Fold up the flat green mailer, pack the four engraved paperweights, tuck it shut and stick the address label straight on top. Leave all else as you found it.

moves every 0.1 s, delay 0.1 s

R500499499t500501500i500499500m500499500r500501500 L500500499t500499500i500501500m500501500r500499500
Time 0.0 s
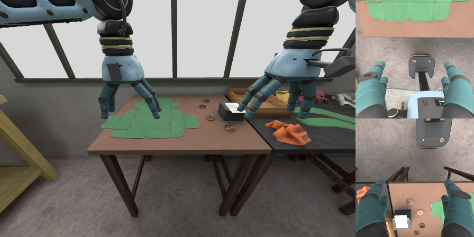C532 R559534315500600500400500500112t519434631i519566631m481566631r481434631e599505255 L470537320500600500600500500112t519566631i519434631m481434631r481566631e421499265 E500532

Rt500512500i500488500m500488500r500512500 L500499499t500488500i500512500m500512500r500488500
R499498499 L499498499
R499498499t500511500i500489500m500489500r500511500e501503504 Lt500489500i500511500m500511500r500489500e498503504
Rt500510499i500490499m500490499r500510499 L499498499t500489500i500511500m500511500r500489500
Rt500511500i500490500m500490500r500510500 Lt500489500i500511500m500511500r500489500
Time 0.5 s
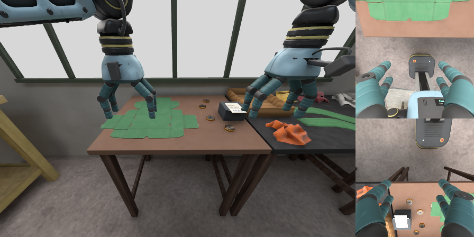C532 R559533315500600500400500500088t519448631i519552632m481552632r481448632e599506256 L470536320500600500600500500088t519552631i519447631m481447631r481553631e420500265 E500532

Rt500511500i500489500m500489500r500511500 Lt500489500i500511500m500511500r500489500
Rt500512500i500489500m500489500r500511500 Lt500489500i500511500m500511500r500489500
Rt500512500i500489500m500489500r500511500 Lt500489500i500511500m500511500r500489500
Rt500511500i500489500m500489500r500511500 Lt500489500i500511500m500511500r500489500
Rt500505500i500491500m500491500r500510500 Lt500495500i500510500m500510500r500490500
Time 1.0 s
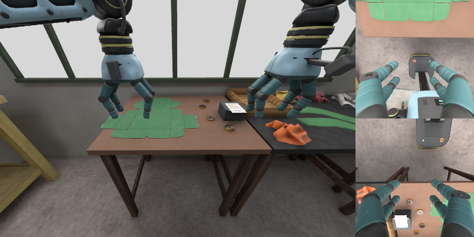C532 R559533315500600500400500500054t519466631i519537631m481537631r481463631e599506256 L470536320500600500600500500055t519534631i519463632m481463632r481537632e420500266 E500532

Rt500503500i500495500m500495500r500505500 Lt500496500i500505500m500505500r500495500
R499499498t500503499i500496499m500496499r500504499 L499499498t500496499i500504499m500504499r500496499
Rt500509499i500488498m500488498r500511498 Lt500490498i500512497m500512497r500488497
Rt500501500i500498500m500498500r500501500 Lt500500499i500501500m500501500r500499500
Rt500498500 Lt500502500
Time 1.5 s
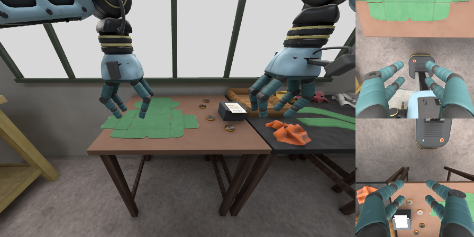C532 R559533315500600500400500500036t519474631i519526630m481526630r481473630e599506256 L470536320500600500600500500035t519526630i519474630m481474630r481526630e420500265 E500532

Lt500505501
hold
Li500499500m500499500r500501500
Ri500501500m500501500 E500503
E500521
E501549
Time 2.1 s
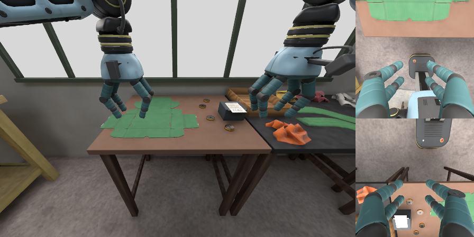C533 R559533315500600500400500500044t519470631i519530631m481530631r481470631e599506256 L470535320500600500600500500045t519531631i519470631m481470631r481531631e420499266 E500534

E501575
E501583
E501567
hold
hold
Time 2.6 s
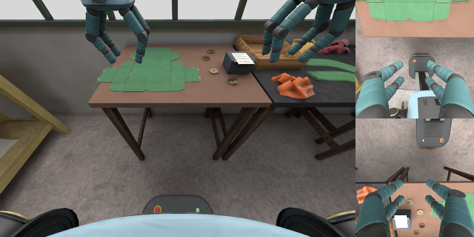C554 R560525319500600500400500501044t519470631i519530631m481530631r481470631e599499260 L471528325500600500600500499045t519531631i519470631m481470631r481531631e420492271 E500554

hold
hold
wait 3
R500498499 L500499498
R500495499e500496500 L500495498e500496501
R500490499e500490500 L500490499e500491501
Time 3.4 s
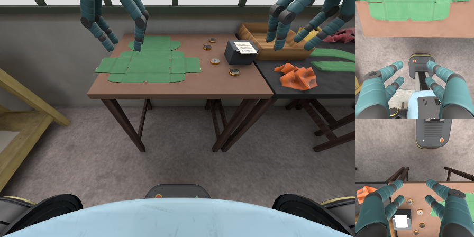C555 R560525319500600500400500501044t519470631i519530631m481530631r481470631e599498261 L471528325500600500600500499045t519531631i519470631m481470631r481531631e420492271 E500555

R499484498e500484500 L500484499e500484501
R499478498e500478501 L499478499e500478501
R499472499e499474501 L499472499e501474501
R500466499e498471502 L499467499e502472501
R500466499e497470502 L500466499e502471501
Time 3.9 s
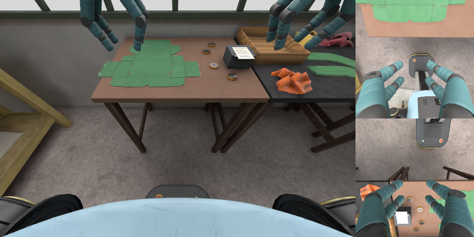C555 R560524319500600500400500501044t519470631i519530631m481530631r481470631e599498261 L471527325500600500600500499045t519531631i519470631m481470631r481531631e420492271 E500555

R500466499e498470501 L500467499e502471501
R499469499e499470501 L500469499e501471501
R499470499e499470501 L500470499e501471501
R499470499e499471501 L499470499e500471501
R500471499e500471501 L499471499e500471500
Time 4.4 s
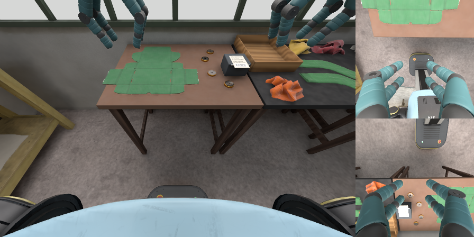C555 R560523319500600500400500501044t519470631i519530631m481530631r481470631e599498261 L471526325500600500600500499045t519531631i519470631m481470631r481531631e421492271 E500555

R500470498e500471501 L499471498e500471500
R500470498e500471501 L500470498e501471500
R499471498e500471501 L500471499e501472501
R499472499e500471501 L500472499e500472501
R499471499e500471501 L499471499e500472501
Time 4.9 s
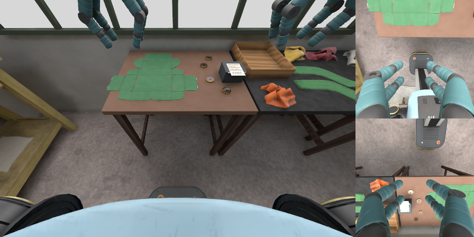C555 R560523319500600500400500501044t519470631i519530631m481530631r481470631e599498261 L471526325500600500600500499045t519531631i519470631m481470631r481531631e421492271 E500555

R500470499e499471501 L499470499e500471501
R500470499e499471501 L499470499e501471501
R500470499e499471501 L500470499e501471501
R499471499e499471501 L500471498e500471501
R499471499e499471501 L500471498e500471501
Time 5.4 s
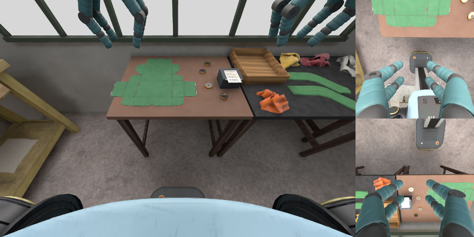C555 R560523319500600500400500501044t519470631i519530631m481530631r481470631e599498261 L471526325500600500600500499045t519531631i519470631m481470631r481531631e421492271 E500555

R499471499e500471501 L499471499e500471501
R500470498e500471501 L499470499e500471501
R500471498e500471500 L499471499e500471501
R500471498e500471500 L499471499e500471501
R499473499e500471500 L500474498e500471501
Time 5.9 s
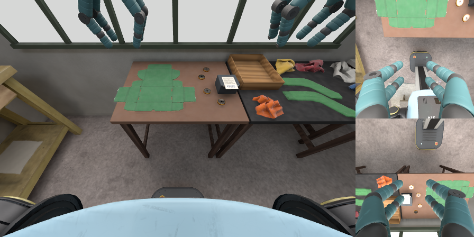C555 R560524319500600500400500501044t519470631i519530631m481530631r481470631e599498260 L471526325500600500600500499045t519531631i519470631m481470631r481531631e421492271 E500555

R499477499e502473500 L500477498e499472501
R499483499e501479501 L500483498e499479501
R500489499 L499489499e499487501
hold
hold
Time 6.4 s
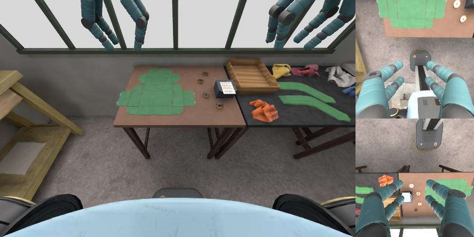C555 R560525319500600500400500501044t519470631i519530631m481530631r481470631e600498260 L471528325500600500600500499045t519531631i519470631m481470631r481531631e420492271 E500555

hold
hold
hold
R499499498 B502505500
B506515500
B512528500
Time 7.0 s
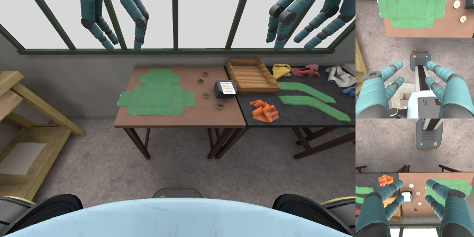C555 R560525319499600500400499501044t519470631i519530631m481530631r481470631e598498261 L471528325499600500600501499045t519531631i519470631m481470631r481531631e418492272 E500555

B518540500
B521550500
B523555500
B524555499
B523552499
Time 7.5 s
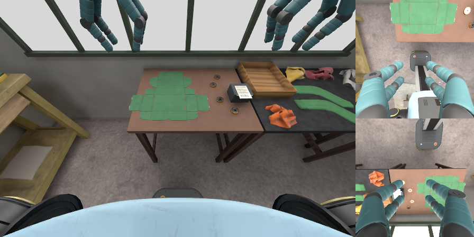C555 R560525319500600499400500501045t519470631i519530631m481530631r481470631e600498260 L471528325500600500600500499045t519531631i519470631m481470631r481531631e421492271 E500555

B519546500
B515536500
B510524500
B505511500
hold
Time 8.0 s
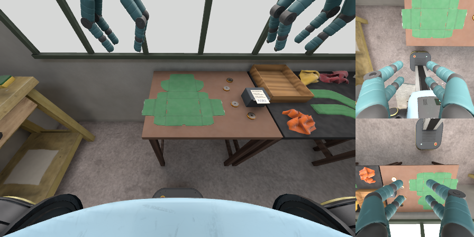C555 R560525319500600499400500501045t519470631i519530631m481530631r481470631e602498259 L471528325501600500600499499045t519531631i519470631m481470631r481531631e422492270 E500555

hold
hold
hold
hold
hold
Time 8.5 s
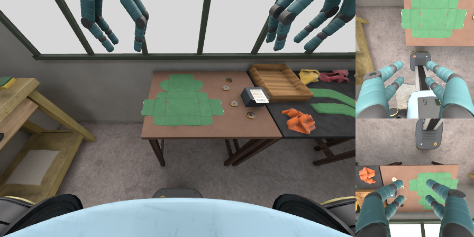C555 R560525319500600500400500501045t519470631i519530631m481530631r481470631e599498260 L471528325500600500600500499045t519531631i519470631m481470631r481531631e420492271 E500555

hold
hold
hold
L502501499500500499500
L506504500499501497500
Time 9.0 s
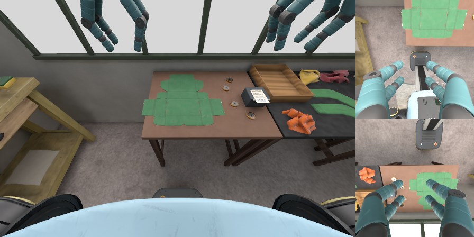C555 R560525319500600500400500501045t519470631i519530631m481530631r481470631e599498260 L471528325500600500600500499045t519531631i519470631m481470631r481531631e420492271 E500555

L514509501498501493500e499507511
L524514501497502489500e497512517
L535518501495502484500e495518524
L545520500493502479500e494525529
L553520497490500473500e492532534
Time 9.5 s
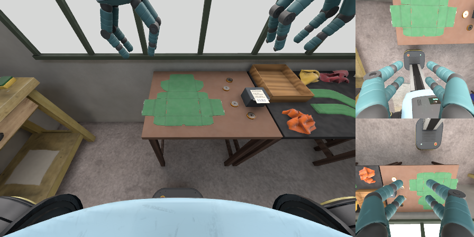C555 R560525319500600500400500501045t519470631i519530631m481530631r481470631e600498260 L482534326515599495599485497045t519531631i519470631m481470631r481531631e419497277 E500555

L559516495487498468500e490539536
L562509493483496463500e488546536
L561500493479492459500e487555537
L557488496475488455500e485562534
L547476503470484452500e483570530
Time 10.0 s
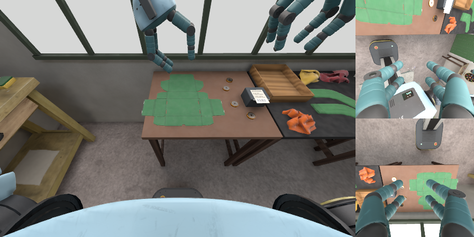C555 R560525319500600500400500501045t519470631i519530631m481530631r481470631e600498260 L507537323559578477581442512045t519531631i519470631m481469631r481531631e415514291 E500555

L534468516465478451500e482576524
L521474537458470452500e483582518
L510494564448460456500e485586511
L501525589437452461500e490591504
L490555608431448462500e495591497
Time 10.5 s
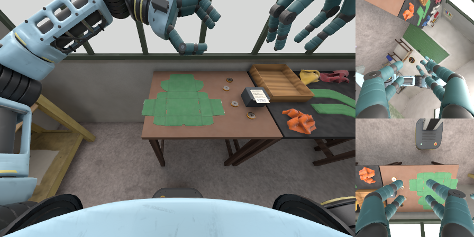C555 R560525319500600500400500501045t519470631i519530631m481530631r481470631e600498260 L518529339598515485521435573045t519531631i519469631m481469631r481531631e410544299 E500555

L476583622432446460500e504592491
L460609630441442462500e514586487
L444628629449437472500e521573487
L432635615454435487500
L426628592456439501500e521531496
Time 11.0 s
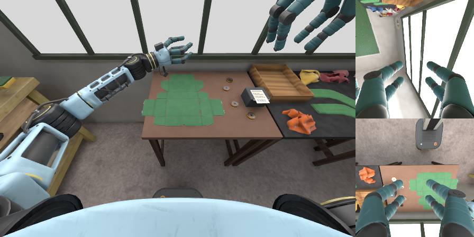C555 R560525319500600500400500501045t519470631i519530631m481530631r481470631e600498260 L504566390579488560442512580045t519531631i519469631m481469631r481531631e414574295 E500555

L426613564457447511500e517514501
L431601538457457516500e514504504
L440591515457466517500e513500505
L451580497459474516500e512498506
L461569486462481515500e512496506
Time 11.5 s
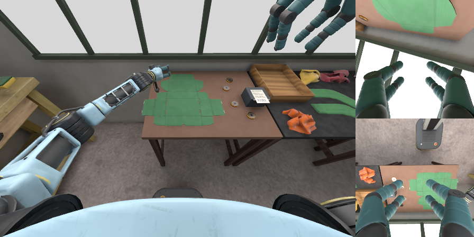C555 R560525319500600500400500501045t519470631i519530631m481530631r481470631e600498260 L477607408532540586406527522045t519531631i519469631m481469631r481531631e419578296 E500555

L469556479466487512500e510496505
L477543478472491510500
L485531480479494507500
L490519485486497504500
L495510491492498502500
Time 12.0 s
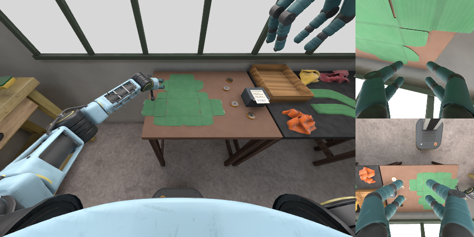C555 R560525319500600500400500501045t519470631i519530631m481530631r481470631e600498260 L468625401514571569402518501045t519531631i519469631m481469631r481531631e422577297 E500555

hold
hold
hold
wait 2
R499501502
R497504508502500500500
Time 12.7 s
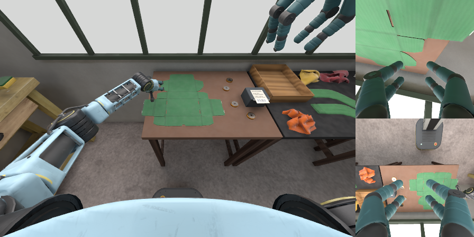C555 R560525319500600500400500501045t519470631i519530631m481530631r481470631e600498260 L467626400513573567402518500045t519531631i519469631m481469631r481531631e422577297 E500555

R494509519504499499500e496505515
R491514532507498499500e495509523
R487521545510498500500e494514531
R483527557513497501500e493520537
R479535567516496502500e492527542
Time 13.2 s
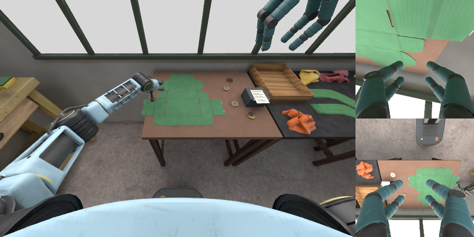C555 R557530330500600507400500499045t519470631i519530631m481530631r481470631e598502269 L467626400513573567402518500045t519531631i519469631m481469631r481531631e422577297 E500555

R476541575518496503500e490534547
R473548581520495504500e490543549
R471555584521495506500e489552549
R472562584521496508500e489560546
R474569581521498510500e489568541
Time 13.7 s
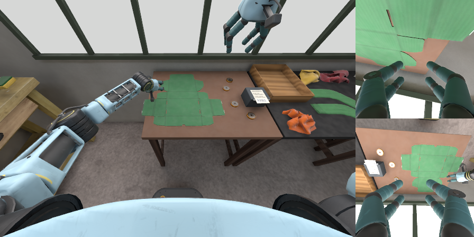C555 R547548361495596529400497493045t519470631i519530631m481530631r481470631e593518287 L467626400513573567402518500045t519531631i519469631m481469631r481531631e422577297 E500555

R479575576521499511500e490575535
R486580569520501511500e491579526
R493585561519503510500e491582519
R502589551517505508500e490582510
R509592539515506506500e491579502
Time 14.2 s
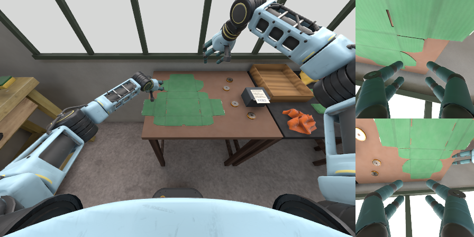C555 R541577390483584551401486491045t519470631i519530631m481530631r481470631e589546298 L467626400513573567402518500045t519531631i519469631m481469631r481531631e422577296 E500555

R516592528513507505500e492574495
R521588517511507503500e493567490
R523582508508507502500e493559486
R523572501506506500500e494550485
R520560497504505499500e494539486
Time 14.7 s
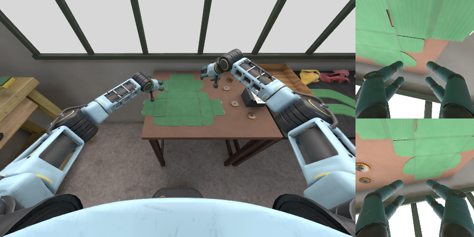C555 R547611400484575564402482497045t519470631i519530631m481530631r481470631e587572294 L467626400513573567402518500045t519531631i519469631m481469631r481531631e422577296 E500555

R515545495503504499500e495529489
R510529496
hold
hold
hold
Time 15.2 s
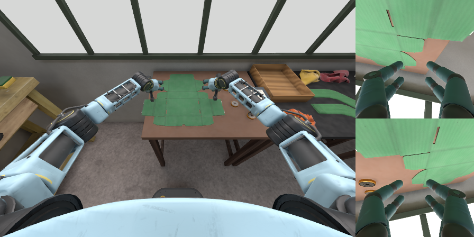C555 R552625400487573567402482500045t519470631i519530631m481530631r481470631e586579291 L467626400513573567402518500045t519531631i519469631m481469631r481531631e422577296 E500555

hold
hold
R500511500 L500511501500501500500
R501523502501500500500 L500523504
R501533503501501500500 L501533506
R501536503 L501536507500501501500
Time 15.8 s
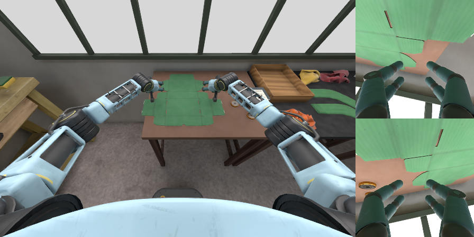C555 R552630400487573567402482500045t519470631i519530631m481530631r481470631e584581292 L467630401514573567402518501045t519531631i519469631m481469631r481531631e425578297 E500555

R501532502 L501531504
R500525499 L501524500
R497515495 L503515495
R493507490 L505508489500500500500
R492504482 L504504482
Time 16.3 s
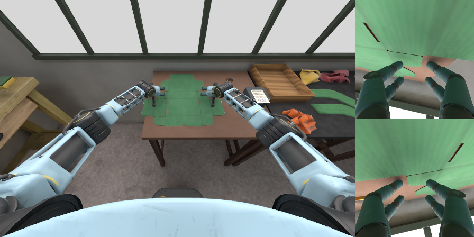C555 R552640401488573568402483501045t518470631i519530631m481530631r481470631e580583292 L468640402513573567401517501045t518531631i519469631m481469631r481531631e430580297 E500555

R491503476500500500500t501500501 L500504475
R491503466 L494503466
R490503458 L491503458
R489503452 L489503452t502502501
R489503450 L488503449e457507473
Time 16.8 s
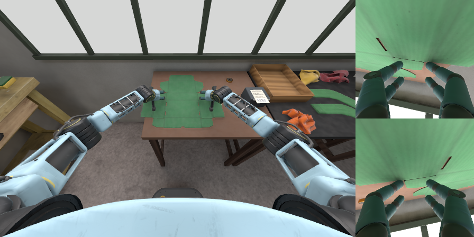C555 R549640391489572568401484501043t518471631i519530631m481530631r481470631e589588284 L467640392513573567401516502043t518529631i519469631m481469631r481531631e417585291 E500555

R488503449t502498501 L488503448e459504473
R488503449t502498500 L488503448t502503501
R488503449 L488503448t502504500
R488503449t502498500 L489503448499499499500
R488503449 L488504448t502505500
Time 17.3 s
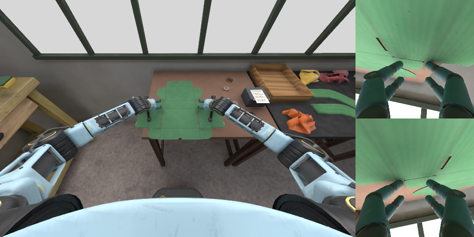C555 R544640372489572568401484501044t518470631i519530631m481530631r481470631e598591274 L462640373513573567401516502043t518529631i519469631m481469631r481531631e402586280 E500555

R489503450499499501500 L489503449
R491503458 L490504457
R493503467t502498500 L492504467t501505501
R495503479 L495504479
Lt501505501
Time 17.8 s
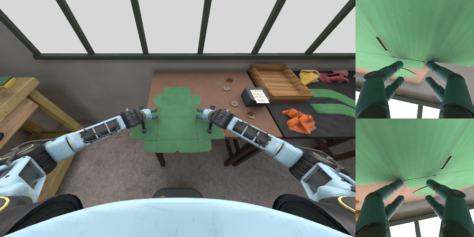C555 R540640356488572568401484500044t519470631i519530631m481530631r481470631e603592267 L459640357513573568401517501044t519529631i519469631m481469631r481531631e394585272 E500555

Lt502505501
Lt502506501
Rt501498501
hold
R500503498498500502500 L499501496498500499500t501497501i500506500m500506500r500494500
R503502500494498506500t501497501 L502487492493501497500t500489501i500512500m500512500r500488500
R506500502489495511500 L507473485487504494500t500488500i500512500m500512500r500488500
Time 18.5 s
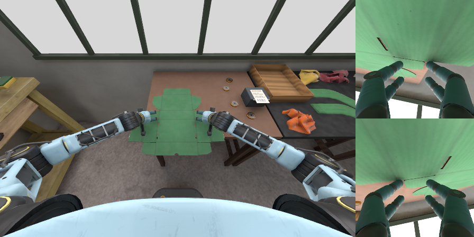C555 R540640355487573567401483499044t518470631i519530631m481530631r481470631e604592267 L458640355513573567401517501041t518529631i519472631m481472631r481529631e393584271 E500555

R508499504485493515500 L518471472483506492500t500487500i500513500m500513500r500487500
R510498506483491517500 L527480458481507491500t500495498i500506498m500506498r500494498
R511498508483491518500 L534491447480507491500t500488495i500518493m500518493r500482493
R511498509483491519500 L537498443480507492500t500496498i500506498m500506498r500494498
R510498510483491519500 L538501441480507492500t500489496i500516494m500516494r500484494
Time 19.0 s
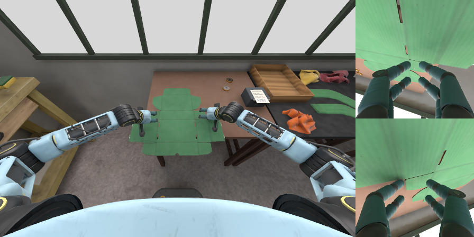C555 R542639356467580549407464495042t519472631i519530631m481530631r481469631e608585269 L467633341525584548404527503006t519512629i519490628m481490628r481510628e391580272 E500555

R509498511484490519500t501493501 L539501440480507492500t500503503i500495504m500495504r500505504
R508498511484490519500 L538502440480507491500t500497500i500505499m500506499r500495499e505504502
R507499512484490519500t500492501 L538502439480507491500t500506503i500493504m500494503r500506503
R506500511484490518500t500492500 L538503439480507491500t500503501m500495502
R505500512484490518500 L537504440480507492500
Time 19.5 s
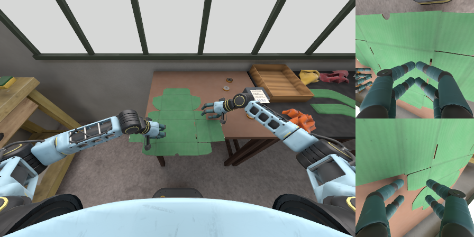C555 R545639360442578525419441495043t520471631i519530631m481530631r481469631e602585276 L482634318538590522408539503002t518511630i519492629m481492629r481509629e392583272 E500555

R505501511484490518500t499492500 L534513446482507493500i500496501
R504501511484490518500 L529521455485506494500
R501501506488493514500 L519524469
Rt499493501 L510521483495502497500
Rt498494501 L504517492
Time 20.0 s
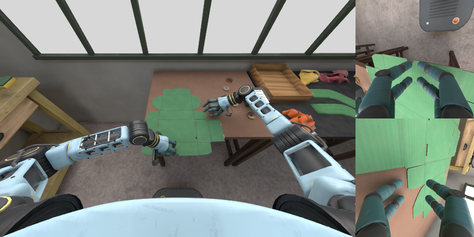C555 R547639364425566503434425501045t519469631i519530631m481530631r481469631e588583288 L493641300546589501411546501010t518513631i519487631m481487631r481512631e397589271 E500555

R498500499500499501500 L501514496
L500514498
R497501499t499496501 L500513500
R490501499 L500510500r500502501
R482501499t500497501
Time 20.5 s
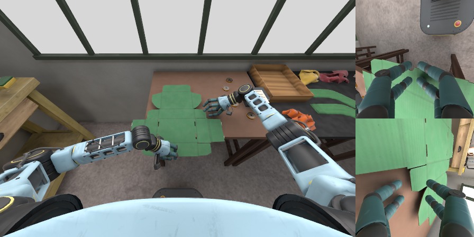C555 R547639364424565501436424501046t518468631i519530631m481530631r481469631e587583289 L494646299547588500412547501010t518513631i519487631m481487631r481512630e397590270 E500555

R475501499
R473501498 L499500499r500503501
R478500498 L499495499
L499490499
Rt500497501 L500486500
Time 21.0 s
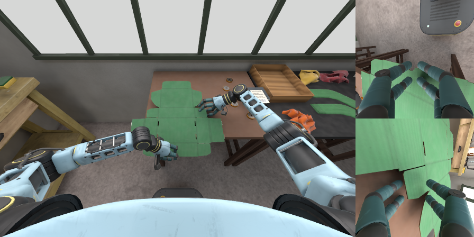C555 R539639364424565501435424501046t518469631i519530631m481530631r481469631e586584289 L494646298547588500412547501010t518513631i519487631m481487631r481512631e397590270 E500555

Rt501497500 L500482501r500503501
R498501499 L501474509r500503501
L502467518
Rt500498500 L504471532r500499500
L506481545
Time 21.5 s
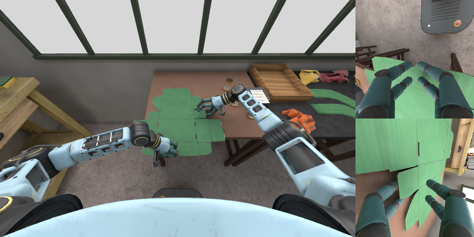C555 R538639364424565501435424501045t519469631i519530631m481530631r481469631e585584289 L494637302547588500412547501010t518513631i519487631m481487631r481515632e398588274 E500555

L508491553
L508496558
L508499559500500500500
L508502558
L508511553
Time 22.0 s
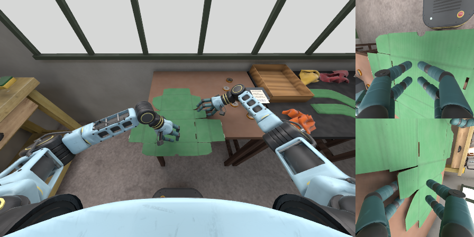C555 R538639364424565501435424501045t519469631i519530631m481530631r481470631e585585289 L497634323547588499412547501010t518513631i519487631m481487631r481513631e408587284 E500555

L507520545
L505522530
L502520516
L500516505
R498497498 L499514501
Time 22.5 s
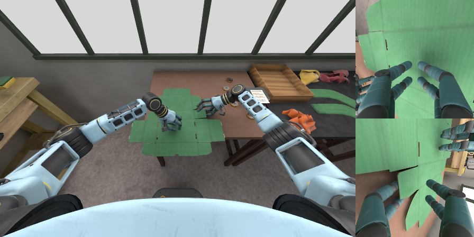C555 R538639364424564501436424501045t519469631i519530631m481530631r481470631e585585289 L499641337547588499412547501010t518513631i519487631m481487631r481513631e416588287 E500555

R493488498500500498500t500498501r500499499 L500512499
R486477499500500494500t500498501 L500512499
R478471499500500488500r500500499 Lt500502501
R473473499500500482500i500498500m500498500r500502500 L501509499r500505502
R468479500500500478500t500505499i500492499m500492499r500508500e495482514 Lt500505503
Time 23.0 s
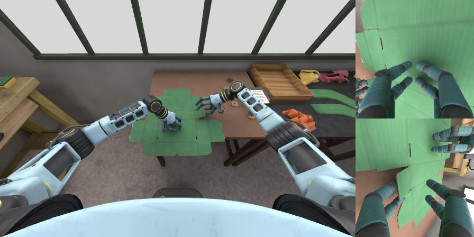C555 R534633364429570501430429501048t519466632i519530631m481530631r481468631e588582289 L499644338547588499412547501005t519509629i519487631m481487631r481508629e416589288 E500555

R465486500500500476500t500510498i500486497m500486497r500514498e486480519 Lt500507504r500508503
R463493500500500475500t500511497i500485496m500485496r500516497 Lt500508505r500510504
R462499500500500475500t500504499i500495499m500495499r500507499 Lt500510505r500511504
R460507500501500479500t500504500i500496500m500496500r500506500 Lt500511505r500512504
R460515500501500484500i500500501m500500501r500501500 Lt500512504r500513504
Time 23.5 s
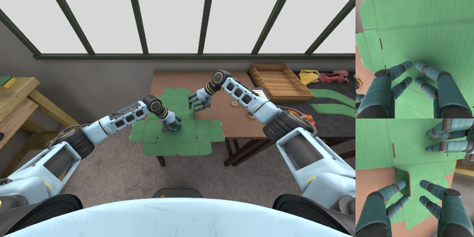C555 R520630364455589501411455501025t519476630i519517629m481517629r481480629e579576297 L499643338547588499412547501005t519508629i519487631m481487631r481508629e416589288 E500555

R464523500t500501500i500501501m500501501r500501500 Lt500513505r500514505
R469528500500500495500t500492501i500514502m500514502r500488501 Lt500514505r500514505
R480523500t500491501 Lt500514505r500515505
R491513498t500491501r500490501 Lt500515505r500515505
R507500485500500501500 Lt500515504r500516504
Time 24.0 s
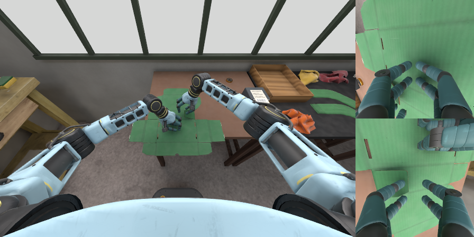C555 R508638364466594501406466501040t519471631i519527631m481527631r481471631e567576300 L499643338547588499412547501006t519509630i519487631m481487631r481510630e417589288 E500555

R522491469500500502500t500496500r500499500 Lt500516504
R532485455500500503500t500498500 Lt500517504r500517504
R535483451500500503500e569503473
R527487462t500501500 Lt500517505r500517505
R516493477t500502500
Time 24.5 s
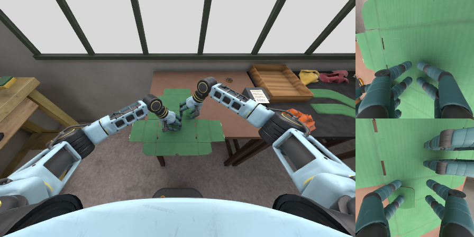C555 R516634352464593502407464501048t519466631i519530631m481530631r481469631e588579292 L499643338547588499412547501008t519511630i519487631m481487631r481512630e416589288 E500555

R506497490t500503500 Lr500517505
Lt500517504
Lr500517504
hold
hold
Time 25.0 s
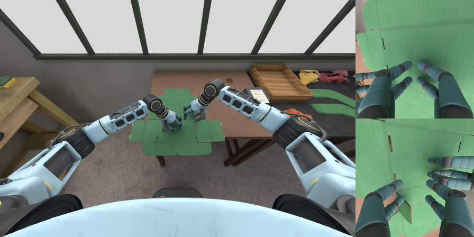C555 R519633348463593501407463501045t519469631i519530631m481530631r481469631e590578291 L500642338547588499412547501009t519512631i519487631m481487631r481512631e416589288 E500555

Lt500517504r500518504
R500500501
R500500502 Lt500518504
hold
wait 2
R511495485500500502500
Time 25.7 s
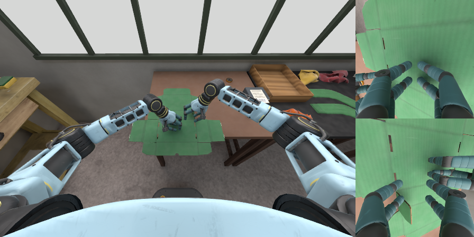C555 R519633348463593501407463501045t519469631i519530631m481530631r481469631e590578291 L500642338547588499412547501009t519513631i519487631m481487631r481513631e416589289 E500555

R522490469r500500501 Lr500518504
R532488454500500503500
R537489447500500503500
R538494445499500503500 Lt500518505r500519505
R538500445499499505500
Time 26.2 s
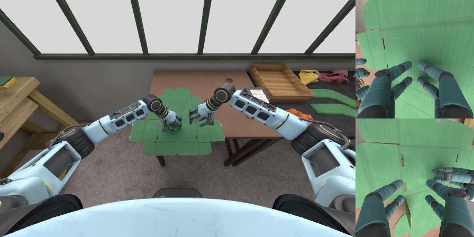C555 R528629335460592502408460501045t519469631i519530631m481530631r481469632e607576278 L500642338547588499412547501010t519513631i519487631m481487631r481513631e416589289 E500555

R534508449498499510500r500500499
R530514454498499517500 Lt500518504
R527517459498499523500
R525519461499499526500 Lr500518504
R525521464500500526500
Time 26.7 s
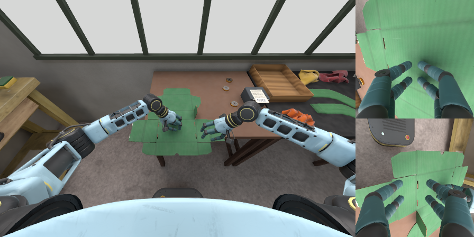C555 R540633316443582501418443500045t519469631i519531631m481531631r481469631e621570258 L500642338547588500412547501010t519513631i519487631m481487631r481513631e416589289 E500555

R523524468500501525500
R516533478500501518500
R504539488
R483533495
R467519498e490520511 L498513499
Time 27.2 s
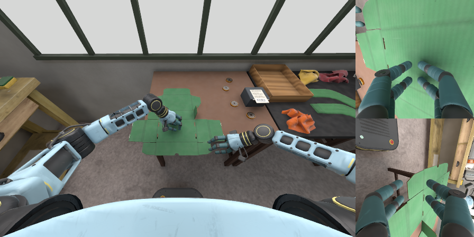C555 R546644305423564501436423500045t519469631i519531631m481531631r481469631e622571250 L499642338547588500412547501010t519513631i519487631m481487631r481513631e416589289 E500555

R467495500
R477475500 Lr500517504
R484463500500500498500
R485460500500500496500
R479464501500500490500
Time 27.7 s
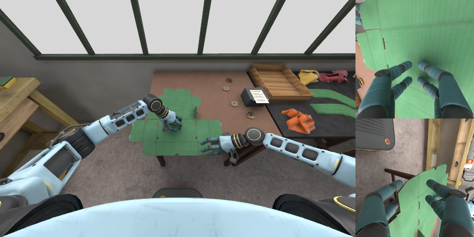C555 R536640305424565501435424500045t519469631i519531631m481531631r481468631e622570252 L500642338547588500412547501010t519513631i519487631m481487631r481513631e416589289 E500555

R474471501500500483500r500501501 Lt500517503
R468478501500500478500r500502501
R465485501500500475500t500501500
R462492503500501474500 Lr500517504
R460498504501502475500r500503500
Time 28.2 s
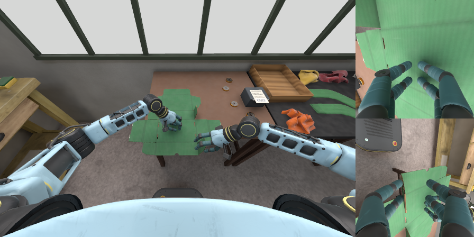C555 R526630304442581500419442500045t519469631i519531631m481531631r481468632e617574263 L499642338547588500412547501010t519513631i519487631m481487631r481513631e416589289 E500555

R458506504501502478500t500501500r500503499
R457514503501501482500
R460523502501501488500 Lr500518504
R466528501
R477523500 Lt500518504
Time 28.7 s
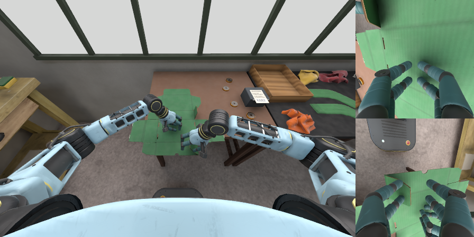C555 R511635305465594501406465501045t519469631i519531631m481531631r481471631e600585279 L500643338547588500412547501010t519513631i519487631m481487631r481513631e416589288 E500555

Rr500499500
R495506500500500500500t500501500
hold
hold
Lt500518505
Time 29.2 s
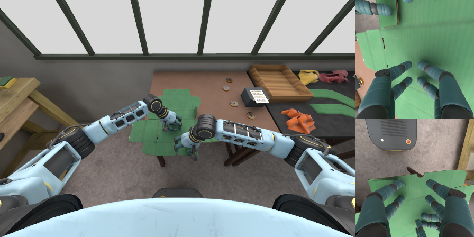C555 R507639305466594501406466501044t519470631i519531631m481531631r481470631e597587280 L500643338547588500412547501010t519513631i519487631m481487631r481513631e416589289 E500555

hold
Lr500519504
R499499501
R497491501e499495506
R494482501t500506500i500494500m500494500r500506500 Lt500519504
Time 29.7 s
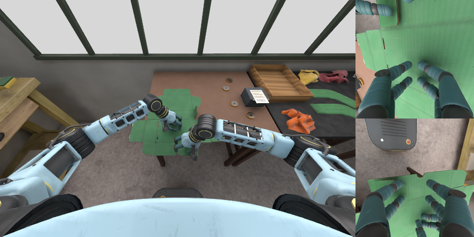C555 R507639305466594501406466501044t519470631i519531631m481531631r481470631e597587280 L500642338547588499412547501010t519513631i519487631m481487631r481513631e416589289 E500555

R491474501t500512500i500488500m500488500r500512500
R491473499500500501500t500512500i500488500m500488500 L498510499
R494488492500500506500t500512500i500488500m500488500r500512500 L498502499
R498506485500500511500t500504499i500495499m500495499r500505499 L495492501500500500500t500525503i500494500m500494500r500525503
R501524482500500512500t500511496i500483494m500483494r500517494 L480486511500500496500t500539500i500483500m500482500r500538500e486491499
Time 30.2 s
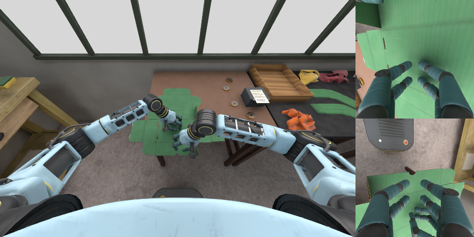C555 R504632303462592501408462501016t519485631i519517631m481517631r481484631e598585280 L500641338547588499412547501015t519518632i519486631m481486631r481518632e416588288 E500555

R501532483500500510500t500503499i500496499m500496499r500504499 L462483523500500492500t500537497r500537497
R500527488t500511496i500484494m500484494r500515494 L448483533500500489500t500529496r500529496
R500517494500500503500t500497502i500504503m500504503r500496503 L440484538500500487500t500514497i500496500m500496500r500512497
Rt500503499i500493498m500493498r500506498 L436487538501500486500t500485500i500510497m500510497r500480499
R500503498t500495503i500507503m500506503r500494503 L435492535501500485500t500468498i500525492m500525492r500459495
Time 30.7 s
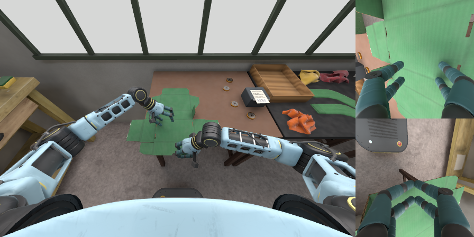C555 R505641299453589501411453501001t519490629i519508629m481508629r481492629e602587273 L482635349559581498419559501062t519551630i519472631m481472631r481549630e409585286 E500555

R500505498i500505502 L433497532501499486500t500494501i500497500m500497500r500495501
R500508498 L434501531501499486500t500495501r500497501
R500511499 L438510529501499486500t500500501r500505501
R500513500t500499500 L446518526500500486500r500498500
R501513500 L464518517500500490500
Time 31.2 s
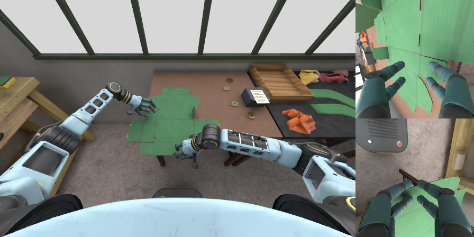C555 R504644298453588501412453501009t519487631i519513631m481512631r481488630e602588272 L458636362573568499432573501045t519532631i519471631m481471631r481532631e411583288 E500555

R501513499r500499501
R501510499r500498501 L501505501t500499500
L515501499
Rr500497501 L524500498
L527500499
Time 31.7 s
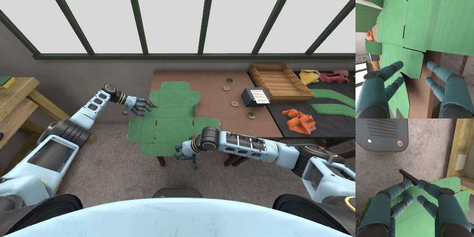C555 R505647298453588501412453501009t519487631i519513631m481513631r481489630e602589272 L457639365577564499436577501044t519531631i519470631m481470631r481531631e416583291 E500555

R500496499r500496502 L521500499
R500491499
R500486499r500496502
R500483500 L502499498
R499475507
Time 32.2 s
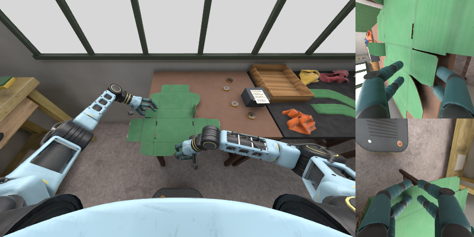C555 R504644298453588501412453501009t519487631i519513631m481513631r481486632e602589272 L462639365576565499435576501044t519530631i519470631m481470631r481530631e417584291 E500555

R498467517
R497471531r500500499
R494480544r500502499
R493491553
R492496557
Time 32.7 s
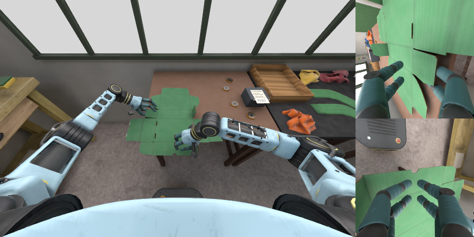C555 R503635311453589501412453501010t519487631i519513631m481513631r481486632e598586279 L462639364576564499436576501044t519530631i519470631m481470631r481530631e416584291 E500555

R492498558
R492500558
R493510553
R493520546
R495523531
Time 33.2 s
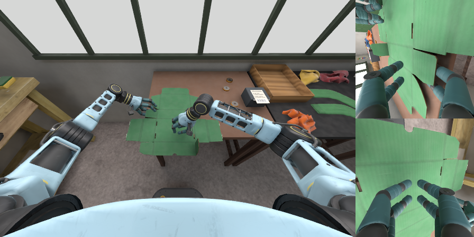C555 R500637333453588500412453501010t519487631i519513631m481513631r481487631e588585287 L462639364576564499436576501044t519530631i519470631m481470631r481530631e416584290 E500555

R497520517
R500516506501500500500
R501513501 Lt500501500
R501512500
R500512500
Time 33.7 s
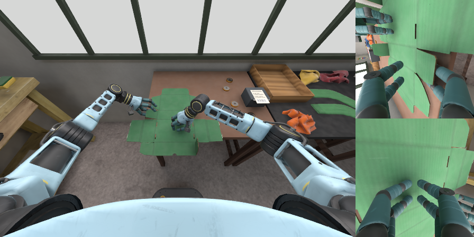C555 R499643337453588501412453501007t519489630i519513631m481513631r481489631e584587288 L462639364576564499436576501045t519531631i519470631m481470631r481531631e416584291 E500555

R500511499
Rt500496502r500496501
Rt500494503r500494502 Lt500499500
Rt500492503r500492503
Rt500491504r500491504
Rt500489504r500489504
Rt499488505r500488504
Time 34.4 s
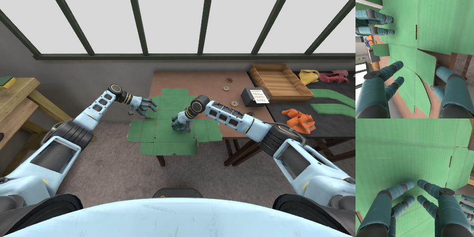C555 R500644338453588501412453500005t519492629i519513631m481513631r481492629e583587288 L461639365576565499435576501045t519531631i519470631m481470631r481531631e416584292 E500555

Rt499487505r500488504 Lt500499500
Rt499487505r500487504 L500500500
Rt499486505r500487505 L500500501
Rt499486505r500486505 Lt500499500
Rt499485505r500485505
Rt499485505 Lt500498500
Rt499484505r500485505
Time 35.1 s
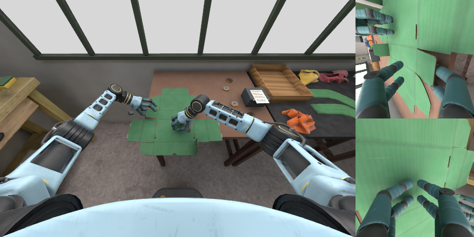C555 R499643338453588501412453500007t519490630i519513631m481513631r481490630e583587289 L462639365576564499436576501045t519531631i519470631m481470631r481531631e417584292 E500555

Rr500484505
Rt499483505
Rr500484504 L499497500
R500513499t499483505r500484504 L496489501
Rt499482505r500483504 L498481501500500503500
L507476501500500509500
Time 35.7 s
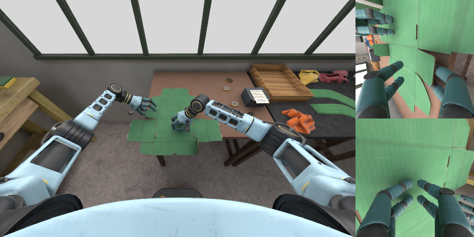C555 R499643338453588501412453500007t519489630i519513631m481513631r481489631e583587289 L461638365576565499435576501044t519530631i519470631m481470631r481531631e416583292 E500555

Rr500482504 L517477500500500515500t500499500e487489501
Rt499481505 L526480500500500520500
L530485500500500522500
Rt499480505r500481504 L533490500500500523500
L534495500500500522500
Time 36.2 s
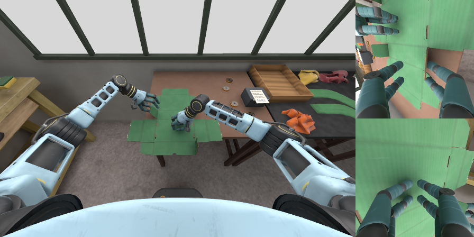C555 R499643338453588501412453500007t519489631i519513631m481513631r481489631e583587289 L468630365560580499420560501044t519531631i519470631m481469631r481531631e414579294 E500555

Rt499479505 L536500501500500522500
Rr500481505 L536506501500500519500
Rt499479505r500480505 L536512501500500515500
L534519501500500510500
Rt499478504 L531525501
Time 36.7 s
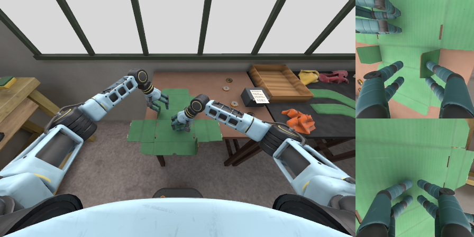C555 R499643339453588501412453500008t519488631i519513631m481513631r481488631e583587289 L481632365537593499407537501044t519530631i519470631m481469631r481531631e426576300 E500555

L524526500
Rr500480504 L515519500t499500499
Rt499478505r500480504 L502508493t500501500
L487496479501500499500
Rr500480504 L474488463500500498500e440506480
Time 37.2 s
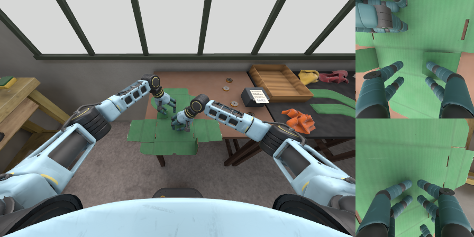C555 R499643338452588501412452501009t519488631i519513631m481513631r481488631e583587289 L488639364534594499406534501044t518530631i519470631m481469631r481531631e428578299 E500555

Rr500479504 L466484453500500497500
Rt499478505 L463482447499500497500
L462482446499500496500
Rt499478505 L462482445
L462485445499501497500
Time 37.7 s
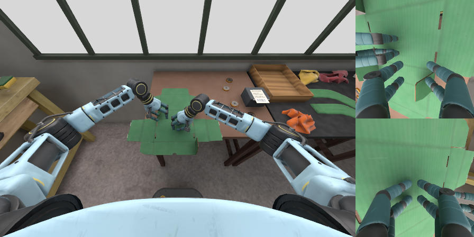C555 R499642339453588501412453500009t519487631i519513631m481513631r481487631e583587289 L475632347538593501407538501045t519531631i519470631m481469631r481531631e403578287 E500555

L462490445498501497500
L461496445498501496500
L463503447498501493500
Rt499478505r500480505 L467510451499501486500
L472515457499501480500
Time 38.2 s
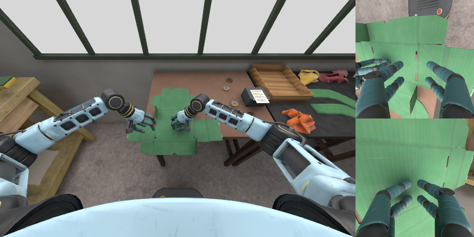C555 R499642339453588501412453500009t519487631i519513631m481513631r481487631e583587289 L461629325544590500410544501045t519531631i519470631m481469631r481531631e384573267 E500555

L474518460499501476500
Rt499478505 L474519464499500474500
L475521466499500474500
L479526473500499478500
L488536483500499486500
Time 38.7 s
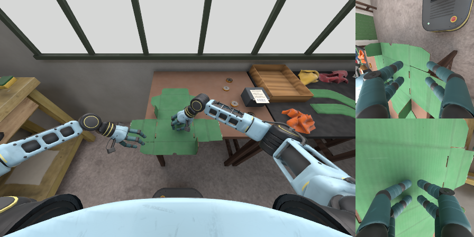C555 R499642339453588501412453500010t519487631i519513631m481513631r481486632e583587290 L451636310570571498429570501045t519531631i519470631m481469631r481531631e376565251 E500555

L504538491
L525529497500500497500e509522509
Rt499479504r500481503 L535510499
L529487500
L519470500500500501500
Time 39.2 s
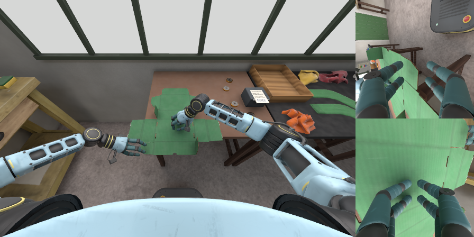C555 R499642339453588501412453500010t519487631i519513631m481513631r481486632e583587290 L456646306577564499436577501045t519531631i519470631m481469631r481531631e378571253 E500555

Rr500481503 L514461501500500502500
L517461501500500506500
Rr500482504 L523467501499500513500
L529474501499500519500
L534481501500500524500
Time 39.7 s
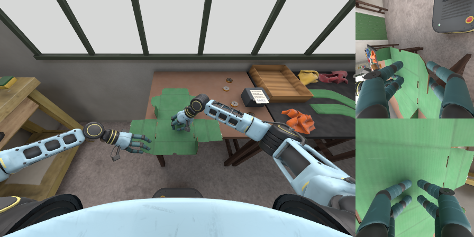C555 R499643339453588501412453500010t518487631i519513631m481513631r481486631e583587290 L463633306571570498430571501045t519531631i519470631m481469631r481532631e377567255 E500555

L537488502500500525500r500498500
L539494503501499526500
L541501504501499525500
Rr500483504 L543509504501498521500r500497500
L542518503501499516500
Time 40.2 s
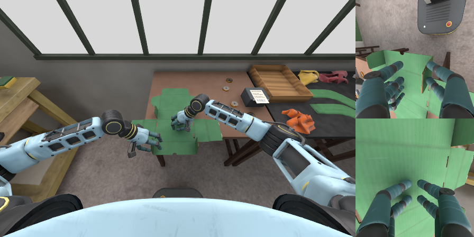C555 R499643339453588501412453500010t518487631i519513631m481513631r481486631e583587290 L476630305544590498410544502045t519531631i519470631m481469631r481532631e388578271 E500555

L538526502
L529527501
L518520501r500498500
Rr500483504 L507509502501500502500t500495500i500505500m500505500r500494500
L498498506502499504500
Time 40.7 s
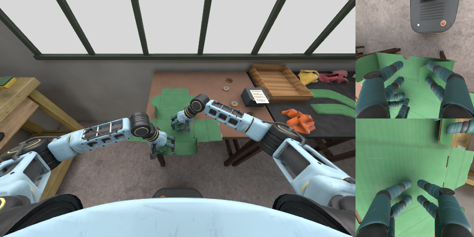C555 R499643339453588501412453501009t518487631i519513631m481513631r481486631e583587290 L488639306534594499406534501045t519531631i519470631m481469631r481530631e399586278 E500555

Rt499479504 L491491509502499507500t500495500i500505500m500505500r500495500
L486487511503499509500t500494500i500505500m500505500r500495500
Rr500484504 L482486512503500510500t500494500i500505500m500505500r500495500
L479487513503500511500t500495500i500505500m500505500r500495500
L477489513503500511500t500494500i500505500m500505500r500495500
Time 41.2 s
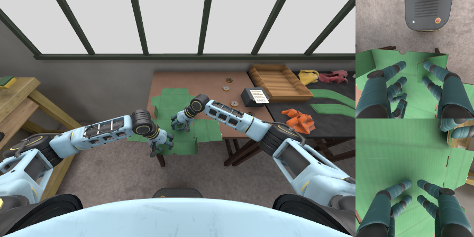C555 R499643339453588501412453501009t518487631i519513631m481513631r481487631e583587289 L483635309525597503403525502028t519522631i519477631m481477631r481522631e399583281 E500555

L475493513503499511500t500494500i500505500m500505500r500495500
L477496511502499510500t500494500i500505500m500505500r500495500
Rt499478504 Lt500494500i500505500m500505500r500495500
L492499504t500494500i500505500m500505500r500495500
L497500502t500494500i500505500m500505500r500495500
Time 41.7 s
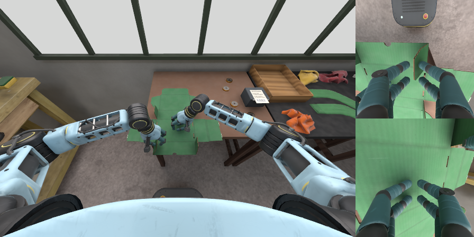C555 R499643339453588501412453501009t518487631i519513631m481513631r481487631e583587289 L475632313512599506401512501013t519513631i519484631m481484631r481515631e397580281 E500555

Lt500494500i500505500m500505500r500495500
Lt500494500i500505500m500505500r500495500
Lt500495500i500505500m500505500r500495500
Lt500499499i500501500m500505500r500495500
Li500500499m500505500r500495500
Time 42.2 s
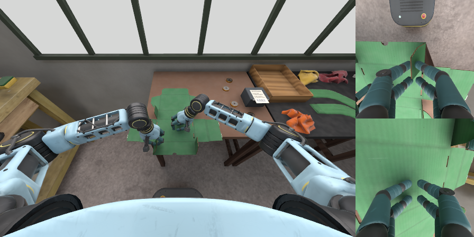C555 R499643339453588501412453501009t518487631i519513631m481513631r481487631e583587289 L474632313512599506401512501002t519507632i519489632m481490631r481508631e397580281 E500555

L502502502t500489495i500514494m500511495r500489495
Lt500480490i500527485m500523486r500477485
Lt500476487i500532481m500529480r500472480
L501501502t500476485i500534477m500531477r500471477
Lt500476485i500535476m500532477r500470477
Rt500478504
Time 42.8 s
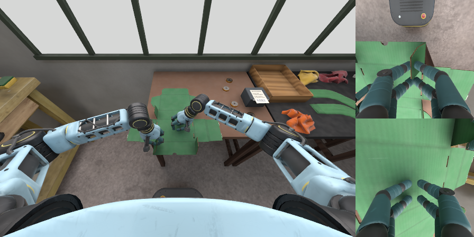C555 R499643339453588501412453501009t519487631i519513631m481513631r481487631e583587289 L474633313511599506401511502000t519505630i519491631m481493630r481503629e398580282 E500555

hold
L501501502501500500500
L498501503501500502500
L495501504502500504500
Rt500478505r500484505 L491501505502499505500
L489502506502499506500
L488503506502499507500
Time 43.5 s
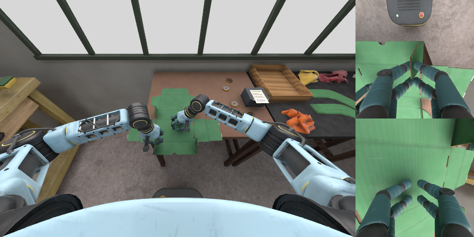C555 R499643339453588501412452501009t519487631i519513631m481513631r481487631e583587290 L473632314508599508400507502000t519504630i519491631m481493630r481503629e397579282 E500555

L487504507502499507500
hold
L493505506501500504500
Rr500484504
hold
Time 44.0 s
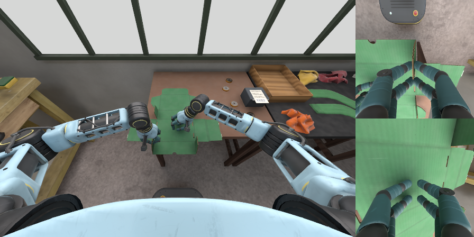C555 R499643339452588502412452501009t519487631i519513631m481513631r481487632e583587290 L469631315501600509400501501000t519504630i519492630m481493630r481503629e397579283 E500555

Rr500485503
L499506506
L499504512503499500500
Rt500477504 L499501519506499500500e500496503
L499501525508500500500
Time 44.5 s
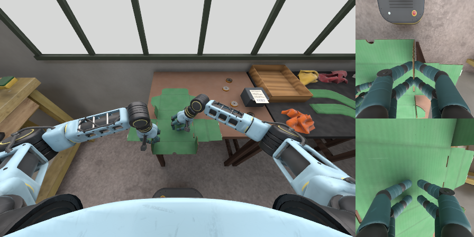C555 R499643339452588502412452501009t519487631i519513631m481513631r481487632e583587290 L469631316501599510400500501000t519504630i519492630m481493630r481503629e398578284 E500555

L499502529509500501500
L499505531509500501500
L499509531509499501500
L500512529509499500500
L500516527510500500500
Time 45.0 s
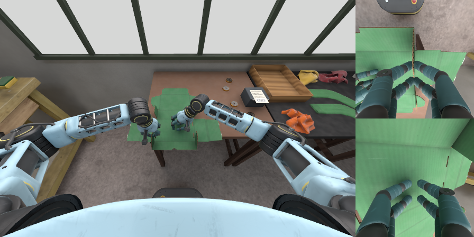C555 R499642339452588501412452501009t519487631i519513631m481513631r481487631e583587290 L469630325500598520400500501000t520504630i519492630m481493630r481503629e399577285 E500555

L500519525510500500500
L499522522509500500500
L500524519508500500500
L500525516507500500500
Rr500485503 L500520511
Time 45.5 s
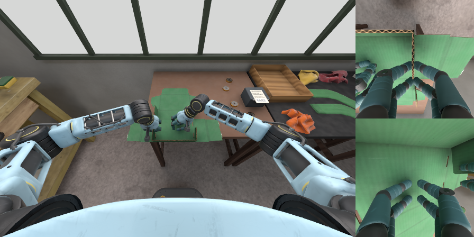C555 R499642339453588501412453501009t519487631i519513631m481513631r481487631e583587290 L469635334501595530400500502000t519504630i519491630m481493630r481503629e400579285 E500555

Rt500477504 L500512505
L500499497500500501500
L500489490497499501500
L500483483493499500500
L500482477491500500500t500482489i500529482m500526482r500476483
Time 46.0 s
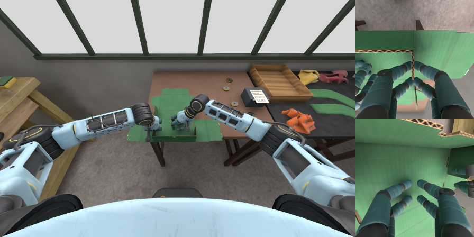C555 R499643339453588501412453501009t519487631i519513631m481513631r481487631e583587289 L469636334500595531400500501000t519504630i519491630m481493630r481503629e400579284 E500555

Rt500476504 L500487480492500500500t500493497i500512495m500511495r500490495
Rr500485504 L500493485t500501500i500499500m500499500r500501500
Lt500503500i500497500m500497500r500503500
L500500495498500501500t500505500i500496500m500495500r500504500
L500500497498500501500t500515500i500488499m500490500r500513500
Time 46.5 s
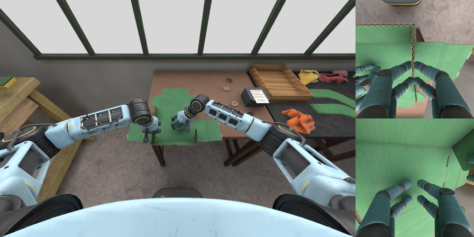C555 R499643339453588501412453501009t519487631i519513631m481513631r481487631e583587289 L469631327501597524400500501001t518506630i519488631m481491631r481506630e399578284 E500555

Rt500476505 L501499500t500514501i500488500m500490500r500513501
L501494514499500500500t500510501i500494500
L501490532
L500489547r500503500
L501491554501500500500
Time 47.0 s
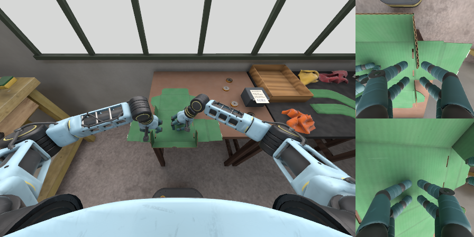C555 R499643339453588501412453501009t519487631i519513631m481513631r481487631e583587289 L469629332500597522400500501025t518520631i519479631m481481631r481519631e401577287 E500555

L500494558r500501500
Rr500486505 L500497557502500500500
L500499543
L500500526
hold
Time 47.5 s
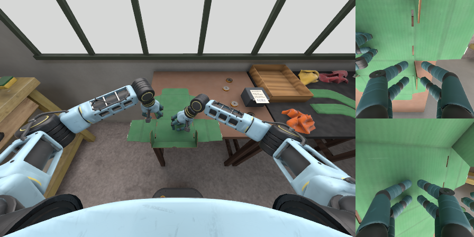C555 R499642339453588501412453501009t519487631i519513631m481513631r481487631e583587289 L469627352500597523400500501024t518520631i519480631m481480631r481520631e409575293 E500555

hold
hold
Rr500486504
L500501502
L497502510
L494503521e505495505
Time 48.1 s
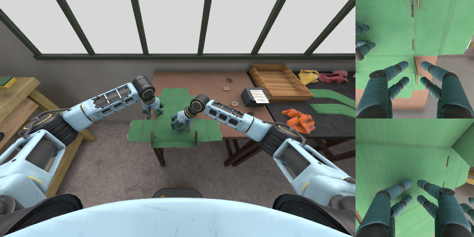C555 R499642339453588502412453501009t519487631i519513631m481513631r481487631e583587289 L469627354500597524400500501024t518520631i519480631m481480631r481520631e409575293 E500555

L495507531
L499511539t500495500i500504500m500504500r500496500
L503514542
L504515543t500495500i500504500r500496500
L504512533t500495500i500504500m500504500r500496500
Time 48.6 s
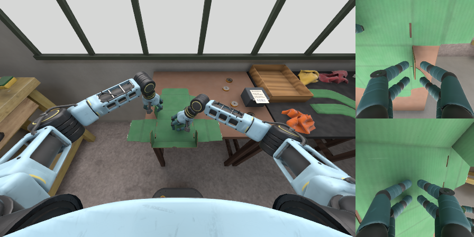C555 R499642339453588501412453501009t519487631i519513631m481513631r481487631e583587289 L468631366500597523400500501017t518516631i519483631m481483631r481517631e418574298 E500555

Lt500495500i500504500m500504500r500496500
Lt500495500i500504500m500504500r500496500
Lt500495500i500504500m500504500r500496500
Lt500495500i500504500m500504500r500496500
Lt500495500i500504500m500504500r500496500
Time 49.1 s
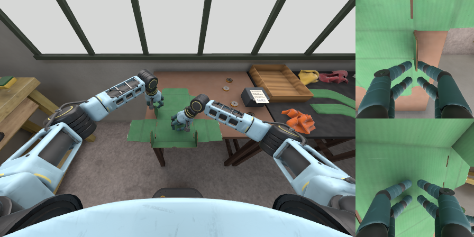C555 R499642339453588501412453501009t519487631i519513631m481513631r481487631e583587289 L469633372500597524400500501005t518509631i519488631m481488631r481512631e422574300 E500555

Rr500486503 Lt500496499i500504500m500504500r500496500
L500500500t500499499i500502500m500504500r500496500
L500495494503500500500i500499500m500504500r500496500
L500490486506500500500t500496499i500505498m500504499r500496499
L500487478509500500500t500487494i500520491m500517491r500483491
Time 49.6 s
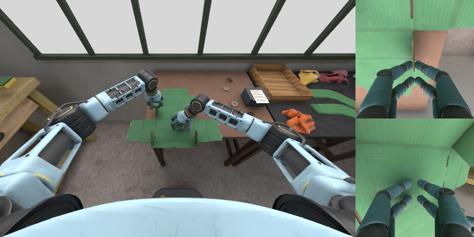C555 R499643338453588501412452501009t519487631i519513631m481513631r481487631e583587289 L468632371500597526400500501001t518507631i519489631m481493631r481507631e419574298 E500555

Rr500486504 L500487473510500500500t500479488i500532480m500528480r500472480
L500490470510500500500t500477485i500535475m500532476r500468476
Rt499476505 L500494468509500500500
L501499467509500500500t501478486i500534476
L500504466509501500500
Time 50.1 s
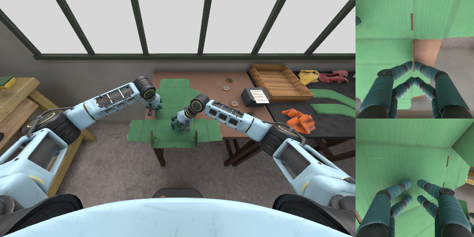C555 R499643338453588501412453501009t519487631i519513631m481513631r481487631e583587289 L468627361500592539400500501000t518504630i519492631m481495630r481505630e408575292 E500555

L500509466509501500500
L500513467509500500500
L500517469509500500500e484507483
L500520472508500500500
L501517480506500500500
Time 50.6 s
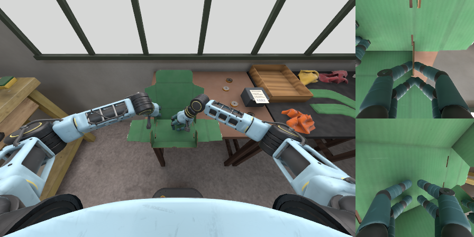C555 R499643339452588501412452501009t518487631i519513631m481513631r481487631e583587290 L468629350501585552400500501000t518504630i519491631m481495630r481505630e400578286 E500555

L500513489
hold
hold
hold
Rt500475505
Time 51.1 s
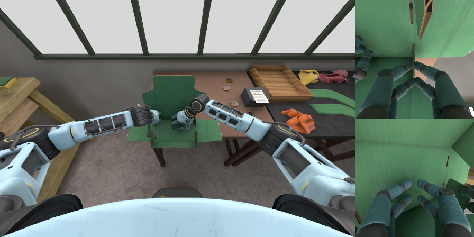C555 R499642339452588501412452501009t518487631i519513631m481513631r481487631e583587290 L468630346501582557400501501000t518504630i519491631m481496629r481505630e398579284 E500555

R501514500
R501505499 L500509498
R503495499t500470503i500505500m500505500r500482503 L500511497
R513483499503501493500t500467502i500507500m500507500r500479502e513487503 L501513495t500479487i500535475m500529479
R527472499507502487500t500469500m500507500r500481500 L501514494
R536465497510502482500t500479499i500504500r500495499
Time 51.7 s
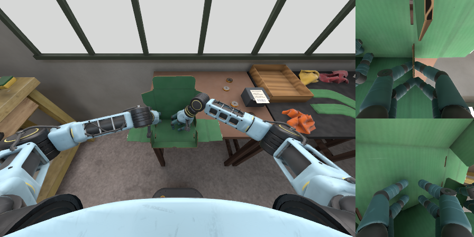C555 R501639338456590502410456501034t519467634i519517631m481517631r481472634e586584290 L469631344502582558400501502000t518504630i519492631m481497628r481506630e399579283 E500555

R538460495511502479500t500504499r500508498 Lt500478486i500534476m500528481
R538461489511503478500t500521499r500512498
R537463483511503477500t500523498r500510498
R534469475511503477500t500516498r500506499
R531477469511503478500i500495500m500495500r500506500
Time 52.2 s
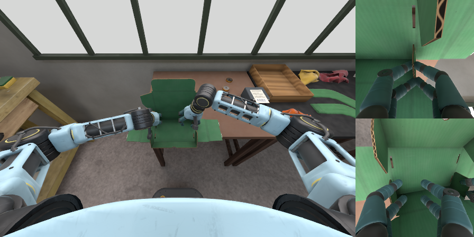C555 R516625335482597517402481499029t519475632i519520631m481520631r481478631e594575290 L469631344501581558400500502000t518504630i519492631m481498626r481507630e398579282 E500555

R524497465508502483500t500506499r500505500
R516517464505502489500t500506500i500495500m500495500r500505500
R509522472i500495500m500495500r500506500
R504516483t500505500i500495500m500495500r500505500
Rt500505500i500495500m500495500r500505500
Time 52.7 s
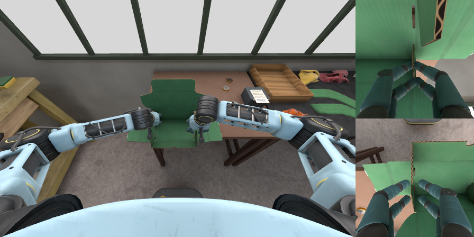C555 R524626323500597526400499501014t519484631i519514631m481514631r481485631e597575288 L469631344501581558400500502000t518504630i519492631m481498626r481507630e398579283 E500555

Rt500505500i500495500m500495500r500506500
Rt500505500i500495500m500495500r500505500
Rt500505500i500495500m500495500r500506500
Rt500505500i500495500m500495500r500506500
R499500501t500503499i500495498m500496498r500505498
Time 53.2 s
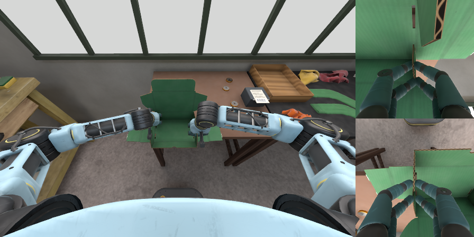C555 R524627321500597526400500501001t519491631i519508631m481507631r481492631e597575288 L469631344501581558400500502000t518504630i519492631m481498626r481507630e398579283 E500555

R499502506504500500500t500512494i500482490m500483490r500517490
R499505512508500500500t500520488i500470479m500471480r500529480
R499507517512500500500t500523485i500466474m500467475r500532475
R499508520515500500500t500523486r500532476
R499510520516500500500m500468476
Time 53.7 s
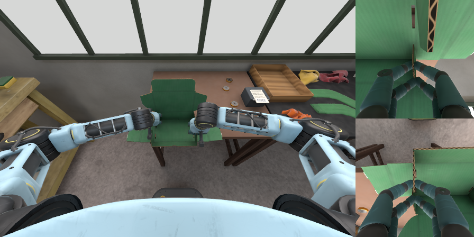C555 R524628325500594533400500501000t519493630i519505630m481505630r481495630e597576287 L469631344501581558400500502000t518504630i519492631m481498626r481507630e398579283 E500555

R499512520516500500500t500522487i500467476
R500511515512500499500
R500508509508500500500
hold
hold
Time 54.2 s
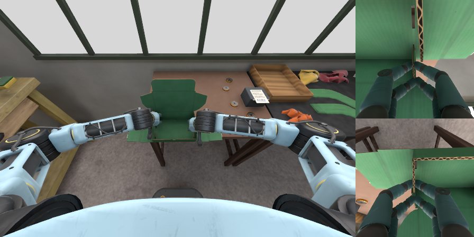C555 R524631331500588548400500501000t519493630i519505630m481505630r481495630e597577287 L469631344501581558400500502000t518504630i519492631m481498626r481507630e398579283 E500555

hold
hold
R504502502506499499500
R507503502510498499500
R507506505509498500500
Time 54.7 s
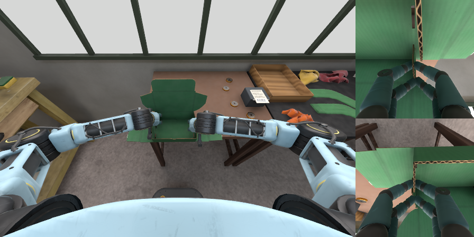C555 R525631332500585552400500500000t519493630i519505630m481505630r481495630e599578286 L469631344501581558400500502000t518504630i519492631m481498626r481507630e398579283 E500555

R505508507506498500500
R502510508503499500500
R501509507
R500509506
R499508505
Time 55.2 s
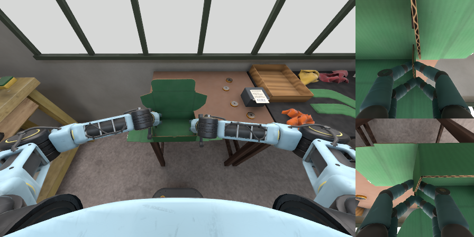C555 R526633334499583556400500499000t519493630i519506630m481505630r481495630e599578284 L469631344501581558400500502000t518504630i519492631m481498626r481507630e398579283 E500555

R495507504
R491505503e492501506
R491505502
hold
hold
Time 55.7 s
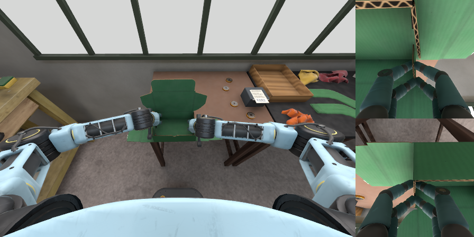C555 R524633335499583556400500498000t519493630i519505630m481504629r481496630e597578286 L469631344501581559400500502000t518504630i519492631m481498626r481507630e398579283 E500555

hold
hold
Lt500488494i500519490m500514493r500482490
L497508500t500501500i500501500m500499500r500499500
L497507500t500502500i500498500m500498500r500502500
Ri501466474m500469477 L498502501496500500500t500504500i500496500m500496501r500504500
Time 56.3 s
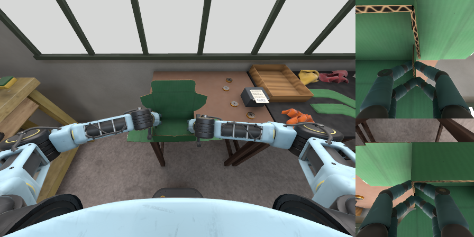C555 R524634335499583556400500498000t519493630i519505630m481504629r481495630e597578286 L469632343501582557400500502000t518507631i519491631m481498625r481508631e398579283 E500555

R500504502 L497484501494501495500t500511500i500489500m500486504r500511500
L495466499492502489500t500524500i500478500m500467506r500524500
L484461488491503484500t500527500i500475500m500459504r500526500
L470468475491503482500m500475502
L458482465490504481500i500490499m500490500
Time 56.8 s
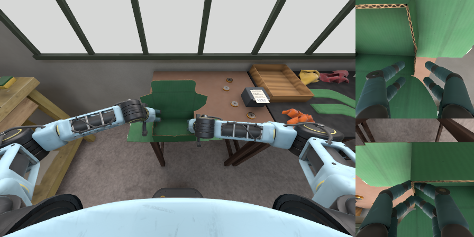C555 R524633334499583556400500498000t519493630i519505630m481504629r481495630e598578285 L465622340514586549401514503051t518534631i519467632m481463631r481533631e390573277 E500555

L452493460490504480500t500503500r500504500
L449504462489504479500
L449512466489504478500
L449517471489504478500
L448520474489503477500
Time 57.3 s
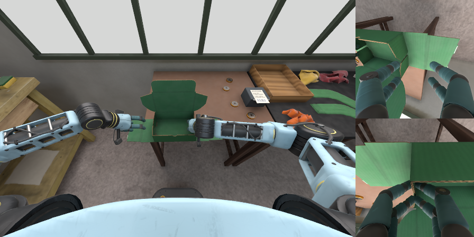C555 R524633335499583556400500498000t519493630i519505630m481504629r481495630e598578286 L447624325541585534409541505057t518537631i519463631m481463631r481537631e375558252 E500555

L447520475489502478500
L448521477490502478500
L451526479490502478500
L456532483490503477500
L461540488491503477500
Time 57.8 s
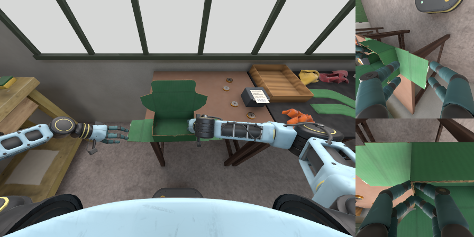C555 R524633335499583556400500498000t519493630i519505630m481504629r481495630e598578286 L428634316565573519425567500057t518537631i519463631m481463631r481537631e373552244 E500555

L468545492491503478500
L479547496493502483500
L491548498495502488500
L500548500497501493500
L507546501498501496500
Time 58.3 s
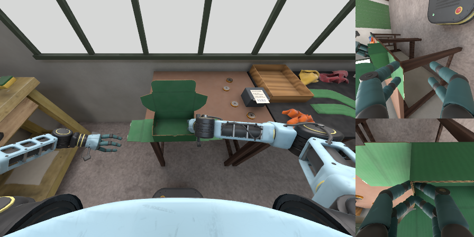C555 R524633335499583556400500498000t519493630i519505630m481504629r481495630e598578286 L420651313581557510443582495057t518537631i519463631m481463631r481537631e377567253 E500555

Rt500521488i501466474 L518538502499500498500
L527525503e512526505
L527497502500500499500e501505495
L522471501e492487488
L518454501500501498500
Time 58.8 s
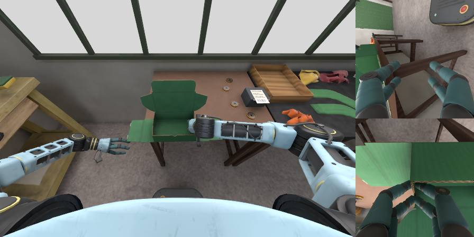C555 R524633334499583556400500498000t519493630i519505630m481504629r481495630e598578286 L428658314583555509445583494057t518537631i519463631m481463631r481537631e380574254 E500555

L519450501500502497500
L523451501500503496500
L527454501501504496500
L532455502501508496500m500499501
L537455504500513497500
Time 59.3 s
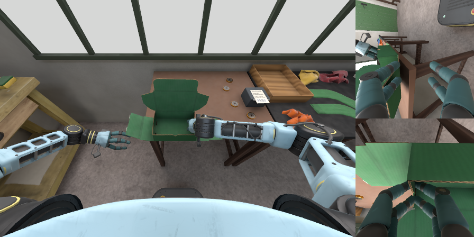C555 R524633335499583556400500498000t519492630i519505630m481504629r481495630e598578286 L436639315585552506448586497057t518537631i519463631m481464631r481537631e376565251 E500555

L544458505500516498500m500498501
L545465506500516499500
L523482507500512499500
L496500510500508500500m500497500
L473516521m500497500e510513519
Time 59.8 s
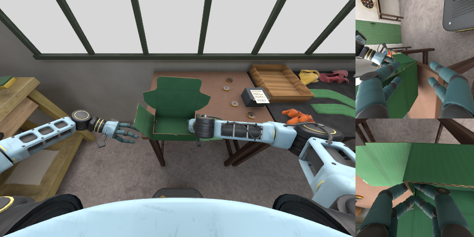C555 R524633335499582557400500498000t519492630i519504630m481504629r481495630e598578286 L448628317586550490450587506057t518537631i519463631m481464631r481537631e378568257 E500555

Ri501468475 L464525533m500496500
L473520546500499500500
L489508553500496500500
L515490546500493501500
L536476534500490501500
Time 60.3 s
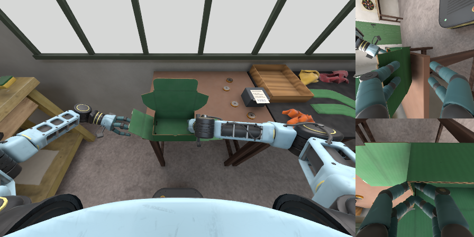C555 R524633334499582557400500499000t519492630i519504630m481503629r481496630e598578285 L440633333586549491451587505057t518537631i519463631m481462631r481537631e386575268 E500555

L552471519501490501500
L558473509501491500500m500499499
L545482502
L527489500m500499499
Le499497501
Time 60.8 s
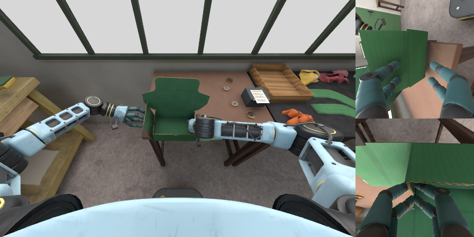C555 R524633334499582557400500499000t519492630i519504630m481504629r481494630e598578286 L457625338586550500450586500057t518537631i519463631m481463631r481537631e386574269 E500555

Lm500498500
hold
Lm500498501
hold
L502501500
L508506502500499500500
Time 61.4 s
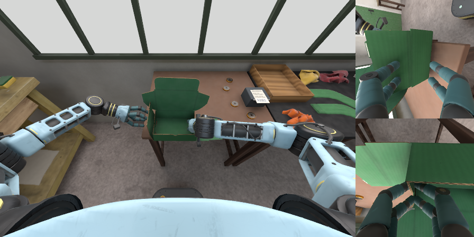C555 R524633334499582557400500499000t519492630i519504630m481504629r481494630e598578286 L458624338587550500450587500057t518537631i519463631m481463631r481537631e385573269 E500555

L515510503
L522510503500499501500
L527508502500499503500
L526505501500500508500m500499500
L525503501499500513500
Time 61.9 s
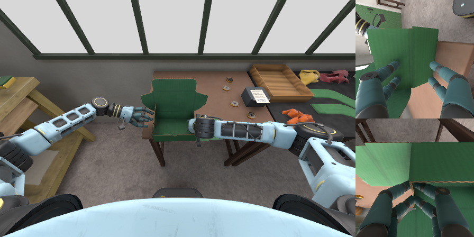C555 R524633334499582557400500499000t519492630i519504630m481504629r481494630e598578286 L465627339586551501449586500057t518537631i519463631m481462631r481537631e388576272 E500555

L520502501499500518500
L517500501500500522500
L513500501501500524500
L511500501503499525500i500499501e506481519
L509501500504499526500m500500501
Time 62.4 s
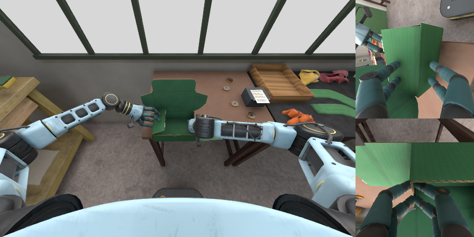C555 R524633334499582557400500499000t518492630i519504630m481504629r481494630e598578286 L471628339571570501430571500057t518537631i519464631m481462631r481537631e390571278 E500555

L508501500505499526500
L508502500505499526500i500499501m500501500
L507504500505498525500
L507505500506497525500
L506506500506497525500i500499500
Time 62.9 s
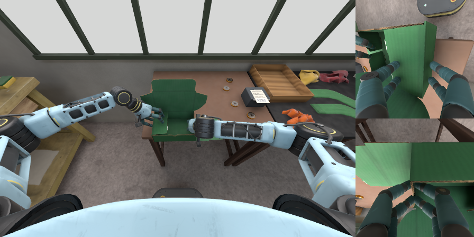C555 R524633334499582557400500499000t518492630i519504630m481504629r481494630e598578286 L473629339544590507410544502058t518537631i519463631m481463631r481537631e395566285 E500555

R501504500500500500500 L506507500506497526500
R501504500501500500500 L506508500505497525500
R501503500502500500500 L505509500505496525500
L504509501504496524500
L503506501504497518500
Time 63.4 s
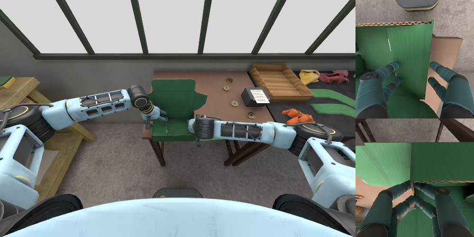C555 R524633334500582558400500499000t519492630i519504630m481504629r481494630e598578286 L474632339513598514401513500058t518537631i519462631m481463631r481537631e404564294 E500555

R501503500
L500502500
Li500501500
L499501500500500501500
hold
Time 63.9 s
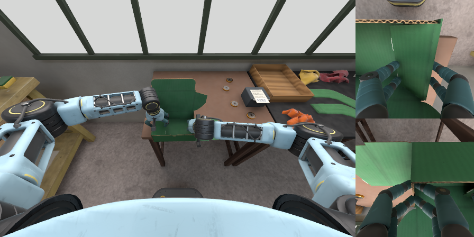C555 R524633334500581558400500499000t519492630i519504630m481504629r481494630e598578285 L474634339500598517400500499058t518537631i519462631m481463631r481537631e408564296 E500555

L500501500t500499500m500501500r500499500
L501505501t500494500i500509499m500509499r500491499e503498502
L501510502i500510499r500490499
L500513502t500494499i500510499m500509499r500491499
L498515501t500494499i500509499m500508499r500491499
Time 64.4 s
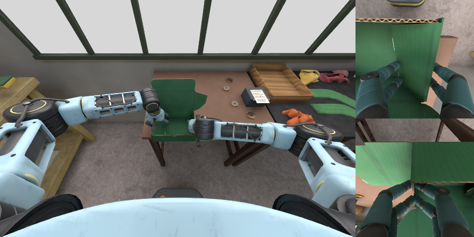C555 R524633334500581558400500499000t519492630i519504630m481504629r481494630e598579285 L474635340500599517400500499050t518533631i519467631m481470631r481533631e409564296 E500555

L498515500t500493499i500508499m500507499r500490499
L498513500t500491499i500509499m500509498r500487498
Ri501468476 L498509499t500490499i500510499m500509498r500486498
L498506499t500490499i500510499m500509498r500485497
L498504499t500489498i500510498m500510498r500484496
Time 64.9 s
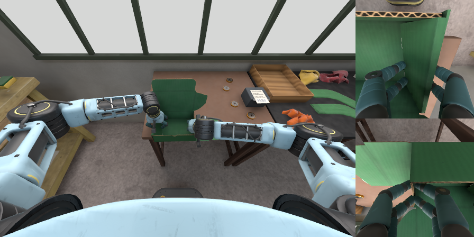C555 R524633334500581558400500499000t519492630i519505630m481504629r481494630e598579285 L473640340499599517400500498032t518525630i519477630m481480629r481525630e409566296 E500555

L498503499t500489498i500511498m500511498r500483496
L498501499t500489498i500511497m500511497r500483496
L498500499t500490497i500511497m500512496r500484495
L498499499t500490498i500511497m500513496r500484495
L499498499t500490497i500510497m500513495r500484494
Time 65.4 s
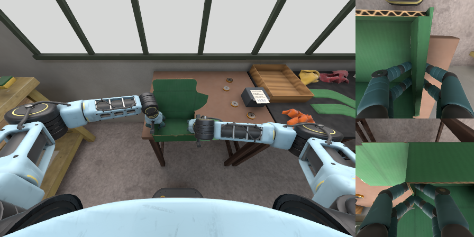C555 R524633334500581558400501499000t518492630i519504630m481504629r481494630e598578285 L471641340499599517400500498008t518514628i519489627m481490627r481513628e407566295 E500555

R501503499 L498498499t500491498i500509497m500513495r500484494
L498497499t500491497i500510496m500515493r500484493
Lt500491496i500512494m500516491r500483492
L498498499i500514493m500518490r500482491
L498498499t500490495i500515493m500519489
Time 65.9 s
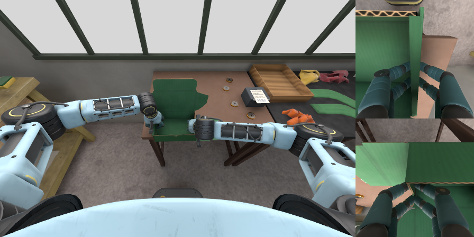C555 R524633334499581558400500499000t518492630i519504630m481504629r481494630e598578285 L470640340500599517400500499004t518511628i519490628m481490628r481510628e406566294 E500555

L499498499i500516492m500521488r500481490
L499498500t500489495i500517491m500522487r500480489
L499498500i500518490m500523486r500479488
L499497500t500488494i500519490m500524486r500478488
Lt500487494i500520489m500525485r500477487
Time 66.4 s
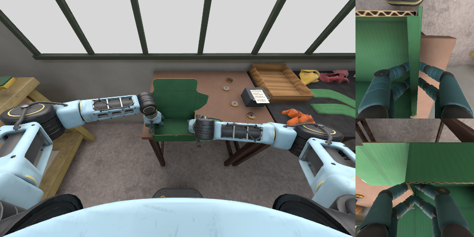C555 R524633334499581558400500499000t518492630i519504630m481504629r481494630e598578285 L470639340500599517400500499004t518510628i519490628m481490628r481510628e406566294 E500555

Lt500486493i500521488m500526483r500476486
Li500522488m500527483r500475485
Lt500485492i500523486m500528481r500474484
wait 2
L498501499507500500500t500489495i500518491m500522487r500479489
L498503499514500500500t500492497i500513494m500518490r500483492
L499505498520500501500t500494498i500510496m500515492r500487494
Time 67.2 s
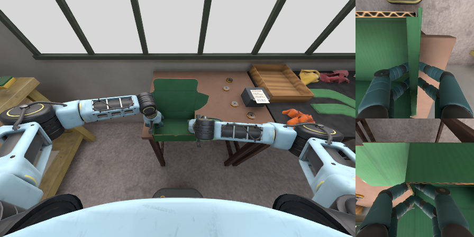C555 R524633334499581558400500499000t518492630i519504630m481504629r481494630e597578285 L470640340499597522400500499003t518510628i519490628m481490628r481510629e405566293 E500555

L499506498523500501500t500496498i500508497m500513493r500488494
L500506498524500500500t500497499i500506498m500512494r500489495
L500507497524501500500i500505499r500491496
L500507498524501500500t500498500i500505499r500492496
L500507499523500500500t500498500i500504499m500512494
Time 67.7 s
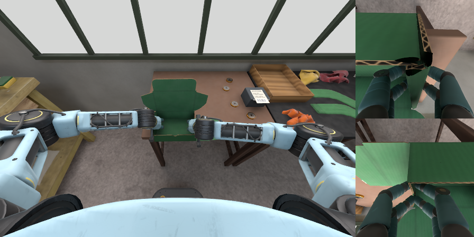C555 R524633334499581558400500499000t518492630i519505630m481504629r481494630e598579285 L470642340499586550400499499005t518511628i519489629m481490628r481510629e402569290 E500555

L500507500522500500500t500499500m500511495e500513494
L500508501521500500500i500502500m500510495r500492496
L499508502516500500500i500500501
R500504500500500500500 Lt500496498i500504499m500506497
L499509502507500501500
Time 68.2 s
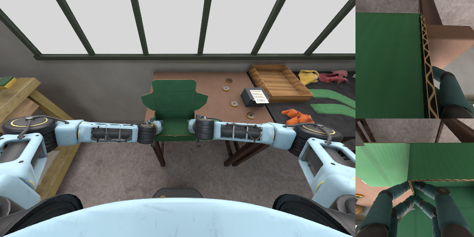C555 R524633335499581559400500499000t518492630i519505630m481504629r481494630e597579287 L470641341500574567400501499005t518512629i519491627m481491628r481512629e401572290 E500555

Lm500505498
Lt500496499
hold
hold
R501500501t500512494i500482490m500483490r500518490 L499505502
R501497501t501500500i500499500m500500499r500499500 L499501502t500497499i500502500m500504498r500494497
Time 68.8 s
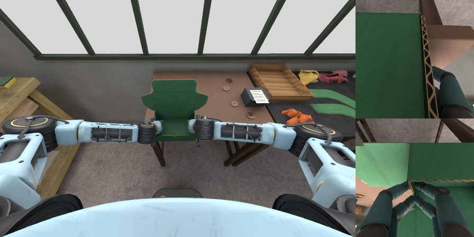C555 R524633335499581559400500499000t518492630i519505630m481504629r481494630e598579286 L470641341500575566400500499005t518513629i519491627m481490628r481512629e401572289 E500555

R500494501t500498500i500502500m500502500r500498500 L500500502t500499500i500501500m500501499r500498499
R500491501t500496500i500504499m500505500r500495500 L501500502506500501500t500501500i500499500m500499500r500501500
R500490500t500490500i500512500m500512501r500489500 L502501501499500502500t500503500i500497500m500497500r500503500
R501487499500500501500t500477500i500527500m500525502r500477501 L503501498490499503500t500505500i500495500m500495500r500505500
R504477499497499506500t500475501i500528501m500528502r500474501 L504501496483499503500t500520501i500479503m500480502r500520501
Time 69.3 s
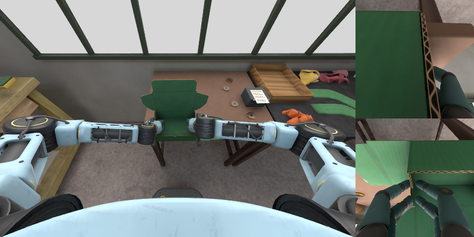C555 R524630334499581558400500499020t519480631i519517631m481515630r481484631e598577285 L471641340498576565400499499011t518515629i519488627m481488628r481515630e402572289 E500555

R510466499493497512500t500482500i500520500r500479500 L505499494480498504500t500518501i500479503m500480502
R525468496490496517500t500492500i500510500m500513500r500488500 L505498493478498504500t500514501i500483503m500483502
R541477493489495520500 L506498493477498504500i500487502m500490501
R552489489489495521500 L506499494476498503500e516491514
R556498485489495522500 L506499494476499503500i500493501
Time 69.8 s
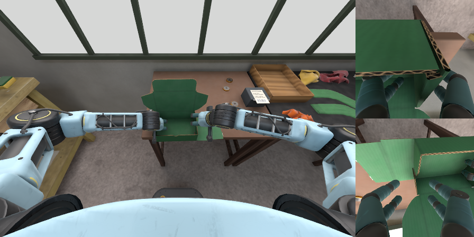C555 R533621332479586548402479495057t519463631i519536631m481536631r481464631e614568273 L472641338492591540400493497049t518534631i519468630m481467631r481533631e407569293 E500555

R555507481489496522500r500499500 L505499494476499503500i500495501
R553513477488496521500 L504499495476498503500i500497500
R551517475488496521500 L504499494476498503500i500501500
R551519475489496521500 L505499495477498503500
R551520475489497521500 L503499496483499502500
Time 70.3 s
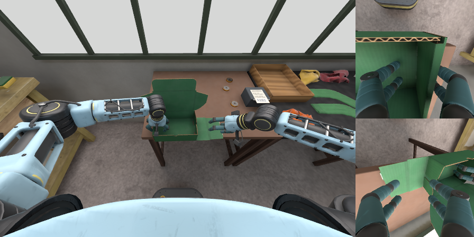C555 R553626323452582531413451494057t519463631i519537631m481537631r481463631e626557250 L474641335487599508401487498053t518534631i519465631m481467631r481534631e414567298 E500555

R550522476489497521500
R546526479489497521500 L500500498i500501500
R541532483489496521500
R536539488489496521500
R531542492490496521500
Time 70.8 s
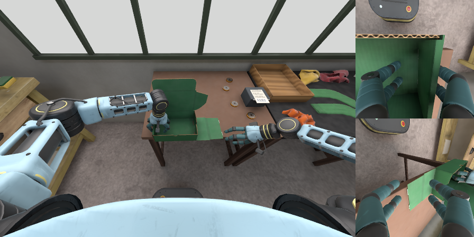C555 R571637315430569516430429501057t519463631i519537631m481537631r481463631e627556245 L474641335486599500401486499052t518534631i519466631m481467631r481534631e416568299 E500555

R521531495494497515500
R511518497497499509500
hold
hold
hold
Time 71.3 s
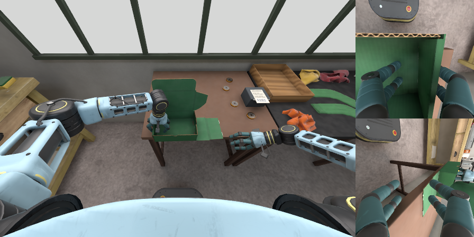C555 R576645313420559511441420503057t519463631i519537631m481537631r481463631e625562249 L474641334486599500401486499052t518534631i519466631m481467631r481534631e416568299 E500555

hold
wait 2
L499499498
R499498498 L498499497
hold
L498499498
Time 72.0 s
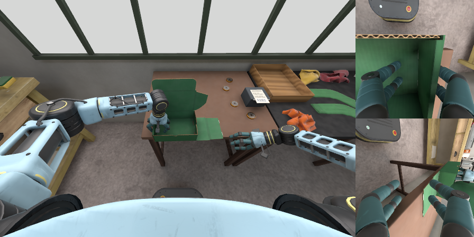C555 R576645313420559511441420504057t519463631i519537631m481537631r481463631e625562249 L474641334486599500401486499052t518534631i519466631m481467631r481534631e416568299 E500555

hold
hold
R498514500499499501500 L499503499
R497529502499499502500e491520518 L499506500
R495541503498499503500e486531523 L499510501
R493544505498499503500e482536521 L499510501
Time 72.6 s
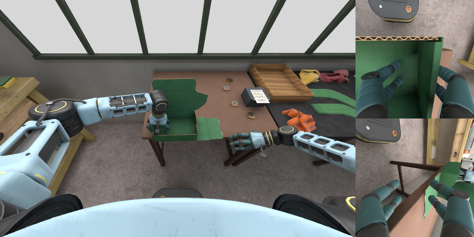C555 R575650314419558510442419504057t519463631i519537631m481537631r481463631e623567253 L474642334486599500401486499052t518534631i519466631m481467631r481534631e416568299 E500555

R483537503e483535514 L498508500
R473525503499500502500e486529506
R472497502e497510496 L497507500m500497501
R477470502500500501500e508489488 Li500498501
R482454501500499502500e513477488 Lm500496501
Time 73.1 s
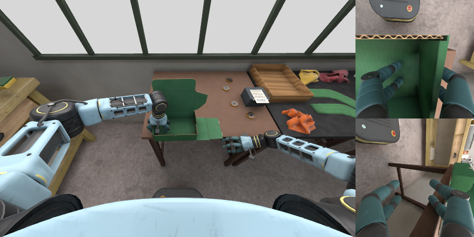C555 R568659316417555508445417505057t519463631i519537631m481537631r481463631e619575256 L474643335488599500401488499050t518534631i519467630m481468630r481534631e416569299 E500555

R481450500500498503500 Li500498502
R475451500500497504500 Li500497502m500495502
R470453500500496503500m500504501 Li500496502m500494502
R467454501500492503500m500504500 Li500496502m500493502
R463455504500487503500m500504500 Li500496501
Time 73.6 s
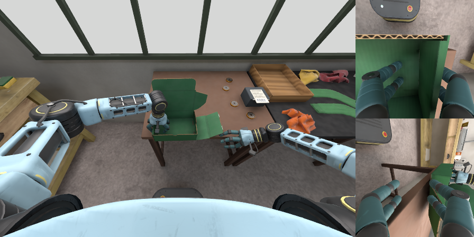C555 R560640316415552506448415503057t519463631i519537631m481536631r481463631e623567253 L474642335488599500401488499050t518534631i519467631m481468631r481534631e416569299 E500555

R461460513500483503500 Li500496501m500493501
R460466525500482502500
R464475541m500503500 Lm500492501
R468483552500495500500 Li500495501
R468488555500505500500e474512539
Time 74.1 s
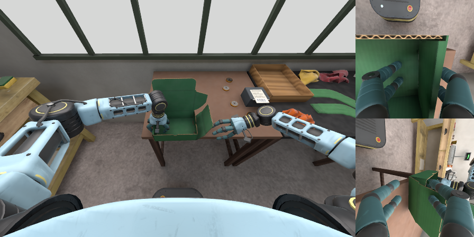C555 R546627324414550489451413493057t519463631i519537631m481537631r481463631e617572266 L474642335488599500401488499050t518534631i519467631m481468631r481534631e416569299 E500555

R467491551500513500500 Lm500491501
R475493536500513500500
R485496520
Lm500491501
R497500503 Lm500490501
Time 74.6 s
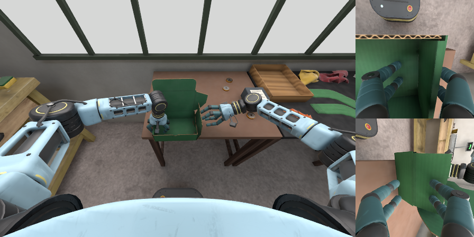C555 R537624339413550498450413499057t519463631i519537631m481538631r481463631e612574273 L474643335488599500401488499051t518534631i519466631m481467631r481534631e416569299 E500555

Rm500501501 Li500495502
hold
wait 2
Rm500499500 Lm500490500
R499501501 Li500494501
hold
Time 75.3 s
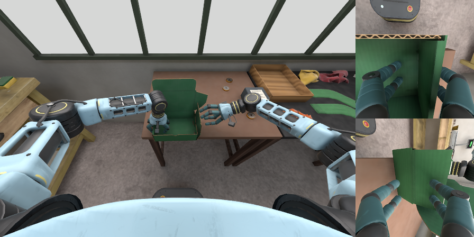C555 R536624340413550499450413499057t519463631i519537631m481538632r481463631e612574273 L474643335488599500401488499051t518534631i519466631m481465631r481534631e416569299 E500555

hold
Rm500499499
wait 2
Rm500499500
R496499501 Lm500493501
R488496502i500501500
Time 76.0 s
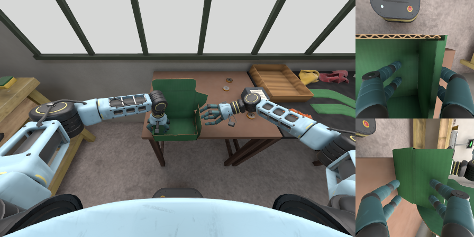C555 R536624340413550499450413499057t519463631i519537631m481537631r481463631e611574273 L474643335488599500401488499051t518534631i519466631m481465631r481534631e416569299 E500555

R480496502500500499500m500501500
R474499502500500498500m500501500
R472502501501500495500 Li500493500m500494501
R475504501501500490500
R479505500501500485500i500502500
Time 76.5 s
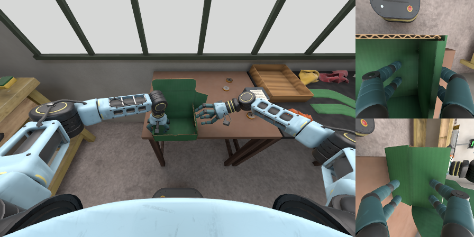C555 R529624341415552499448415499057t519463631i519536631m481537631r481463631e609575276 L474643335488599500401488499051t518534631i519466631m481465631r481534631e416569299 E500555

R483505500500500480500
R486505501501501477500e493480519 Lm500494501
R489505501503501475500i500503501 Li500493501
R491506500505501475500 Lm500495501
R492506500506501475500
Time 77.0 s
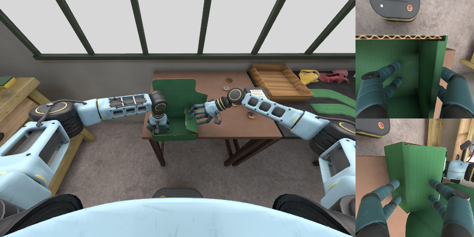C555 R523626341432573500427432498058t519463631i519537631m481537631r481463631e606568283 L474642335488599500401488499051t518534631i519466631m481465631r481534631e416569299 E500555

R492506500506501476500
R493506500506501476500
R493507500507502475500
R494508500507503475500 Lm500496501
R494508500507503475500i500499500
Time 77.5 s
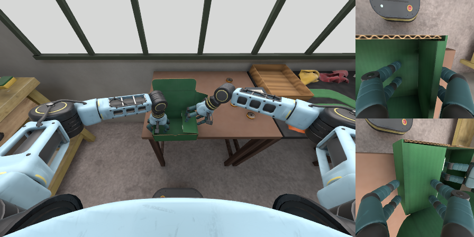C555 R521629341459591507409459495059t519463631i519539632m481537631r481463631e600563290 L474642335488599500401488499051t518534631i519466631m481465631r481534631e416569299 E500555

R494509500506503475500e471488522
R495510500506503476500 Li500493501
R495511501506503476500 Lm500497501
R497512501505503480500t500503500i500496500m500496500r500504500 Lm500497502
R499513501504502486500t500509499i500486498m500486498r500514498
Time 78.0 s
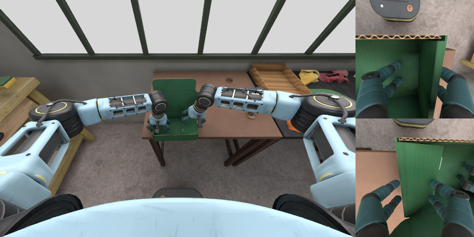C555 R520633341490598516400491496058t519463631i519538631m481537631r481463631e589559298 L474642335488599500401488499051t518534631i519466631m481465631r481534631e416569299 E500555

R501515501t500512498i500482497m500482497r500518497 L499505500m500498502
R503516500t500504499i500492499m500492499r500508499 L499501500
R503516500 L499498500
R503514500t500501501i500497500m500501501r500505500 L499494500m500498501
R503511499t500509499i500489498m500493499r500512498 L498493499t500495501i500503500m500505500r500495501
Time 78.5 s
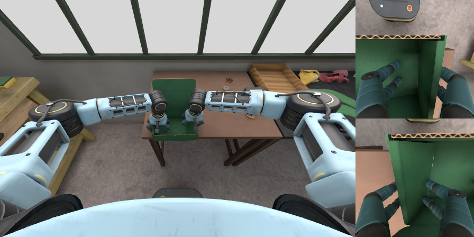C555 R521638341500598518400500498042t519470630i519528630m481525629r481472630e586561299 L474642335488599500401488499056t518534631i519461632m481464632r481534631e416568299 E500555

R504507498t500509499m500492499r500512498 L498494498500500500500i500503500m500504499
R504504498t500509499i500488498m500490498r500514497 L498496498500500498500t500495500i500504499m500505498
R504502498t500508499i500487497m500489498r500514497 L497498498t500495500i500505499m500507499r500495500
R504501499t500508499i500487497m500488497r500513497 L497500499500500497500t500494500r500494500
R504500499t500508498i500486496m500487496r500513496 L497500499500500497500t500495500i500505500m500505500r500494500
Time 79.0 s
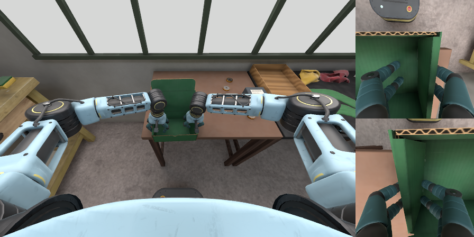C555 R522640340500598518400500498023t519480629i519520629m481518629r481481629e587562298 L473640334488599500401488499045t518527631i519465631m481470631r481528631e414568298 E500555

R505500499t500508498i500486496m500487496r500514496 L497500499500500497500t500495500i500505500m500505500r500494500
R505499499t500508498i500485495m500486495r500515495 L497500499500500497500t500494500i500505500m500505500r500494500
R505499499t500509497i500484494m500485494r500516494 L497501499500500497500t500495500i500505500m500505500r500494500
R505498499t500510497i500483493m500483493r500517494 L497501499500500497500t500495500i500505500m500505500r500494500
Rt500510496i500482493m500482492r500518493 L497501499500500497500t500494500i500505500m500505500r500494500
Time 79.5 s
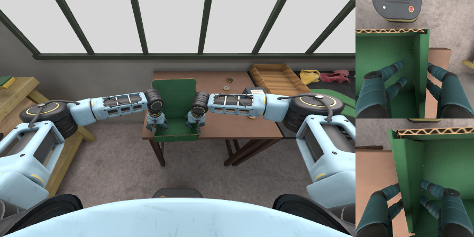C555 R524640340500598518400500498020t519482629i519518629m481516629r481482629e589562297 L472640334493600500400493499031t518519631i519472631m481478631r481520631e412568296 E500555

R502498499t500511496i500481492m500481492r500519492 L496500498500499497500t500494500i500505500m500505500r500494500
R501498499t500511496i500482492m500482491r500519492 L497500498500500496500t500494500i500505500m500505500r500494500
Ri500484492m500483491r500519491 L497500499500500496500t500494500i500505500m500505500r500494500
R500498499t500509497i500487494m500484492 L497500499t500499500i500505500m500505500r500499500
R499497499t500512496i500485494m500481491r500521491 L497500499500500497500i500505500m500505500
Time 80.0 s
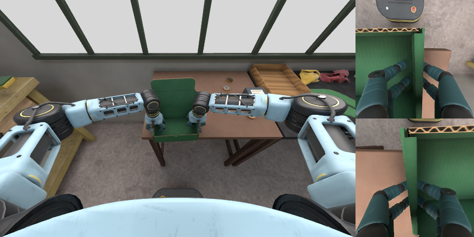C555 R525640340500598518400500498005t519488628i519508626m481509627r481489627e590561297 L471641334497600499400497499017t518512632i519479631m481484631r481513632e409568295 E500555

Rt500513495i500484493m500480490r500522490 L498500499i500505500m500505500
Rt500513495i500482491m500478489r500522489 L499500499500500498500i500505500m500505500r500500499
R500498499t500513494i500480489m500477486r500523487 L499500499i500505500m500505500
Rt500514493i500479488m500475485r500524486 Li500505500m500501499
Rt500515493i500478487m500475484r500525485 Li500505500
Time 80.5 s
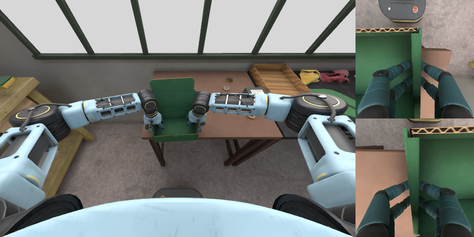C555 R525639340500598518400500498003t519489628i519509627m481509628r481490628e589561297 L470641334500600499400500499011t518513632i519486631m481490632r481514631e408568294 E500555

Ri500477486m500474483 Li500505500m500500499
Rt500516492m500473482r500526484 Lt500498500i500501500m500501500
Lt500489496i500514494m500515494r500486494
L500500499t500481490i500526484m500528484r500473485
Lt500476485i500534476m500535475r500465477
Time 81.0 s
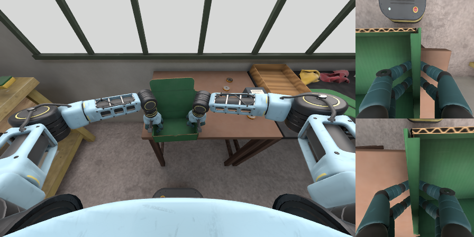C555 R525639340500598518400500498003t519489628i519509627m481509628r481490628e590561297 L470641334500600499400500499004t518510631i519490631m481491631r481511630e408568294 E500555

Lt500477486m500534476r500467478
Lt500478487i500532478r500468479
hold
R501498498
L501499499
R501498498
hold
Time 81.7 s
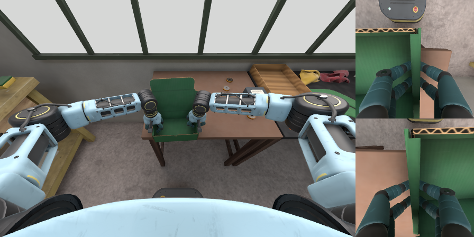C555 R525639340500598518400500498003t519489628i519509627m481509628r481490628e590561296 L470641334500600499400500499002t518509630i519491630m481492630r481511630e408568294 E500555

hold
R500501499507500500500t500513494i500480489m500476486r500523487 L500502499t500480489i500529481m500531479r500471482
R500503498514500501500t500510496i500485492m500481489r500519490 L500504499t500483491i500525485m500526484r500475486
R500505497520500501500t500507498i500488495m500484492r500515493 L500505499t500486493i500521488m500523487r500479489
R500506497523500501500t500505498i500491496m500486493r500513494e508503495 L500505498t500488494i500519490m500521489r500481491
R500507497524500501500t500504499i500493498m500488494r500511495e506507495 L499506498t500489495i500517491m500519490r500483492
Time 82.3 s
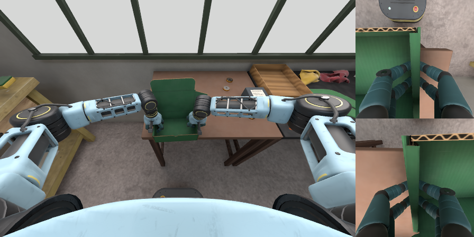C555 R525640340500595531400501498004t519489628i519509627m481510628r481489629e592562295 L470641334500600500400500499003t518510630i519490630m481491630r481511630e408569294 E500555

R499506498524500501500t500504499i500494498r500511495 Lt500490496i500516493m500517491r500484493
R499506499523500501500t500503499i500495498m500489494r500510495 Li500515493m500516492r500485494
R499506500523500501500i500496499m500490495r500509496 Lt500491496i500514493r500486494
R499507500522500501500t500503499r500508496 Li500513494m500516493r500487495
R499506501521500501500t500502499i500497499m500491495 Lt500491497m500515493
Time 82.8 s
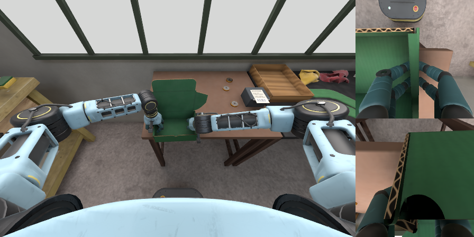C555 R525641341500581559400501498005t519488629i519509627m481510628r481489629e593566294 L470642335500600500400500499004t518510630i519490630m481491630r481511630e408569295 E500555

R499506501515500501500i500499500m500492496 Lt500492497
R500506501509500500500t500504499i500496499m500494498r500509496
R500506501499500500500m500495498 Li500513495r500488495
R501506501491500499500
R500504501485500499500t500504499 Li500512495
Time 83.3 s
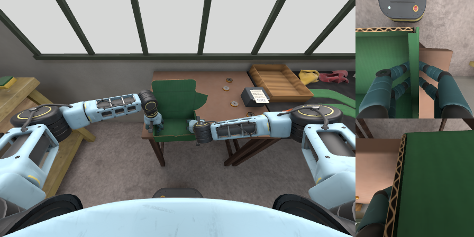C555 R525641342499577564400500498005t519487629i519508627m481509628r481488629e593567294 L470642335500600500400500499004t518510630i519490630m481491630r481511630e408569295 E500555

R501502500480500499500
R500501500476500499500r500508497e495485507
R500500500474499500500r500507498
R499499499473499500500i500494498
R499498499474500500500i500494497r500506498
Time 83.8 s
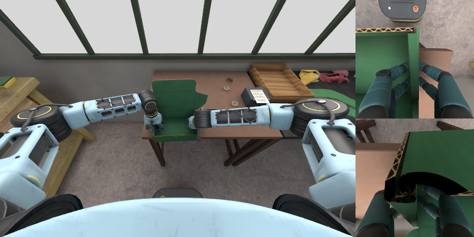C555 R525642341500591541400501498006t519488629i519510628m481510628r481489629e592562296 L470642335500600500400500499004t518510630i519490630m481491630r481511630e408569295 E500555

R499499499481500500500i500493497
R499499499
hold
hold
hold
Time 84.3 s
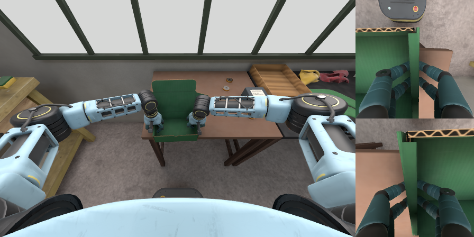C555 R525642341500597522400500498006t519488629i519510628m481510628r481489629e590561297 L470642335500600500400500499004t518510630i519490630m481491630r481511630e408569294 E500555

R499500499499500500500
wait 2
R499494499t500505498i500490495m500491497r500509497 L499496499t500490496i500516493m500518491r500485493
R499488499t500512494i500481489m500482491r500519491 L499488499t500484492i500525486m500527484r500476487
R499484499t500514493i500478487m500479489r500522489 L499484499t500482491i500528484m500530481r500473484
R500484499i500479486m500479488r500522488 L500483499r500472484e498490502
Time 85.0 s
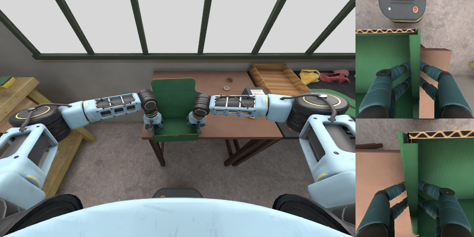C555 R525639340500598522400500498004t519489628i519509628m481509628r481489629e590560296 L470639334500600499400500499003t518510630i519491630m481492630r481511630e407568294 E500555

R501489498 L500488498
hold
Ri500479487r500521489 L500497499
hold
R500499499
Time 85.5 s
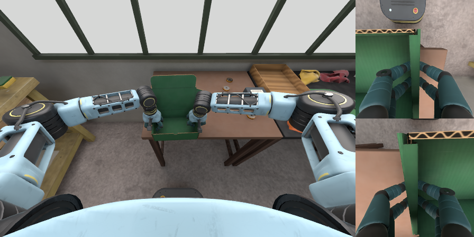C555 R525636340500598522400500498003t519489628i519508627m481509628r481489629e591559296 L470636334500600499400500499003t518510630i519491630m481492630r481511630e407566294 E500555

hold
hold
B503496502
B509488506
B517479510
B523471513
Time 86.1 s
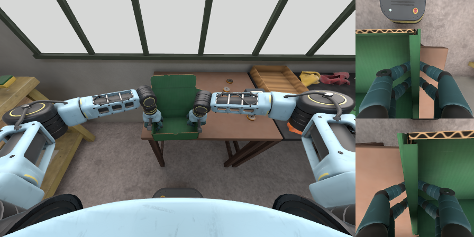C555 R526636341500598522400501498003t519489628i519508627m481509628r481489629e592559298 L471636335500600499400500499003t518510630i519491630m481492630r481511630e409566296 E500555

B529464516
B534458519
B538454521
L500500499501500500500 B540450523
B542448524
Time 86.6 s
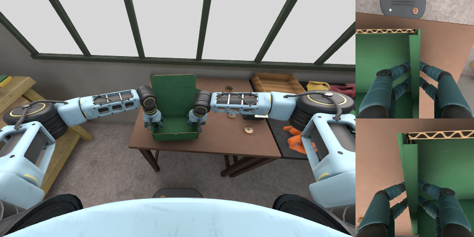C555 R525636340500598522400500498003t519489628i519508627m481509628r481489629e591559297 L470636334500600499400500499003t518510630i519491630m481492630r481511630e407566295 E500555

B542448524
L501499499 B542449524
B540451523
B537454521
Ri500478486 B533459519
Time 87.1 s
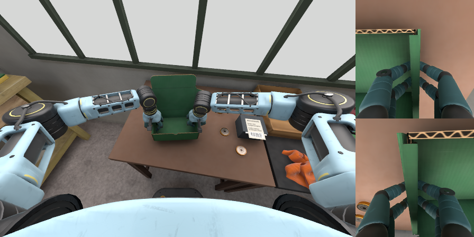C555 R525636340500598522400500498003t519489628i519508627m481509628r481489629e590559296 L470636334500600499400500499003t518510630i519491630m481492630r481511630e406566294 E500555

B528465516
B522472513
B516480509
Lt500482491i500526484m500530480 B509489505
hold
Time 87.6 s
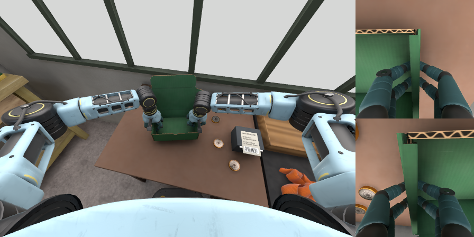C555 R524636339500598522400500498003t519489628i519508627m481509628r481489629e590559296 L470636333500600499400500499003t518510630i519491630m481492630r481511630e406566293 E500555

hold
hold
hold
hold
hold
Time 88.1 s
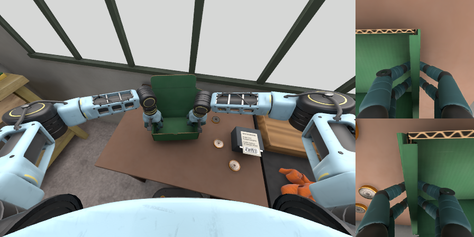C555 R525636340500598522400500498003t519489628i519508627m481509628r481489629e591559296 L470636334500600499400500499003t518510630i519491630m481492630r481511630e407566294 E500555

hold
hold
R500499496500504500500 L499499504501504500500
R501499493499509500500 L500499510501508500500
R502500490499513500500 L502500515501513500500
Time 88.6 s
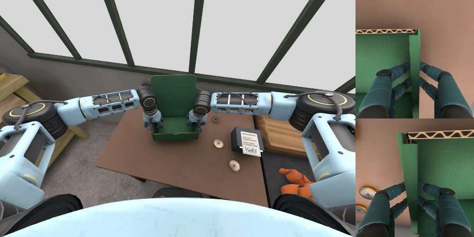C555 R525636339501598522400500502003t519489628i519508627m481509628r481489629e591559296 L470636335500600500400500502003t518510630i519491630m481492630r481511630e407566295 E500555

R504500488499515500500 L504500517501515500500
R504502487500516500500 L505501517501516500500
R504504486500515500500i500478485m500479488r500520490 L506503516501515500500
R503508489500511501500 L505508511501511500500
R502511494 L503512506
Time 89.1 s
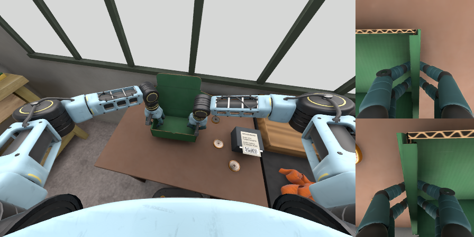C555 R526638335505598521402500521003t519489628i519508627m481509628r481489629e591560296 L472638342500600500402500522003t518510630i519491630m481492630r481511630e412566297 E500555

R501513497499503500500 L501513502
R500512498 L500512500
hold
R500504499 L500504499
hold
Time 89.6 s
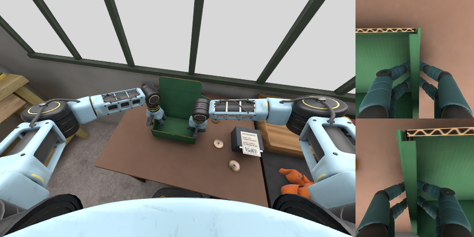C555 R527641335506598521403500524003t519489628i519508627m481509628r481489629e591563296 L472641343500600500403500524003t518510630i519491630m481492630r481511630e413568297 E500555

hold
hold
L500500500
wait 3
Rt500508497i500486492m500487494r500512495 Lt500489495i500516492m500520489r500482491
Rt500501499i500497499m500498499r500502499 L500501499t500498500i500503499m500504499r500497499
R500500499t500498500i500502500m500502500r500498500 Lt500502500i500498500m500498500r500502500
Rt500497500i500504500m500504500r500496500 Lt500504500i500496500m500496500r500504500
Rt500492501i500509501m500509501r500491501 Lt500508500i500492500m500491500r500508500
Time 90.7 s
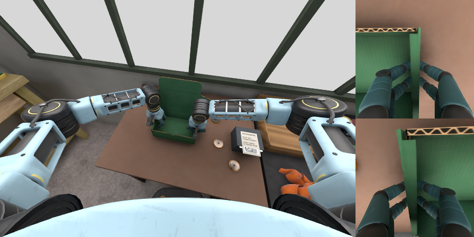C555 R527642335505598521403500524008t519486629i519511628m481511628r481487629e591563296 L472641343500600500403500524008t518512631i519488630m481489631r481513630e413568297 E500555

Rt500489501i500513502m500513502r500489501 Lt500514500i500485500m500484500r500515500
Rt500491502i500511503r500491502 Lt500511500i500488500r500510500
Ri500508502m500507502 Lt500506500m500492500r500506500
Rm500504501r500497501 Li500497500
Rm500502501
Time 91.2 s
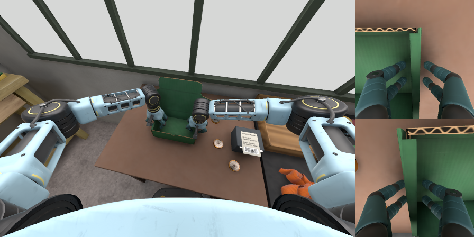C555 R527642334505598520403500524032t519475631i519524631m481524631r481476631e591563296 L472642343500600500403500524034t518525631i519475631m481475631r481525630e413568297 E500555

Ri500502501
hold
R500498499 L500498499
R500495499 L500495499
R500493499 L500493499
R500491499 L500491499
R500483499 L500484499500503500500t500499500i500501500m500502500r500499500
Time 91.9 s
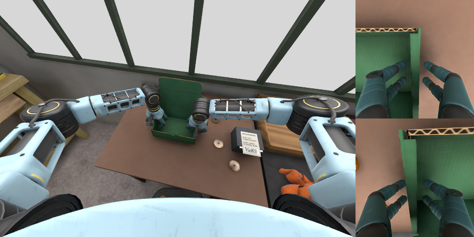C555 R527640334505598520403500524034t519475631i519525631m481525631r481476631e591562296 L472640343500600500403500524034t518525631i519475631m481475631r481525630e413567297 E500555

R500466500499500501500 L500469499500509500500t500493499i500510498m500511498r500490498
R503450498497500501500 L498455499500515500500t500498500i500502500m500503500r500498500
R512442495496500501500 L492447500500520500500t500492498i500513497m500513497r500488497
R524447490495499501500 L482447502500522500500t500502501i500497501m500496501r500503501
R540463484495499501500e536480477 L469454505499523500500
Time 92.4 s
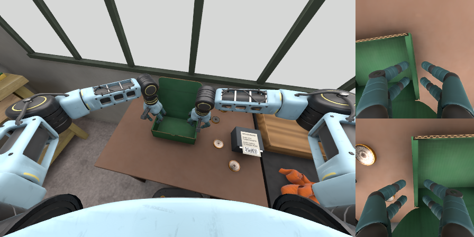C555 R530623333504598517403500524034t519475631i519525631m481525631r481476631e596555294 L470625343500600501409500542019t518519630i519483629m481484630r481517629e409561297 E500555

R553480482496499501500t500490500i500509500m500510500r500490500 L461463508499523500500e478480490
R562493484496500500500t500487500i500512500m500513500r500487500 L460472512500523500500
R566499494495500500500t500489500 L466478515500524500500t500501500
R566502508495500500500 L473484516500524500500
R560505523495500501500 L479487518500524501500
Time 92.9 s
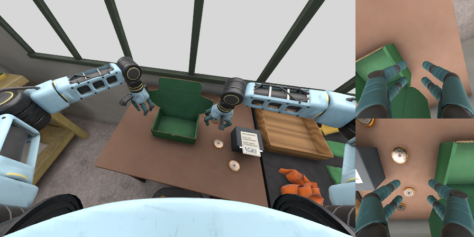C555 R552619330502599511403500523056t519463631i519536631m481536631r481464631e612551280 L457613348501600500427500568029t518523631i519477631m481477631r481522631e402555294 E500555

R550510538495500501500 L483489519500524501500
R540515549496500500500 L484489520500524501500
R531520556496500500500 L484489520500524500500
R524522560497499500500 L484489520500524500500
R520523561497499500500 L485489519501524500500
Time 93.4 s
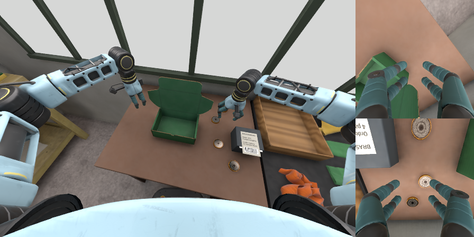C555 R568625348501600504403500523058t519463631i519537631m481537631r481463631e609554283 L450609356500600499453501588030t518523631i519477631m481477631r481522631e404553295 E500555

R519524562497500500500 L487491516501521500500
R518524561497500500500 L491493511501514500500
R516522554498500500500
R510515536
hold
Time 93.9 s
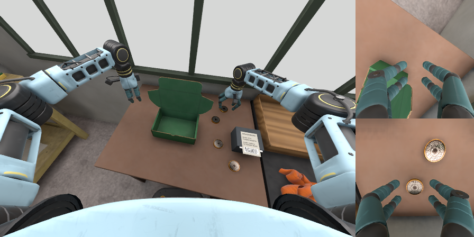C555 R575633370499600499403500522058t519463631i519537631m481537631r481463631e589560296 L447607360500600500470500595030t518523631i519477631m481477631r481522631e405552295 E500555

L500499498
hold
hold
hold
R500514499
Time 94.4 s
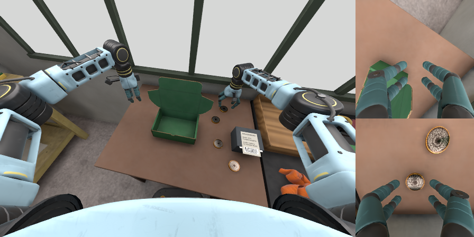C555 R576634372500600500403500522058t519463631i519537631m481537631r481463631e587561298 L447607361500600500470500596030t518523631i519477631m481477631r481522631e405552296 E500555

R501527499
R501531498
R500526498
R500518498
R500511498
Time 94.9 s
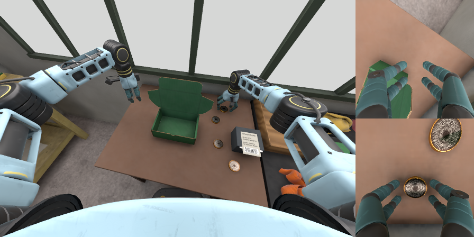C555 R576644372500600500403500522058t519463631i519537631m481537631r481463631e582566298 L447607361500600500470500595030t518523631i519477631m481477631r481522631e405552295 E500555

hold
R500504497
hold
Rt500504500i500495500m500494500r500506500
Rt500510499i500485498m500485498r500515498
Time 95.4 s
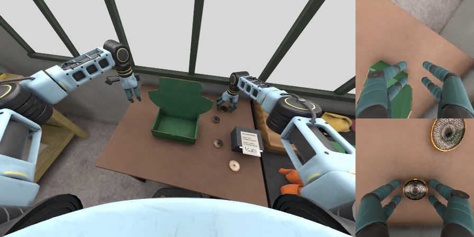C555 R576644373500600500403500522058t519463631i519537631m481537631r481463631e581567299 L447607361500600500470500595030t518523631i519477631m481477631r481522631e405552296 E500555

Rt500516497i500476495m500476495r500524495
Rt500516497i500476495m500479495r500523495
Rt500515497i500478494m500481495r500520495
R501503498i500481495m500487497
Rt500512498r500515496
Rm500487496
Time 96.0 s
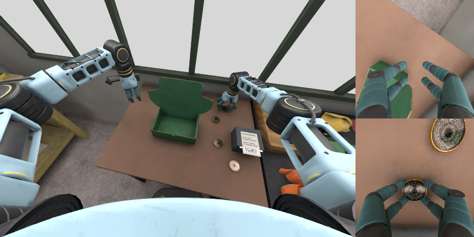C555 R576645373500600500402500522034t519474630i519525630m481520629r481479629e581567299 L447607361500600500470500595030t518523631i519477631m481477631r481522631e406552296 E500555

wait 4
R501496498t500514496i500475492m500482493r500519493
R500487497t500515496i500474491m500481492r500520492e509490501
R499469493m500480492
R496452484
R490449466m500481493r500520492
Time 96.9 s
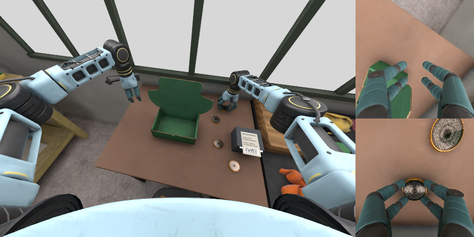C555 R576640371500600500403500522034t519475630i519524630m481519629r481479629e588562297 L447607360500600500470500595030t518523631i519477631m481477631r481522631e405552295 E500555

R485456449
R481466437
R480472432e544483467
R478474430e537484468
R475476431
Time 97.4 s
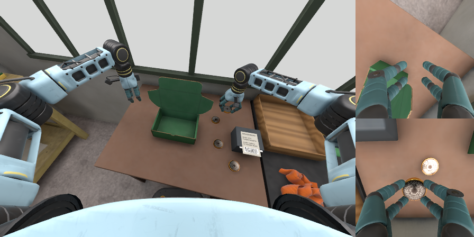C555 R570625352501600501403501522034t519475630i519524630m481519629r481479629e607553284 L447607361500600500470500595030t518523631i519477631m481477631r481522631e405552296 E500555

R466480435
R457485443
R445490457
R436494471
R429497488e463503536
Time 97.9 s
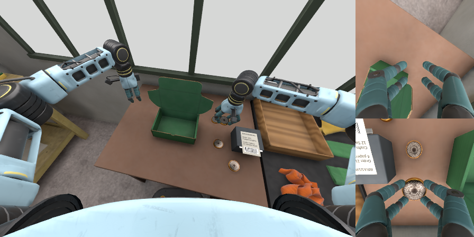C555 R554619331501600501403500522034t519475630i519524630m481519629r481479629e610552282 L447606361500600500470500595030t518523631i519477631m481477631r481522631e405552296 E500555

R427499502e453502541
R427499512e444502542
R427499517e440503538
R428499520e437503533
R428499521
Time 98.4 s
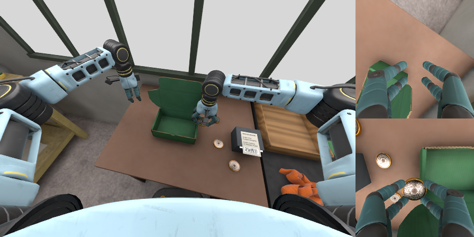C555 R526619333501600500403501522034t519475630i519524630m481519629r481479629e590552298 L447606361500600500470500595030t518523631i519477631m481477631r481522631e405552296 E500555

R428499521
R428502520
R435513519
R445528517
R462546514
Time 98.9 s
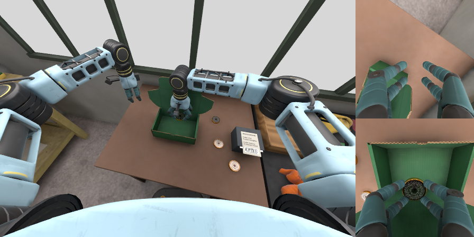C555 R500621342501600499403501522034t519475630i519524630m481519629r481479629e563556304 L447606361500600500470500595030t518523631i519477631m481477631r481522631e406552295 E500555

R478557510e460527494
R491555506
R498543503
R501529501
R502518500t499515496i501474490m501482493r501520492
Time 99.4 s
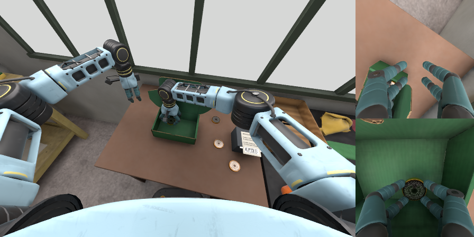C555 R492640345501600499403501522034t519475630i519524630m481519629r481479629e551565302 L447607361500600500470500595030t518523631i519477631m481477631r481522631e406552295 E500555

R501510499
hold
Ri501475491m501482493r501520492
Ri501475491m501482493r501520492
Ri501475491m501482493r501520492
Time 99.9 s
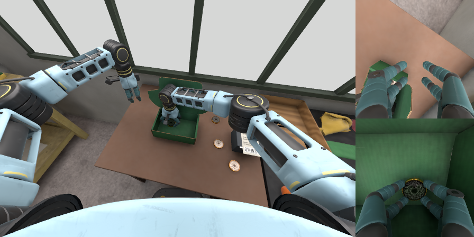C555 R492644346500600500403500522034t519474630i519524630m481519629r481479629e551567302 L447607361500600500470500595030t518523631i519477631m481477631r481522631e405552296 E500555

Ri501475491m501482493r501520492
R501499499i501475491m501482493r501520492
Ri501475491m501482493r501520492
Ri501474490m501482493r501520492
Ri501474490m501482493r501520492
Ri501474490m501482493r501520492
Ri501474490m501482493r501520492
Ri501474490m501482493r501520492
Ri501474490m501482493r501520492
Ri501476491m501483494r501519493
R501500499t500507498i501488496m501492497r501509497
R501501498t500499500i500501500m500501500r500499500
Rt500498500i500502500m500502500r500498500
Rt500496500i500504500m500504500r500496500
Rt500496500i500504500m500504500r500496500
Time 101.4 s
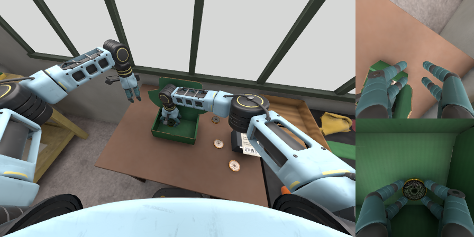C555 R492644346500600500403500522038t519472630i519527630m481522629r481477630e551567302 L447607361500600500470500595030t518523631i519477631m481477631r481522631e406552296 E500555

hold
Rt500497500i500504500
Ri500504501
Rt500497501
hold
Ri500503501
hold
R501486499500499500500
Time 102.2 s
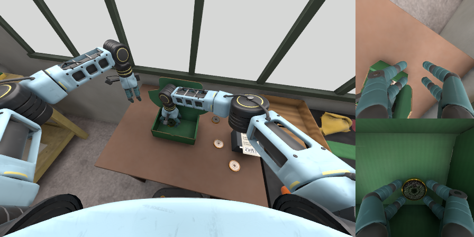C555 R492644346500600500403500522045t519468630i519530630m481525629r481474630e551567302 L447607361500600500470500595030t518523631i519477631m481477631r481522631e406552296 E500555

R502464499500498500500i500503500
R504442499500496501500t500501500i500501500m500504501r500497501
R508431497500496500500m500505501r500496501
R521438492500495500500t499501500m500506501r500495501e532469506
R539454486500495500500i500500501e549474502
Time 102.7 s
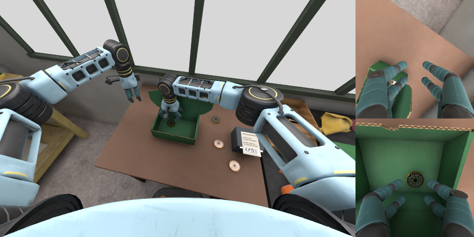C555 R494625345500600500402500518048t519468631i519532630m481529630r481471630e558558304 L447607361501600500470500595030t518523631i519477631m481477631r481522631e406552296 E500555

R556472480500495500500m500503501
R568486477499495500500t500499501i500501501m500503501r500497501
R573495475499495500500t500495500i500505500m500506500r500494500
R574499474499495499500t500495500m500505500r500495500
R574500473499495499500r500496500e568496470
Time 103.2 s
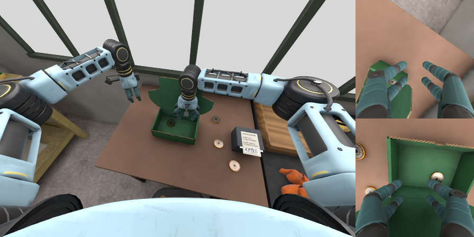C555 R517618337499600501401499511054t518464631i519535631m481535631r481465631e584553300 L447606361500600500470500595030t518523631i519477631m481477631r481522631e405552296 E500555

R574501473499496499500e563494466
R574501476499496499500
R575501481499496499500
R574502493499495499500
R572504508499495499500
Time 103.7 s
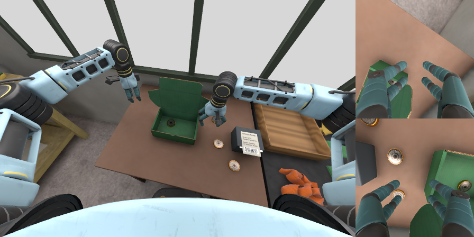C555 R546618329500600501400500505057t518463631i519537631m481536631r481463631e608552285 L447606361500600500470500595030t518523631i519477631m481477631r481522631e405552296 E500555

R558512525499495499500
R539524540499495500500
R517535550500495499500
R501543555500495499500e464517532
R494538545501496499500e465515529
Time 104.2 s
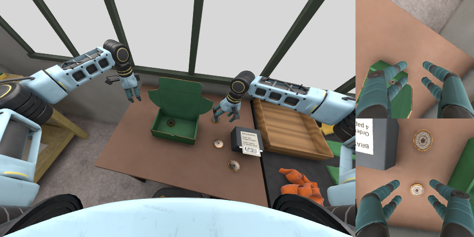C555 R560628344499600499400499498057t518463631i519537631m481536631r481463631e606555285 L447607361500600500470500595030t518523631i519477631m481477631r481522631e405552296 E500555

R494525528
hold
hold
hold
hold
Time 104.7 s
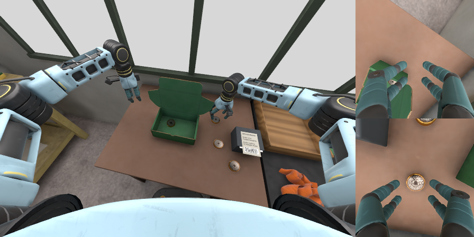C555 R559634351500600500400500496057t518463631i519537631m481536631r481463631e601558290 L447606361500600500470500595030t518523631i519477631m481477631r481522631e405552296 E500555

hold
hold
R499514498
R498526497
R498531497
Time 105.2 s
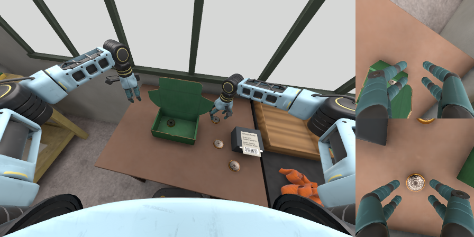C555 R559637351500600500400500496057t518463631i519537631m481536631r481463631e600559290 L447607361500600500470500595030t518523631i519477631m481477631r481522631e405552296 E500555

R499526498
R500518498
R500511498
R500506498
hold
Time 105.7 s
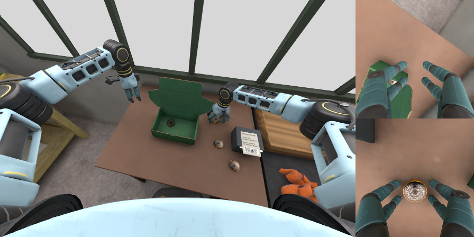C555 R558644351500600500400500496057t518463631i519536631m481536631r481463631e599562291 L447606361500600500470500595030t518523631i519477631m481477631r481522631e405552296 E500555

hold
Rt500503500i500495500m500495500r500505500
Rt500510499i500486498m500486498r500515498
Rt500516498i500477496m500477496r500524496
Rt500516498i500476495m500476495r500525495
Rt500516497i500479494m500479494r500521494
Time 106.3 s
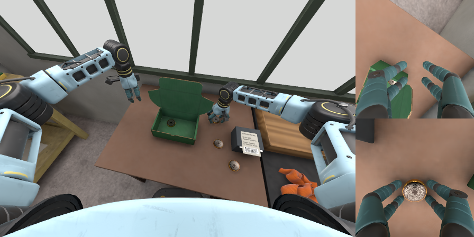C555 R559644351500600500400500496035t518472630i519524629m481524629r481475630e599563291 L447607361500600500470500595030t518523631i519477631m481477631r481522631e405552296 E500555

R500503499t500513498i500482495m500482495r500520494
hold
Rr500520494
Rt500512497i500482494
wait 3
R500496499t500515495i500477491m500478491r500525491
R500487498t500516495i500476491m500477491r500526490
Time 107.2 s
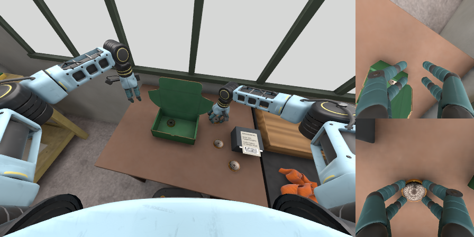C555 R559644351500600500400500496031t519475630i519522629m481522630r481476630e598563291 L447607361500600500470500595030t518523631i519477631m481477631r481522631e405552296 E500555

R501469495500502501500
R503451488500504500500m500476490e518477490
R506444474500506500500i500475490e526474483
R508446460500507500500e531475476
R504454449500507500500
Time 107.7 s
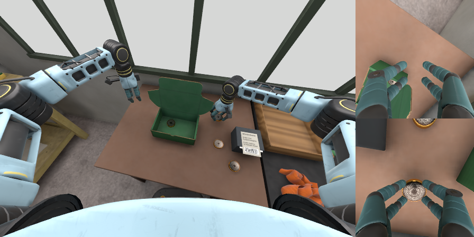C555 R559631346500600501400500500030t519476630i519522630m481522630r481477630e606555286 L447607361500600500470500595030t518523631i519477631m481477631r481522631e405552295 E500555

R495462445499507500500
R475473451499507500500
R456483462499507500500
R441492479499507500500
R433497494499507500500e462500537
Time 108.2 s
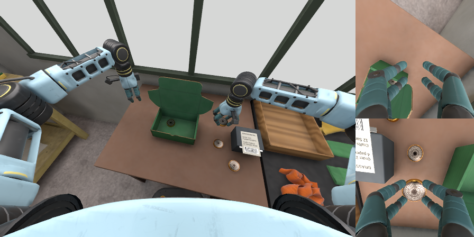C555 R552619329500600501400500510030t519476630i519522630m481522630r481477630e610552283 L447606361500600500470500595030t518523631i519477631m481477631r481522631e405552296 E500555

R431499508499507500500
R431499516500507501500
R432500520500506501500
R433502522501506501500
R439515521501505501500
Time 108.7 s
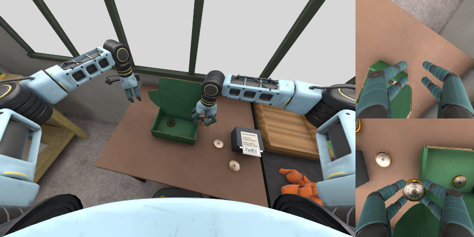C555 R526619333500600499402501519030t519476630i519522630m481522630r481477630e590553297 L447607361500600500470500595030t518523631i519477631m481477631r481522631e405552296 E500555

R449530519501505501500
R465547515e457524510
R481557510e467526505
R492553506
R498543502
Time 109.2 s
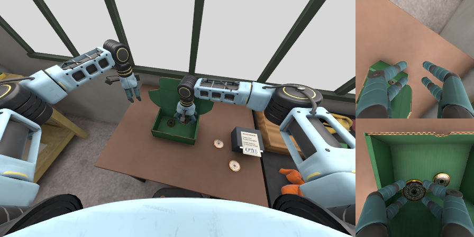C555 R510634340500600499403501524030t519476630i519522630m481522630r481477630e573561302 L447607361500600500470500595030t518523631i519477631m481477631r481522631e406552295 E500555

R501529501
R501518499
R501510499
R501504499
hold
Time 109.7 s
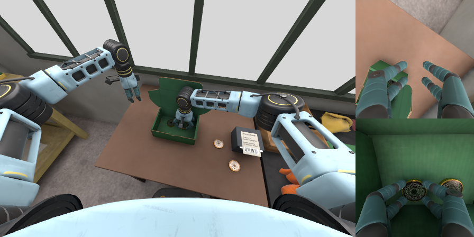C555 R509644341500600500403500524030t519476630i519522630m481521630r481477630e572565302 L447607361500600500470500595030t518523631i519477631m481477631r481522631e405552296 E500555

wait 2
R501499499
hold
Ri501475489m501476490r501525490
hold
Ri501475489m501476490r501525490
Ri501475489m501476490r501525490
Ri501475489m501476490r501525490
Ri501475489m501476490r501525490
Rt499510497i501482493m501483494r501518494
R501500499t500503500i500495499m500495499r500505499
R501501499t500499500i500501500m500501500r500499500
Rt500497500i500503500m500503500r500497500
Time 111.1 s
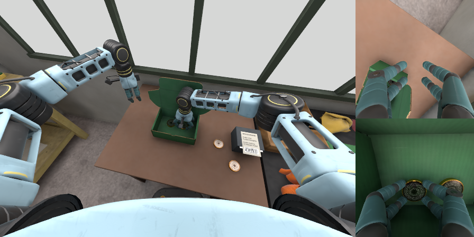C555 R510643341500600500403500524033t519475630i519524630m481523630r481475630e572565302 L447607361500600500470500595030t518523631i519477631m481477631r481522631e405552296 E500555

Rt500495500i500504500m500504500r500496500
Rr500496500
Ri500503500m500503500
Rt500497500r500497500
R501501499i500502500r500497500
Ri500502500
hold
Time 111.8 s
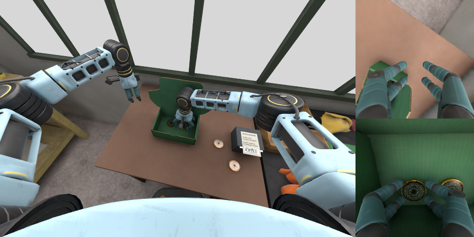C555 R509644341500600500403500524042t519470630i519528630m481527630r481471630e572565302 L447607361500600500470500595030t518523631i519477631m481477631r481522631e405552296 E500555

hold
R501495499500499500500
R501476499500493500500m500501500
R501453499500487500500t500495501i500506501m500508501r500494501
R503437498500483500500i500507501m500508501
R510434494500480500500m500507501
R525447485500479500500t499498501m500504501r500497501e531473495
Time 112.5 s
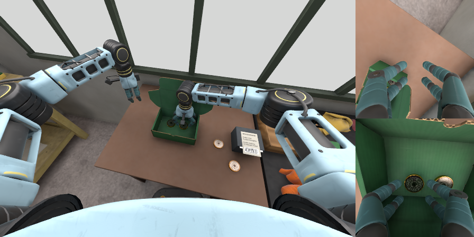C555 R510630341500600500401500511052t519465630i519534631m481533631r481466631e576558302 L447607361500600500470500595030t518523631i519477631m481477631r481522631e405552296 E500555

R542464477500478499500e546477487
R555481470500478499500i500501500m500502500
R562493466499479499500
R565500464499480500500
R565506463499480500500
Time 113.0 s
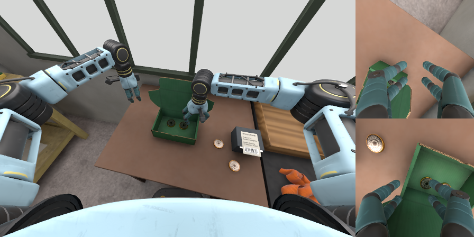C555 R527619331500600501402500482056t518464631i519536631m481536631r481464631e596552294 L447606361500600500470500595030t518523631i519477631m481477631r481522631e405552296 E500555

R561516462499480499500
R556527461499479499500
R550538461499479499500
R542542464499481499500
R528533474499487499500
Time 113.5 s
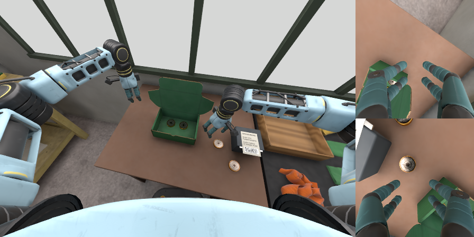C555 R549627317499600501410500456056t518464631i519536631m481537631r481464631e614555277 L447606361500600500470500595030t518523631i519477631m481477631r481522631e405552296 E500555

hold
hold
hold
hold
hold
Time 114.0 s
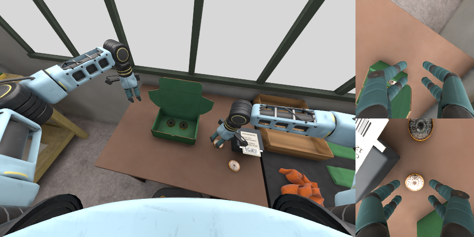C555 R554634312500600500414500448056t518464631i519536631m481537631r481464631e616556273 L447606361500600500470500595030t518523631i519477631m481477631r481522631e405552296 E500555

R501514498
R501527498e495506506
R501531498
R500526498
R500518498
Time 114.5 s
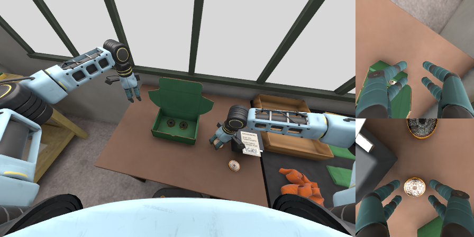C555 R555642312500600500414500448056t518464631i519536631m481537631r481464631e615558275 L447607361500600500470500595030t518523631i519477631m481477631r481522631e405552296 E500555

R500511498
R500506499
hold
R500504499t500506499i500490499m500490499r500510499
Rt500513498i500481497m500481497r500519497
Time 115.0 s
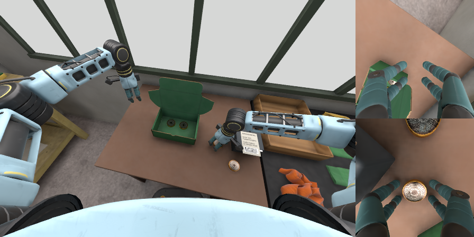C555 R555644313500600500414500448055t518464631i519535631m481536631r481464631e615559276 L447607361500600500470500595030t518523631i519477631m481477631r481522631e406552296 E500555

Rt500517497i500475495m500474495r500526494
Rt500516497i500477495m500477495r500524494
Rt500514497i500481495m500481495r500521494
Rm500483495
hold
Ri500482494
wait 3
R500496498t500515496i500477492m500478492r500526491
R500487498t500516495i500476491m500477491r500527490
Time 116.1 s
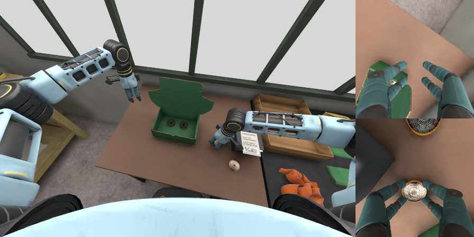C555 R555644313500600500414500448030t519476630i519522629m481522629r481475630e615559276 L447607361500600500470500595030t518523631i519477631m481477631r481522631e405552296 E500555

R497469499500505500500i500475490
R492452501500511500500m500476490
R481443505500516500500
R469445508500518500500
R456454512500519500500
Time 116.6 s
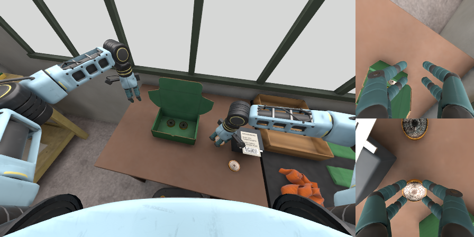C555 R551631313500600500409500458029t519477629i519522630m481522630r481476630e614555277 L447606361500600500470500595030t518523631i519477631m481477631r481522631e405552296 E500555

R447465514500520500500e465491540
R440477516500520501500e457494543
R436487515500519501500
R434493515500519501500
R433497515500518500500
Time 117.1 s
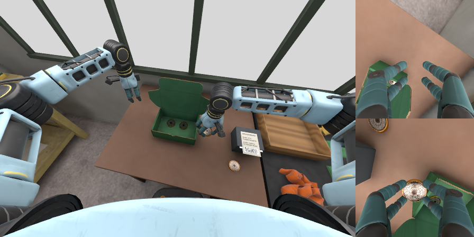C555 R530620319500600500401500484029t519477629i519522630m481522630r481476630e598553293 L447607361500600500470500595030t518523631i519477631m481477631r481522631e405552296 E500555

R433498515500518501500
R433499515501518501500
R433500515501519501500e437504520
R435503515501519501500e436505515
R442515513501516501500e441510509
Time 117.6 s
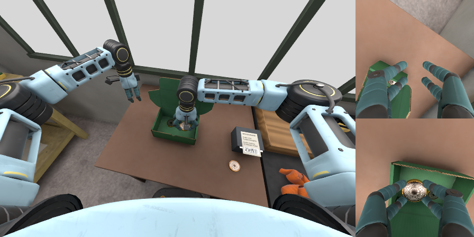C555 R504619326501600499400501509029t519477629i519522630m481522630r481476630e574555303 L447607361500600500470500595030t518523631i519477631m481477631r481522631e405552296 E500555

R452530510501513501500e447516504
R468547507
R482556504
R493553502
R499543500
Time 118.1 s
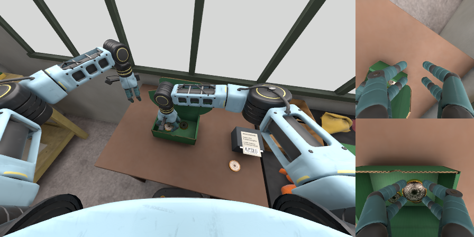C555 R489633330500600499403501523029t519477629i519522630m481522630r481476630e558563303 L447606361500600500470500595030t518523631i519477631m481477631r481522631e406552296 E500555

R501529499
R502519499
Rt499514496i501474489m501476490r501526490
hold
hold
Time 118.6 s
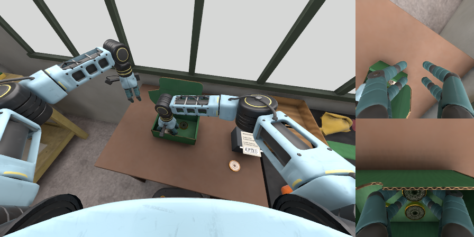C555 R488643330500600500403500523029t519477630i519522630m481522630r481476630e557567302 L447606361500600500470500595030t518523631i519477631m481477631r481522631e406552296 E500555

hold
R501501499t500507498i501486496m501487496r501513496
Rt501500500i500501500m500499500r500499500
R501501499t500498500i500502500m500502500r500498500
Rt500496500i500504500m500504500r500496500
Rt499494500i500507500m500507500r500494500
Rt499493501i500508501m500508501r500493501
Rt499493501i500509501m500506501r500492501
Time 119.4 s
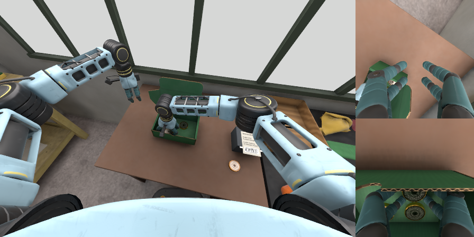C555 R488643330500600500403500523039t519472630i519527630m481528630r481472630e557567302 L447606361500600500470500595030t518523631i519477631m481477631r481522631e406552296 E500555

Rt499493501i500508501r500493501
Rt500494501i500506501m500503501r500494501
Rt500495501r500495501
R502490499t500497501m500501501r500498501
R502471499t500504500i500494499m500494499r500506499
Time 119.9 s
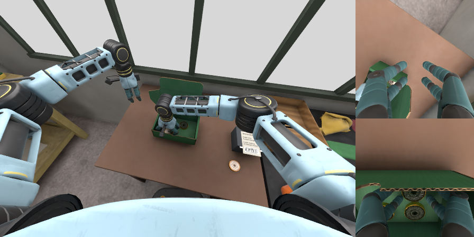C555 R488643330500600500403500523053t518465631i519535631m481532631r481466631e557567302 L447606361500600500470500595030t518523631i519477631m481477631r481522631e406552296 E500555

R502451499t500511498i500484497m500485497r500516497e509475506
R503439498t500518496i500475494m500476493r500525494
R513441498t500499501i500502501m500505501r500497501
R528452496t500493502m500512502r500490502
R545467496
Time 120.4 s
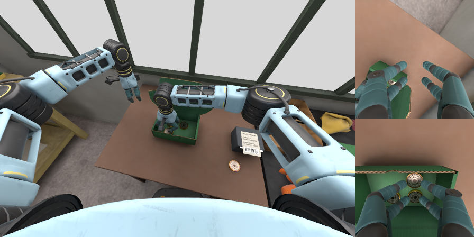C555 R490625330500600501403499523031t518475630i519522629m481520629r481479629e564558304 L447606361501600500470500595030t518523631i519477631m481477631r481522631e406552296 E500555

R558481494i500507501
R565490494e559491488
R568495493
R569497493
R568498493
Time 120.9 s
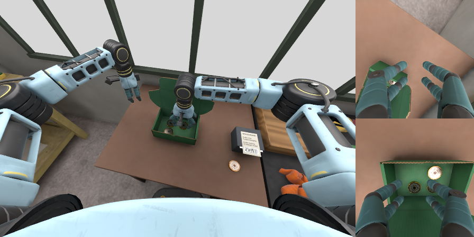C555 R512618328499600501403499523048t518468631i519532631m481532631r481468631e586554299 L447607361500600500470500595030t518523631i519477631m481477631r481522631e405552296 E500555

R568499493
R569499493
R569499493e548494464
R569499493
R557499493
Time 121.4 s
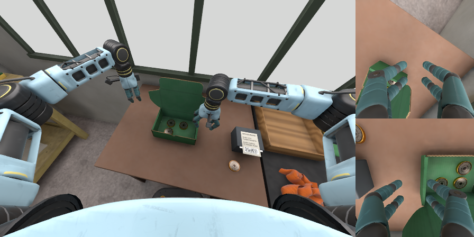C555 R538618326499600501403499523048t518468631i519532631m481532631r481468631e607552286 L447607361500600500470500595030t518523631i519477631m481477631r481522631e405552296 E500555

R538499495
hold
hold
hold
R500500499
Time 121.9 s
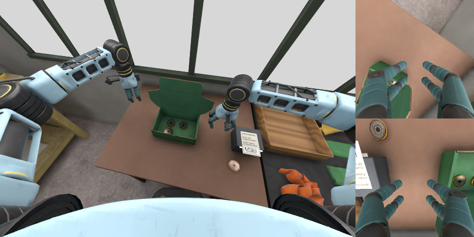C555 R550618325499600500403499523048t518468631i519532631m481532631r481468631e612552280 L447607361500600500470500595030t518523631i519477631m481477631r481522631e405552296 E500555

hold
B497503496
B490512484
B481525467
B474536453
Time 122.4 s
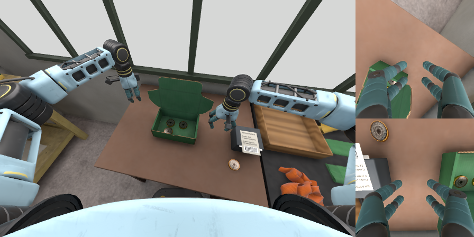C555 R550618324499600500403499523048t518468631i519532631m481532631r481468631e610552275 L446607360500600500470500595030t518523631i519477631m481477631r481522631e403552294 E500555

B470542446
B469542447
B473536454
B481525467
B491512484
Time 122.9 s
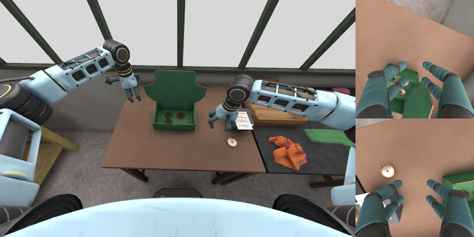C555 R551617325500600501403500523048t518468631i519532631m481532631r481468631e613552280 L447606361501600500470500596030t518523631i519477631m481477631r481522631e407552298 E500555

hold
hold
hold
hold
hold
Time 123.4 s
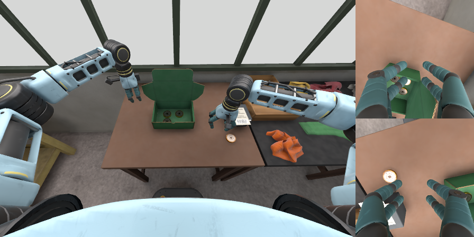C555 R550618324499600500403499523048t518468631i519532631m481532631r481468631e611552279 L447607361500600500470500595030t518523631i519477631m481477631r481522631e405552295 E500555

hold
hold
hold
hold
hold
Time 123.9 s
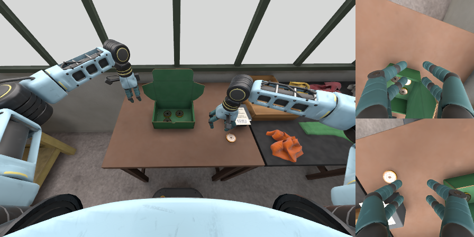C555 R550618325500600500403500523048t518468631i519532631m481532631r481468631e612552280 L447607361500600500470500595030t518523631i519477631m481477631r481522631e405552296 E500555

hold
R493507505500496500500t500496500i500505500m500505500r500495500
R491515509500492500500
R505521506500490500500m500504500
R526524498500490500500
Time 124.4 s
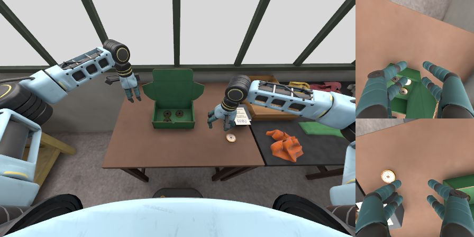C555 R549620326500600500402500518055t518465631i519535631m481536631r481465631e610553282 L447606361500600500470500595030t518523631i519477631m481477631r481522631e405552296 E500555

R544525489501491500500
R553525484501491499500
R556526483500491499500
R553524484500492499500
R539518488500494499500
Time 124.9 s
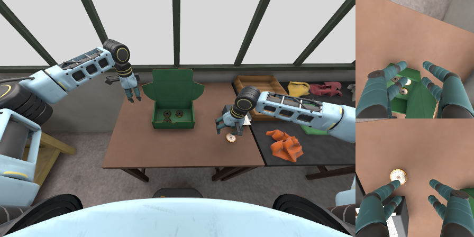C555 R566630323500600500400500505056t518464631i519537631m481536631r481464631e619555269 L447606361500600500470500595030t518523631i519477631m481477631r481522631e405552296 E500555

hold
hold
hold
R500499499500500500500
R500499499
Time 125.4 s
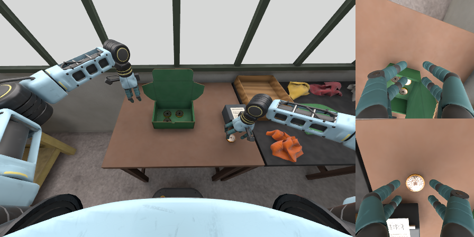C555 R573634320500600500400500501056t518464631i519537631m481536631r481464631e621555265 L447607361500600500470500595030t518523631i519477631m481477631r481522631e405552296 E500555

hold
R500502499
R499514500
R498527501
R498530501e493507512
R499526500
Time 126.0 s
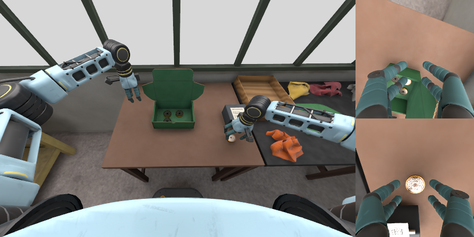C555 R573639321500600500400500501056t518464631i519537631m481536631r481464631e620557267 L447606361500600500470500595030t518523631i519477631m481477631r481522631e405552296 E500555

R500517499
R500511499
hold
hold
Ri500499500m500499500r500501500
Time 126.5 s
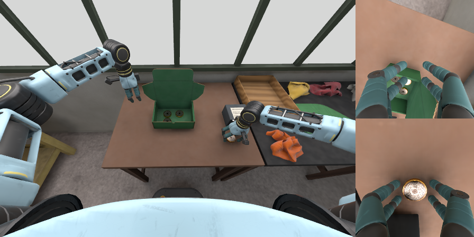C555 R573644321500600500400500501056t518464631i519536631m481536631r481464631e619558269 L447606361500600500470500595030t518523631i519477631m481477631r481522631e405552296 E500555

Rt500507499i500490499m500490499r500510499
Rt500513498i500481497m500481497r500519497
Rt500518496i500474494m500475494r500525494
Rt500517496i500476494m500477494r500522494
Rt500515497i500480494m500482495r500519494
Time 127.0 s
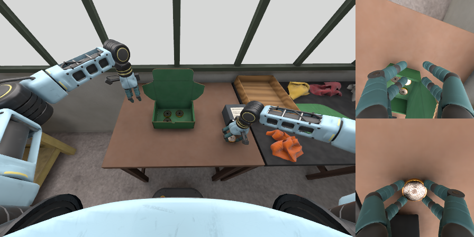C555 R573644321500600500400500501034t518474629i519524629m481522629r481477629e619558269 L447606361500600500470500596030t518523631i519477631m481477631r481522631e406552296 E500555

hold
Rt500512498
Ri500480494
Ri500479494
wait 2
R500496498t500515495i500475491m500478491r500523491
R500487498t500516495i500474490m500477490r500524490
R496470500
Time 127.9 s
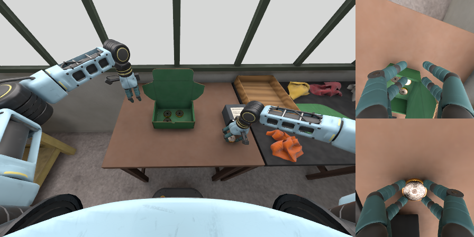C555 R573643321500600500400500501032t519476630i519524630m481521629r481478629e619557268 L447606361500600500470500595030t518523631i519477631m481477631r481522631e405552296 E500555

R488454503m500477491r500524490
R472451508m500478491
R457457513
R446465517
R440471519e468495545
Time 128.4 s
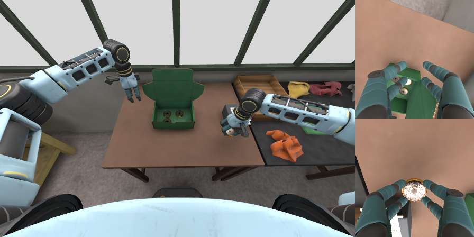C555 R562628325500600500400500501032t519475630i519524630m481520629r481478629e616555274 L447606361500600500470500595030t518523631i519477631m481477631r481522631e405552296 E500555

R438475520e464495545
R437478520500499500500e458495545
R436483521e453499543
R435488522e448499541
R434493524
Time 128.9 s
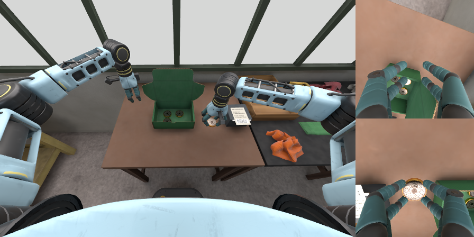C555 R538620333501600500400501501032t519475630i519524630m481520629r481478629e600553291 L447606361500600500470500595030t518523631i519477631m481477631r481522631e405552296 E500555

R434496525
R435498526
R436501525
R443514522
R452530517
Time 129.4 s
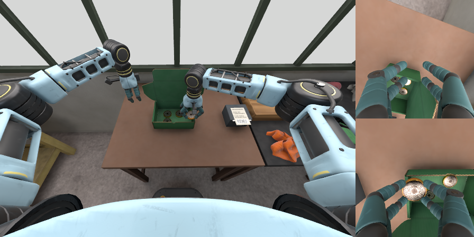C555 R513620344501600499400501501032t519475630i519524630m481520629r481478629e576555302 L447607361500600500470500595030t518523631i519477631m481477631r481522631e405552295 E500555

R468547511e457522504
R481556505
R492553502
R499543500
R502530499
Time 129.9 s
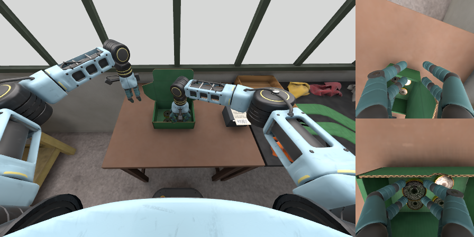C555 R504639347501600499400501501032t519475630i519524630m481520629r481478629e564564303 L447607361500600500470500595030t518523631i519477631m481477631r481522631e405552295 E500555

R502519499t499516495i501474490m501478491r501524491
Ri501474489m501478491r501524490
Ri501474489m501478491r501524490
Ri501474489m501478491r501524490
Ri501474490m501478491r501524491
Ri501474490m501478491r501524491
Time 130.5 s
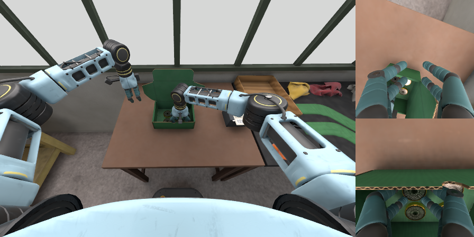C555 R504644347500600500400500501033t519475630i519524630m481521629r481478630e563567302 L447607361500600500470500595030t518523631i519477631m481477631r481522631e405552296 E500555

Ri501474490m501478491r501524491
R501501499t499512497i501480494m501483494r501518494
Rt500504499i500493498m500494498r500506498
Rt500499500i500501500m500501500r500499500
Rt500497500i500503500m500503500r500497500
Rt500495500i500505500m500505500r500496500
Rt499494501i500506501m500509501r500492501
Rt499493501i500507501m500510501r500491501
Rt499493501i500508501m500511501r500490501
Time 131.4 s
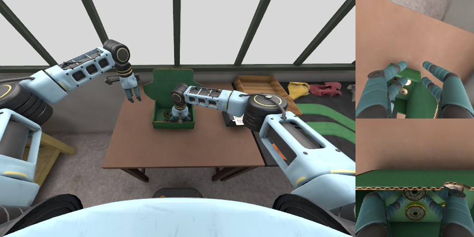C555 R504644347500600500400500501043t519469630i519529630m481528630r481471630e563567302 L447607361500600500470500595030t518523631i519477631m481477631r481522631e406552296 E500555

Rt499494501i500507501m500509501r500492501
Ri500507502m500507501r500494501
R501498498500499500500i500503501m500503501r500497501
R501480499500492500500t500505499i500493499m500492499r500508499
R501459499500485500500t501513498i500482496m500480496r500520496
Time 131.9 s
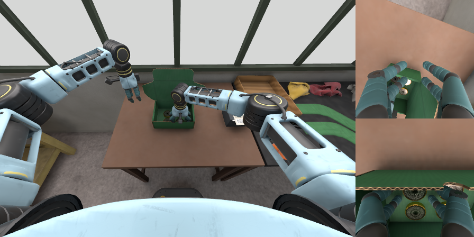C555 R504642347500600500400500499052t518465631i519533631m481535631r481465631e563566302 L447607361500600500470500595030t518523631i519477631m481477631r481522631e405552296 E500555

R503441499500479500500t501520496i500471492m500470492r500530492e513470505
R507436499500477500500t500517496
R521444502500476500500t500502502i500502503m500501503r500499503
R537456506500475500500t500498502i500505504m500505504r500496504
R552469509500475500500t500496503i500512505m500511505r500488505
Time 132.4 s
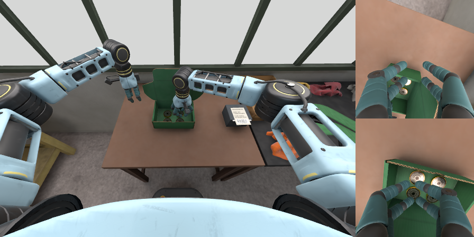C555 R509621348500600501405500469018t519480630i519514629m481515629r481486629e572555304 L447606361501600500470500595030t518523631i519477631m481477631r481522631e406552296 E500555

R560477511500475500500m500506502
R560481512500475500500t500499501r500495501e536489491
R555482513499475499500i500503501
R546484513500475499500
R537485512500475499500
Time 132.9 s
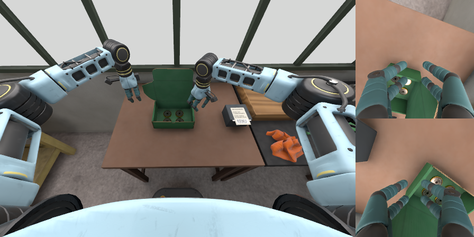C555 R531613353500600500421500439026t519479631i519521631m481520631r481479631e586551299 L447606361500600500470500595030t518523631i519477631m481477631r481522631e405552296 E500555

R531485513500475500500
R528485513500475500500
R527485513500475500500
R527486513500475499500
R527486513500475499500
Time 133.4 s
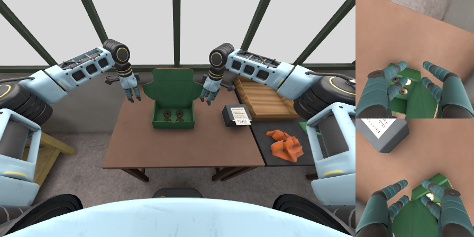C555 R542607358499600500446500416026t519479631i519521631m481521631r481479631e590549298 L447606361500600500470500595030t518523631i519477631m481477631r481522631e405552296 E500555

R525486512500476499500
R518489508500483500500
R511494504501490500500
R505497501
hold
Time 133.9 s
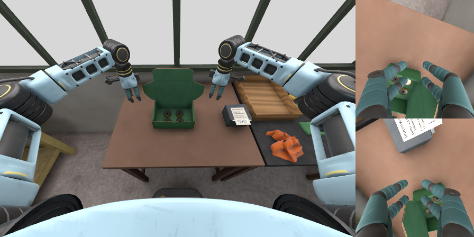C555 R549604362500600500465500406026t519479631i519521631m481521631r481479631e591548297 L447606361500600500470500595030t518523631i519477631m481477631r481522631e405552296 E500555

hold
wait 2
Re496506502
Re496515501 Le501500501
Re495524502
Re494530501
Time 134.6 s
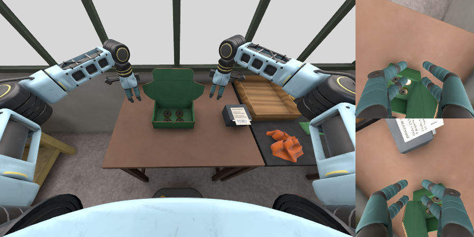C555 R549604362500600500466500406026t519479631i519521631m481521631r481479631e591551297 L447606361500600500470500595030t518523631i519477631m481477631r481522631e405552296 E500555

Re493528501
hold
hold
hold
hold
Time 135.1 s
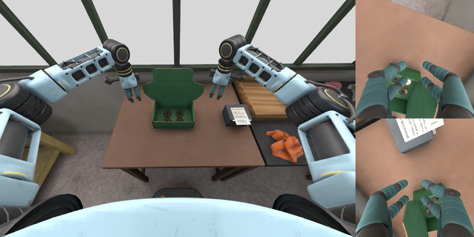C555 R549604362500600500465500406026t519479631i519521631m481521631r481479631e590558297 L447606361500600500470500595030t518523631i519477631m481477631r481522631e405552296 E500555

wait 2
Le503508501
Le504515501
Le506523501
Le508527501
Le509529500
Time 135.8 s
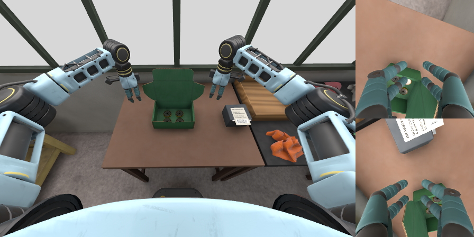C555 R549604362500600500465500406026t519479631i519521631m481521631r481479631e590558297 L447606361501600500471500596030t518523631i519477631m481477631r481522631e406558295 E500555

hold
hold
hold
hold
hold
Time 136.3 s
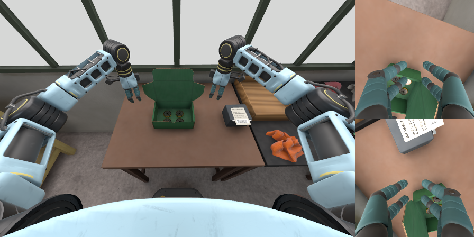C555 R549604362500600500465500406026t519479631i519521631m481521631r481479631e590558297 L447606361500600500470500596030t518523631i519477631m481477631r481522631e407563295 E500555

hold
R501499502502497504500 L497498504502504496500t500498500i500502500m500503500r500498500
R502499506504494508500 L494497510504507492500t500493498i500509498m500510497r500491498
R502499509507492512500 L492497514506510488500t500497499i500504499m500504499r500497499
R502499510508490513500 L491496516507511486500t500500501i500500501m500499500r500501500
R503499511508490514500 L491496516507512486500t500503501r500503501
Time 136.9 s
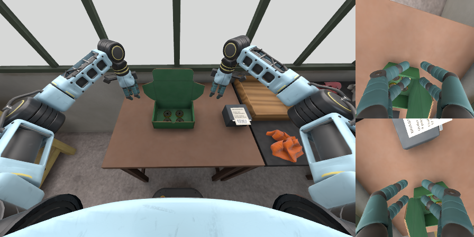C555 R549604364490599505472502404026t519479631i519521631m481521631r481479631e593559295 L445606365511599504479498598021t518519630i519482630m481482630r481518630e406563294 E500555

R503499511508490514500 L490496516507512486500i500497501
R503499511508490514500 L490496516507512486500r500501501
R502500510508490514500 L491497516507512486500
R501499510508490514500 L492497516508512486500
R499500509508490514500 L496497515508511486500
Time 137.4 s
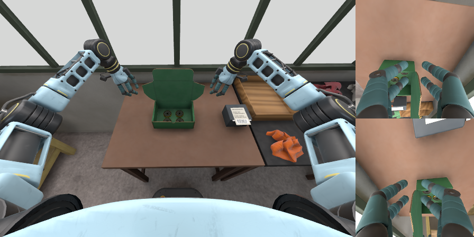C555 R550604369470595513485508401026t519479631i519521631m481521631r481479631e596562292 L442604372531595509495492600026t518521631i519479631m481479631r481521631e405564293 E500555

R490499509507492511500 L506497512506509488500
R479500508505494508500 L518497508504507491500
R468499505503497505500 L529498504503504495500
R461500503t500505500i500495500m500496500r500504500 L537499500t500495500i500505500m500504500r500495500
R459499500 L539499497
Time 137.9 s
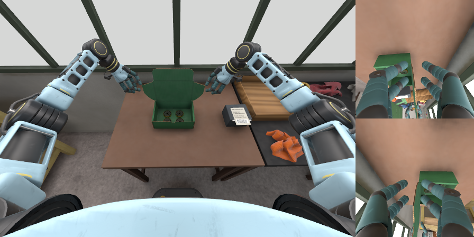C555 R541604373459590516492513401025t519480631i519521631m481520631r481480631e593565293 L449604375543590511502487599025t518521631i519479631m481479631r481520631e408565295 E500555

R462499499t500505500i500495500r500504500 L538499495t500495500r500495500
R473499499t500505500i500495500m500496500r500504500 L528499496t500495500i500505500m500504500r500495500
R484499499t500505500i500495500m500496500r500504500 Lt500495500i500505500m500504500r500495500
Rt500505500i500495500r500504500 Lt500495500i500505500r500495500
Rt500505500i500495500m500496500r500504500 Lt500495500i500505500m500504500r500495500
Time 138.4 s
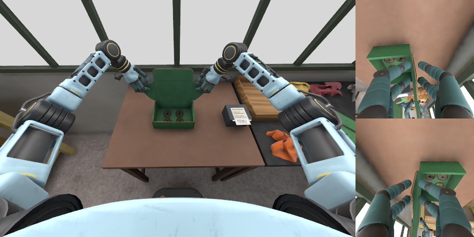C555 R531604373458590516491514401009t519488631i519513631m481514631r481486631e588565296 L459604374543590511502486599009t518512631i519487631m481485631r481513631e411566296 E500555

Rt500505500i500495500m500496500r500504500 Lt500495500i500505500m500504500r500495500
R500499498500502500500t500505500i500495500r500504500 L500499498500498500500t500495500i500505500r500495500
R500499495500508500500t500505500i500495500m500496500r500504500 L501499495500492500500t500495500i500505500m500504501r500495500
R499499492499515500500t500500499i500499500m500496501r500504501 L501499492499484499500t500496500i500499500m500504501r500500499
R498499490499521501500t500500499i500500499r500504500 L501500489499478499500t500500499i500499499m500504500
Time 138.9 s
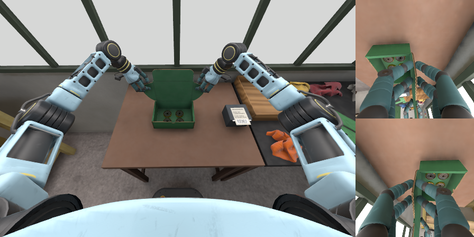C555 R531604372460590519485513402000t519492632i519509632m481510631r481491631e590565295 L459604374542590514495487599000t518507632i519490632m481490631r481508631e409567295 E500555

R498500490498524501500m500501500r500505500 L502500488499475499500t500500499r500502500
R497500490497525502500t500508497i500490496m500493496r500507496 L503500489498474499500t500493497i500512495m500509496r500490496
R497500490496525502500t500515494i500482492m500483491r500515492 L503499490497474499500t500486493i500520491m500517491r500481491
R495499490496525502500t500519491i500476487m500475486r500520487 L503499490496474499500t500481491i500525487m500523487r500475487
R495499490497525502500i500478488r500519489 L504499490496474498500i500522488m500523486r500478488
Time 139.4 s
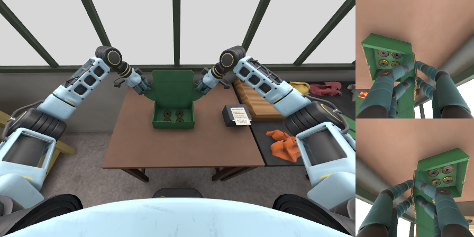C555 R530604369466590527454509412000t519492631i519506630m481509631r481495630e593567293 L460604370536590525462489592000t519507631i519494630m481492631r481505630e404570290 E500555

R494499489498525503500m500477487 L505499489497474498500r500479489
R493500488500525503500t500517491e505502496 L506500488499473497500t500483491
R493500487501525504500e506503495 L507500487500473497500m500523487
R492501486503525504500e505503496 L507500487501474496500
R492501486504524505500 L508501487502474495500
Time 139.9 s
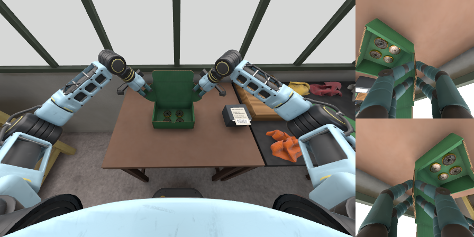C555 R528604365474589538426507433000t519493631i519506630m481508630r481494630e596568291 L462604366528589535432493573000t519507631i519494630m481491631r481505630e401572288 E500555

R491502486504524505500 L509502486503474495500
R491503486505524505500 L509502486505474495500
R491503487507524505500 L509503487506475495500
R490504487508523505500 L509503487507475495500
R490505487508523505500 L510504488508475495500
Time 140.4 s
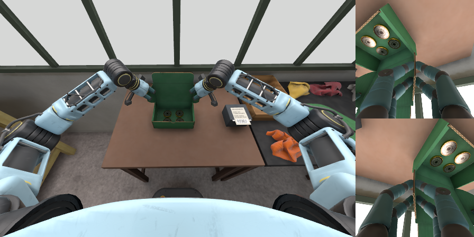C555 R525605361484584551408506461000t519493631i519506630m481508630r481494630e596571290 L465605362519585549411494545000t519506631i519493630m481491631r481505630e399575285 E500555

R490505487509523505500 L510504488509475495500
R490506488510522505500t500516492i500477487 L510505488510476495500
R490507488512522506500 L510506488511476494500
R490508488513521506500 L510507488512477494500
R491510487514520506500 L510508488514478493500
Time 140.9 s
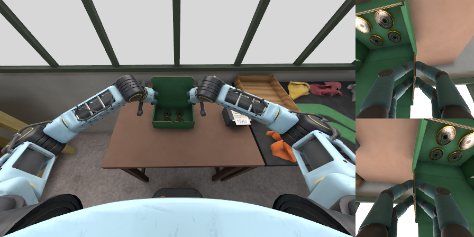C555 R522607357496576565400503491000t519493631i519506630m481507630r481494630e593576290 L468607358506577564401497513000t519506631i519493630m481491631r481505630e401581283 E500555

R491511487516518506500 L509510487516480493500
R493514485519514506500 L507513486519484494500
R494517485522509505500 L505515485522489495500
R496518485522505503500 L503516486522494497500
R498517487521502501500 L502516487521497498500e495513481
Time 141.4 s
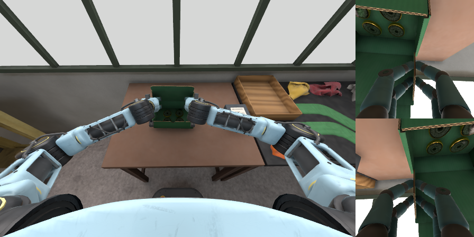C555 R520612353505558581401495509000t519493631i519506630m481507630r481494630e590584287 L470612353497559581400504493000t519506631i519493630m481491631r481505630e402588278 E500555

R498517489519500500500 L502515488519499499500e496510484
R499517490518500500500 L501515489518499500500
R499517491518500500500 L501515490518500500500
R499516491517500500500 L501515490517500500500
R499512494513499499500 L501511493513500500500
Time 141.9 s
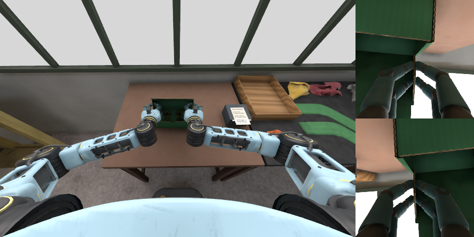C555 R520617349506537593401492509000t519493631i519506630m481507630r481494630e591590282 L470618350496537593401507492000t519506631i519493630m481492631r481505631e401593272 E500555

hold
L501502497
hold
hold
Ri500476486m500479488 Lt500484492i500523487r500479487
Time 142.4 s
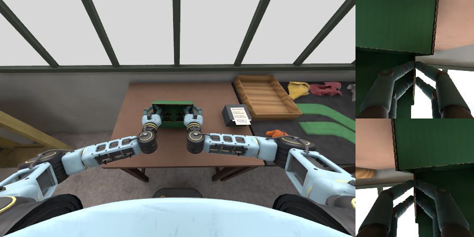C555 R520619348505531595401492508000t519493631i519506630m481507630r481494630e591591280 L470619349496531595401508493000t519506631i519493630m481492631r481505631e401594270 E500555

Rt500512495i500482490m500484492r500515492
R500500499t500504498i500494497m500494497r500505497
R501500499500499498500t500499500i500501500m500501500r500499500
R501501499500498497500t500497500i500503500m500503500r500497500
R502500498500497497500t500495500i500505500m500505500r500496500
R502497488t500490500i500511500m500510500r500490500
R501492477500498498500t500490499i500509500m500508500r500490500e507497497
R501489467500498497500t500492499r500493500e507498496
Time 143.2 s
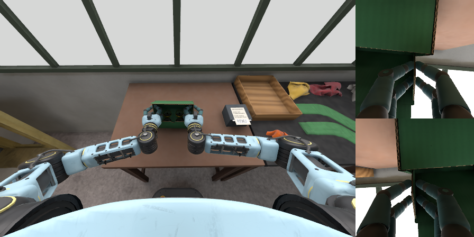C555 R520619346503531595400495505013t519484631i519513631m481514631r481486631e593590279 L470619349496531595401508493000t519506631i519493630m481492631r481505630e401594270 E500555

R501487464501497496500t500499500r500497500e507498496
R497487466500495491500
R491487469499493486500
R487486474498491481500
R485485478497490479500t500501500
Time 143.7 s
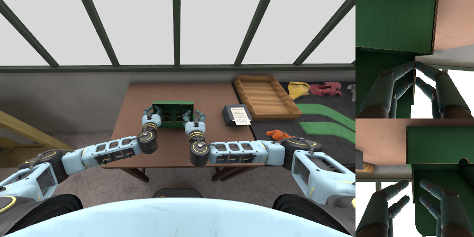C555 R518614334501532595400506499020t519481631i519518631m481518631r481482631e594589280 L470619349496531595401508493000t519506631i519493630m481492631r481505630e401594270 E500555

R486486484497490478500
R489487489497490478500
R490487494497490478500 L501499499
R491487496497490478500
R491487498497489478500
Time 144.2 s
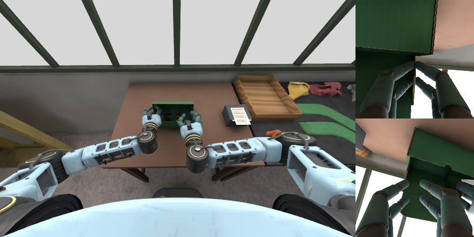C555 R513609329498536593407534484019t519482631i519518631m481518631r481482631e590587285 L470619349496531595401508493000t519506631i519493630m481492631r481505630e402594270 E500555

R491487498497489478500e492484516
R491487499497489478500
R491487498497489478500
R491487498497489478500
R491487498497490478500
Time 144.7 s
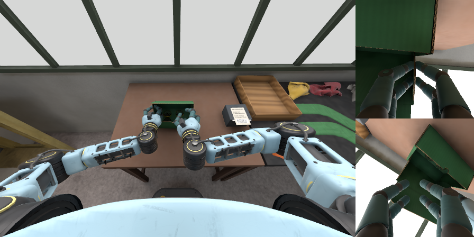C555 R509604329496541591425559470019t519482631i519518631m481518631r481482631e587581291 L470619349496531595401508493000t519506631i519493630m481492631r481505630e402594270 E500555

R491487499496490478500
R491486499496490478500
R491486499497489478500
R491486498497489478500
R491487499497489478500
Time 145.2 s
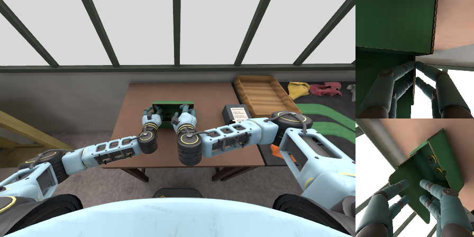C555 R506599328496547588451576457019t519482631i519518631m481518631r481482631e582575296 L470619349496532595401508493000t519506631i519493630m481492631r481505630e402594270 E500555

R491486499497489478500
R491484501497489478500
R491482502497489478500
R491480503497490478500
R492479504497490480500
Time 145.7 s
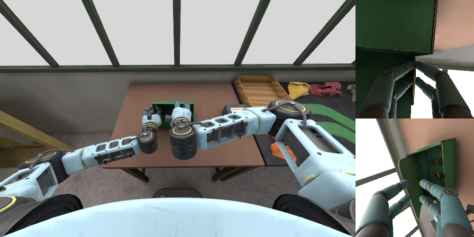C555 R502594329498552585482584449019t519482631i519518631m481518631r481482631e576567300 L470619349496532595401508493000t519506631i519493630m481492631r481505630e402594270 E500555

R494484503498493485500
hold
hold
hold
hold
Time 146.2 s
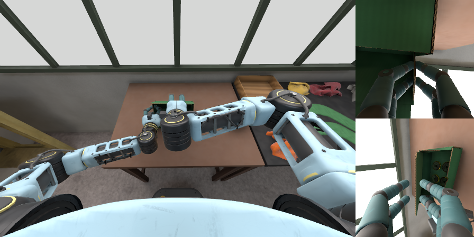C555 R500589330501554584500584446019t519482631i519518631m481518631r481482631e574563302 L470619349496532595401508493000t519506631i519493630m481492631r481505630e402594270 E500555

hold
hold
Lt500485493r500478487
R502500499
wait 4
R500503505
R500507512t500504500i500496500m500496500r500504500
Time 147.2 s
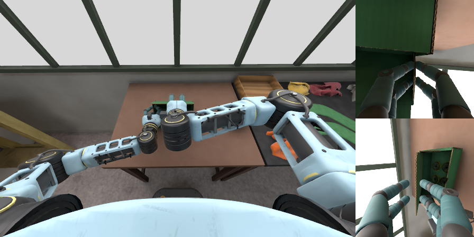C555 R500589330501554584500584446019t519482631i519518631m481518631r481482631e574563302 L470619349496532595401508493000t519506631i519493630m481492631r481505630e402594270 E500555

R500512516t500503499i500495499m500495499r500505499
R500513516t500503500i500497500m500497500r500504500 Lt500486493i500522487m500522487r500479487
R500510511t500505499i500494498m500494498r500507498
Rt500499500i500501500m500501500r500499500
R501502502t500505498i500492497m500492497r500508497
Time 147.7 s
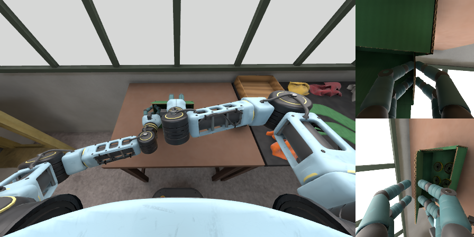C555 R500593336501554584500584446009t519487630i519513630m481513630r481487630e575564302 L470619349496532595401508493000t519506631i519493630m481492631r481505630e402594270 E500555

Rt500503500i500499501m500499501r500502501
Rt500503501
Rt500501502i500505502m500500502r500501502
Rt500503501m500498501r500503501
Rt500504501m500497501r500504501
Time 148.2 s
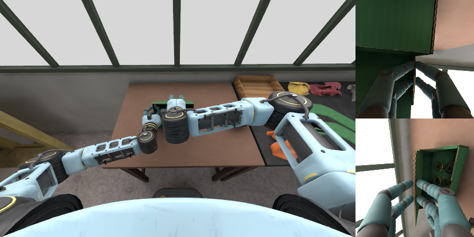C555 R500594336501554584500584446006t519490631i519512631m481511631r481490631e575564302 L470619349496532595401508493000t519506631i519493630m481492631r481505630e402594270 E500555

Rt500505500m500496500r500505500
Rt500502499i500497499m500497499r500503499
Rt500506496i500488496m500489495r500511494
Rt500511493i500480491m500481489r500518489
Rt500513493i500480490m500478488r500520488
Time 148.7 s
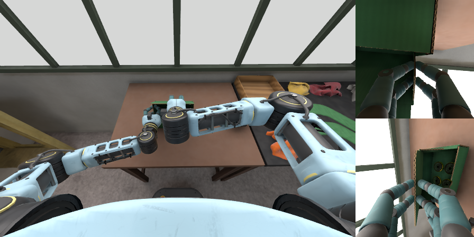C555 R500594336500554584500584446000t519494630i519510630m481509631r481494631e575564302 L470619349496532595401508493000t519506631i519493630m481492631r481505630e402594270 E500555

R501500498501500500500i500483492
R501505494506501500500t500511494i500484492
R501511490513501500500
R501517488517501500500
R501520488517501500500
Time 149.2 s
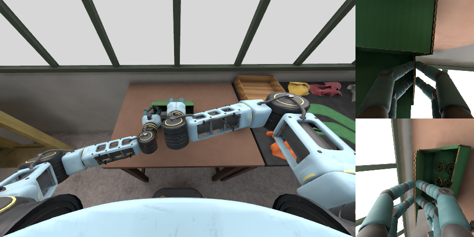C555 R500596335501545589500589455000t519495630i519508629m481508630r481495630e574566302 L470620349496532595401508493000t519506631i519493630m481492631r481505630e402594270 E500555

R501521489513500500500
R501521491508500500500 Lt500489495i500517491m500517491r500484491
R501514494 L500498500501502501500t500496499i500506498m500506498r500495498
R501506497 L500497500t500501500i500499500m500499500r500501500
L499497501500503502500t500503500i500497500m500497500r500503500
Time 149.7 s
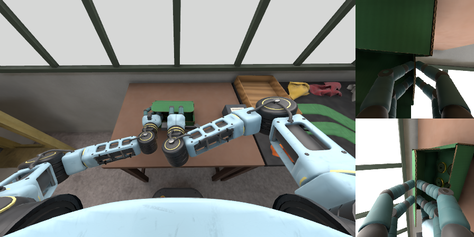C555 R500602332501534594500594466000t519495629i519509629m481508631r481495630e571569301 L470620349497531595400507494000t519508632i519492631m481490632r481506631e401594270 E500555

R501500499500500500500 L499497500500503502500t500505499i500495499m500495499r500505499
R501500499 L499496490500503503500t500511499i500489500m500490499r500512500
L499493478500503503500t500511499i500492500m500493500
L499490468t500506500i500494501r500507501
L497489465500503502500t500501500
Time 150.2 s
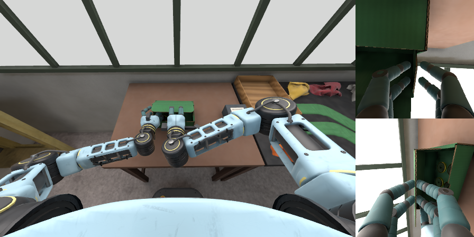C555 R500602332501534594500594466000t519495629i519509629m481508631r481495630e571569301 L470617344499531595400504498021t519520631i519483631m481482631r481517631e398592268 E500555

L486491472497506499500t500498500
L473492482494509497500
Rt500510495i500484491m500479487 L462494490492512495500
L459494495490514494500t500506500i500494500m500494500r500506500
L469497507489516493500t500518500i500482500m500482500r500518500
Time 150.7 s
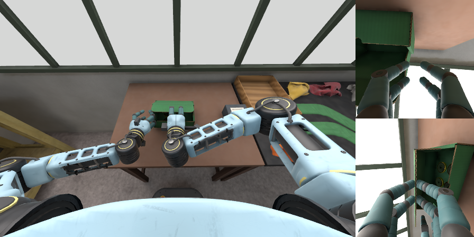C555 R500602332501534594500594466000t519495629i519508629m481508630r481495630e571569301 L460615337512538592401508510021t519519631i519481631m481481631r481518631e384579259 E500555

L481499519487518492500t500526500i500473500m500473500r500527500
L490501531486519491500t500521500
L494501536486519490500
L496500539486520489500
L497499539487519489500
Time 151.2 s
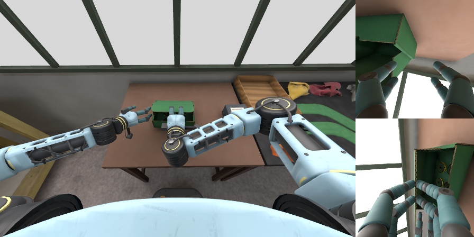C555 R500602332501534594500594466000t519495629i519508629m481508630r481495630e571569301 L455617347538551577408523531073t519545631i519456631m481455631r481544631e378566258 E500555

L498497535489517490500m500499500e505476529
L499496530491514492500e506473530
L497497526493510494500e509474531
Rt500509496i500483491r500518490 L495498525493509495500e510483527
L495499530492511494500e514502526
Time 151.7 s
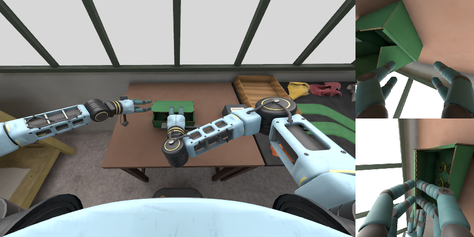C555 R500602332501534594500594466000t519495629i519508629m481508630r481495630e571569301 L454617359557556560418537544074t519545631i519455631m481454631r481545631e381558268 E500555

L498500535489515492500e521517530
L505500536488519490500
L512499533488520488500
L521499528488520488500
L528500523487520488500
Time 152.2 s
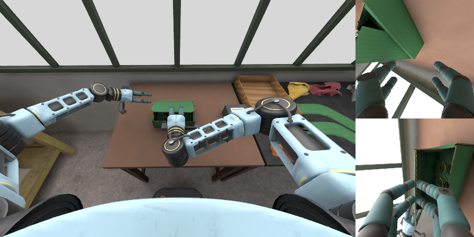C555 R500602332502534594500594466000t519495629i519508629m481508630r481495630e571569301 L456618371575556535434553554074t519545631i519455631m481454631r481545631e392565282 E500555

L535502519487520489500
L540503515487519490500
L549506509490514493500
L555508503493508495500
L544507498493502497500
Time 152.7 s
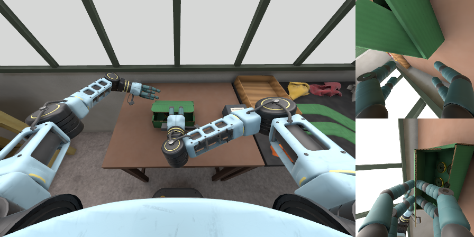C555 R500602332501534594500594466000t519495629i519508629m481508630r481495630e571569301 L472620377587549508455569557074t519545631i519455631m481454631r481545631e420571299 E500555

L526504494492498497500
L510501495493497498500
L503500496
L501499497498499499500
hold
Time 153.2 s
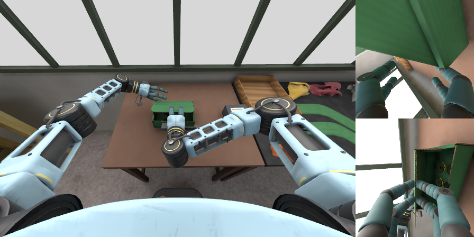C555 R500602332501534594500594466000t519495629i519508629m481508630r481495630e571569301 L479621376588547506456574551075t519546631i519455631m481454631r481545631e423572299 E500555

hold
hold
R501505502t500508497m500480488r500517490
R501509504t500507498i500485492m500481490r500516492
R501515505t500506498i500486493m500482490r500515492
R501520506i500487494m500483491r500514493 L501500499t500498500
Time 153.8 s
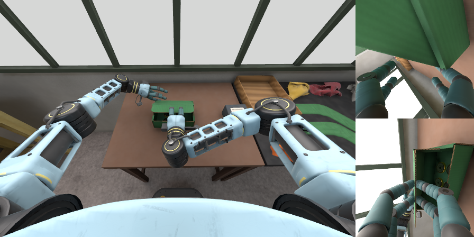C555 R500603332501534594500594466000t519494630i519508629m481508630r481494630e571570301 L479621376588547506457574551077t518548631i519455631m481454631r481545631e423572300 E500555

R500522508 Lt500497500
R500523510t500506498i500488494r500513494 Lt500496500
R499521512t500505498i500487493m500483491r500512495 Lt501495501
R499519512i500485492r500511495 Lt501494501
R499516513
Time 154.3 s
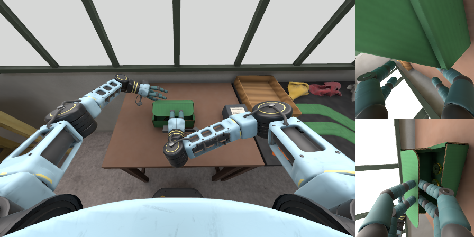C555 R500611335501533594499594467001t519495629i519512631m481512632r481495629e570573300 L478621376588547506457574551078t518549631i519455631m481454631r481545631e423572300 E500555

R499515514t500503499i500486493m500484492r500508497 Lt501493501
R499513512t500501500i500494497m500493497r500503499 Lt501492501
R499512509t500499501i500498499m500498499r500499501e499499501 Lt501491501
R499511509495500500500t500496501i500499498m500499498r500496501
R499510510494500500500t500495501i500500498m500500498r500495501 Lt501491500
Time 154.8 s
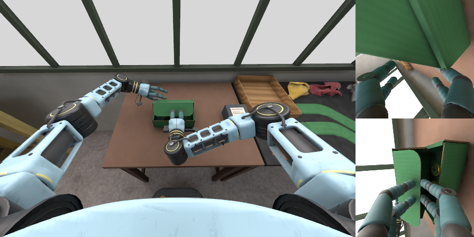C555 R500615338502533594500594467008t519492630i519517632m481517633r481493629e570573300 L479621376588547506457574551075t518546631i519455631m481454631r481545631e423572299 E500555

R500509510492500500500t500488501i500506499m500504498r500487502 L502500496502501501500
R501509508491500501500t500486501i500506499r500485502 L502499495505502502500t501495500
R501510504490500501500t499486501i500502500m500503499r500484502 L503500493509504504500t501496500
R501512499490500500500r500488502 L503500492511505504500t501497500
R501514495491500500500t500499500i500499500m500498499r500495501 L503501492512506505500
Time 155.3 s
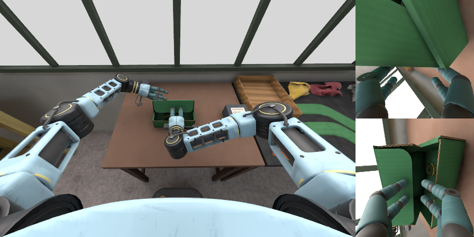C555 R500619340501544590499590456028t518477630i519521631m481520631r481479630e572573299 L479621375587549506456569558071t519542631i519455631m481454631r481545631e420572298 E500555

R500516492492500500500t500506499i500494498m500493498r500506499 L502502491513506506500t500499500
R500517491494500500500t500511498i500489496m500487496r500513497 L502503491513506506500t499500500
R500518490495500500500t500512497i500485495m500484494r500516495 L502504491513506506500t499501500
R501517490496500500500i500489496m500489496 L502504492513505506500i500499500
R501516491496500500500t500493503i500508503m500510503r500492503 L501503493512504505500t500502501
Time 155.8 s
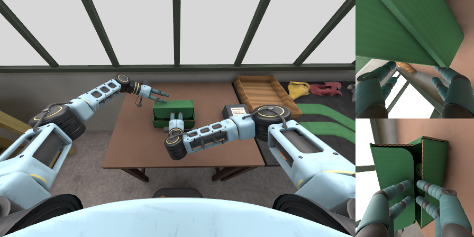C555 R500626336501551586499586449003t518489627i519508627m481506626r481492627e571576298 L480622373583554509457555572071t519543631i519455631m481454631r481545631e414572296 E500555

R501511493t500489504 L501502494509503504500i500498500
Rt500487504i500512504 Lt500502500
Rt500489503r500493502
Rr500494502
Rr500496501
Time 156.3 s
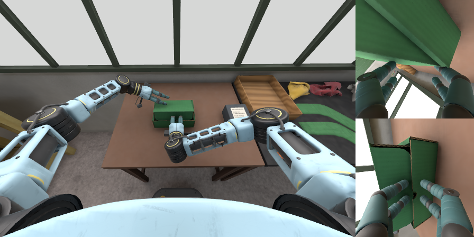C555 R500629334501553585499585447024t518479631i519519631m481519631r481481631e571577298 L480622372582556511457548576073t519545631i519456631m481454631r481545631e412572295 E500555

Rt501494501r500499500 Li500497500
Rt501495501
Rt501496501 L500503497502501501500
R500499500 L500504497506502503500i500496499
R501498498t500497501 L501505497512503506500
R500494492 L501506495516504507500
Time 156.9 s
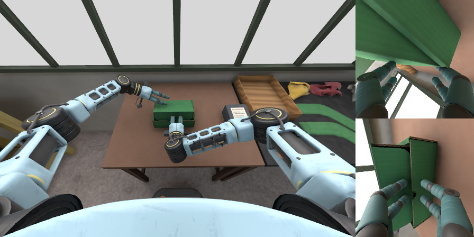C555 R500629334502553585499585447025t519478632i519520631m481519631r481480631e571577298 L480622372582556512457546578074t519545631i519455631m481454631r481545631e411572294 E500555

R500489485 L502507493518504508500
R500485480t500497500 L502508492518504508500i500498500
R500485478t500501499 L502507492518503507500
R501488482t500504499 L501506493516502506500i500499501
L501504495513501505500i500500501
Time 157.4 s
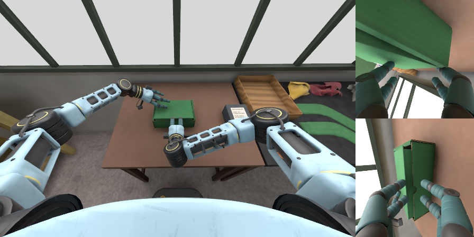C555 R500625328501553585499585447027t519477632i519520631m481519631r481480631e571577298 L481625370577560522457524587076t519545631i519453630m481454631r481545631e405573291 E500555

L500503497
hold
Li500501501
Li500502500
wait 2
R500480500 L500483498i500503501
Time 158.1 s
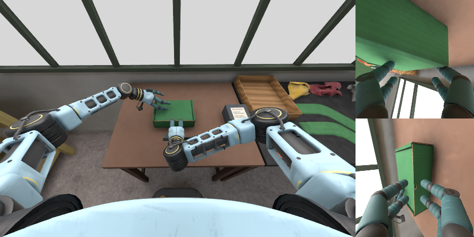C555 R500623327501553585499585447024t519479631i519520631m481519631r481480631e571577298 L480625370576560526457515589076t519545631i519452631m481454631r481545631e404573290 E500555

R500464500 L500467498i500503501
R500464499 L500465499
R501477498 L500476498
Li500500499
hold
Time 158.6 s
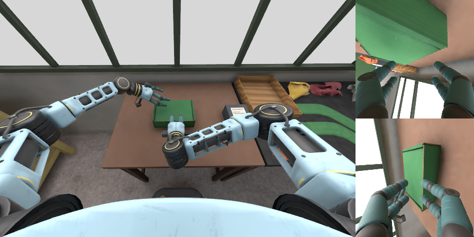C555 R500614327501553585499585447024t519480631i519520631m481520631r481480631e572573299 L480616369575561527457514589074t519545631i519455632m481454631r481545631e401569289 E500555

hold
L501499499i500499500
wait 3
L502499499
hold
hold
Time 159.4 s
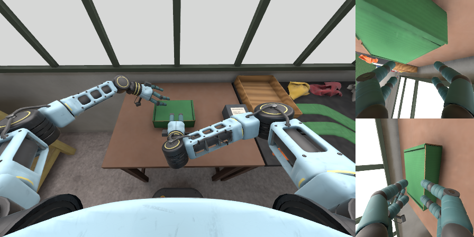C555 R500614327501553585499585447024t519480631i519520631m481520631r481480631e572573299 L480616369575560527457514589075t519545631i519454631m481454631r481545631e401568289 E500555

hold
B500501499
B497507489
B492519472
B488531455
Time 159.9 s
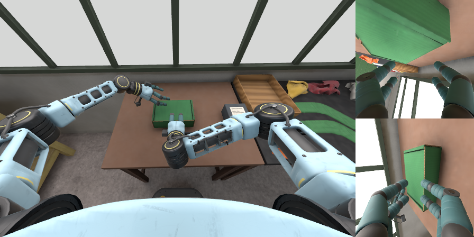C555 R499614326501553585499585447024t519480631i519520631m481520631r481480631e570573298 L480616369575561526457514589075t519545631i519454631m481454631r481545631e400568288 E500555

B486539444
B485541441
B486538446
B489529458
R503500501 B494516476
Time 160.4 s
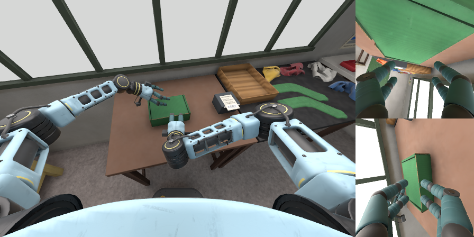C555 R500613327502553585500585447024t519480631i519520631m481520631r481480631e573573300 L481616370575560527457514589075t519545631i519454631m481454631r481545631e403569290 E500555

hold
hold
hold
hold
hold
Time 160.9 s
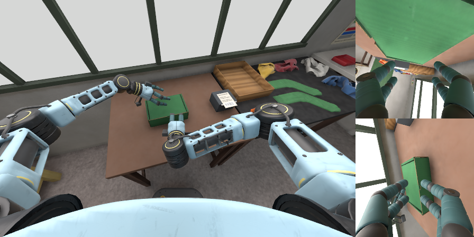C555 R499614327501553585499585447024t519480631i519520631m481520631r481480631e571573299 L480616369575561527457514589075t519545631i519454631m481454631r481545631e401568289 E500555

hold
hold
hold
R521505504501498500500t500501500r500501500 L501492499
R541510509502496500500t500505499i500495499m500494499r500506499 L498486499
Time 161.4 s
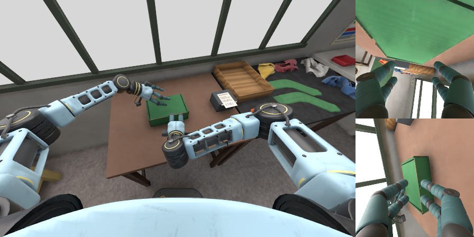C555 R501614327501553585500585447024t519480631i519520631m481520631r481480631e573573299 L481615369575560526457514589075t519545631i519454631m481454631r481545631e401568289 E500555

R558514512503494500500t500501500i500500501m500500501r500501500 L487484500503499501500
R565516514503493501500t500505498i500494498m500494498r500506498 L476488502505498503500
R567516514503493501500t499500500i500500501m500501500r500499500 L465492503507497504500
R567515515502494501500m500501500 L459495503507496504500
R567513516503494500500t500498501i500502501r500498501 L457496503508496504500
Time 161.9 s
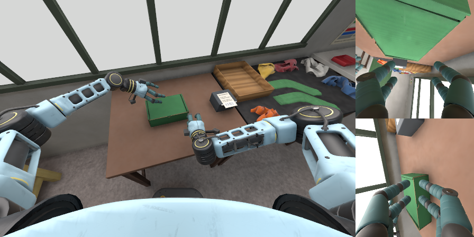C555 R524620333493549587503587451018t518483631i519517631m481517630r481483630e599567289 L471611371572561532454507589075t519545631i519454631m481454631r481545631e396566286 E500555

R567511517503494500500 L457496503508496504500e483494485
R567509518503493500500 L457496503508497504500
R568507519503493500500 L459496503508497504500
R567506520503493500500 L471497502
R567506521503493500500 L483499501503498502500
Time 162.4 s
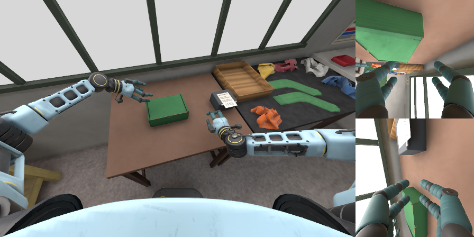C555 R550623341485546588507589455020t519482631i519518631m481518631r481482631e619559268 L455610373568561542450496587075t519545631i519454631m481454631r481545631e389565279 E500555

R567506521503493500500 L493499500
R567506521502493500500
R566509523502494500500
R561511523501496500500
R545509517
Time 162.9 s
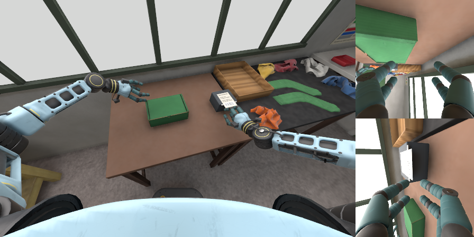C555 R575626350477542588510591459020t519482631i519518631m481518631r481482631e625556254 L453610373567561543449495586075t519545631i519454631m481454631r481545631e388564279 E500555

R526506509500499500500
hold
hold
hold
hold
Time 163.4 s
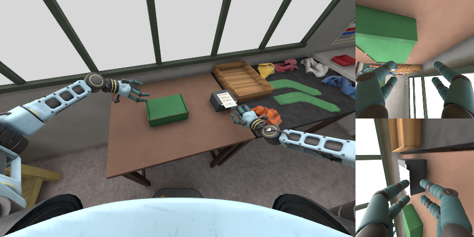C555 R582628352476542588511591459020t519482631i519518631m481518631r481482631e625556253 L453610373567561543449495586075t519545631i519454631m481454631r481545631e388564279 E500555

hold
hold
R499499499 L499500499
R498498499
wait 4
R498500505506500501500
R496500510510500503500
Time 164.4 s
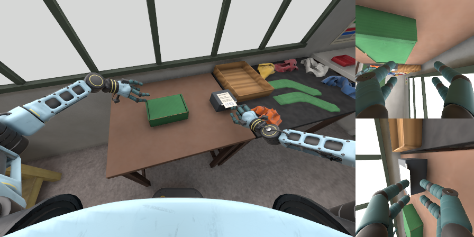C555 R581628353476542588511591459020t519482631i519518631m481518631r481482631e625557253 L453610373567561543449495586075t519545631i519454631m481454631r481545631e388564279 E500555

R493500515511500503500
R493500517508500503500
R493499518
R494499517
R495499512501500500500
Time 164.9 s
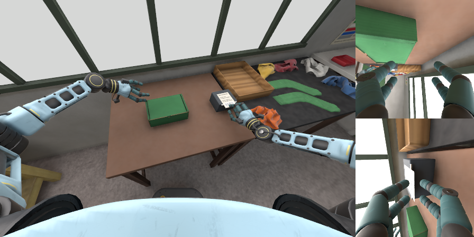C555 R579628359475531592508595469020t519482631i519518631m481518631r481482631e623560260 L453610373567561543449495586075t519545631i519454631m481454631r481545631e388564279 E500555

hold
hold
R500499500t500505500i500495500m500496500r500505500
hold
Rt500505500i500495500m500496500
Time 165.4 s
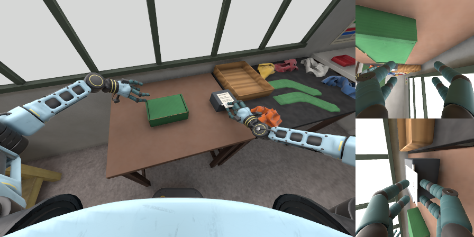C555 R578628362475531592508595470016t519484631i519516631m481517631r481484631e622560261 L453610373567561543449495586075t519545631i519454631m481454631r481545631e388564279 E500555

Rt500505500i500495500m500496500r500505500
Rt500505500i500495500m500496500r500505500
Rt500505500i500495500m500496500
Rt500505500i500495500m500496500r500505500
Rt500505500i500495500m500496500r500505500
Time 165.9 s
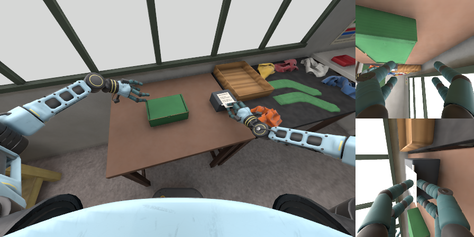C555 R579628362475531592508595470001t519492631i519509631m481511631r481490631e622560261 L453610373567561543449495586075t519545631i519454631m481454631r481545631e388564279 E500555

Ri500495500m500496500r500505500
Rt500500499m500496500
Rt500502499i500497499m500499500r500501500
Rt500507497i500491496m500493497r500508496
Rt500513495i500484492m500486493r500515492
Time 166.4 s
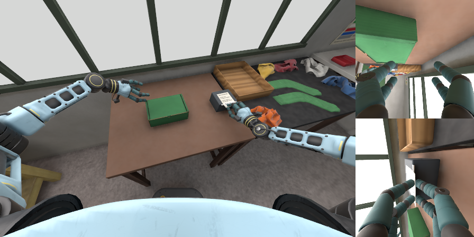C555 R579628362475531592508595470000t519493631i519507632m481508631r481493632e622560261 L453610373567561543449495586075t519545631i519454631m481454631r481545631e388564279 E500555

Rt500515493i500480488m500482490r500520489
hold
Rt500513493r500518490
Ri500480489
hold
hold
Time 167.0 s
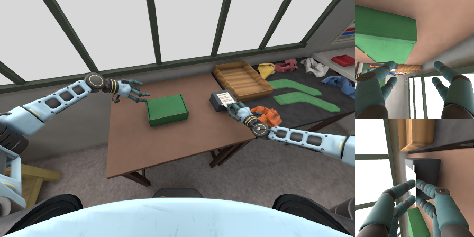C555 R579627362475531592508595470000t519495631i519506631m481507630r481495630e622561261 L453610373567561543449495586075t519545631i519454631m481454631r481545631e388564279 E500555

R500492498
R500485497
R501478495
R501475493
R502474491
R502476491
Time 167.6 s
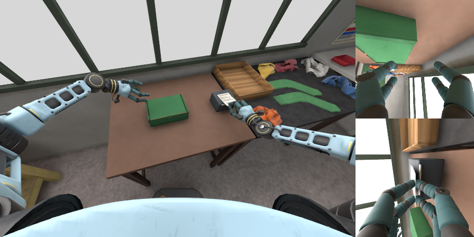C555 R579621360475531592508595470000t519495631i519506631m481506630r481495631e624557257 L453610373567561543449495586075t519545631i519454631m481454631r481545631e388564279 E500555

R503477490
R503478489
R503478487
R503480486
R502485489
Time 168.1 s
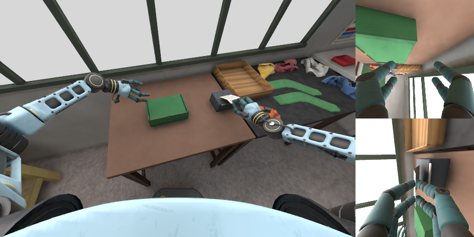C555 R580613356475531592508595470000t519495631i519506631m481506630r481495631e626554249 L453610373567561543449495586075t519545631i519454631m481454631r481545631e388564279 E500555

hold
hold
hold
hold
hold
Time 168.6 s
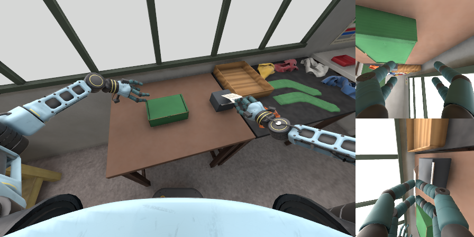C555 R580610355475531592508595470000t519495631i519506631m481506630r481495631e627554247 L453610373567561543449495586075t519545631i519454631m481454631r481545631e388564279 E500555

R482493508
R464488517t500512494
R448484524499500500500e489500544
R440484524e484499551
R435487517498500499500e480497553
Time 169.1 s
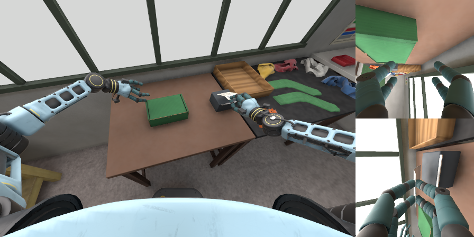C555 R570607360475531592507595470000t519495631i519506631m481506630r481495631e624554258 L453610373567561543449495586075t519545631i519454631m481454631r481545631e388564279 E500555

R433490509498500499500
R432494502498500499500
R431497498498500500500
R430498497498500500500
R430499496498500500500e459503549
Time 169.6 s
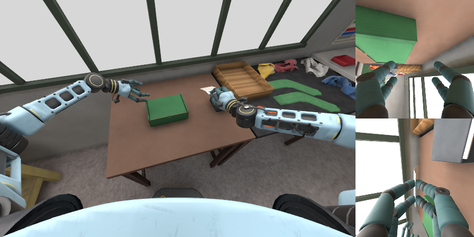C555 R544604364475534591508594467000t519495631i519506631m481506630r481495631e614554277 L453610373567561543449495586075t519545631i519454631m481454631r481545631e388564279 E500555

R430499495
R431499495498500500500 L500499499
R431499495
R431499495
R431500493498500500500
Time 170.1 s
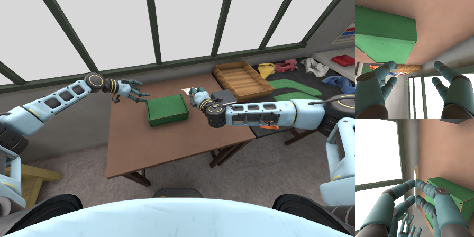C555 R517604363476536590508593465000t519495631i519506631m481506630r481495631e596557294 L453610373567561543449495586075t519545631i519454631m481454631r481545631e389564278 E500555

R431500492
R432502488e438510522
R436505485e439509517
R454511486e454510510
R474516490e472511504
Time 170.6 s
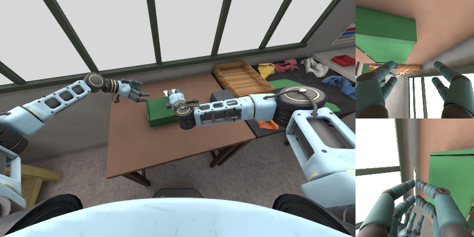C555 R490605360476537590508593463000t519495631i519506631m481506630r481495631e574560302 L453610373567561543449495586075t519545631i519454631m481454631r481545631e389564278 E500555

R491514494e488511500
hold
R501503498
R501500498500500500500
hold
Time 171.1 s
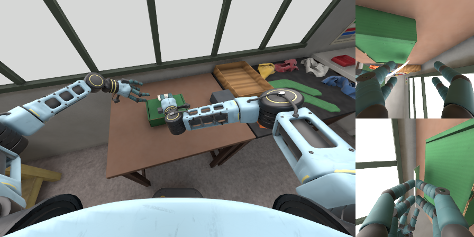C555 R486609358476537590508593464000t519495631i519506631m481506630r481495631e571563302 L453610373567561543449495586075t519545631i519454631m481454631r481545631e389564278 E500555

hold
R502505496498500499500
R503510493495500499500
R504515491493500498500
R504517490491500498500 L504499500
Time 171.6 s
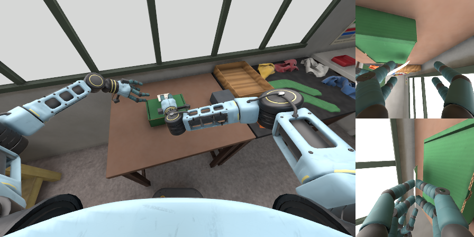C555 R486611357477540589509592461000t519495631i519506631m481506630r481495631e571564302 L453610373567561543449495586075t519545631i519454631m481454631r481545631e389564278 E500555

R504518490490500497500t500511495m500483490 L520497503500501500500
R503518490489500497500 L538495507
R503518491487500497500 L553498510e524501526
R503517492486500497500 L559504511e529502529
R502512495489500497500 L555515510e531506527
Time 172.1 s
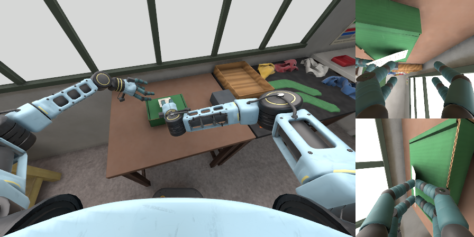C555 R487619353478553582512585448000t519495631i519506631m481506630r481495631e571564302 L464610375567561542450495587075t519545631i519454631m481454631r481545631e395565285 E500555

L546524508e530511522
R500501499 L531526504501500500500e523513514
R500499500 L518523501
R500499501 L508519499
R500499502 L504517498
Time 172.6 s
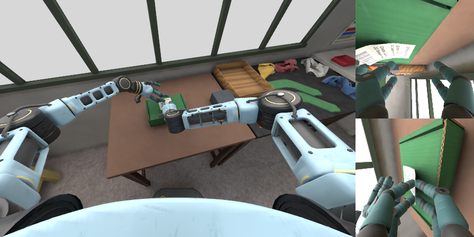C555 R487622353480560577514580442000t519495631i519506631m481506630r481495631e571564302 L478618378567561542451495587075t519545631i519454631m481454631r481545631e403569290 E500555

R500499502 L502516498
R500499502 L502515498
R500499501 L501511498
hold
hold
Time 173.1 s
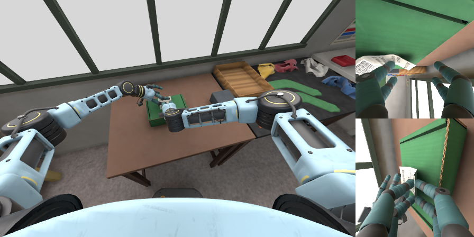C555 R487622354480560577514580441000t519495631i519506631m481506630r481495631e570564303 L479622378568560542450496587075t519545631i519454631m481454631r481545631e404571291 E500555

hold
Li500501501
hold
Rt500509496i500485492m500487494r500514493
R501496499t500503499i500495498m500496498r500505498
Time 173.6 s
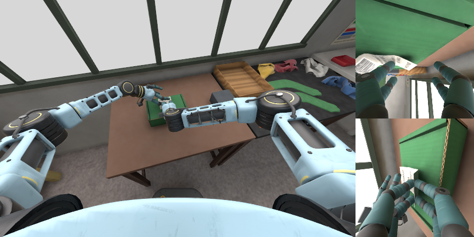C555 R487622354480560577514580441000t519495631i519506631m481506630r481495631e570564303 L479622378568560541450497587075t519545631i519454630m481454631r481545631e404571290 E500555

Rt500499500i500501500m500501500r500499500 Li500501502
R500496500t500497500i500503500m500503500r500497500
Rt500495500i500505500m500504500r500495500
R501498497t500491500i500507499m500509500r500491500 Li500501501
R502498494i500506498m500509500 L501507499
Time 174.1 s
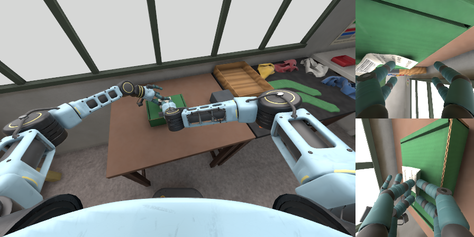C555 R487621355480560577514580442006t519491632i519513633m481511630r481491631e570564303 L479622378568560541450497587074t519545631i519455631m481454631r481545631e404572291 E500555

R503498492r500495500
R503497489i500500497m500503500
R505496482i500496497
R507496476i500494497
R507497480i500493497m500499501 Li500508502
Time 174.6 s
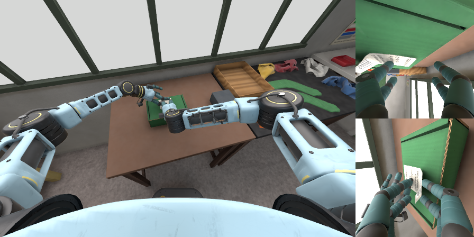C555 R488621351479560577514580442021t519485632i519522632m481518631r481485631e572564302 L479623378568560541450497587082t519545631i519447630m481454631r481545631e404572290 E500555

Ri500491497m500497501 Li500513502
Ri500490496 Li500519503
R503498494i500490496 Li500523503
R502498495i500491497 Li500525502
Ri500499501 Li500526502
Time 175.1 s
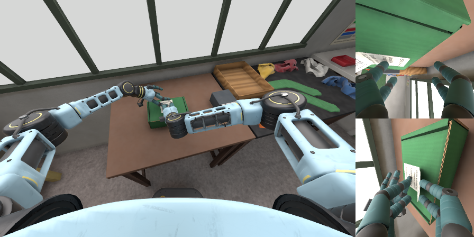C555 R489620347479560577514580442012t519485632i519513629m481516632r481485631e573564303 L479623378568560541450497587086t519545631i519443630m481454631r481545631e404572291 E500555

Ri500502502 Li500526501
Ri500503502 Li500525500
R500501502 Li500525500
R501502503 Li500524500
Li500523500
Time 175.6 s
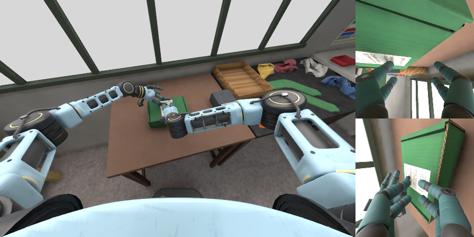C555 R489620348479560577514580442014t519485632i519514631m481515632r481485631e573564303 L479623378569560541450497587076t519545631i519453631m481454631r481545631e404572291 E500555

hold
R500501501
hold
hold
R499502506496501499500 L499506502503501502500
R497504510493502498500 L500506502
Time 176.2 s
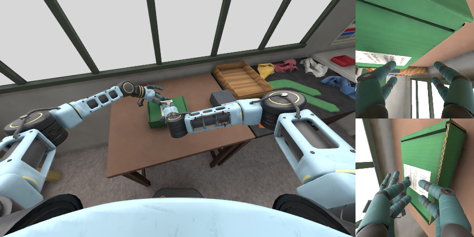C555 R489621348480561577514580441014t519485632i519515631m481515632r481485631e573564303 L479622378569560541451497587073t519545631i519456631m481454631r481545631e404572292 E500555

R496505514490503497500 L500506503502502502500i500518500
R495505515489504497500 L501505503502502502500
R496505516489504497500 L501505503502502502500i500516500
R496505516489503497500 L502504502503502502500i500515500
R497506512492502498500 L502504502503502502500i500514500
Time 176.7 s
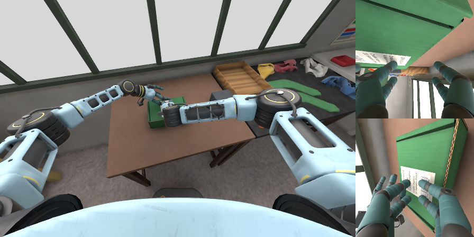C555 R488623354486571569514570430014t519485632i519515631m481515632r481485631e568563304 L480622378570561539453497588070t519545631i519459631m481454631r481545631e406572292 E500555

R498507508 L503504502503503502500i500513500
R499507505 Li500511500
R500508503 L503504502502502501500i500510500
R501506499 L501503507i500508500
R502505494 L500503512i500507500
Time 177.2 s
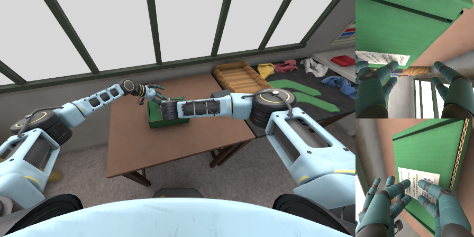C555 R487625356487574566514567427012t519485632i519513630m481513631r481485631e566563304 L481622379571561537456496590068t519545631i519461631m481454631r481545631e407573293 E500555

R503504490i500503501 L498503517i500505501
R503503487m500505501 L497503519i500504501
R504502485i500506502 L496503519i500503501
R504502486i500507503m500507502 L496503518
R503502490i500508503m500508502 L497503513i500505500
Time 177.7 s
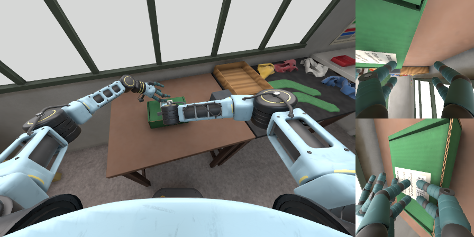C555 R488626351487574566514567427010t519485632i519511630m481511630r481485631e567564304 L480622385571560536457497590073t519545631i519455632m481454631r481545631e413573296 E500555

Ri500509503m500508502 L499503508
Rm500509503
Ri500510503
Ri500511503m500510503 Li500509500
Rm500511503
Ri500512503 Li500510500
R501498498i500512503m500512503 L500498501
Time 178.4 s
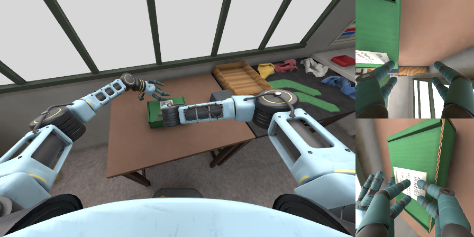C555 R488625350487574566514567427011t519485632i519512630m481512630r481485631e568564303 L480622387571560537456496590075t519545631i519454631m481454631r481545631e415573296 E500555

R501494497i500513503 L499493501
R501489497m500512503 L500488500i500507501
R503486497t500495500i500517502m500516502r500495500 L498483497i500499500e491490500
R517482497t500485500i500526499m500525499r500485500e516487500 L484478488i500494500e477487493
R532478499i500517498m500515498r500485500 L468473479i500493500
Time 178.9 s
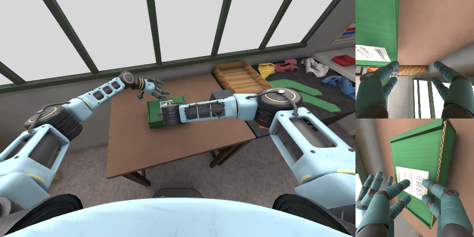C555 R489621348487574566514567427034t519480632i519529633m481529633r481481631e570561303 L478618386570561538456495590069t519545631i519460631m481454631r481545631e411571295 E500555

R545476501i500504498m500503498 L456470471
R550476501i500494499m500495499 L451468468
R552476502m500494500 L448467466500501500500
R553476501 L450469468
R554476502 L464477476
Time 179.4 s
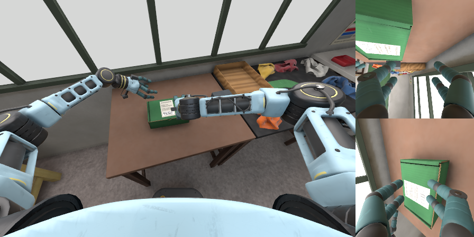C555 R508612349487574566514567427046t519470632i519532631m481531631r481469631e588554298 L460606375570561538456494589074t519545631i519455631m481454631r481545631e393565283 E500555

R551477501 L480486485
R538483501 L492494493
hold
hold
hold
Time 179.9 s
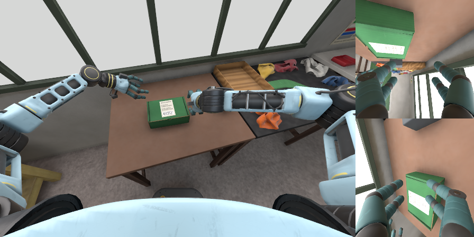C555 R521606350487574566514567427045t519470632i519531631m481531631r481469631e600551292 L454603372570561538456495590074t519545631i519455631m481454631r481545631e389564279 E500555

hold
hold
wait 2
R501499498
R502498497 L501499499
hold
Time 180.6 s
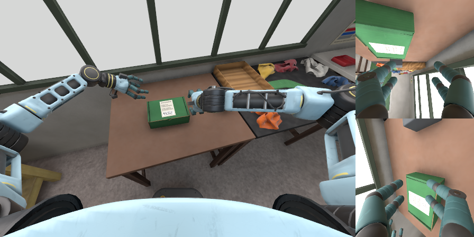C555 R521606350487574566514567427045t519470632i519531631m481531631r481469631e600551291 L454603372570561538456495590074t519545631i519455631m481454631r481545631e389564279 E500555

hold
hold
hold
hold
hold
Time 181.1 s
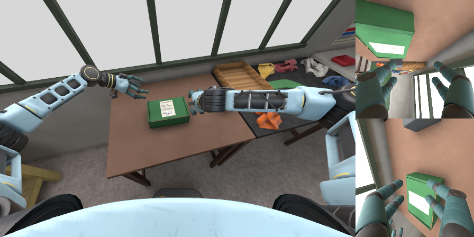C555 R521606349487574566514567427045t519470632i519531631m481531631r481469631e600550291 L454603372570561538457495590074t519545631i519455631m481454631r481545631e389564279 E500555

hold
hold
hold
hold
hold
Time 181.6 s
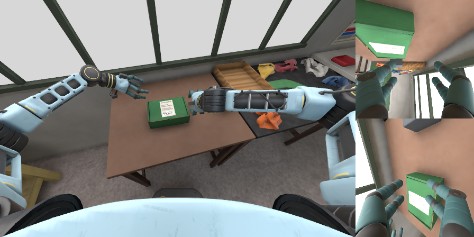C555 R521606349487574566514567427045t519470632i519531631m481531631r481469631e600550291 L454603372570561538457495590074t519545631i519455631m481454631r481545631e389564279 E500555

done
